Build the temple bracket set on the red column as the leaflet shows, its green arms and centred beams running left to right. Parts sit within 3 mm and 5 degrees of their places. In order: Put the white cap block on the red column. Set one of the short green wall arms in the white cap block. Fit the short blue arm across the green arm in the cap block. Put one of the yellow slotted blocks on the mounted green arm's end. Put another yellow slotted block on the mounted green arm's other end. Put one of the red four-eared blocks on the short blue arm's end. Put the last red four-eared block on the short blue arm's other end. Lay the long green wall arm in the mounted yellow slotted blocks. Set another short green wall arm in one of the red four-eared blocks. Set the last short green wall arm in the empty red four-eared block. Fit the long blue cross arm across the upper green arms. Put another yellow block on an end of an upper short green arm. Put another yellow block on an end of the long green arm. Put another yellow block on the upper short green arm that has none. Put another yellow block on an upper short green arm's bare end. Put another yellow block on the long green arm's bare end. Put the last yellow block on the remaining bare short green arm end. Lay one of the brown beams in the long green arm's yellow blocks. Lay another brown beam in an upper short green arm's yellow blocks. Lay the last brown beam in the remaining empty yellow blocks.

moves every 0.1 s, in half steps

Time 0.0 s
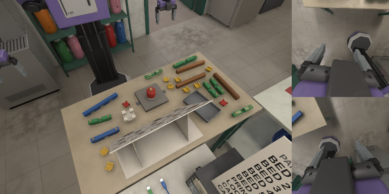C554 R342628382500600500405500469094e346537458 L526636498500600500405500469094e457535498

hold
B500500506
B500500520
R502500500 L500500502 B500500538
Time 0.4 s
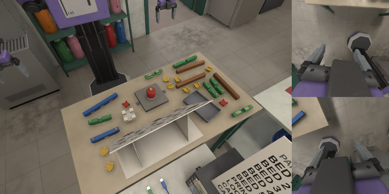C554 R348628380500600500406500465094e348537457 L527636503500600500406500466094e457535500

R506498501 B500500553
L505502505 B501500561
B501500562
R502500500 B500500554
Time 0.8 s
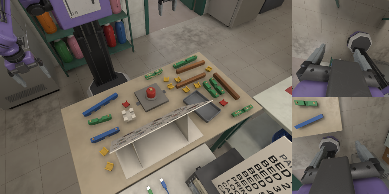C554 R377628375500600500414500450094e362537451 L532636528500600500413500450094e463535512

B500500539
R496500499 L496498499 B500500520
R494500499 L495498497 B504500505
R493502497 L497498494 B512500497
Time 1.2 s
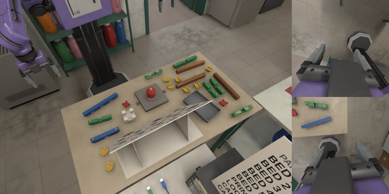C554 R385628375500600500416500445094e369537449 L532636536500600500416500445094e464535517

B523500494
B534500493
B544500492
B553499491
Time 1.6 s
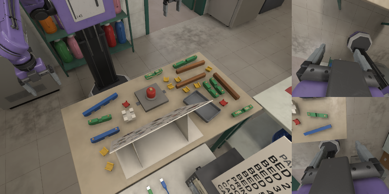C554 R390628361500600500415500447094e374537438 L540636519500600500415500447094e471535505

R502502498 B560499489
B564499489
B567499490
B569499489
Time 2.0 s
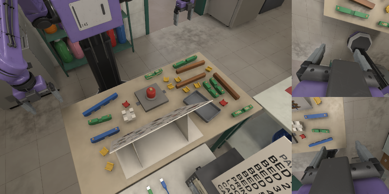C554 R399628338500600500414500450094e385537416 L554636490500600500413500450094e484535479

B569499489
B566499489
B561499490
B554500491
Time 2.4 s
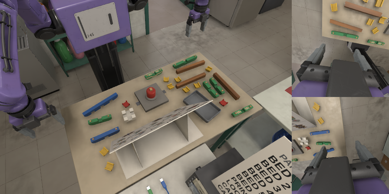C554 R407628314500600500412500453094e396537393 L568636461500600500412500453094e497535452

B546500493
B537500494
B527500494
B516500497
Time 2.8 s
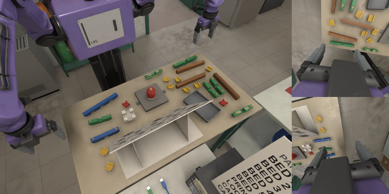C554 R411628302500600500411500454094e402537379 L574636446500600500411500454094e504535436

hold
hold
hold
hold
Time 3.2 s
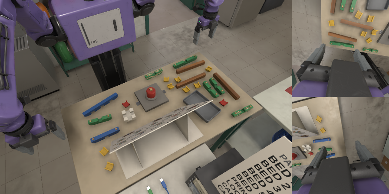C554 R411628302500600500411500454094e403537377 L574636447500600500411500454094e505535435

hold
hold
hold
hold
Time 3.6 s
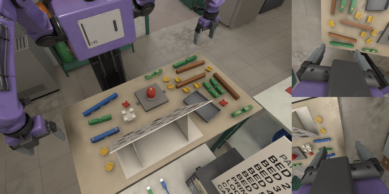C554 R411628302500600500411500454094e403537377 L574636446500600500411500454094e505535435

hold
L498502500500500502500
L491512497503500508500e511500504
L479526497507502515500e526498510
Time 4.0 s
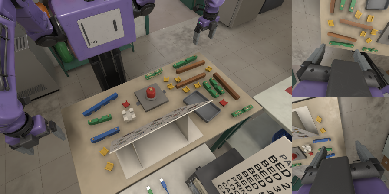C554 R411628302500600500411500454094e403537377 L573637446498600501411499455094e506535435

L465542496511504527500e544498519
L450552494514506536500e562500528
L441560490519510541500e577504538
L437562484522514545500e591508548
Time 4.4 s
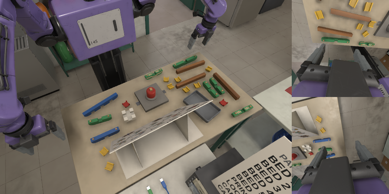C554 R411628302500600500411500454094e403537377 L566646445479597510411485457094e514535439

L437560476523520543500e603516558
L446556469522524537500e611524567
L462548456519526527500e614534576
L482540440513526514500e613546582
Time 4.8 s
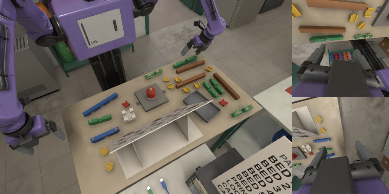C554 R411628302500600500411500454094e403537377 L557655440462589525410471466094e531538449

L505530424504524499500e608556587
L527518410495518485500e598564591
L550504398487510474500e588570591
L568490395480500465500e578574588
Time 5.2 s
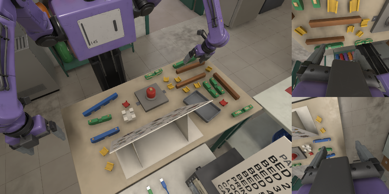C554 R411628302500600500411500454094e403537377 L561657425471592527406477476094e548547463

L582478397473490462500e565576584
L590466406469482461500e554574578
L592460420469476463500e542570568
L587458437472472466500e532560557
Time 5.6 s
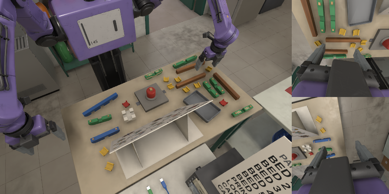C554 R411628302500600500411500454094e403537377 L576652411489599511405493469094e557559475

L574462455477474473500e522548545
L556472470483480481500e516536532
L534482484490488488500e508522521
hold
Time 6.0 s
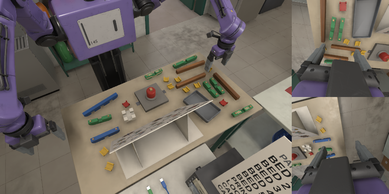C554 R411628302500600500411500454094e403537377 L584648406499600501409500459094e560566481

hold
hold
hold
R500502502
R502514512504498501500e495502495
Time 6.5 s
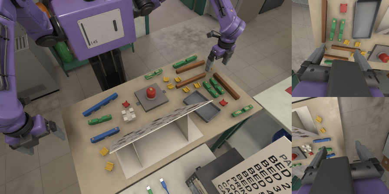C554 R411628302500600500411500454094e403537377 L585648406500600500409500459094e560567482

R505538532513496504500e485506484
R512568559523490506500e471512470
R519592586534484510500e457520459
R528602609538476512500e443528449
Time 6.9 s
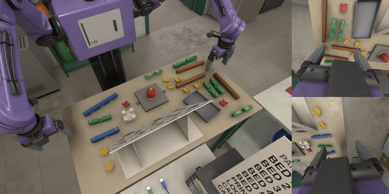C554 R413637309497599510413502450094e399539374 L585648406500600501409500459094e560566481

R538600619537468512500e431536443
R549586622528460509500e421542442
R559566612517456505500e413550444
R570542592504456497500e408556449
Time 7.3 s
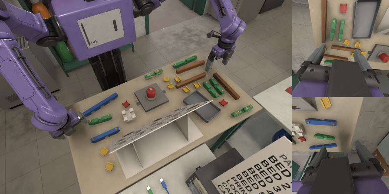C554 R420652329486596526424507435094e388545365 L585648406500600501409500459094e560566481

R576516564490458489500e408558457
R577492538479464481500e409556465
R575476514470472477500e416554474
R567464499467480475500e426548482
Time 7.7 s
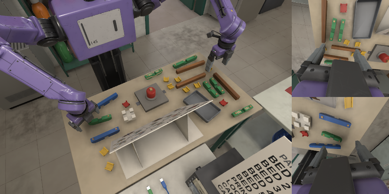C554 R432653337489598515440506420094e374554358 L585648406500600501409500459094e560566481

R555462491470488477500e441540490
R539468489477492482500e459528495
R523480492e475516496
hold
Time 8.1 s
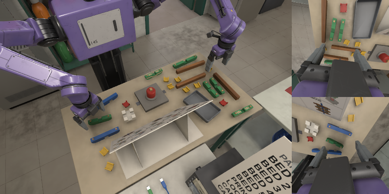C554 R439648336499600501446500416094e366559357 L585648406500600501409500459094e560566481

hold
R502500500500500498500
hold
hold
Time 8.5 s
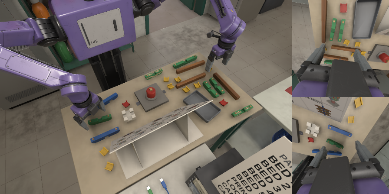C554 R440647336500600500446500416094e365559357 L585648406500600501409500459094e560566481

R512512510500508500500 L500522500
R526528522500518500500 L500546500498498500500
R547548537500530500500 L502580500
R563562548500538500500 L504604499e514534477
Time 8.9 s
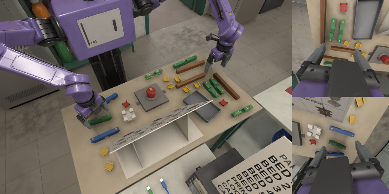C554 R443651338500600500439500420094e370558356 L585653406500600500409500458094e561568480

R572572555500544500500 L504618499e515538469
R575576558500546500486 L504618499498500498460e514540465
R577578560500548498500 L502602500497500496460e511532468
R575578562500548498500 L502582500497498496460e509530472
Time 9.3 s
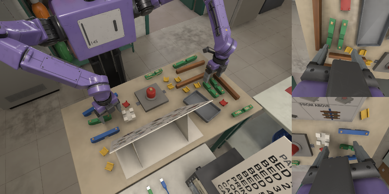C554 R454663347499600500422499438080e387558354 L585672406500600500409500458061e563574474

R575576560500548498500 L500556500498500498477
R572572557500544498500e607526508 L500538500
R563560548500538498500
R549550538500530498500 L500510500
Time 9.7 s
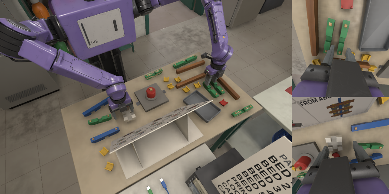C554 R466674356499600500409499459080e405562356 L586680406501600499409500458038e564577472

R531538525500520498500
R514528514
R505516505
hold
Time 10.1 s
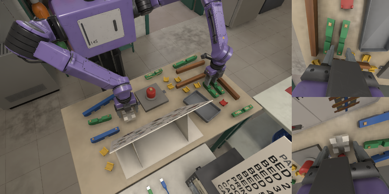C554 R470680360500600500406500467080e412564357 L585680406501600499409500458038e564577472

hold
hold
R498508500
R498518502502500500500
R498536502
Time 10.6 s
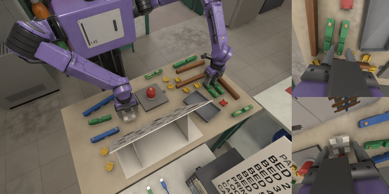C554 R470681360500600500406500467080e412565357 L585680406501600499409500458038e564577472

R498548500
R498548500
R500540500e511526494
R500524500
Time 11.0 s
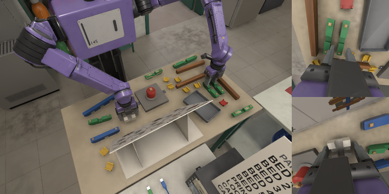C554 R470688360500600501406500467080e415569356 L585680406501600499409500458038e564577472

hold
hold
R500500500500500498460
R500500500500500500460
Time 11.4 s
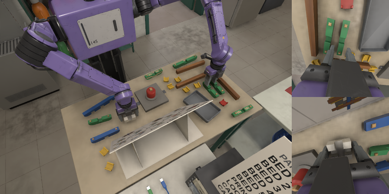C554 R470690360500600501406501467066e415571356 L585680406501600499409500458038e564577472

R500500500500500500460
R500500500500500500490
R500496500500500500490
R500476500500500500490
R500452500
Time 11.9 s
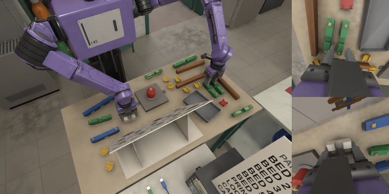C554 R470689360500600501406500467065e415570356 L585680406501600499409500458038e564577472

R503430504
R508422511e475454510
R523430527500498500500e492464515
R542440546500496500500e514474520
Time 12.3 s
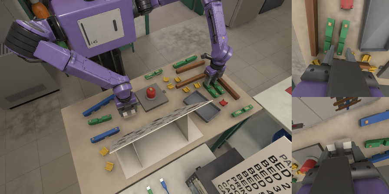C554 R471678361501600500406501467065e411563357 L585680406501600499409500458038e564577472

R564450564500492500500
R580452578500490500500
R588452589500488500500
R591454592500488500500e563496546
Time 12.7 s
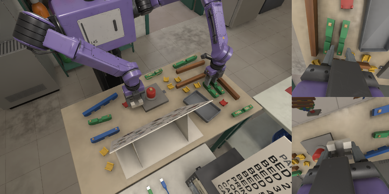C554 R482670372500600500407500462065e419560363 L585680406501600499409500458038e564577472

R589460593500488500500e562504544
R586466589500490500500
R574480577502490500500
R559494563
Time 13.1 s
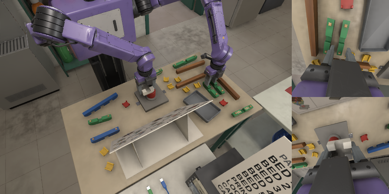C554 R496664387500600500410500457065e429561371 L585680406501600499409500458038e564577472

R537506538
R520512521500498498500
R505512505500498498500
hold
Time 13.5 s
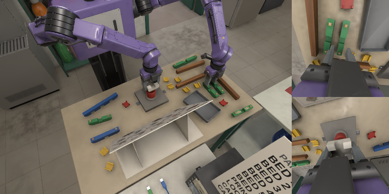C554 R501665392500600500411500455065e433563374 L586680406501600499409500458038e564577472

hold
R500500500
hold
hold
R498504500500500502500 L494510503502500500500
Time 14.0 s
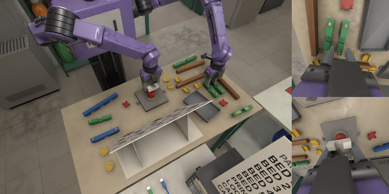C554 R501666392501600500411501455065e433563374 L585680406501600499409500458038e564577472

R498508502500498502500 L493520505502500502500
R498514502 L493532505
R498518500 L496536503502502502500
R498518500 L498536500
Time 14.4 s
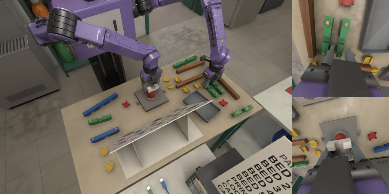C554 R500668392500600501411500454065e434564374 L585685406500600500409500458038e564578470

R498518500 L498530500
R500516500e503514493
R500516500e503516493
Re501510494 L500502500
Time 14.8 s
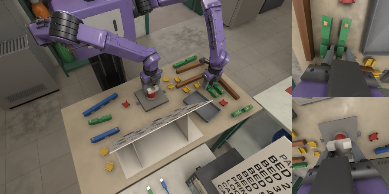C554 R500671392499600500411500454065e435566373 L584688406500600501409500459038e565579468

hold
hold
L500500500500500500462
hold
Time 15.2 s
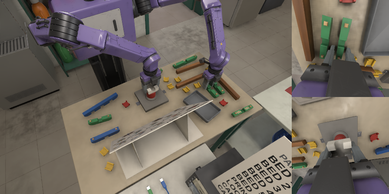C554 R500671392500600501411500454065e435567373 L584688406500600501409500459022e565579467

hold
hold
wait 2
R500500500500500500510
R500500500500500500506
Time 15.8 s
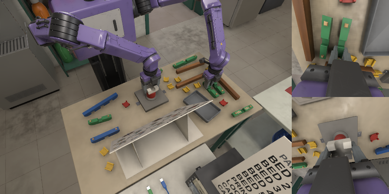C554 R500671392500600501411500454075e435567373 L585688406500600501409500459019e565579467

hold
hold
R498486500 L500486500
R498462500 L500460500
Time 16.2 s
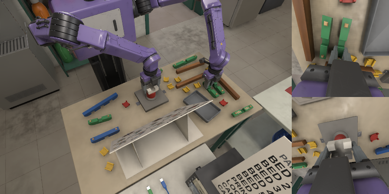C554 R500671392500600501411500454071e435567373 L585688406500600501409500459019e565579468

R495440497500498500500 L496436501e495476533
R491434493500494500500 L490422500500504500500e494474539
R479444483500486500500 L473426498500512500500e494476536
R462466468500476502500 L454442494500524500500e494478527
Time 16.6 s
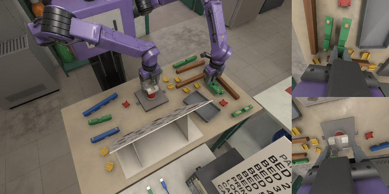C554 R499661391500600500413500451071e431561372 L583677406500600500408500461019e564575473

R447488452500466502467 L436458491500536500500e495482517
R433502438500458502500 L421466487500544500500e494482513
R426510431500452500500 L413470486500548500500e495484505
R421512428500448500500 L407470487500550500500e494484501
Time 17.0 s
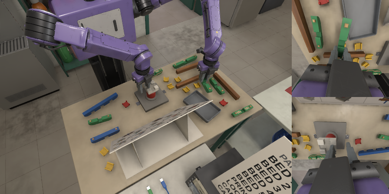C554 R490660382499600500425500434038e421560365 L572671404500600500402500481019e563572476

R419518428500448500500 L407470487500552500500e493482497
R419522428500448500500 L407472489500552500500e493482493
R421526428500448502500 L407472487500552502500e494484489
R421528428500448502500 L407472487500552502500e493482483
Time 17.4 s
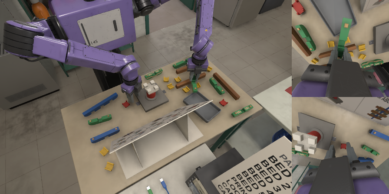C554 R477663370500600500447500415038e408564356 L557666402501600500401501510019e562569475

R421528428500448502500 L407472487500552500500e492482479
R419528428500448500500 L407472487500552500500e492480475
R421528428500448500500 L407472487500552500500e491480471
R419528428498448500500 L405472488500552502500e488478467
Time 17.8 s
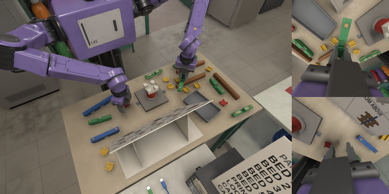C554 R465668359499600501474501404038e394569350 L542662400501600500408501538019e560566471

R419528427498448500500 L407474487500552502500e485476462
R421528428498448500500 L407474487500552502500e485478460
R421528428500448500500 L407474489500552500500e485480458
R421528428500448500500 L405476490500552500500
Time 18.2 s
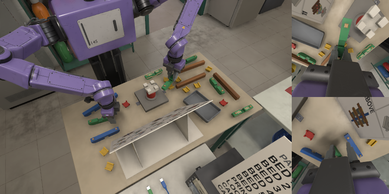C554 R452672347500600500503500400038e380575347 L527657398501600500423500563019e558562465

R419528428500448500500 L407478489500552500500
R421528430498448500500e426534506 L409480487500550502500
R429526437500454500500e436534507 L417486488500546502500
R440522447500460500500e450532506 L430494492500538502500
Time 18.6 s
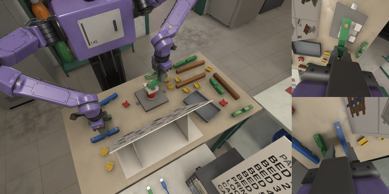C554 R440677336500600500531500405038e368581348 L513654396501600500443500582019e554559456

R459518462500472500500 L450504494498528502500
R476518478 L473514498
R490514489 L490514500
L498510500500502500500
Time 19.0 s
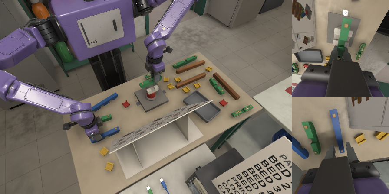C554 R434680331500600500542500409038e363584348 L506655395500600500454500589019e553559451

hold
hold
hold
hold
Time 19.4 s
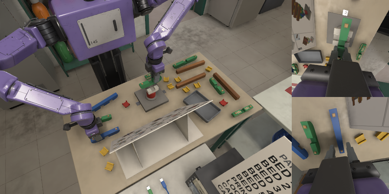C554 R434680330500600500542500409038e364584348 L506656395500600500454500589019e553559451

R502510502 L500510502
R502520502500498500500 L501520504
R500532500 L501526504
R500536498 L500524502
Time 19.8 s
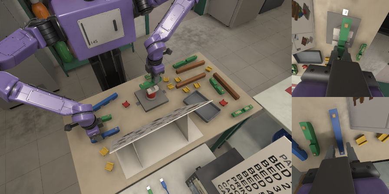C554 R435683331500600500543500410038e365585348 L506658395500600500454500589019e553560450

R500536500 L500522500
R500530502 L500522500
L500520500
L500516500500502500500e505514493
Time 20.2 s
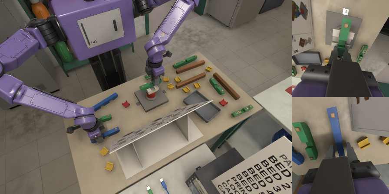C554 R435688331500600500543500410038e366587347 L506662395500600500454500589019e553561448

R500502500 L500510500e503512495
hold
hold
R500500500500500500462
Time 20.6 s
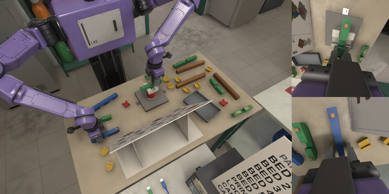C554 R435688331500600500543500410038e366587347 L506663395500600500455500589019e553562447

hold
hold
hold
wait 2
L500500500500500500510
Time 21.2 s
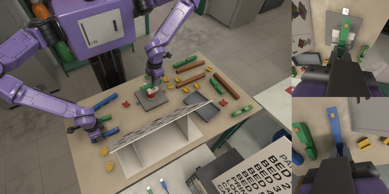C554 R435688331500600500543500410019e366587347 L506663395500600500455500589019e553562447

hold
hold
hold
R500486500 L500488500
R500460500e487484506 L502468502
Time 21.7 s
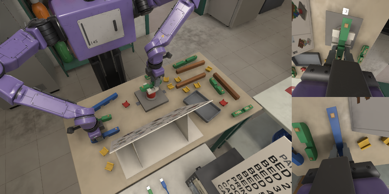C554 R435688331500600500543500410019e366587347 L506663395500600500455500589029e553562448

R503434504500502500500e481474509 L509454503500496500500
R508420509500506500500e482466511 L519452507500488500500
R520424521500514500500e497466507 L536466510500478500500
R535440537500524502500 L557482515500468500500
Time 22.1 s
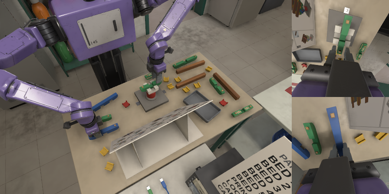C554 R435677332500600500540500408019e364582349 L509656396500600500450500587029e554560453

R551454552500534502500 L574498516500460500521
R564462568500544500500 L584508518500454500500e522516561
R571464575500550500500 L588518520500452500500e522524559
R574464579500552500500 L589526522502450500500e521528555
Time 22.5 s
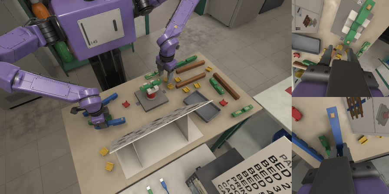C554 R445670341500600499519500402019e371576348 L521657398500600500431500572050e557561463

R574464579500552500500 L589534522502450500500
R574466581502552500500 L589538522502450500500
R574466581502552500500e581456513 L590540519500450500500
R574466581502552500500e582458519 L591540521500450498500
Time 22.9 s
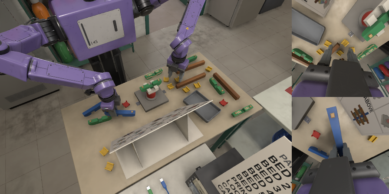C554 R457664354499600500490500400019e384568350 L536662402499600500414499551050e560566471

R574464581500552498500e583458525 L591542521500450498500
R574464579500552498500e582458531 L589542522500450498500
R574464579500554500500e583458535 L589542522500450500500
R574466579502554500500e584460541 L589542522500450500500e510530525
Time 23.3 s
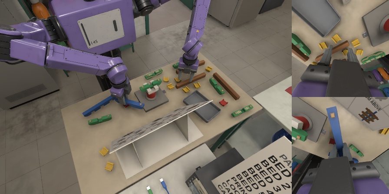C554 R469659367499600500462499408019e397561354 L550669405500600500403500525050e562571476

R574466581500552500500e583462547 L589540522502450500500e509528519
R574466581500552498500e580466551 L587540520502450498500
R574468581500552498500 L578536519500456498500
R574472581502552498500 L565530515500464498500
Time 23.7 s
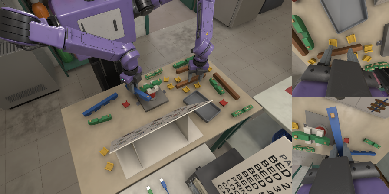C554 R480653380499600500437499423019e411555362 L564676408500600500400500497050e563575479

R572478579502552500500 L546524510500474500500
R572484577500552500500e573486563 L525522506
R567492570500546500500 L511516502
R557500559500538498500
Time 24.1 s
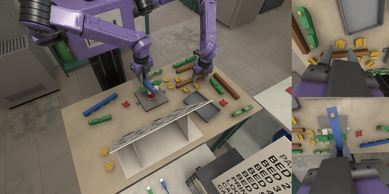C554 R492650392499600500417499444019e423553372 L570679410499600500401499486050e564576478

R540508542500528498500 L500504500
R520514525
R508514511
hold
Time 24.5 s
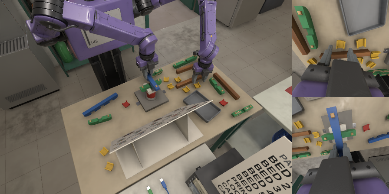C554 R497652398499600500411499454019e429553377 L570680410500600500401500486050e564577478

hold
hold
hold
R498508502 L500516498500490500500
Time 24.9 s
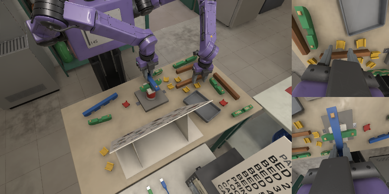C554 R497653398500600500411500454019e429553378 L570680410500600500401500486050e564577478

R499514504 L498532498500484498500
R498518502 L498548498500484498500
R500516502 L500552498
R500516500 L500548500498496500500e505520479
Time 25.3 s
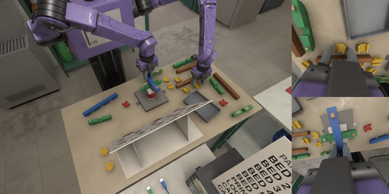C554 R497655398500600500411500454019e430554378 L570687410500600500402500478050e564577474

R500516500 L500536500e504518487
R500518500 L500522500e503514495
R500520500
R498524500
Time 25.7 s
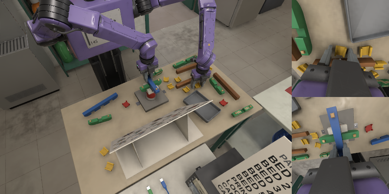C554 R497658398500600500411500454019e431555378 L570691410500600500402500478050e565580472

R498524500
R498526500
R500526500e510516498
R500520500498500500500e508514497
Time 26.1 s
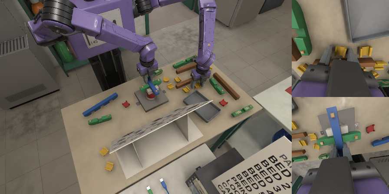C554 R497663398499600500411500454019e433557378 L570691410500600500402500478050e565580472

Re504508497
hold
L500500500500500500460
L500500500500500500460
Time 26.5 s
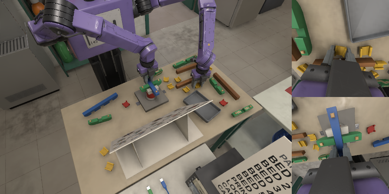C554 R497663398500600499411499454019e433558378 L570691410500600500402500478032e565580472

L500500500500500500461
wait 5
R500502500500500500510
hold
hold
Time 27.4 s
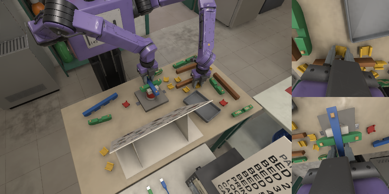C554 R497664398500600499411499454029e433558378 L570691410500600500402500478032e565580472

hold
R498488500 L500486500
R498466498 L500462500
R495452493 L496438499500502500500
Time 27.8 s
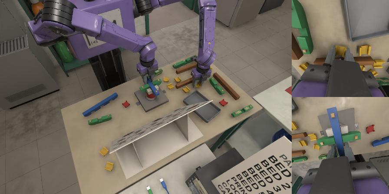C554 R497661398500600499411499454029e433558378 L570688410500600499402500479032e565579473

R487450482500496498500 L490424500500504500500
R471464462498494498500 L477426496502512500500e493478532
R455480435495490497500 L464438494502522500500
R440492411493488497521e433484454 L447452489502534500500
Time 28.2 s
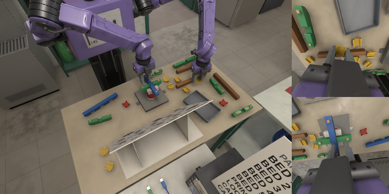C554 R492655391501600498413500451031e426553375 L566677409500600499401500486032e564575479

R429500392493486495500e422488448 L435460487502542500500
R424506387491484495500e416494447 L426464484500548500500
R422514383491484495500e416498449 L422464485500548500500
R422522385491484495500e417506451 L420464485500550502500
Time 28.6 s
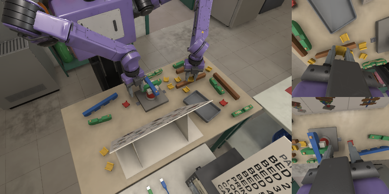C554 R481657373505600494417500444050e413552367 L555671407500600500401500512031e563573478

R422528387491484495500e417512453 L420464485500550502500
R422532387491484495500 L420466485500550502500
R422532385491484495500 L420464483500550500500
R422532385493484495500e414528462 L420464485500550500500
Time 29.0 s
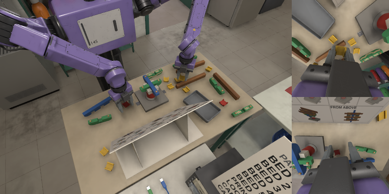C554 R469661355508599490423500436050e400554359 L542665404500600500408500539031e562569475

R422532387493484493500e411534464 L422464485500550500500
R422532387493484493500e409540467 L422466485500550500500
R424532387491484493500e410542473 L422466485500550500500
R424534387491484493500e413546476 L422466485500550500500
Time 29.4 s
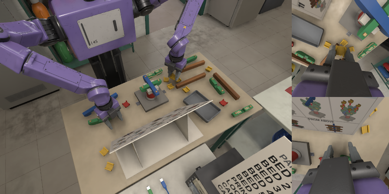C554 R457667336513598487429500430050e385560353 L530660401501600500422501563031e560565469

R422534387491484493500e416550482 L420466485502550502500
R427534393493484493500e422552485 L422468485500548502500
R433534402493486495500e433550489 L423472487500548502500
R446538420495490495500 L431480487500544500500
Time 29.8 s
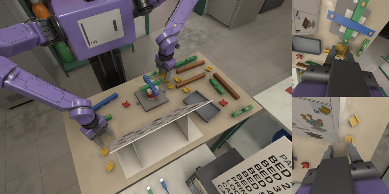C554 R445672319518597485436500424050e373568351 L517654399500600500442500581031e557561463

R460544444495492497500 L443490489500536500500
R476544466 L460500493500526500500
R487538484 L477510496
R497526492 L492514499
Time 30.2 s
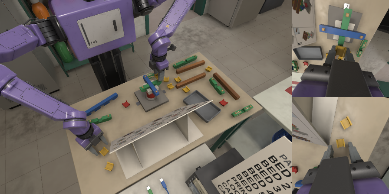C554 R441679314520597484438500422050e370574349 L511655397501600500454500589032e555559457

hold
hold
hold
hold
L500506500
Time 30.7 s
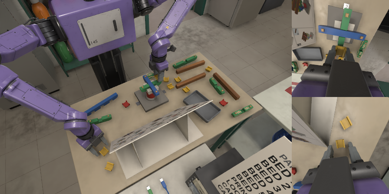C554 R441680313520597484438500422050e370575349 L511656397500600500454500589032e555559456

L502512500500502502500
L502518500
L502520500e510518496
L500516500e505514495
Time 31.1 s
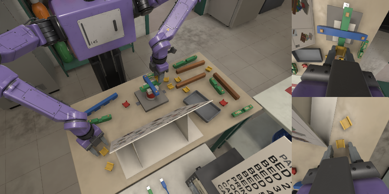C554 R441680313520597484438500422050e370575349 L511658397499600500455499589032e555561455

L500514500
hold
hold
hold
L498502500500500500510
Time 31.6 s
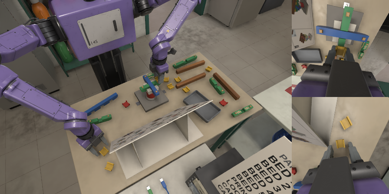C554 R441680313520597484438500422050e370575349 L511659397500600500455500589032e556562455

hold
hold
hold
L500496500
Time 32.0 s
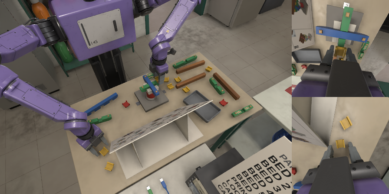C554 R441680313520597484438500422050e370575349 L511660397500600500455500589042e556562454

R500498500500492498500 L500478500
R500496500500484498500 L504458499
R500496500500472498500 L510448498
R500494500500464498500 L524454496
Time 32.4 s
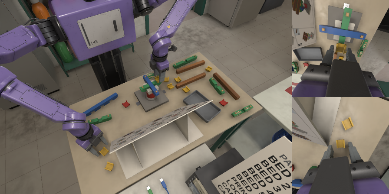C554 R441680313522596486445500416050e369576349 L512654397500600500455500589042e555560457

R502496498497458496500 L549474490500498500500
R504496497497454496500 L578496481500496500509
R504498499499454496500 L604518476500494500500e525538528
R504498499499454496500 L619532472500492500500e526544524
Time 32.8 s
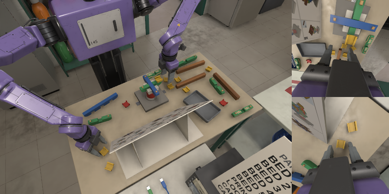C554 R442679313527596491468500405050e365579349 L524653394499600500453500588051e557562462

R502498500499454496500 L629540472e525546518
R502498500499454496500 L631544472500492498500e520542509
R502498500499454496500 L631544472500492498500e516540501
R502498500499454496500 L631544470500492498500e513538494
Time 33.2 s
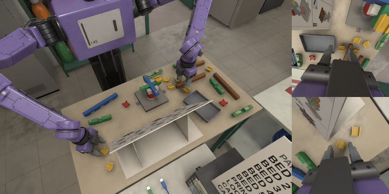C554 R442679313530595498493500400050e362583349 L545660390499600500449499586051e561569464

R502498500499454496500 L633544469500494498500e512538486
R500498500501454496500 L633546469500494498500
R500498500501454496500 L633546469500494498500
R500500500501454496500 L633544469500492498500
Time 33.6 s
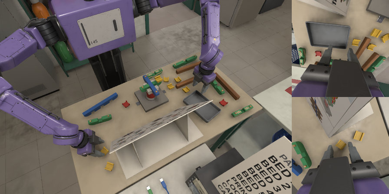C554 R442678313532595506519500402050e362587348 L566667385499600501446499584051e563575461

R500498500501454496500 L631544470498492498500
R500498500501454496500e504522497 L631544470498492498500
R500498500501454496500 L628542468498494498500
R500498500501454496500 L623540469498494498500
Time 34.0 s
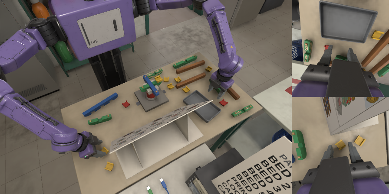C554 R442678313531594515543500410050e362590348 L587674381499600501443499582051e562582453

R500500502502454498500 L603534474
R498498500502454498500 L582528478499496496500
R498498500504456497500 L550524485
R498498500504458497500 L525520492
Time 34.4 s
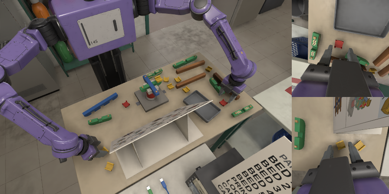C554 R442678313527593524564500424050e365592347 L600679378500600501441499581051e560590444

R498498500502464498500 L507514495
R498500500502470498500 L502508498498500500500
R498506502
R498512500
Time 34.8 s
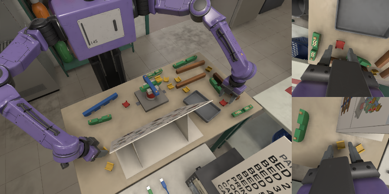C554 R442678313524593529575500434050e368594346 L600680377500600500441500581051e560592443

R500512500500496500500
hold
hold
hold
hold
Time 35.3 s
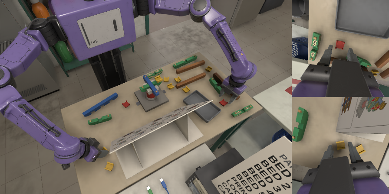C554 R442679313524593529576500435050e369595346 L600680377500600500441500581051e560592443

R500516502
R500532502e502520502
R500546502
R500550500
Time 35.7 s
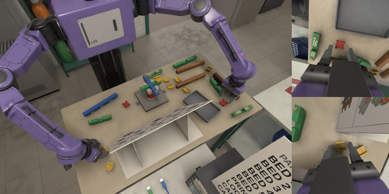C554 R442684313524593529576501435050e370597346 L600680377500600500441500581051e560592443

R500546500
R500536500
R500522500
hold
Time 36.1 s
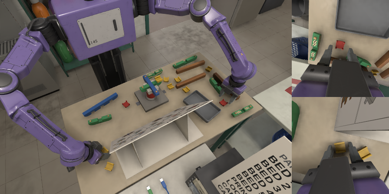C554 R442690313524593529576500435050e372600346 L600680377500600500441500581051e560592443

hold
R500502500498500500460
R500500500498500500460
R500500500500500500460
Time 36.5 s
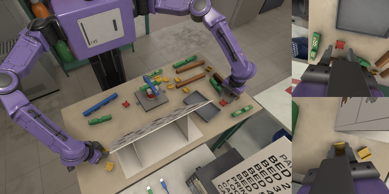C554 R442690313524593528576500435031e372600346 L600680377500600500441500581051e560592443

R500498500500502500490
R500496500500500500490
R500474500500500500490
R500446502500500500500
R505414507500506500500
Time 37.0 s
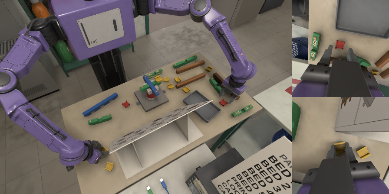C554 R442687313524593528576500435031e371599346 L600680377500600500441500581051e560592443

R511394516500512500500e463452508
R521392531500524500500e461446511
R530400546502534500500e458448515
R538424556502542500500
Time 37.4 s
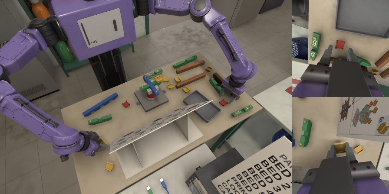C554 R445671317527593525569499427031e365590347 L600680377500600500441500581051e560592443

R543450564502546500500
R545470565502548500500
R547480565502550500500
R547482565500552500500
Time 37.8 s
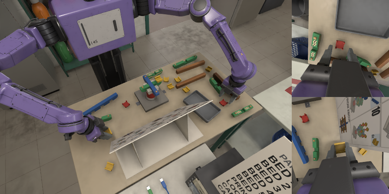C554 R452664327533593517547500412031e362584349 L600680377500600500441500581051e560592443

R546484567500552500500
R546486567500552498500e515462504
R544486568500550498500
R544486566502550498500
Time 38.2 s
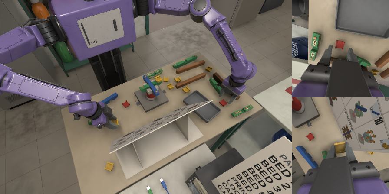C554 R459662338536593507520500402031e364577350 L600680377500600500441500581051e560592443

R544486566502550500500
R544486566502552500500
R544486566500552500500
R544486566500552500500e581430521
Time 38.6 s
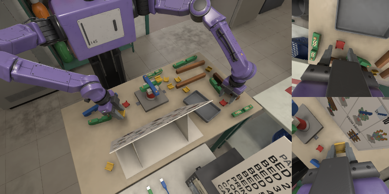C554 R466659348537593497492500400031e373567351 L600680377500600500441500581051e560592443

R544486566500552500500e588434526
R542486566500552500500e590440531
R542486566500552500500e593442537
R542486568500552500500e596446543
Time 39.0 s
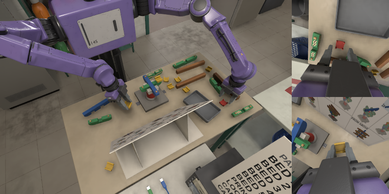C554 R473657359534593486464500407031e387556356 L600680377500600500441500581051e560592443

R542486566500552498500
R542486568500552498500
R542486566502552498500
R542486566502552500500
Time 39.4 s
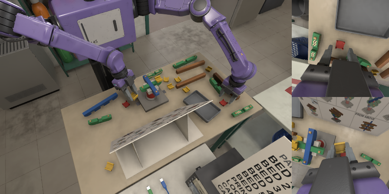C554 R480655369529593477439500421031e403549364 L600680377500600500441500581051e560592443

R540486566502550500500
R540488566500550500500e581478572
R537488565500548500500e575486571
R532496557500542500500e565494560
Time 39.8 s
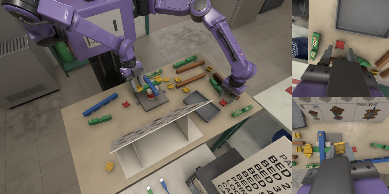C554 R486653380522593470419500441031e416545376 L600680377500600500441500581051e560592443

R526502544500534500500e553500548
R515510528
R509514515
R503512506
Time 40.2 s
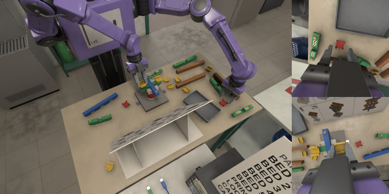C554 R490654386517593467411500454031e423545382 L600680377500600500441500581051e560592443

R500508500
hold
hold
R500500500500502500500
hold
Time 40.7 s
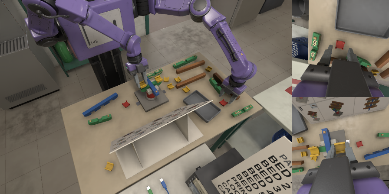C554 R490655386517593467411500454031e424545382 L600680377500600500441500581051e560592443

hold
hold
R496502503 L502516498500502498500
R497502505 L502532498502506498500
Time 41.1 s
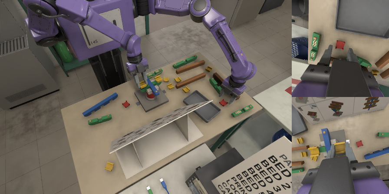C554 R490655386517593467411500455031e424545383 L600681377500600500442500581051e560592443

R497506505 L502548498
R498510502 L500552500
R498514500 L500546500
R500516500 L500536500
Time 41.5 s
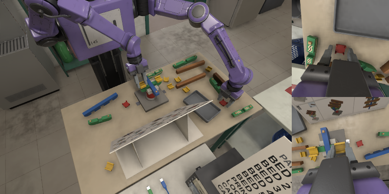C554 R489657386517593467411500455031e425545383 L600689377500600501443500582051e558597440

R500514502 L500522500
R500512502
hold
hold
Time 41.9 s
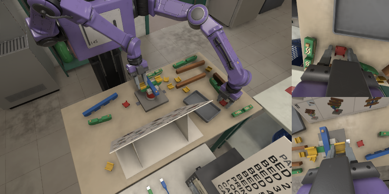C554 R489659386517593467411500455031e427546384 L600691377501600501443500582051e558599439

hold
L500500500500500500460
L500500500500500500460
L500500500500500500461
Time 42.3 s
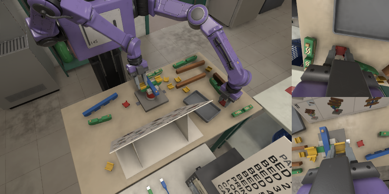C554 R489659386517593467411500455031e427546384 L600691377501600501443500582032e558599439

hold
hold
hold
R500500500500500498510
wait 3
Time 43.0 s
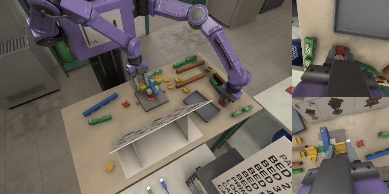C554 R489659386517593467411501455041e427546384 L600691377501600501443500582032e558599439

R498488500 L500486500
R498466500e479488493 L500462500e509480519
R496450499500496502500e465482488 L496438501
R491446497500492502500e458482481 L490424502
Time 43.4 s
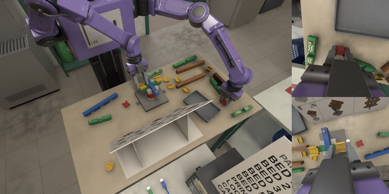C554 R489655386517593467411500454041e424545383 L601687377501600500443500582032e559596441

R485458494502484502500 L472424501
R476474492505476503500 L443438501500502502500
R470488489505468503508 L413452502500504502500
R463496488507462505500 L387460501500506502500
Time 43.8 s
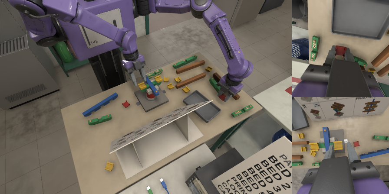C554 R486649385520594471417500444049e416543378 L594676377501600500444500583032e561587447

R459500487507460505500 L369462504
R459502487507458505500e437520442 L361462505500506502500
R459504485505458507500e437524442 L357460504500506502500e495452521
R459504485505458507500e436528446 L357462504500506502500e492456513
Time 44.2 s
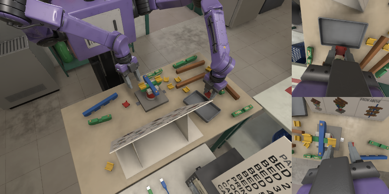C554 R480649383523595479432500427049e406545369 L573670377501600500447501585032e561578452

R457504485505460507500e437528452 L357462504502506502500e488458504
R457504487505460507500e436528456 L357464504502506502500e485458494
R457504487505460507500e438530460 L357462504500506502500e480458487
R457504487503458508500e439532464 L357462504500506502500e476456480
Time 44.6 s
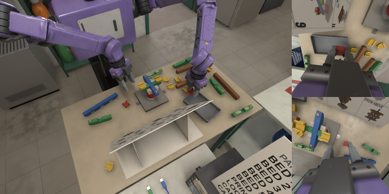C554 R473650381523596487450500413049e396550361 L550664378501600500449500586032e559571452

R457504487503458508500 L357462504500506502500e471456474
R457502485504458510500 L357462504502506502500e466454467
R457502485504458510500 L359464506502506502500e463458462
R459502485502460510500 L361464505500506500500e458458458
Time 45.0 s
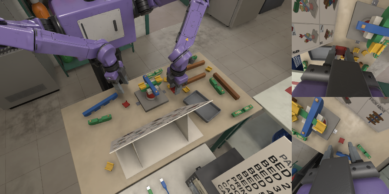C554 R466650378521598494472500404049e386555356 L527658378500600500452500588032e554564448

R457504485501460508500 L375472505500506500500e459464460
R457504485501458508500 L395480503e463472464
R457504485501458508500 L425496502
R457502485500458510500 L458506501
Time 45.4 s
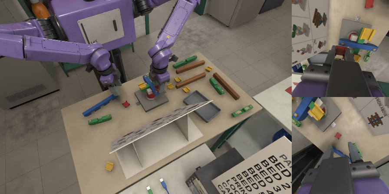C554 R459651376518598499495500400049e378560354 L509654378501600500454501589032e548559441

R457502483500460510500 L482512501
R459502485498460511500 L494510501
R457504485500458510500
R457504483497458509500
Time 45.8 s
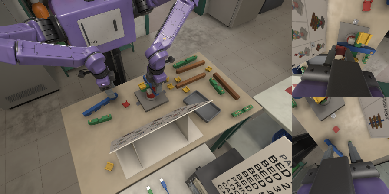C554 R453651373512599502518500402049e372563353 L507656378500600500454500589032e547559440

R455504483497458509500e461524498
R455502483497458509500
R457502483497458509500
R456502481495460509500
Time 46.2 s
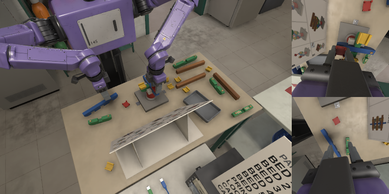C554 R445652370507600503541500409049e365566353 L507656378500600500454500589032e547559440

R459502483495460509500
R459502483495460509500
R463502484495464507500
R467502485497470505500
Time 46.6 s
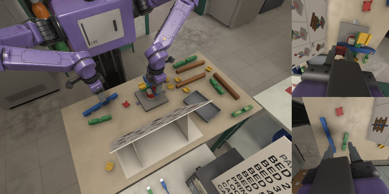C554 R439652367502600502560500420049e360568354 L507656378500600500454500589032e547559440

R476502490497478505500
hold
hold
hold
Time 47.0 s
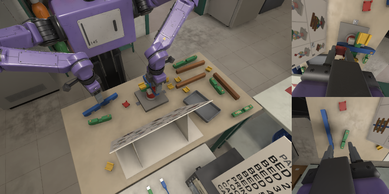C554 R436652366500600500567500426049e357569355 L507656378500600500454500589032e547559440

hold
L502506500
L502510500500502502500
L502516500
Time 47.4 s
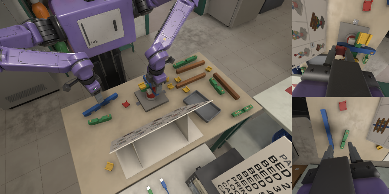C554 R436652366500600500567500426049e358569355 L507656378500600500455500589032e547560439

L502518500
L500518500500500500500
L500514500
hold
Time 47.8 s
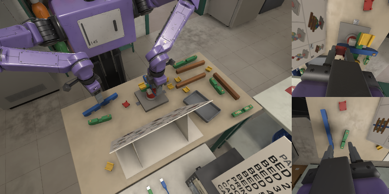C554 R436652366500600500567500426049e358569355 L507659378499600500455500589032e547561438

L500504502
L500502502
hold
hold
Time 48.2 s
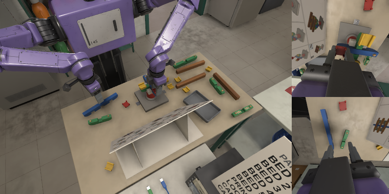C554 R436652366500600500567500426049e358569355 L507660378500600500455500589032e547561438

L500502500500500500510
hold
hold
hold
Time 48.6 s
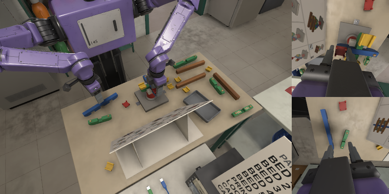C554 R436652366500600500567500426049e358569355 L507660378500600500455500589042e547561438

R511506502e509508492 L500486500
R525520504e534506484 L500464502
R550538506e564508473 L505448507
R572556508e600510467 L513448516
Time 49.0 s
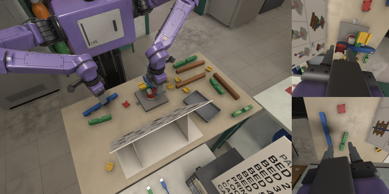C554 R440656366500600500567500426049e362570353 L508654379500600500455500589042e548559440

R589570513e620520466 L530462535
R600578516e631530470 L551482560
R602580515e628538476 L571500585502500500496
R602578515e623544485 L584512603502498500500
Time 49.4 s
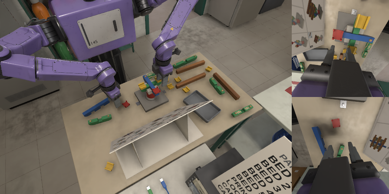C554 R456668368499600501567501426049e382574348 L516651389500600500455500589038e552558452

R592570515e608546494 L590524611
R575558512e587544500 L590534613
R554546509 L590544613
R531534505 L590546611e532614663
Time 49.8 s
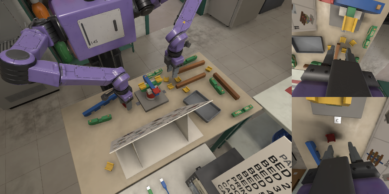C554 R467678370499600501567501426049e398580347 L531657407499600500454500589038e561567475

R512524502 L578544600
L558536579
L540528558e485692606
L532524543e467702583
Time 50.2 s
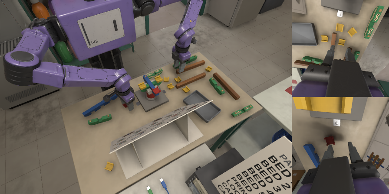C554 R468680371500600500567500426049e400582347 L541662419499600500454500589038e562591498

L531522539502500498500e452680567
L541524548e440640563
L558532569e417620575
L576540591502498498500e397610584
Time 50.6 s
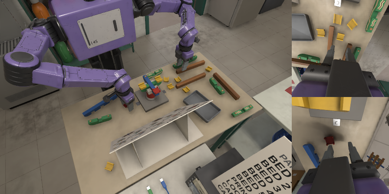C554 R468680370500600500567500426049e400582347 L547666427499600499454500589038e553618509

L589546607e382596583
L593550616e382578573
L593550616504496497500e399546562
R500500500 L586548611e424512555
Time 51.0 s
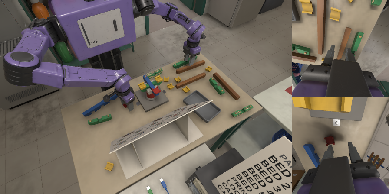C554 R468680371500600500567500426049e400582347 L561673444499600499453501588038e535632521

L573540593e451488545
L557532574e471478535
L536526545e488478522
L520522523502500498500e496484513
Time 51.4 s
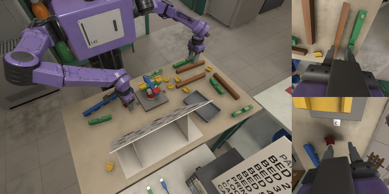C554 R468680371500600500567500426049e400582347 L569679455499600500453500588038e528631527

hold
hold
hold
hold
hold
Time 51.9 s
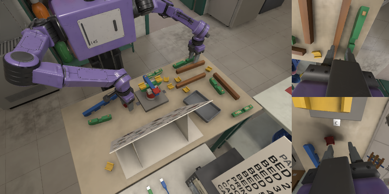C554 R468680371500600500567500426049e400582347 L570680456500600500453500588038e528629528

B494500500
B483500500
B473500500
B474500501
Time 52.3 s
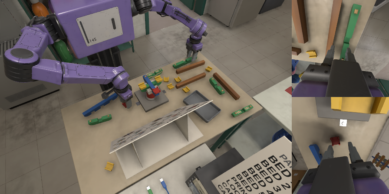C554 R465680377500600501567500426049e397582353 L567680462500600500453500588038e525629533

B485500501
hold
hold
hold
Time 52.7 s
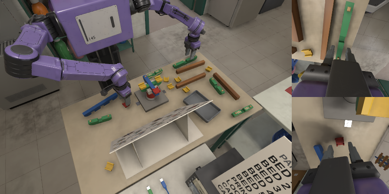C554 R464680379500600501567500426049e395582356 L566680464500600500453500588038e523629537

hold
hold
hold
hold
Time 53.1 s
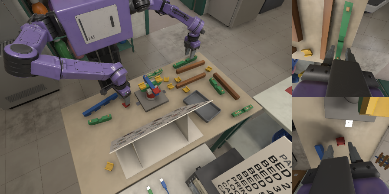C554 R464680380500600500567500426049e395582356 L565680465500600500453500588038e523629537

hold
hold
hold
R500516502500504500500
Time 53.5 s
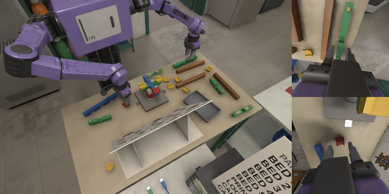C554 R464680379500600500567500426049e395582356 L566680464500600500453500588038e523629537

R500534502500506500500
R502550502500506500500
R500554500
R500548500
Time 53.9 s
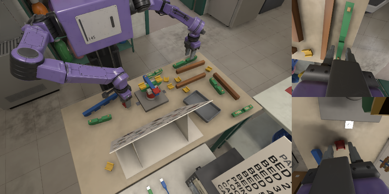C554 R464687380500600500565500424049e398585356 L566680464500600500453500588038e523629537

R500538500e508528499
R500524500
hold
hold
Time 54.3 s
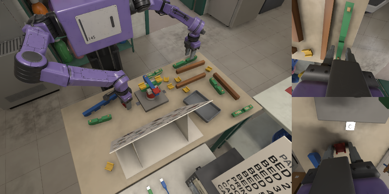C554 R464691380500600500565500424049e399589356 L566680464500600500453500588038e523629537

R500500500500502500460
R500500500500500500460
R500500500500500500460
R500500500500500500490
R498496500500500500490
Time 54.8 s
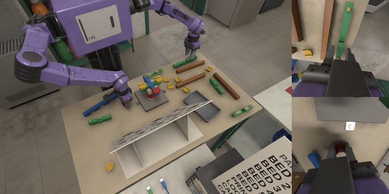C554 R464691380500600500565500424031e399589356 L566680464500600500453500588038e523629537

R498476500500500500490
R500452500
R501430506e484454503
R506418513500502500500e489450506
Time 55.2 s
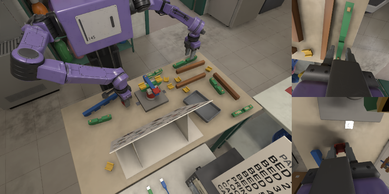C554 R464685380500600500564500424031e397585356 L566680464500600500453500588038e523629537

R514418536500506500500e504450512
R526422558500510500500e525450518
R542424578500514502500e551450528
R557424586500516502500e565450536
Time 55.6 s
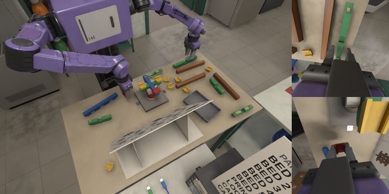C554 R467672387501600500561500421031e400577358 L565680464500600500453500588038e523629537

R571422583500518502500e574454542
R582422575500518500500e575458548
R592426564500518500500e575468550
R596434551500518500500e573478550
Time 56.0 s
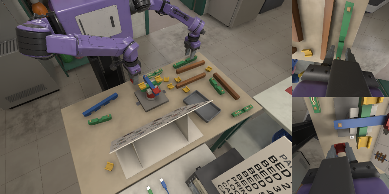C554 R480660400500600500553500415031e412569366 L566680464500600500453500588038e523629537

R589452536502514498500
R577474524502512498500
R551496514
R525508506
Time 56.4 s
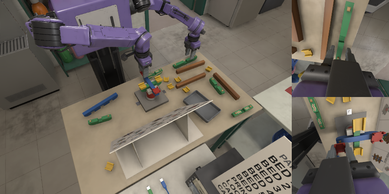C554 R493654405500600500546500411031e421569372 L566680464500600500453500588038e523629537

R509510503
hold
hold
hold
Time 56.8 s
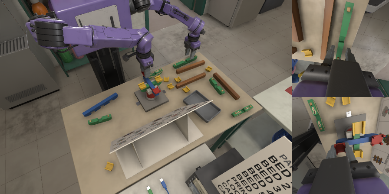C554 R494656405500600500546500411031e422569373 L566680464500600500453500588038e523629537

R498506500498500500500 L498510500
R496512501498500502500 L496522501e502494502
R496518501 L496534501e505488505
R498520500 L498540500
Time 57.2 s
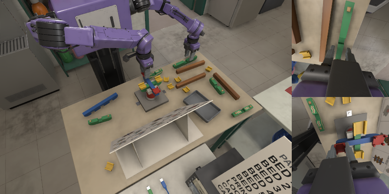C554 R493657405499600500546500411031e423570373 L565684464500600500453500588038e524629537

R498518500 L500540500
R500514500 L500534500
L500522500
hold
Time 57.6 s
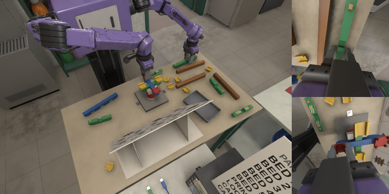C554 R493660405499600500546500411031e424571373 L565689464500600500453500588038e524629537

hold
L500500500500500500462
hold
hold
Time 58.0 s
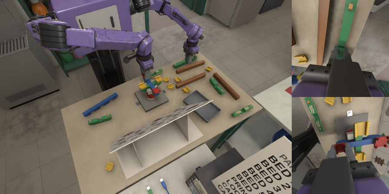C554 R493660405499600499546500411031e424571373 L565689464500600500453500588019e524629537

hold
hold
hold
R498500500500500500510
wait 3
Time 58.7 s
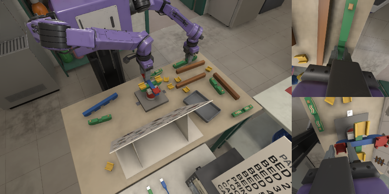C554 R493660405499600499546500411041e424571373 L565689464500600500453500588019e524629537

R500488500 L500486500
R500464498 L500462500
R493448495 L497438496e509480505
R484446487500502500500e472474491 L493422493e515474504
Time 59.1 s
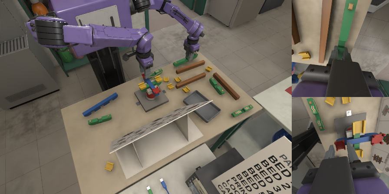C554 R493654405499600499546500411041e422569373 L565683464500600500453500588019e524627538

R461462474e456478477 L480420479e524472498
R435482454500506500500e433484465 L462428458e539466491
R412502436500506500496e411488454 L442436435e557460478
R396518422500508500500e396494451 L427440417502502500500e575452463
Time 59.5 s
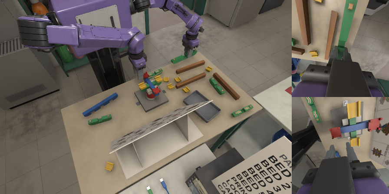C554 R483651397500600499543499410037e413565368 L559672457500600500453500588019e530622537

R387530418500508500500e388502452 L417440406
R382542416500508500500e385512455 L412440401
R385550418500508502500e386520460 L412442401
R385554418500510502500e385526467 L412442401498502502500
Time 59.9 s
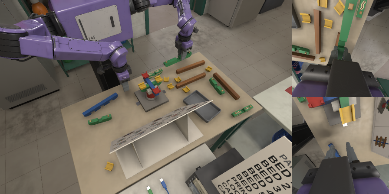C554 R465658384500600500539499408037e395567361 L546662441501600501454500589019e544612527

R385556418500510502500e384530475 L412442401
R385556418500508502500e384534483 L412440399
R385556420500508500500e383536491 L410442400
R385556420500508500500e384540499 L410446398
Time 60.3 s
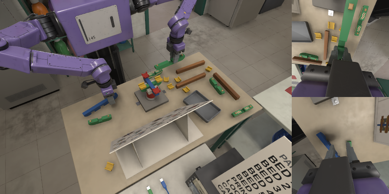C554 R447667370500600500535500406037e376572357 L532653425501600501454500589019e558594507

R387556420500508500500e386542507 L409454396
R389556421500508500500e393542514 L409466392498502500500
R401550428500508502500e408536518 L407474392
R415540439e424530519 L407480392
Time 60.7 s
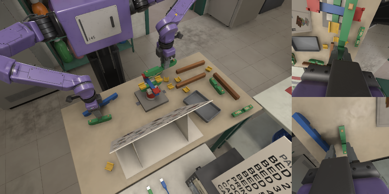C554 R430675358500600500530500405037e358579358 L518647409501600501455500589019e559575482

R440532457498506502500e451524512 L415486403498502502500
R466526477 L429496419e465470390
R484520490498502500500 L450504442
L472514466
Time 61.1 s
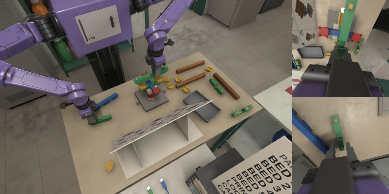C554 R424680354500600500529500404037e352582360 L507647396501600501456499590019e554568462

R500504500 L489514484
hold
hold
hold
hold
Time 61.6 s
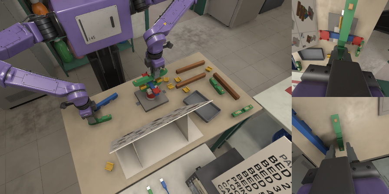C554 R424680354500600500529500404037e351583360 L506648395500600501456500590019e553569460

R502510500 L502510500498500500500
R504520499 L502520500
R504534499 L502526502
R502540500 L502526500
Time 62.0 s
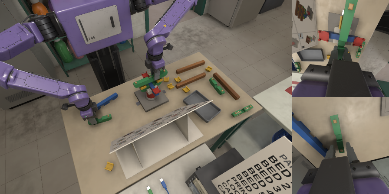C554 R424684354500600500529500404037e353584359 L507651395500600500456500590019e553570459

R500540500 L500522500
R500534500 L498518500500498500500
R500522500 L498512500
hold
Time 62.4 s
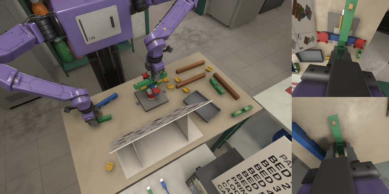C554 R424689354500600500529500404037e355586358 L506654395500600500455500589019e553571458

hold
R500500500502500500462
hold
hold
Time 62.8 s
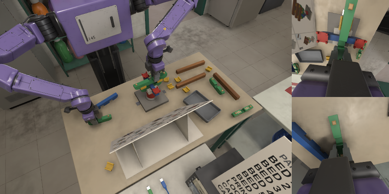C554 R424689354500600501529500404019e356586358 L506654395500600500455500589019e553571458

hold
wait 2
L500500500500500500510
hold
hold
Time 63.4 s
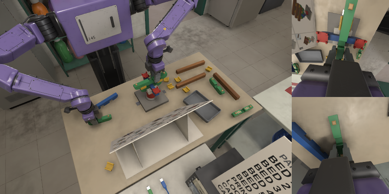C554 R424689353500600501529501404019e356586358 L506654395500600500455500589029e554571458

hold
R500486500 L500488502
R500462500 L502466502
R502438502 L507450503500496500500e501486520
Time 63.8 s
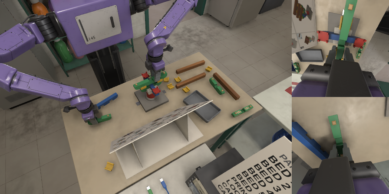C554 R424686353500600500529500404019e355585358 L507652395500600500455500589029e553570459

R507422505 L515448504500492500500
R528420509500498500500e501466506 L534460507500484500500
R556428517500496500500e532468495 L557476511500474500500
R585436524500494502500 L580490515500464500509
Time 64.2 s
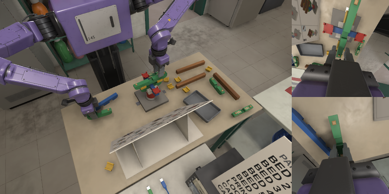C554 R429674355500600500530500405019e354580360 L512645396500600500446501584029e555569464

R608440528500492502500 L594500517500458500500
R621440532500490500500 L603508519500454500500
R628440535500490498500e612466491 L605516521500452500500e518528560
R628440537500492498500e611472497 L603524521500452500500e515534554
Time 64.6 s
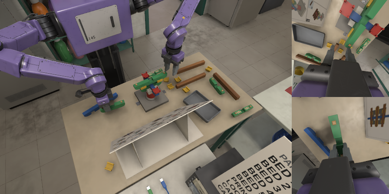C554 R448664360499600500534500406019e371573357 L528647399500600499427500568038e558571474

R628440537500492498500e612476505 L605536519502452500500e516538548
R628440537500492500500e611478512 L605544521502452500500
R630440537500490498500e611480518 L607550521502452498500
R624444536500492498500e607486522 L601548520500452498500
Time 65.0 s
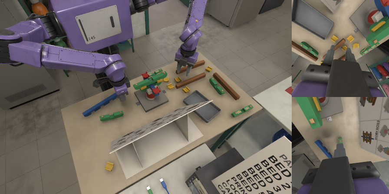C554 R469654366499600500539500408000e389569359 L545654402500600500411500546038e560577482

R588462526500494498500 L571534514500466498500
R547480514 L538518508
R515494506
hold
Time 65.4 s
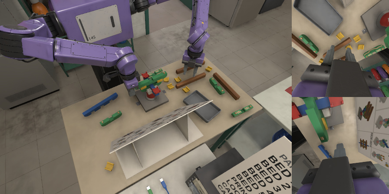C554 R477651369500600500540500409000e399568361 L552657404500600500407500536038e560580484

hold
hold
hold
R481514493500498500538 L519510505500492500500
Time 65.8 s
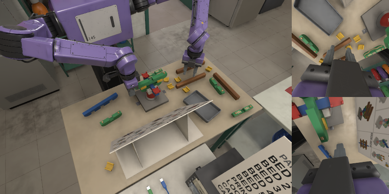C554 R478651369500600500541500409000e398568361 L552657404500600500407500536038e560580484

R454532481500494500500 L540520507500482500500
R424554470500490500500 L567532513500468500500
R404570459500486500500e418536473 L588542516500460500500
R391578455500484500500e402544474 L601548520500452500500
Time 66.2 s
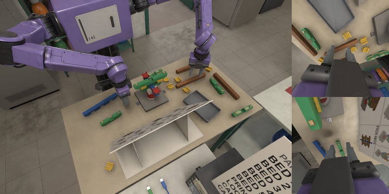C554 R466659364500600500546499411038e391571358 L563662406500600500402500519038e561582486

R385582455500484500500e399550478 L607552521500450500500
R385582455500482500500e398548487 L609552520500450500500
R389580458500484502500e408548493 L609552522500450500500
R403570464500486502500 L607552522500450498500
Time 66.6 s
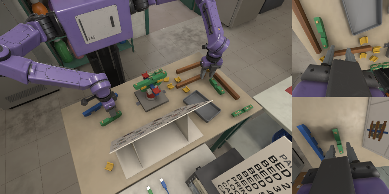C554 R448672356500600500554500416038e374579355 L580671409499600500400499491038e561584485

R422556473500490502500 L603548521500452498500
R452542482 L590542517500458498500
R476530492500496500500 L571534512500468498500
R491518497 L546528508500480498500
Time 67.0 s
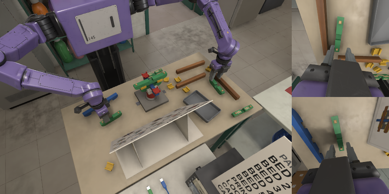C554 R440679353500600500557500418038e367583355 L594677412500600500405500469038e562587481

L523522504
L508514501
hold
R500500500
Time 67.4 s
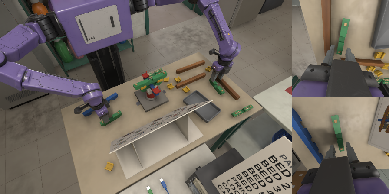C554 R440680353500600500557500418038e367584355 L596680412500600500406500467038e562587479

hold
hold
R500510498
R500522498
R500536498
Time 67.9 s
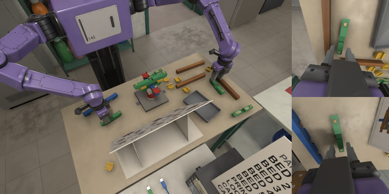C554 R440682353500600500557500418038e367584355 L596680412500600500406500467038e562587479

R500542500
R500540500
R500534500
Re502516498
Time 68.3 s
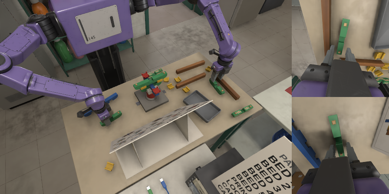C554 R440688353500600500557500418038e369587354 L596680412500600500406500467038e562587479

L498500502
hold
R500502502500500500462
L500500500
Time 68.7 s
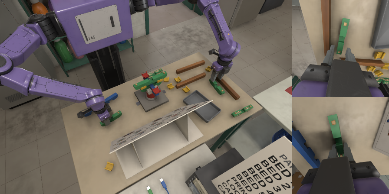C554 R440689353500600500557500418019e369588354 L596680412500600500406500467038e562587479

hold
R500500500
R498496500
R498476500
R500450500
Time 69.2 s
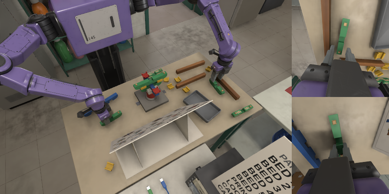C554 R440687353500600500557500418019e369588354 L596680412500600500406500467038e562587479

R506428501
R515416504500502500500e491462508
R539416514
R564422522500504502500
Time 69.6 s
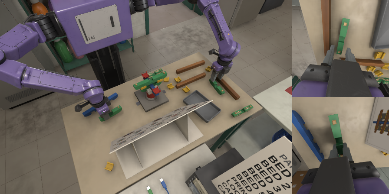C554 R443675354500600500556500417019e368582355 L596680412500600500406500467038e562587479

R589426532500506502500
R604428537500506502500e588460503
R612426540500506500500e595464508
R615426542500508498500e596466514
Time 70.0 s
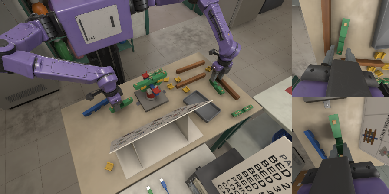C554 R459663360499600500554500416019e381575356 L596680412500600500406500467038e562587479

R615426542500508498500e597466520
R615426542500508498500e598470526
R619432543502506500500
R621442544500506500500
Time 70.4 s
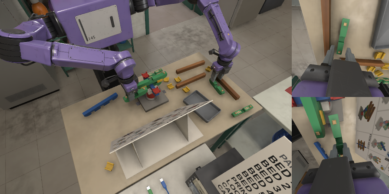C554 R478651366499600500550500413019e397570360 L596680412500600500406500467038e562587479

R623456544500508500500
R619468545500508498500e605504545
R604482537e590516540
R582496531500506498500
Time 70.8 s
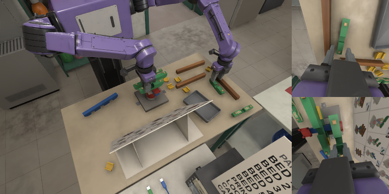C554 R497646373499600500546501411019e414570367 L596680412500600500406500467038e562587479

R552508518
R526514508500502498500
R508514501
hold
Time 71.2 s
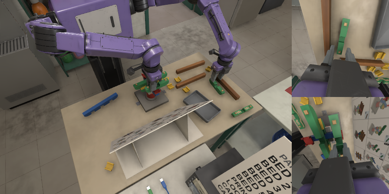C554 R501648375500600500545500411019e420572370 L596680412500600500406500467038e562587479

hold
hold
hold
R498510500500500498500 L498510500
R496520501 L498522500500498502500
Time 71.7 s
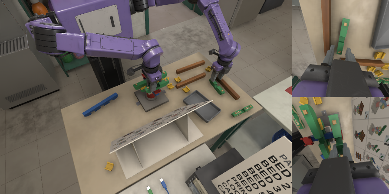C554 R501649375500600500545500411019e420572370 L596680412500600500406500467038e562587479

R496526501 L498534500e500516490
R496524501 L498542500e500518488
R498522502 L500540500e500518488
R498518502 L500534500
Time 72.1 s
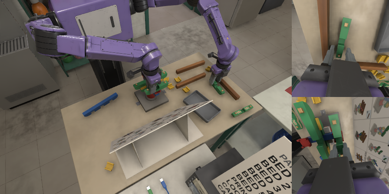C554 R501653375501600500545500411019e420574369 L596686412499600500406500466038e562590477

R498512502
L500510500
hold
L498502500500500500462
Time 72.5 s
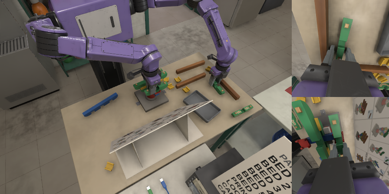C554 R501654375500600500545500411019e420574369 L596689412499600500406500466038e562591476

hold
hold
L500500500
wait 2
R500500500500498500510
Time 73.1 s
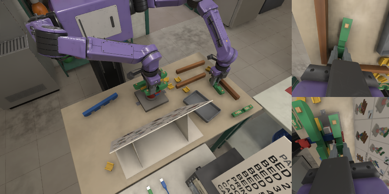C554 R501654375501600500545500411019e420574369 L596689412499600500406499466019e562591476

hold
hold
hold
R500496500 L500496500
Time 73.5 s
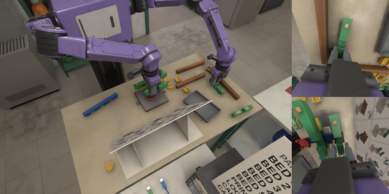C554 R501654375501600500546500411029e420574369 L596689412499600500406499466019e562591476

R500476500 L500474500
R496456501 L498450500
R486446500 L494426499498502500500
R468452501e466470490 L484416501500508500500
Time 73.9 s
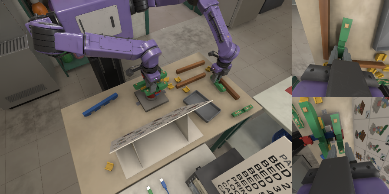C554 R500648375501600500546500411029e419571369 L595681412499600500406499467019e562589479

R437468500500496500500e441472475 L459420499500518500500
R407486501500494500509e417472467 L433432499500528500500e498486547
R385504501500492500500e398476462 L410440495500538500500e498492549
R372518501500492500500e391482466 L394442496500544500500
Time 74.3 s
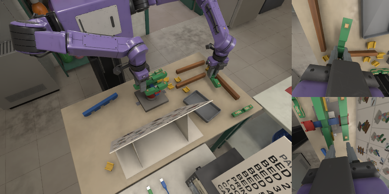C554 R486646375501600499549499413038e408567365 L585670412500600500402500482019e561586486

R368536502500490502500e391494468 L386440497500548500500
R369552504500490502500e396506471 L384440497500550500500
R371564504502490502500e398514475 L384442495502550500500
R371570504502490502500e397524477 L384442495502550500500
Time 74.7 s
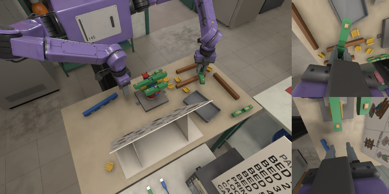C554 R465654375501600499553499416038e391567360 L567661411500600500400500508019e561585492

R371570504500492502500e398528483 L384442495502550502500
R373570503500492502500e396536487 L382442498500550502500
R373570503500492502500 L382442498500552502500
R375570503500490502500 L382442498500552500500
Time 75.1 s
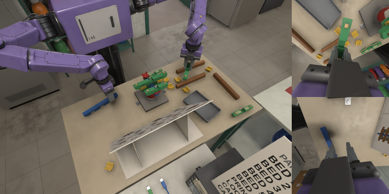C554 R445665375501600500557499418038e374572357 L548651410500600500407500536019e560582493

R377568505500490502500 L384444497500550500500
R381566504500492502500 L382448498502550502500
R399556505500494500500e402542519 L384460497502550502500
R419546503500494500500 L382474498500550502500
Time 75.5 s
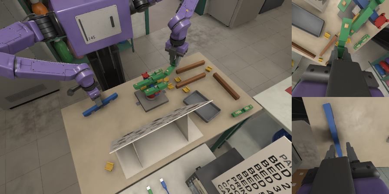C554 R427675375501600500561500421038e357578359 L530643410501600500420500560019e559576488

R450534502 L384490495500550502500e490464443
R474526500 L384502497500550502500e489472435
R490518502 L386510497500550502500
L392514496500548502500
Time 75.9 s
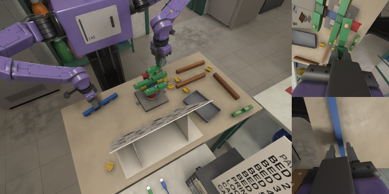C554 R422680376501600500562500422038e350582361 L511643409501600500439500579019e557570478

L404520498498540502500
R500500500 L425522499498532502500
L451524500498520502500
L475522498
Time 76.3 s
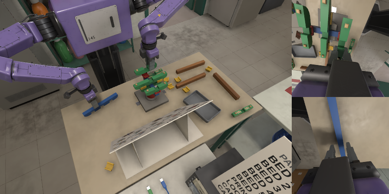C554 R422680376501600500562500422038e351582360 L500647408500600500454500589019e555567468

L490516500
hold
hold
hold
L500500500
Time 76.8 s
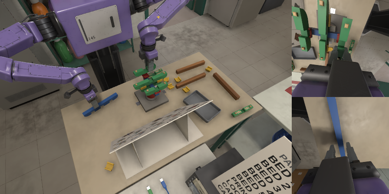C554 R422680376501600500562500422038e351582360 L499648408500600500454500589019e555568466

hold
R500508500 L502506500
R500524498 L502516500502500500500
R500536498500502502500 L500524500e504514489
R502542498 L500526500
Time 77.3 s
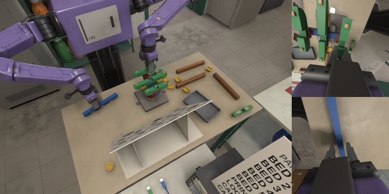C554 R422683376500600500562500422038e352583360 L499650408500600500454500589019e555569465

R502538498 L500522500
R500532500 L500520500
R500522500 L500514500
R498512502
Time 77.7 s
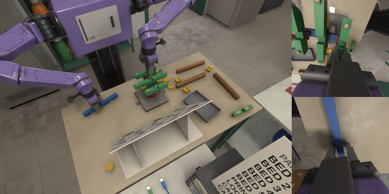C554 R422688375499600500561501421038e355586358 L499654408500600501454499589019e555570464

hold
hold
R500500500500500500462
L500500502
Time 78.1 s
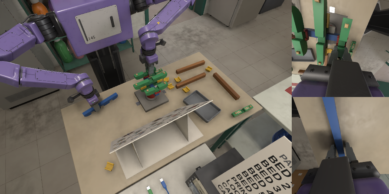C554 R422689375500600500561500421019e355586358 L499654408500600500454500589019e555571464

R500500500
hold
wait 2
L500500500500500500510
hold
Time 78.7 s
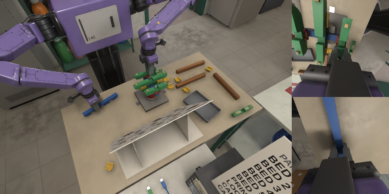C554 R422689375500600500561500421019e355586358 L499654408500600500454500589028e555571464

hold
hold
R500486500 L500488500
R500462500e481486509 L500466500
R504432501500502500500 L507450503
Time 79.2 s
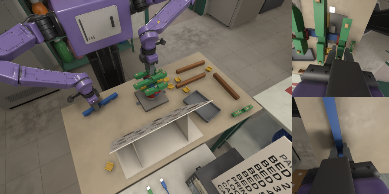C554 R422687375500600500561500421019e355585358 L500653408500600500454500589029e555570465

R509408505500506500500 L515448508500498500500
R524392508500516500500 L537460514500496500500
R545384513500530500500e518434511 L565478524500494500500
R562382518500540500500e540426507 L593498533500492500521
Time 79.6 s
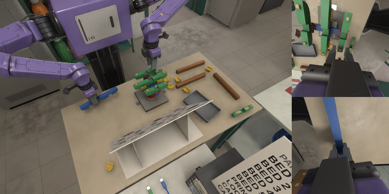C554 R425671376500600500555500417019e353577361 L504646410500600500453500588029e556569472

R573382522500546500500e554422507 L615512542500490500500
R575384524500548500500e561418512 L623524546500488500500
R573388524500550500500e562420518 L626536548502488500500
R571402525502550500500 L624544548502488498500
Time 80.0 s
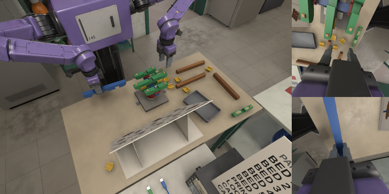C554 R436653380500600499532499405019e361564363 L523648417499600500448500585050e560580491

R571424523502550500500 L623550546502490498500
R573450522502548500500 L625552546500490498500
R575472522500548500500 L625554546500490498500
R575486524500548500500e584468516 L625554546502488498500
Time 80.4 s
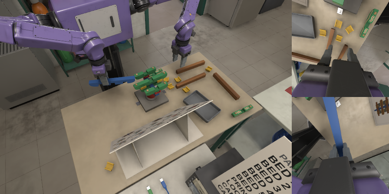C554 R448643383499600500505500400019e373554366 L543656424499600499443500582050e558593507

R575492524500550498500e582474517 L626554548502488498500
R573496522500550498500e580478519 L625554546502488498500
R573496522500550498500e581478523 L625552546500488498500
R573496522500550498500e580482527 L626552548500488498500
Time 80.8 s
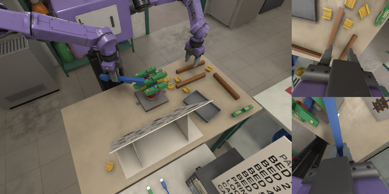C554 R460642387499600500477499403019e387550369 L562665431499600500438500578050e554601514

R575496522500550498500 L626552548500488498500
R575496522500550498500 L625552546502490498500
R573496522500548500500 L621550544502490498500
R573496522500548500500 L610544540502490498500
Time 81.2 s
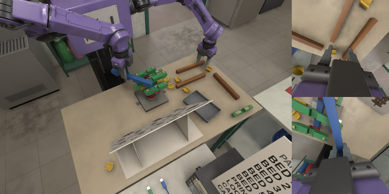C554 R472641391499600499451499413019e399547375 L582673439499600500433499574050e553603516

R573496522500548498500e569496537 L593536533500492498500
R575496522500550498500e567500537 L567530523500494498500
R573496522500550498500e565504538 L539524514
R573498522500550498500 L517518507
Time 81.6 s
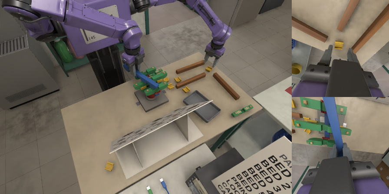C554 R484641394499600500429499429019e411547381 L594678443499600500430499572050e555601514

R570498521500548498500
R564502520500544498500 L500506500500500498500
R553506515500536498500 L500502500
R538512512500526498500
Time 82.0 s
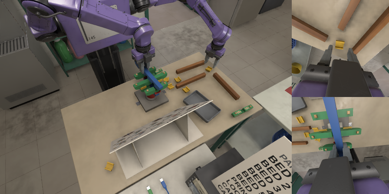C554 R494641397499600500414499449019e420548388 L595680443500600500430500572050e555601513

R521516507
R509514503
R500510500
R498504500
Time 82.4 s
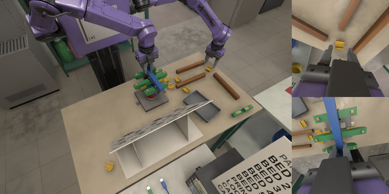C554 R497643398500600500411500455019e423549389 L595680443500600500430500572050e555601513

hold
hold
R498506502 L500516498500498500500
R497514505 L501532496500496500500
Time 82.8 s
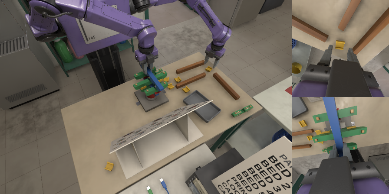C554 R497644399500600500411500455019e423549389 L595681443500600500430500571050e555601513

R497518505 L502550498
R498516502 L502554498
R500516500 L500550500500498500500
R500516500 L500538500
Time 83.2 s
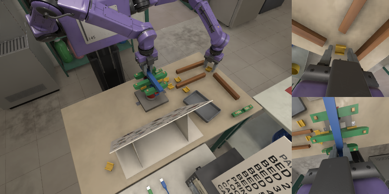C554 R497647399500600500411500455019e424550390 L595689443500600500429500570050e557598509

R500518500e507512491 L500522500
R498520500e507514491 L500510500
R498524500502502500500e507514493
R500524500e508512497
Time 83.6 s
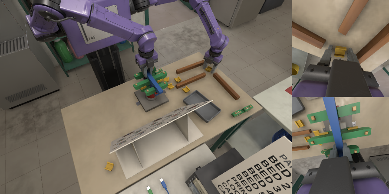C554 R497650399500600500411500455019e425552388 L595691443500600500429500570050e558597507

R500526500500500500500
R500526500
R498520500500498500500
hold
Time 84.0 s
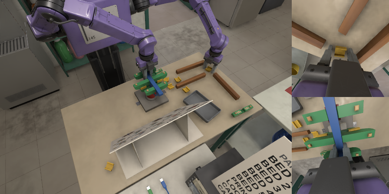C554 R497654399500600500411500455019e427554388 L595691443500600500429500570050e558597507

hold
L500500500500500500460
L500500500500500500460
L500500500500500500460
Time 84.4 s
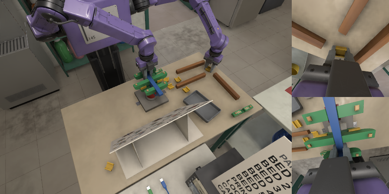C554 R497654399500600500411500455019e427554388 L595691443500600500429500570032e558597507

L500500500500500500490
L498500500500500500490
L498498500500500500490
hold
hold
L500500500
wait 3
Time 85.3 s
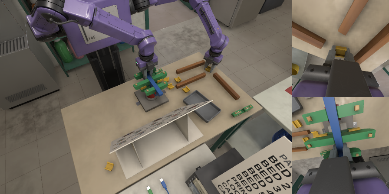C554 R497654399500600500411500454019e427554388 L595691443500600500429500570032e558597507

hold
R500500500500500500510
hold
hold
hold
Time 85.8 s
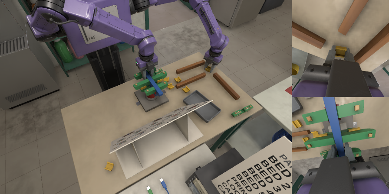C554 R497654399500600500411500454029e427554388 L595691443500600500429500570032e558597507

R498488500 L500486500
R498466500 L500464500
R495450493498498500500 L498440498
R491446481498496498500 L493424495500498500500
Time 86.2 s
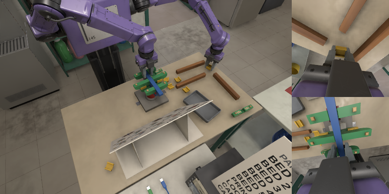C554 R496649399500600500411500454029e425552389 L595686443500600500429500570032e557598510

R479458457495490497500 L479424485500490500500
R465474425491484495500e448482466 L459434470500482500500
R450488397487478494521e435488454 L435444452502472500500
R443496378487474492500 L414448435502462500500
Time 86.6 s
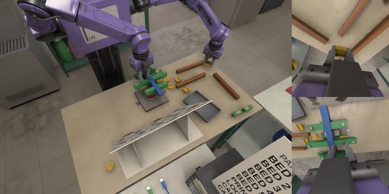C554 R491645387503600495416500446046e418549385 L588675438500600500422500562032e555601513

R438498371484472490500 L402450425500456502500
R437498367484472489500 L396450422500452502500
R437498367484472489500e410504448 L394452423500452502500
R437498369486472486500e406512447 L394452423500452502500
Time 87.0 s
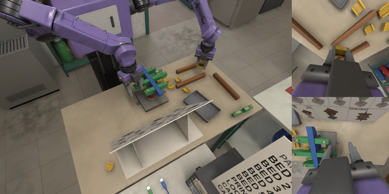C554 R481644365511599488425500434050e404548376 L572667425500600500408500540032e558595507

R437500367486472486500e402522448 L394452423500452500500
R435500367486472486500e401528452 L393452421500452500500
R437498369486472486500e399536454 L391450421498452500500e506436418
R437498369487470486500 L393450421498452502500e501434413
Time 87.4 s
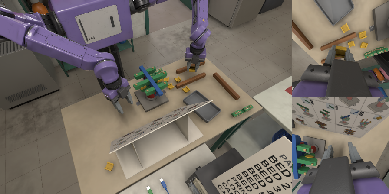C554 R472644344521596483437500422050e388552368 L556659412501600500401501514032e560585495

R437498369487470486500 L394452423498452502500e494432406
R437498369487472486500 L393452421500452502500e485426399
R437498369489472484500 L393452421500452502500e476428396
R439498368489472484500 L393452421500452502500e468430396
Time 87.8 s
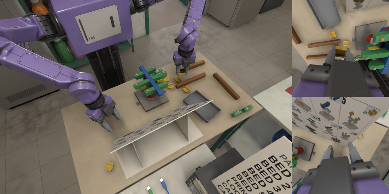C554 R462644323532593482450500413050e373562362 L539652400501600501401501487032e559573479

R440500374491472483500 L394452423498452500500e459432399
R442502382491474483500 L396454424498452500500e453438402
R450514399491478485500 L407464430498458500500e451448413
R460532421494484489500 L423476442498464502500e457464426
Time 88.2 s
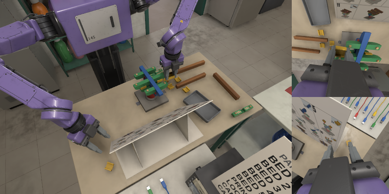C554 R453645305543589484463500407050e363573359 L523645388501600500407501463032e552563464

R473562446495488493500 L446492458498476502500e469480446
R484596464497492494500 L470506477498486502500e482494466
R490620475497494496500 L488512490e493502483
R493632483 L497510496
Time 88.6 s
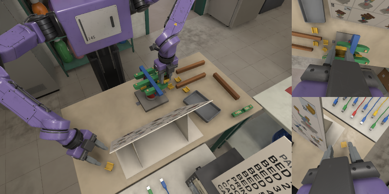C554 R450660298546587485468500405050e363582356 L518645384500600500411500455032e548560457

R494624487498498498500
R494606491498498498500
R495578493
R497552496
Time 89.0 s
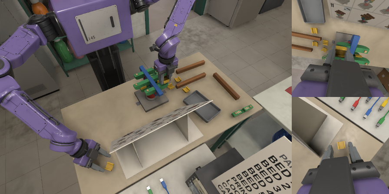C554 R449676296547587485469500405050e366591354 L517646384500600500411500455032e548561456

R500530500
hold
hold
R500502500
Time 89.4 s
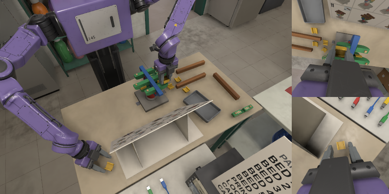C554 R449679296547587484469500405050e367593354 L518646384500600500411500455032e548561456

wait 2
L500506502500498500500
L500512502
L500518502
L500518502
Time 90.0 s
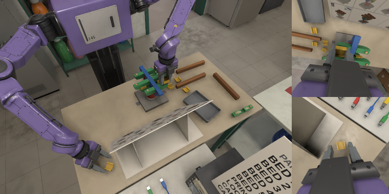C554 R449679296547587484469500405050e367593354 L518647384500600500411500455032e548561456

L500516502
L500514502500500498500
hold
hold
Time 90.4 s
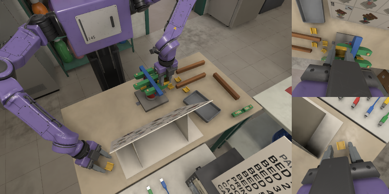C554 R450679296547587484469500405050e367593354 L518650384500600500411500454032e548562455

hold
hold
L498500500500500500510
hold
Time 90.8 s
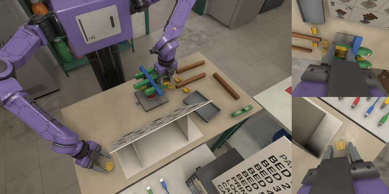C554 R450679296547587484469500405050e367593354 L518650384501600500411501454042e548561455

hold
L500500500
L500488500
L502466500
L505448505e502486522
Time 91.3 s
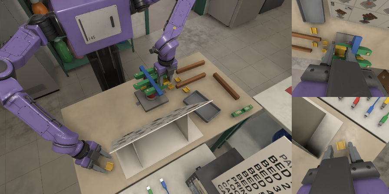C554 R450679296547587484469500405050e367593354 L518648384501600500411500454042e548561456

L511446514
L522462537500502502500
L539484562
L555508586502504502508
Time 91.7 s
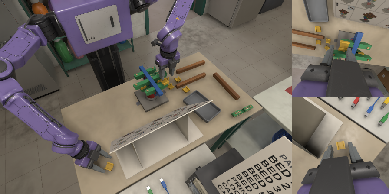C554 R449679296547587484469500405050e367593354 L521641389500600500411500455042e550559463

L566528600502506500500e545544610
L566550602502506500500
L558574594500506500500
L552594582
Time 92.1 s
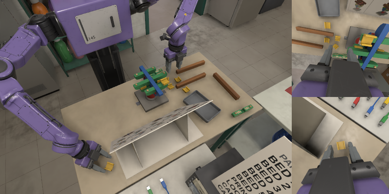C554 R450679296547587484469500405050e367593354 L531648404500600500409500458050e557568480

L547610573502504500500
L542616570502504500500e518578560
L540618566
L537608561500504500500
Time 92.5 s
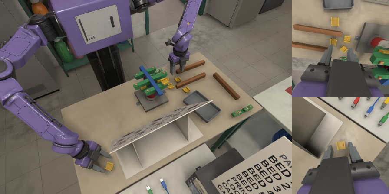C554 R449679296547587484469500405050e367593354 L538666416499600500409499460050e560580491

L531590552
L520568537
L512546520
L504528510
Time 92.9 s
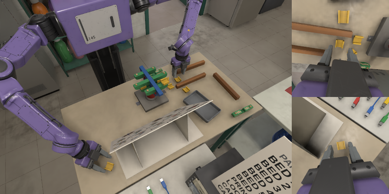C554 R450679296547587484469500405050e367593354 L542678423499600500408499461050e560586496

L502514502
hold
hold
hold
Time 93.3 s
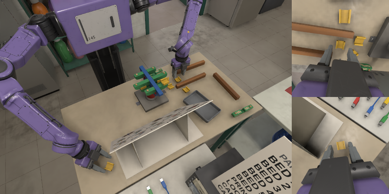C554 R450679296547587484469500405050e367593354 L542680423499600500408500461050e560587495

L500516500500498500500
L502534498
L502548498
L500552500
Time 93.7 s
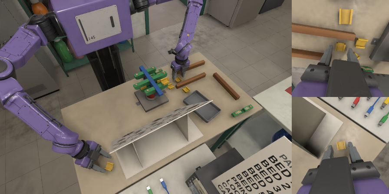C554 R449679296547587484469500405050e367593354 L543685423499600500408500460050e561586492

L500546500e504508473
L498536500
L500522500
L500512500
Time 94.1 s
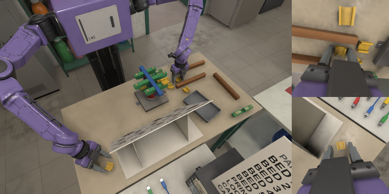C554 R450679296547587484469500405050e367593354 L543691423500600500408500460050e561587488

hold
L500502500500500498460
L500500500500500498460
L500500500500500500460
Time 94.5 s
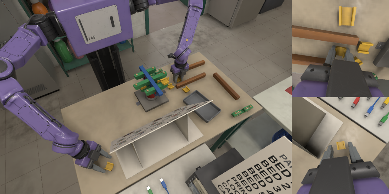C554 R449679296547587484469500405050e367593354 L543691423500600500408500460031e561587488

L500500500500500500490
L500494500500500500490
L500472502500500500490
L498446500
L498426498500502500500
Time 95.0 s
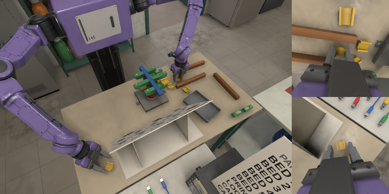C554 R450679296547587484469500405050e367593354 L543688423500600500408500460031e561587490

L493418495500508500500
L488424492502520500500
L483434485502532500500e497490507
L478442479502540500500e498484490
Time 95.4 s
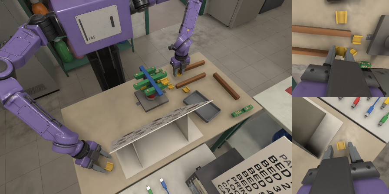C554 R450679296547587484469500405050e367593354 L541676421500600500405500468031e560585495

L474444476500546500500
L472444476500550500500
L470444477500552500500
L469444475500552500500
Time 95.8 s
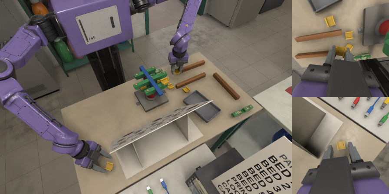C554 R449679296547587484469500405050e367594354 L537667418500600500400500494031e560582493

L471444474500552500500
L471444474500552500500
L471444474500552500500
L471444474500552500500
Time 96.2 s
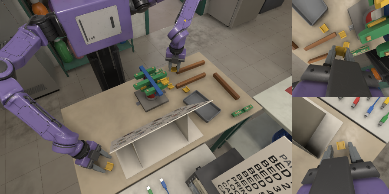C554 R450679296547587484469500405050e367594354 L532658413500600500403500523031e559576489

L471444474500552500500e496476474
L471446474500552502500
L471450474500552500500
L471460474500552500500
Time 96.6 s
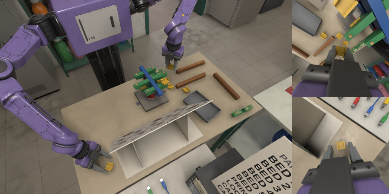C554 R449679296547587484469500405050e367593354 L528649409500600500413500550031e558572484

L471468474500552500500
L469478475500550500500
L469484475500550500500
L471488474500550500500
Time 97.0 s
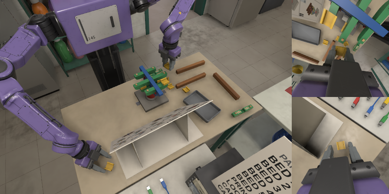C554 R449679296547587484469500405050e367593354 L523645405501600500431500572031e557569479

L472490476500548502500e497498468
L476496480500542502500
L481504485500534500500
L488510490498522500500
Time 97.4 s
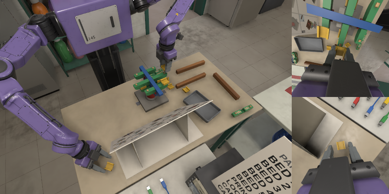C554 R449679296547587484469500405050e367593354 L519644402500600501451499587031e556568474

L495514495
L498512498
hold
hold
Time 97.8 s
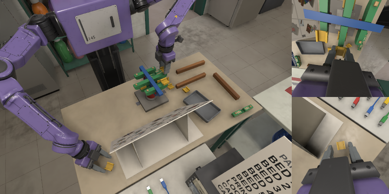C554 R450679296547587484469500405050e367593354 L518646401500600500455500589031e557569473

hold
L500500500
hold
L500502500
L500508500
L500512502502500500500
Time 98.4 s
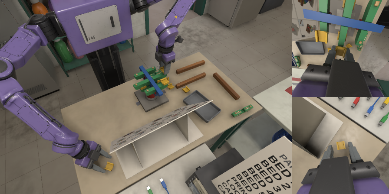C554 R449679296547587484469500405050e367593354 L518646401500600500455500589031e557569473

L500518502
L500518500
L498516500
L498512500
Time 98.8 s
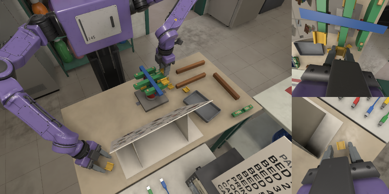C554 R449679296547587484469500405050e367593354 L518649401500600501455499589031e557570471

hold
L500502500
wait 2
L500500500500500500510
hold
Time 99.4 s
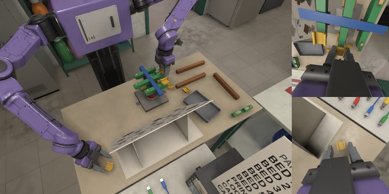C554 R449679296547587484469500405050e367593354 L518650401500600501455500589039e557570471

hold
hold
L500486500
L500464500
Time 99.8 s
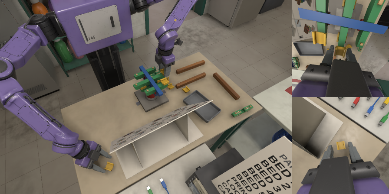C554 R450679296547587484469500405050e367593354 L518649401500600501455499589041e557570471

L505448503498500502500
L512450510495498507500e507506541
L523466518492498513500
L537490526489498520500
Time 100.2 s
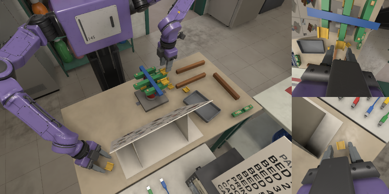C554 R449679296547587484469500405050e367593354 L520642403496600498454500589041e557570477

L544516531488498524509
L541544530490498522500
L533574525491498518500
L523606518494498513500
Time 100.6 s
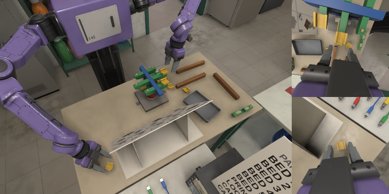C554 R450679296547587484469500405050e367593354 L527649407484598492454500589050e560580490

L519628515494498511500
L516638513495498509500
L516628511495498509500
L514610512495500507500
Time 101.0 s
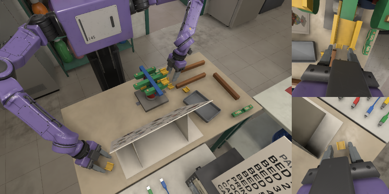C554 R450679296547587484469500405050e367593354 L529670409478597489453499588050e561587491

L512582508e503524495
L507556505e501522496
L502532502e501514496
Le502504498
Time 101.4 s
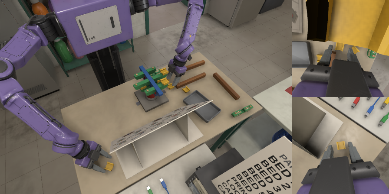C554 R449679296547587484469500405050e367594354 L530679410477597488453500588050e561591490

hold
hold
hold
hold
L500516498500502500500
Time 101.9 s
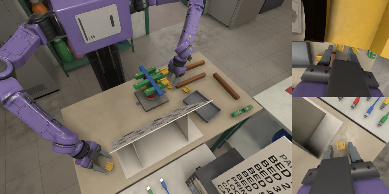C554 R450679296547587484469500405050e368593354 L530680410477597488453500588050e562590490

L500532498500504500500
L500548498
L502552500
L500546500
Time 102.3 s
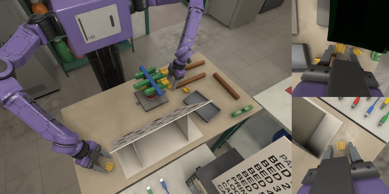C554 R449679296547587484469500405050e368593354 L530686410477597489455500589050e562591487

L500536500
L500522500498500500500
hold
hold
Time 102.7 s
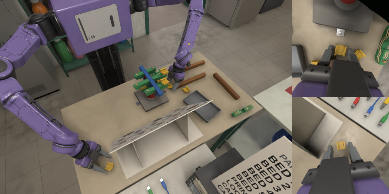C554 R449679296547587484469500405050e368593354 L530691410477596488455500589050e562592484

L500500500500500500460
L500500500500500500460
L500498500500500500467
hold
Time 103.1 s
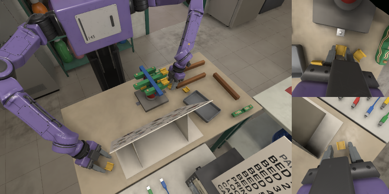C554 R449679296547587484469500405050e368593354 L530691410477596488455500589032e562592484

L500496500
L500478500
L498454500
L496424503
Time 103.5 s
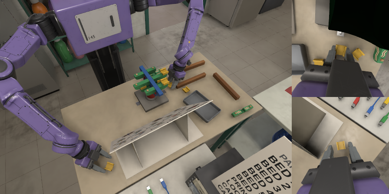C554 R450679296547587484469500405050e368593354 L530686410477596488455500589032e562591486

L489402510
L479388520e490496562
L464384528
L449384533
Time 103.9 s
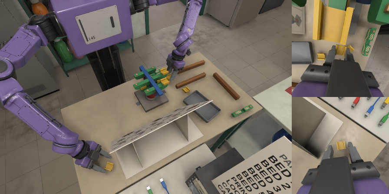C554 R449679296547587484469500405050e367594354 L527669412477596487454501589032e561590496

L439386533
L433388523
L429392514
L427408498
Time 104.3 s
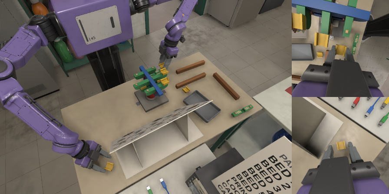C554 R449679296547587484469500405050e367594354 L516651416477596487454501589032e559590501

L427428486e504448451
L431454473e506446438
L440476470
L460498476
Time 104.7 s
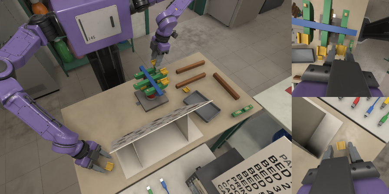C554 R449679296547587484469500405050e367593354 L506643412477597488454500589032e560581492

L477510486
hold
hold
hold
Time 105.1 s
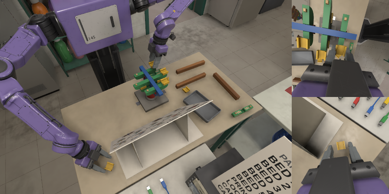C554 R450679296547587484469500405050e367593354 L504645411477596488455500589032e560579488

hold
L500506502
L503512504
L503518504
L502520502
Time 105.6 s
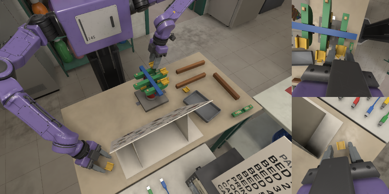C554 R449679296547587484469500405050e367593354 L504646411476596488454500589032e560580489

L500518500
L500514500
hold
L500504500
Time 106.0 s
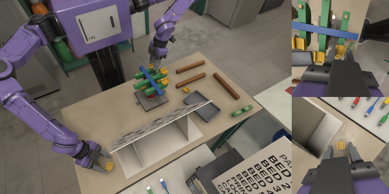C554 R449679296547587484469500405050e367593354 L504649411477596488455500589032e560580488

hold
hold
L500500500500500500510
hold
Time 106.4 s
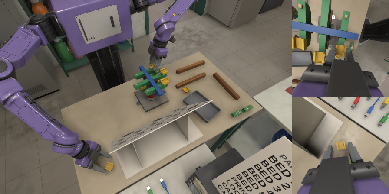C554 R449679296547587484469500405050e367593354 L504649411477596488455500589041e560581488

hold
hold
L500488500
L500468500
L504452499500496500500
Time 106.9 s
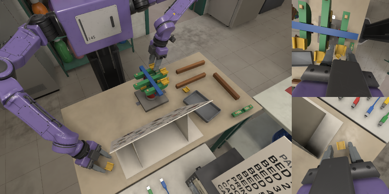C554 R450679296547587484469500405050e367593354 L505647411477596488454500589042e560580489

L508448499502492500500
L516460497504486497500
L526476496503478495500
L534490494505470493509
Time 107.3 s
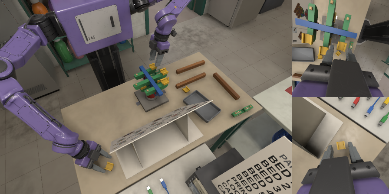C554 R449679296547587484469500405050e367593354 L507640411478597487449500586042e560578490

L538500496505466493500
L538506500507464491500
L539508504507462491500
L537508506507462491500
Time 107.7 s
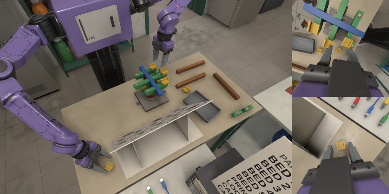C554 R450679296547587484469500405050e367593354 L513641410485598487433500574051e559578492

L534510508507462493500
L533514513509462492500
L529520515509462494500e501512508
L528532520509462494500
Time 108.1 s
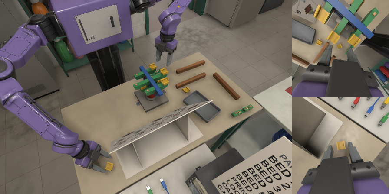C554 R449679296547587484469500405050e367593354 L518643412492599489419500558051e559579493

L524550522509462494500
L523566527509462494500
L521576529509462494500
L518582534510462496500
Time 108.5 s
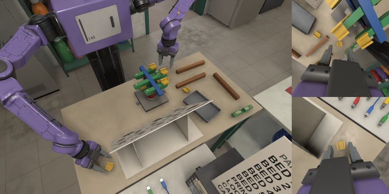C554 R449679296547587484469500405050e367593354 L522652416496600493408500539051e560582494

L516584536510464496500
L512588536510466496500
L510592533508470497500
L507592529506476497500
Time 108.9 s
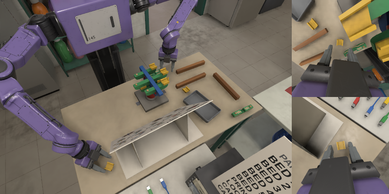C554 R449679296547587484469500405050e367593354 L524666421499600497402500521051e560585494

L504584524506482499500e505518483
L503566516504488499500
L502546510502492500500
L501528504
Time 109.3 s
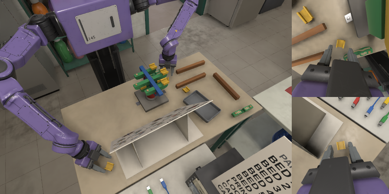C554 R450679296547587484469500405050e367593354 L525678424500600500401500512051e561587491

hold
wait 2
L500500500
hold
L500502500
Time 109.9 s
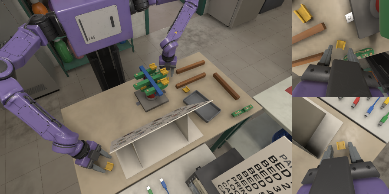C554 R450679296547587484469500405050e367593354 L525680425500600500401500512051e561587491

L498516500500502500500
L498532498500504500500
L498548498
L500554500
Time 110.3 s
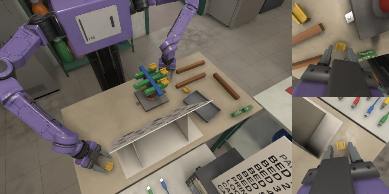C554 R449679296547587484469500405050e367593354 L525685424500600500401500513051e561588488

L500548500
L500538500
hold
hold
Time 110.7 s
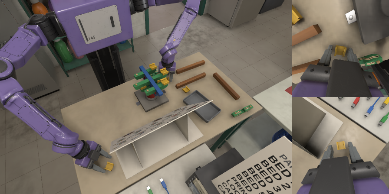C554 R450679296547587484469500405050e367593354 L525691424500600500401500513051e562588483

hold
L500502500500500500460
L500500500500500500460
L500500500500500500460
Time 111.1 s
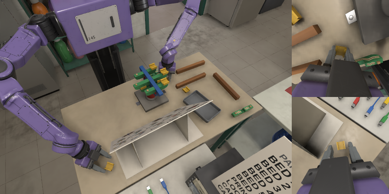C554 R450679296547587484469500405050e367593354 L525691424500600500401500513031e562589483

L500500500500500500490
L500496500500500500490
L500474500500500500490
L500444500
L498408498e497486555
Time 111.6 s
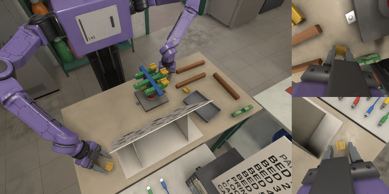C554 R450679296547587484469500405050e367593354 L525688424500600500401500513032e562588485

L495380495500504500500e494486558
L489364486502508500500e495478543
L486358476502514500500e492464515
L480358465502520500500
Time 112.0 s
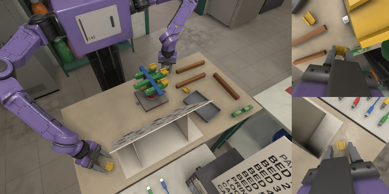C554 R450679296547587484469500405050e367593354 L524668422500600499401500517032e561585493

L474362456502524500500
L472374452502526500500
L472392452502528500500
L469424446500530500500
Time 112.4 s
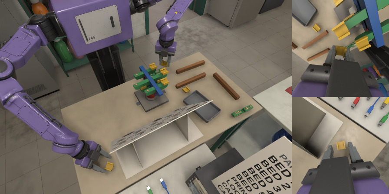C554 R449679296547587484469500405050e367593354 L520647415500600500405500530032e559574487

L463452437500536502500e483454426
L457478424500542502500e482464408
L451490413500546502500e478474394
L448498405498550500500
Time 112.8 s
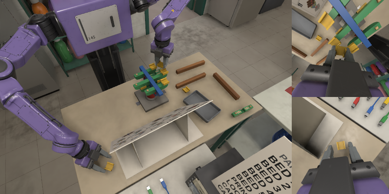C554 R450679296547587484469499405050e367593354 L514641404500600501413500549031e556566474

L445500404498550500500
L445504404498552500500
L446504406498552500500
L446506406498550500500e462516405
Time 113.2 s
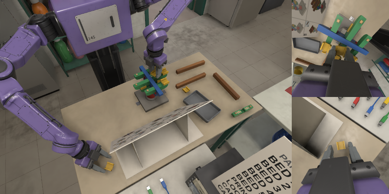C554 R449679296547587484469500405050e367593354 L505642389500600501430499572031e550565456

L448508409498548502500
L454512422498542502500
L465516439498534502500
L479520461498522500500
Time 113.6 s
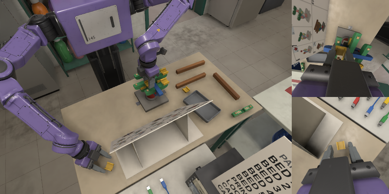C554 R449679296547587484469500405050e367593354 L498643376500600501450499586031e544568443

L490520479
L497514492
hold
L500504500
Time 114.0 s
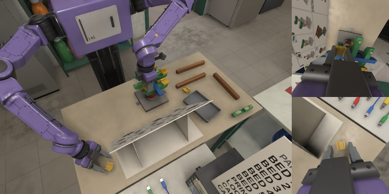C554 R450679296547587484469500405050e367593354 L496646373500600501454499589032e543569440

hold
hold
hold
L500504500498500500500
L500508500
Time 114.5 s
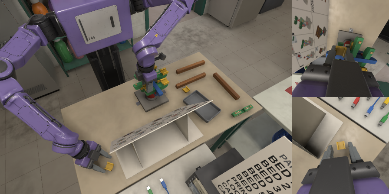C554 R449679296547587484469500405050e367593354 L496646373500600500454500589032e543570440

L500514500
L500518500
L500518500
L500514502
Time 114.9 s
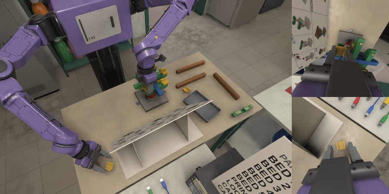C554 R449679296547587484469500405050e367593354 L496649373500600500454500589032e543571440

L500508502
hold
hold
hold
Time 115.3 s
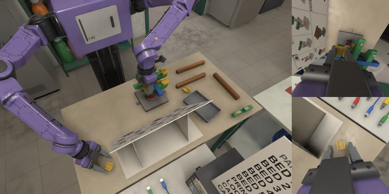C554 R449679296547587484469500405050e367593354 L496650373500600500454500589032e543571440

L500500500500500500510
hold
hold
hold
L500488500
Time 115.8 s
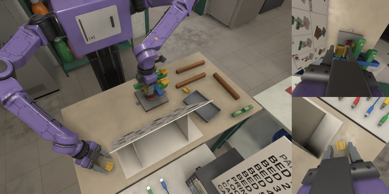C554 R449679296547587484469500405050e367593354 L497650373500600500454500589042e543571440

L500466500e501490506
L505450503
L513446508
L534460519500498500500
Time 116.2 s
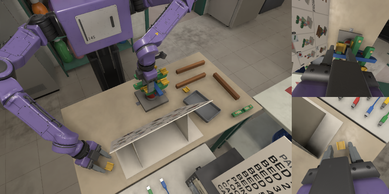C554 R449679296547587484469500405050e367593354 L497643373500600499454500589042e543569441

L558478531
L587492544500496500500e546508569
L607502555502494500500e555520584
L616508560502492500500
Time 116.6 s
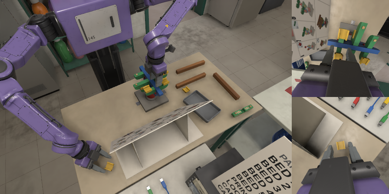C554 R449679296547587484469500405050e367593354 L509641379500600499452500588042e550569451

L614512560502492500500
L603524556
L590542550502494498500
L582566543e528546558
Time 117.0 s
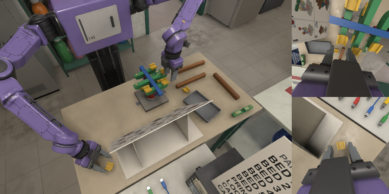C554 R450679296547587484469500405050e367593354 L526644389500600500449500586042e557573465

L578586542500494498500
L578600542500494500500
L578606542
L578606542500496500500
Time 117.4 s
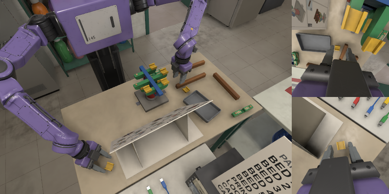C554 R450679296547587484469500405050e367593354 L538659395500600500447500585042e560582473

L576602540500496498500
L569592535500496498500
L556578529500496498500
L540558522e504530512
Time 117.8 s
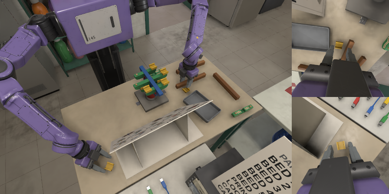C554 R450679296547587484469500405050e367593354 L550674401500600500445500583042e562588478

L522540512
L509526507
L503514504500500500500
hold
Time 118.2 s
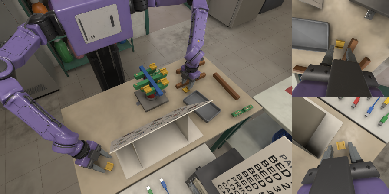C554 R450679296547587484469500405050e367593354 L552680403500600500444500583042e562591479

hold
hold
L500516498500502500500
L501534496500504500500
L501550496
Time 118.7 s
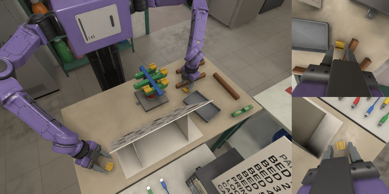C554 R449679296547587484469500405050e367593354 L552682402500600500445500584042e562591478

L502554498
L500548498
L500538500
L498524500
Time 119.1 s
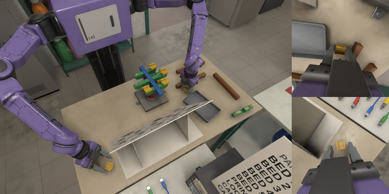C554 R450679296547587484469500405050e367593354 L553690402500600500446500584042e562593474

hold
hold
L500500500500500500460
hold
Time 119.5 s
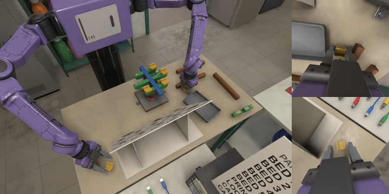C554 R450679296547587484469500405050e367593354 L552691402500600500446500584031e562594474

hold
hold
L500496500
L500474500
L498448500
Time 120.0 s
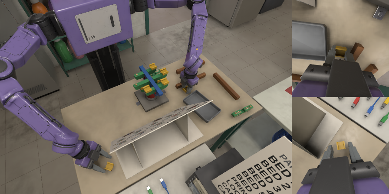C554 R450679296547587484469500405050e367593354 L552690402500600500446500584032e562593474

L492418499500496500500
L483398497500490500500e500474526
L462388490500478500500
L443384485500466502500
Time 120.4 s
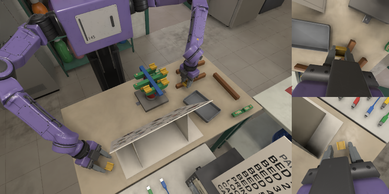C554 R450679296547587484469500405050e367593354 L549674401500600499440501580032e562589478

L428382482500456502500
L419380479502452502500
L417380479502450500500
L417384479502452500500e483438468
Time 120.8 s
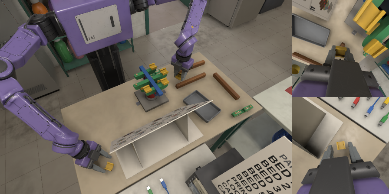C554 R449679296547587484469500405050e367593354 L537655398500600499421500562032e560580477

L420400481502452500500e480442467
L424420480502454502500
L422446481500454502500
L421470479500452502500
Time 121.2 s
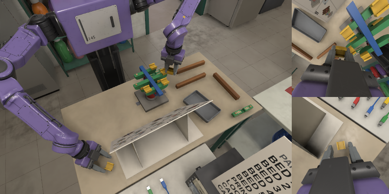C554 R449679296547587484469500405050e367593354 L524642394500600500408500540032e557571471

L417488479500450500500
L417496477500450500500e470464442
L415500478500450500500
L415500478500450502500
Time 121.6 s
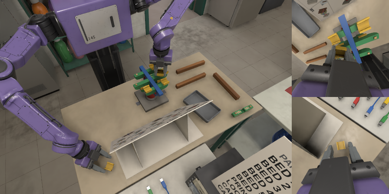C554 R449679296547587484469500405050e367593354 L511641391501600500401500513032e552565462

L417502479500450502500
L417502479498450502500e454468445
L417502479498450500500e450470444
L417504477498450500500e446472444
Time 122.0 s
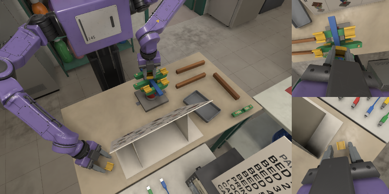C554 R449679296547587484469500405050e367593354 L498642387500600500401500485032e545559452

L417504479500452500500e442472445
L422506481500454500500e443474449
L432508483500460500500
L447514487498468502500
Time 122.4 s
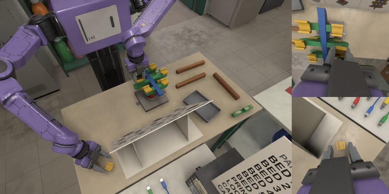C554 R449679296547587484469500405050e367593354 L485643384501600500408501461032e536555444

L466518492498480502500
L485520494
L496514499
hold
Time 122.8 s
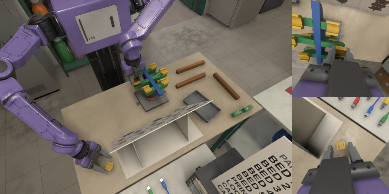C554 R450679296547587484469500405050e367593354 L483646383500600500411500455032e532554440

hold
hold
R504516499500500498500 L498504500
R506532499 L498510500502500500500
R506548499 L498516500
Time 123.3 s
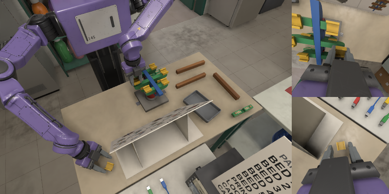C554 R450681296547587484469500405050e368595354 L482646383500600500411500455032e532554440

R504550497 L500520500
R502546500 L500518500
R500536500 L500514500
R500522502
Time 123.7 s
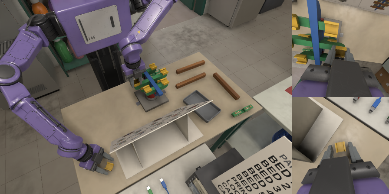C554 R450689296548587485469500405050e370599354 L482649383500600501411500455032e532555439

hold
R500504500 L500502502500498500500
R500502500500500500460
R500500500500500500460
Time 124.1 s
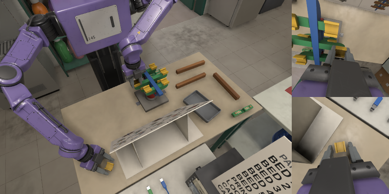C554 R450690296548587484469500405042e371600354 L482650383500600501411500454032e532555438

R500500500500500500460
R500498500500500500490 L500500500
R500498500500500500490
R500498500500500500490
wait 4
L500500500500500500510
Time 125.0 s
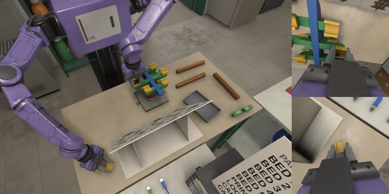C554 R450690296548587484469500405031e371600354 L482650383500600501411500454032e532555438

hold
hold
hold
R500486502 L500486502
R500462502 L500464502e507490515
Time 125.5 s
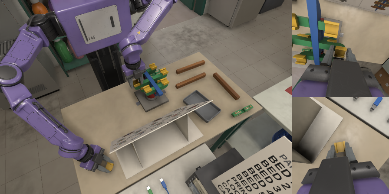C554 R450690296548587484469500405031e371600354 L482650383500600501411500454042e531555438

R499438504e476468502 L507448503
R495424509 L519446505
R489426530502496500500 L544458511
R481438558502490500500 L576476516500502500500
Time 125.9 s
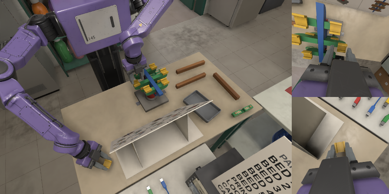C554 R450679297548586484469500405031e366593354 L485642384500600500411500454042e534553443

R473452590502484500500 L605492523500502500496e562514567
R469458615500478500500 L626502527e572526577
R470460633500474500500 L638506534500502500500e573534585
R473458642502472500500 L643508533e566536588
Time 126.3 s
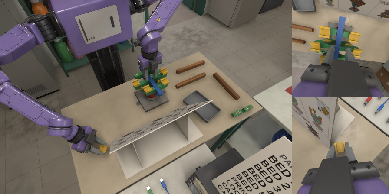C554 R445672313549586489479499402031e354586358 L503641387499600500411499455038e544556455

R482458647502472502500 L643510533500504498500e557538586
R490456648502472502500 L643516533e550544583
R501456648502470502500 L641526533e545548576
R510456646502470500500 L641540531e540554566
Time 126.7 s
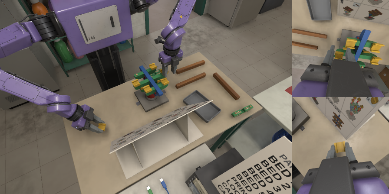C554 R443664336550586497494500400031e343583364 L526643393499600500410499456038e553563469

R524454644502468500500 L637550532500502500500
R534454640502468500500e501482504 L637556530
R545454636502468502500e523474492 L635558530500502498500
R557454632500470502500e546466482 L637560530502502498500
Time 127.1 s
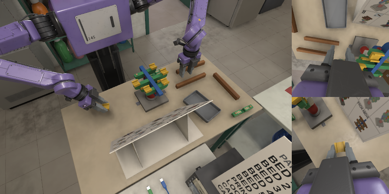C554 R447657358550586505511500401031e342579366 L547651398499600500410499457038e558572478

R568454628500470500500 L635560530
R578456623500470500500 L637560530500502498500
R587456617502470500500 L637558530500502498500
R594458610502472500500e618452476 L637558530
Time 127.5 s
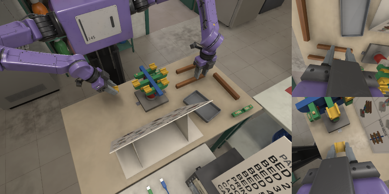C554 R459650378548587513527500404031e355571362 L569661402499600500409499458038e560579482

R600460603502474500500e625460481 L635558530500502498500
R603462596502474500500 L635558530500502498500
R599470583502476498500 L635558528e506540475
R587482569502480498500 L633556528500502498500
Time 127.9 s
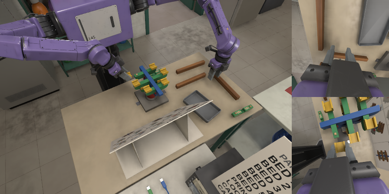C554 R474644394545587520540500408031e375565360 L590670407499600500409499459038e561584479

R565496548 L620550524
R537508526 L599542522498502498500
R516512510 L569532513
R502510502500498498500 L540526507
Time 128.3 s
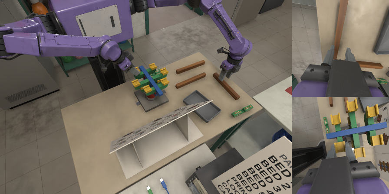C554 R483644400544587523545501411031e385565360 L607678412498600500408499460038e561590473

R500504500 L516518501
L506510499
L502504500500500498500
hold
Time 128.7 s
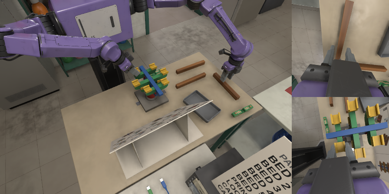C554 R483645400545586523546500411031e385565360 L610680412499600500408499460038e561591472

L500500498
hold
L500502498
R498504500 L500516500
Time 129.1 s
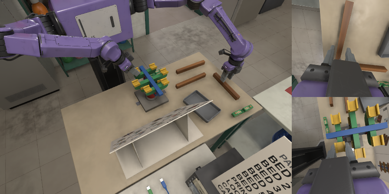C554 R483645400545586523546500411031e385565360 L610680412500600499408500460038e561591472

R498510500 L500532500502500500500
R498516500 L498542500
R500518500 L500542500
R500518500 L500536500
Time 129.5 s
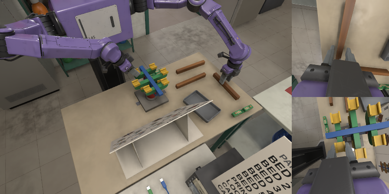C554 R482646400545586523546500411031e386565360 L610686412500600500408500460038e561594469

R500514500e503512495 L500528500
L500518500
hold
hold
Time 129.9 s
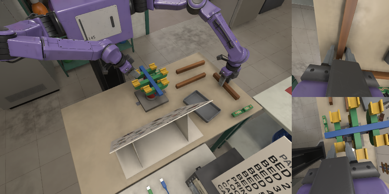C554 R483648400545586523546500411031e386567359 L610689412500600500408500461038e561596468

L500500500500500500462
hold
hold
hold
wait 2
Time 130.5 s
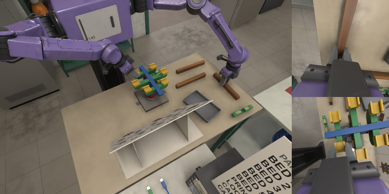C554 R483648400545586523546500411031e386567359 L610689412500600500408500461019e561596467

R500500498500500500510
hold
hold
R498500500
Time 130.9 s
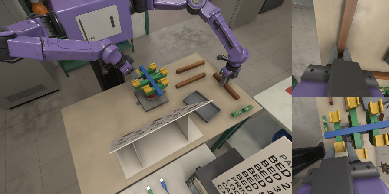C554 R483648400545586523546500411041e386567359 L610689412500600500408500461019e561596467

R498488500 L498486500
R498466500 L498460500
R495452497498500502500 L496434499500502500500
R487448494 L488418498500506500500e504462536
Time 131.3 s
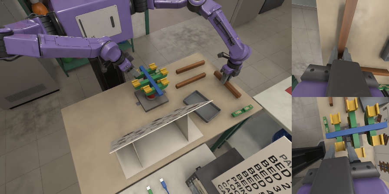C554 R482643399544587523545500411041e385565360 L609683411500600500408500461019e561593469

R468464481495500509500 L469416497500514500500e504460546
R445486465494500513500 L440422492500524500500e503462554
R422508444489500520529 L413430486500536500500e502468559
R399522432488500526500 L389434482500544500500
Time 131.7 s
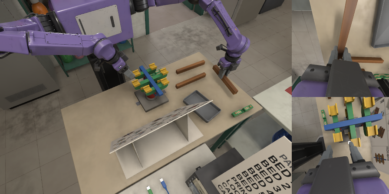C554 R474641393538591519545500411069e378563361 L600671410500600500403500474019e561587478

R385528422485500529500e426504506 L377434480500550500500
R379532419485500531500 L373434479500552500500
R379532417483500533500 L373434481500552502500
R376534415483500533500 L373434481502552502500
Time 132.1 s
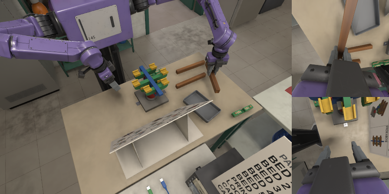C554 R455646380523597511545500411070e366564362 L580660407501600500400501502019e561583485

R379532417483500533500e442504516 L373436481502552502500
R381532419485500533500e442510514 L371436481502552502500
R392528427487500531500 L371434481500552502500
R408524438488500524500 L371434481500552500500e494474487
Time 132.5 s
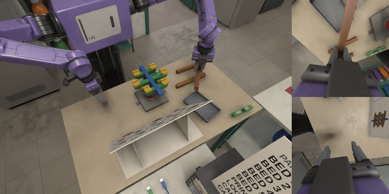C554 R437651367506600503545500411070e356565364 L560650403501600500405501530019e560579486

R436516456491500518500 L373436481500552500500e492470479
R463510474494500511500 L373438481500554500500e491466469
L373446481500554502500e489464461
L371460481500554502500
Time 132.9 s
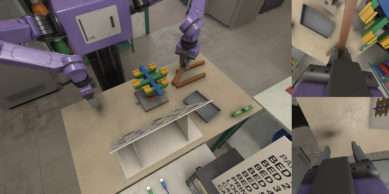C554 R431652363501600500545500411070e353566365 L540640400501600499417501556019e559574482

L371474481500552502500
R498500500 L371482481500552502500
L373486481500552502500e478470433
L375486481500550502500e476472429
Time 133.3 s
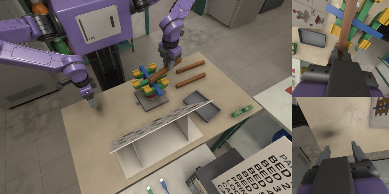C554 R430652363500600500545500411070e353565365 L520637397501600500437501577019e556568473

L388492482500546502500e477480433
L404500486500538502500
L432508491500528502500
L461516494
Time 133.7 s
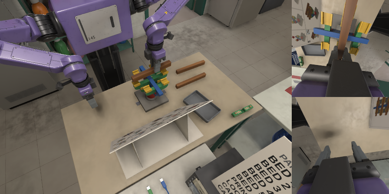C554 R430653363500600500545500411070e353565365 L506637394500600500454500589019e552565463

L483514497
L494510499
hold
hold
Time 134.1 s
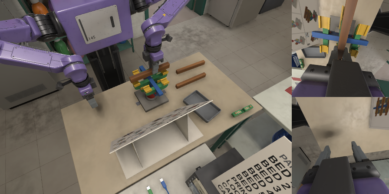C554 R430652363500600500545500411070e353565365 L504639394500600500455500589019e552565461

hold
L500510500
L502522502
L502528502
L502526500
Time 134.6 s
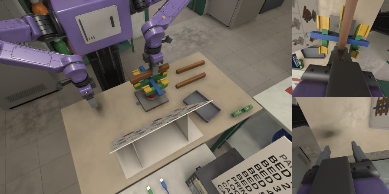C554 R430652363500600500545500411070e353565365 L504641394500600500455500589019e552566460

L500520500500498500500
L500518500
hold
hold
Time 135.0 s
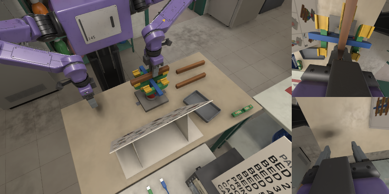C554 R430652363500600500545500411070e353565365 L505645394500600500455500589019e552567460

L500502500
hold
hold
L500500500500500500510
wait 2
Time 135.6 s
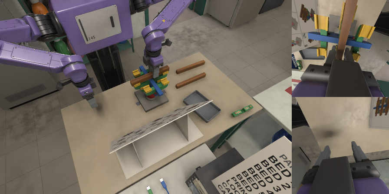C554 R430653363500600500545500411070e353565365 L505645394500600500454500589029e552567459

hold
L500488500
L500466502e499492508
L507452503
L516450510
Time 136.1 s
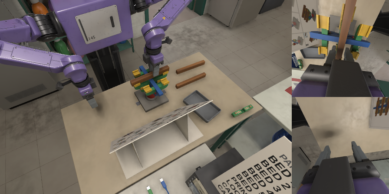C554 R430652363500600500545500411070e353565365 L505641394500600500454500589029e552566461

L539462518
L568480529
L594498541500502500509e532536584
L612508550e535552598
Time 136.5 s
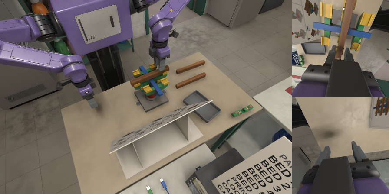C554 R430653363500600500545500411070e353565365 L513636398500600500455500589038e555567470

L614522552
L606538549
L599558544
L594578543
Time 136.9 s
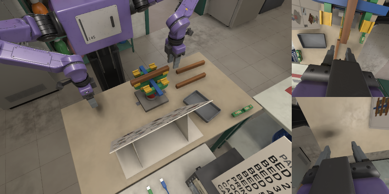C554 R430652363500600500545500411070e353565365 L531641406500600499455500589038e560577485

L594592543502502498500
L594598543
L594600543
L594600543
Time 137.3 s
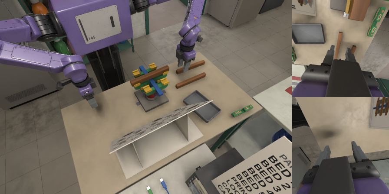C554 R430652363500600500545500411070e353565365 L546656413500600500456500590038e560586494

L594598543
L592596541
L584588539500502500500
L570574533
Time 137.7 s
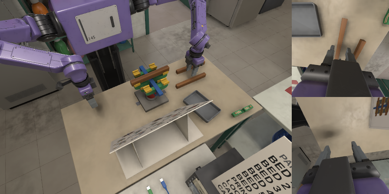C554 R430652363500600500545500411070e353565365 L561672419500600500456500590038e560592499

L551556524
L528538511
L513524504
hold
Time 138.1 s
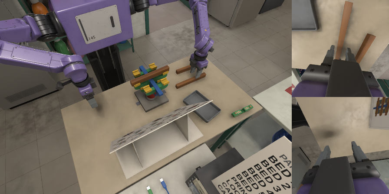C554 R430652363500600500545500411070e353565365 L567679422500600500457500590038e560593500

L500506500
hold
hold
hold
L500516500
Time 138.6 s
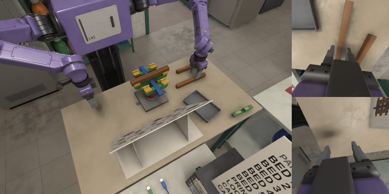C554 R430652363500600500545500411070e353565365 L567680422500600500457500590038e560593499

L502532500500500498500
L502542500
L502542500
L500536500
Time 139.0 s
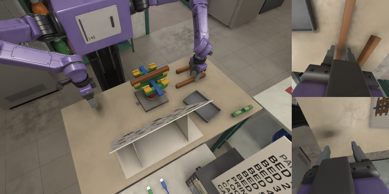C554 R430652363500600500545500411070e353565365 L567686422500600500457500590038e561593497

L500528500e503506491
Le502508498
hold
L500502500
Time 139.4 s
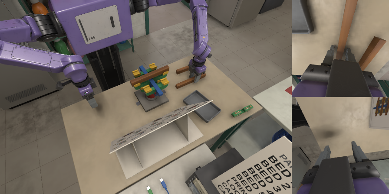C554 R430652363500600500545500411070e353565365 L567689422501600500457500590038e561594496

L500500500500500500462
hold
hold
L500500500
L500496500
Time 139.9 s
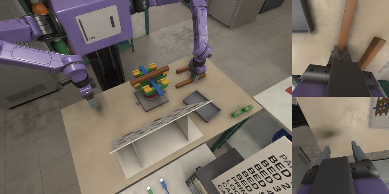C554 R430652363500600500545500411070e353565365 L567689422501600500457500590019e561594496

L500474500
L498446498
L495416493
L487396484
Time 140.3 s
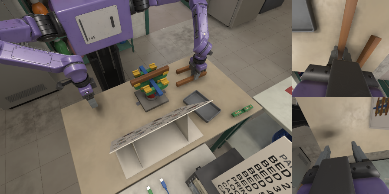C554 R430653363500600500545500411070e353565365 L567683422501600500457500590019e560594499

L474384466
L461380450
L451376437
L444376434500498502500
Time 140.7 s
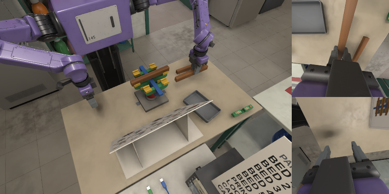C554 R430652363500600500545500411070e353565365 L562664415501600500457500590019e560590497

L442376435
L441380439e499446443
L439398441e496450440
L433420442
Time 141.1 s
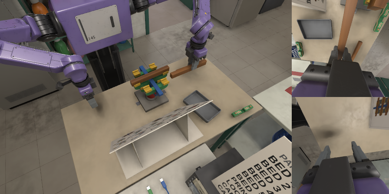C554 R430652363500600500545500411070e353565365 L553645405500600500456500590019e560581488

L418448435500498500500
L403468427
L386480424
L376484424e468456396
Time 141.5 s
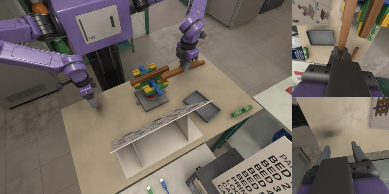C554 R430652363500600500545500411070e353565365 L539638394501600500455500589019e558572475

L369488433e463460399
L370490441500498502500e460466405
L387496454e460472421
L409504467e467482439
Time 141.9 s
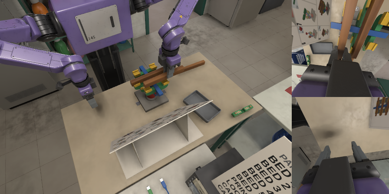C554 R430652363500600500545500411070e353565365 L519636384501600501455500589019e552566459

L442512481e481496461
L470516491
hold
L498508500498500500500
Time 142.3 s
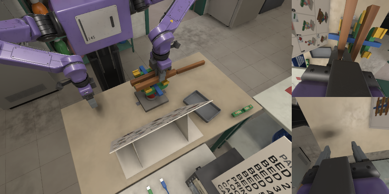C554 R430652363500600500545500411070e353565365 L511638381500600500454500589019e549565454

hold
hold
L500500500
hold
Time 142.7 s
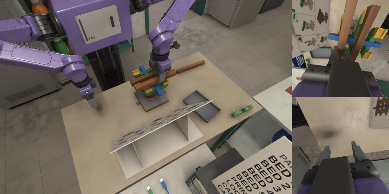C554 R430652363500600500545500411070e353565365 L511639381500600500454500589019e549566454

L502504500
L502514500
L502522500500498500500
L502526500
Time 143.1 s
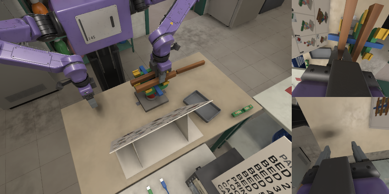C554 R430652363500600500545500411070e353565365 L512641381500600500454500589019e550566453

L500524500
L500520500
L500514500
hold
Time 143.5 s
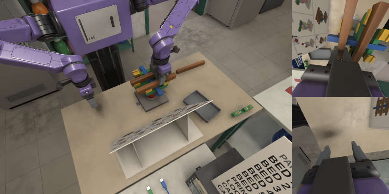C554 R430652363500600500545500411070e353565365 L512644381500600500454500589019e550567453

hold
hold
hold
L498500500500500500510
hold
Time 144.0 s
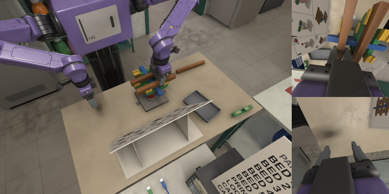C554 R430652363500600500545500411070e353565365 L512645381500600500454500589029e550568453

hold
hold
L500488502
L502466502
L507450507
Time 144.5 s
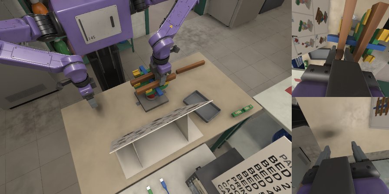C554 R430653363500600500545500411070e353565365 L512643381500600500454500589029e550567453

L515450518500502500500
L533464539e521498553
L556484566e536516581
L575500587500502502509
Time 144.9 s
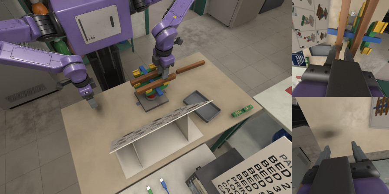C554 R430653363500600500545500411070e353565365 L516636386500600500454501589029e552566461

L586510601500504502500
L589522607
L587540605502504500500
L584558601502504500500
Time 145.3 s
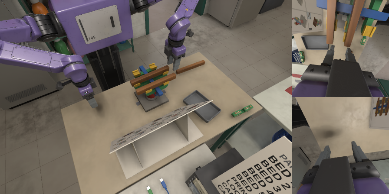C554 R430652363500600500545500411070e353566365 L530639402499600499456501590038e559573481

L583572597
L581578598502504500500
L583580597
L582580600502504498500
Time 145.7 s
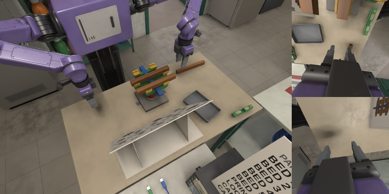C554 R430652363500600500545500411070e353566365 L543651418499600499458500591038e559588500

L581582598
L581582598e453592603
L584582599502502498500e445580592
L584580599502504498500
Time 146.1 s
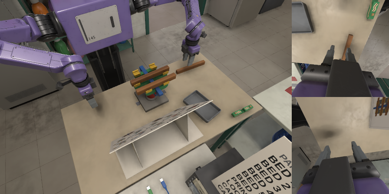C554 R430652363500600500545500411070e353565365 L556663433499600499459500591038e553604517

L581580598
L574572589
L561562575502502500500
L546548555
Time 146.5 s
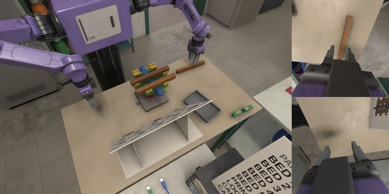C554 R430652363500600500545500411070e353565365 L568675447499600499461500592038e544612528

L528536532
L513524514
L503514504500500498500
hold
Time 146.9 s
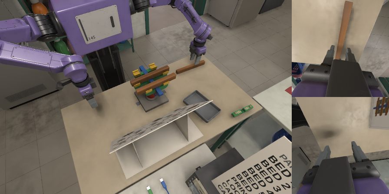C554 R430652363500600500545500411070e353565365 L571680451499600500461500592038e542613529

hold
L500500500
hold
L500502500
L502514500
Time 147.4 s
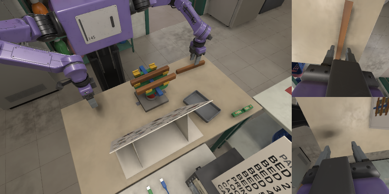C554 R430652363500600500545500411070e353565365 L571680451500600500461500592038e542614529

L502530500e503506493
L502540500e503506493
L502542500e503506493
L502536500
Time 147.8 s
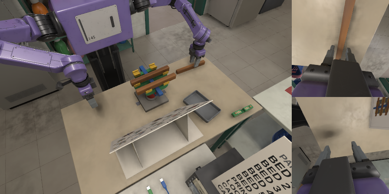C554 R430652363500600500545500411070e353565365 L572686451500600500461500592038e542614528

L500528500
hold
hold
hold
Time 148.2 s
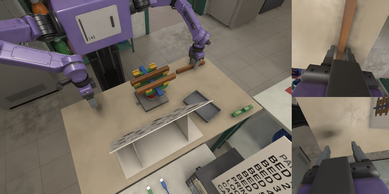C554 R430652363500600500545500411070e353565365 L572689451500600500461500592038e543614528

L500502500500500500462
hold
L500500500
hold
L500496500
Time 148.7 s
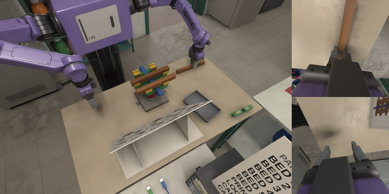C554 R430652363500600500545500411070e353565365 L572689451500600500461500592019e543614528

L500474500
L498448498
L493422495
L484408490
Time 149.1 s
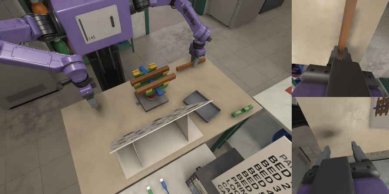C554 R430652363500600500545500411070e353565365 L571681451500600499461501592019e542614529

L462404478500498500500e504488499
L439404466e513482492
L419404453e525476478
L408402449502498502500
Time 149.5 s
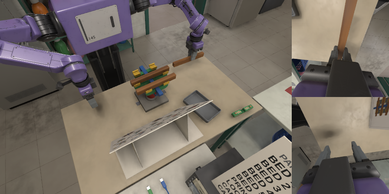C554 R430652363500600500545500411070e353565365 L562666445500600499460501592019e543611528

L404402445502498502500
L402402446
L402402446500498502500
L402404446
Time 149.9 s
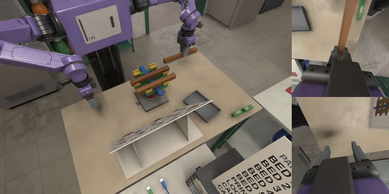C554 R430652363500600500545500411070e353565365 L547650436500600500459500591019e550604521

L404416445500496502500
L402430446
L394450439
L383468434500496500500
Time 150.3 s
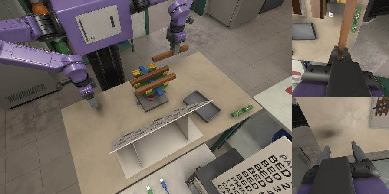C554 R430652363500600500545500411070e353565365 L531639427500600500457500590019e557594508

L377480430
L372484428
L372486428498496502500
L377488432
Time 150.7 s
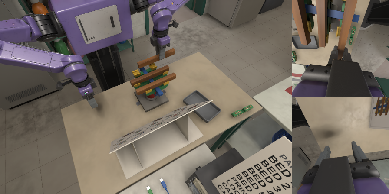C554 R430652363500600500545500411070e353565365 L511637416501600500456500590019e560578487

L393496441e475442376
L415504453498498502500
L446512471
L473516484
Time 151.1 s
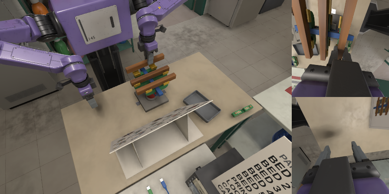C554 R430653363500600500545500411070e353565365 L499637408500600500455500589019e556570469

hold
L498508498
hold
hold
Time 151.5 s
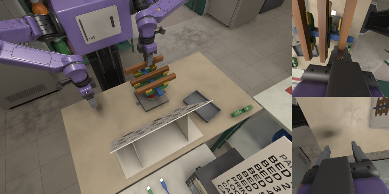C554 R430652363500600500545500411070e353565365 L498639408500600500455500589019e556571467

hold
hold
L500510500
L500520500
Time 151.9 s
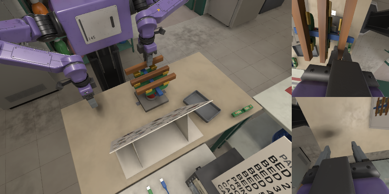C554 R430652363500600500545500411070e353565365 L498639408500600500454500589019e556571467

L500526500
L500524500
L500520498
L500518500
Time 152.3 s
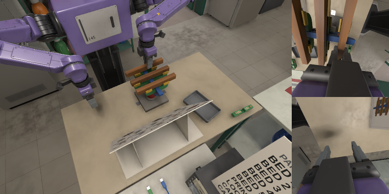C554 R430652363500600500545500411070e353565365 L498643408500600500455500589019e556572466

L500512500
hold
hold
hold
L500500500500500500510
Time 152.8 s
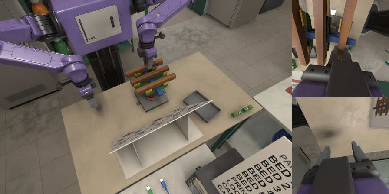C554 R430652363500600500545500411070e353565365 L498644408500600500455500589019e556573466

hold
hold
hold
L500496500
L500474500
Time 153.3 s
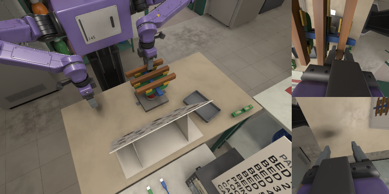C554 R430652363500600500545500411070e353565365 L498644408500600500455500589029e556573466

L504450499e498484512
L521432503e499482529
L541426505e504488546
L570424508e509498565
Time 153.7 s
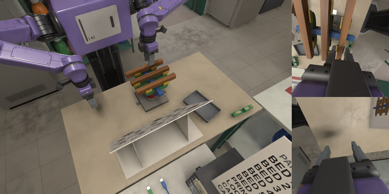C554 R430653363500600500545500411070e353565365 L501635408500600500455500589029e557570470

L595422512502498500540e511508577
L612420514502498500540e511516579
L614424515502500500520
L599434512
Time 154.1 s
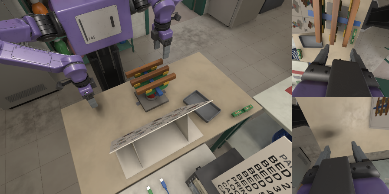C554 R430652363500600500545500411070e353565365 L516623410500600500454500589070e558572483

L579448511
L550466506
L527482504
hold
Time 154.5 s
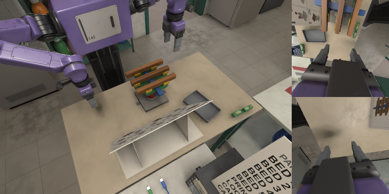C554 R430652363500600500545500411070e353565365 L526616411500600500454500589070e558573488

hold
hold
hold
hold
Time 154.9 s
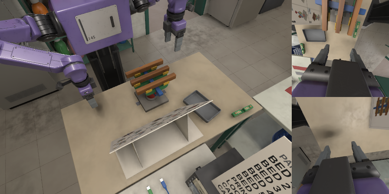C554 R430652363500600500545500411070e353565365 L527616411500600500454500589070e558573488

hold
hold
hold
hold
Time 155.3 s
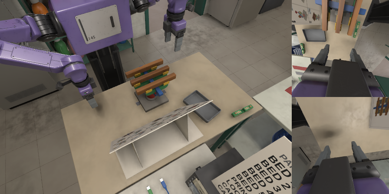C554 R430652363500600500545500411070e353565365 L527616411500600500454500589070e558573488

done
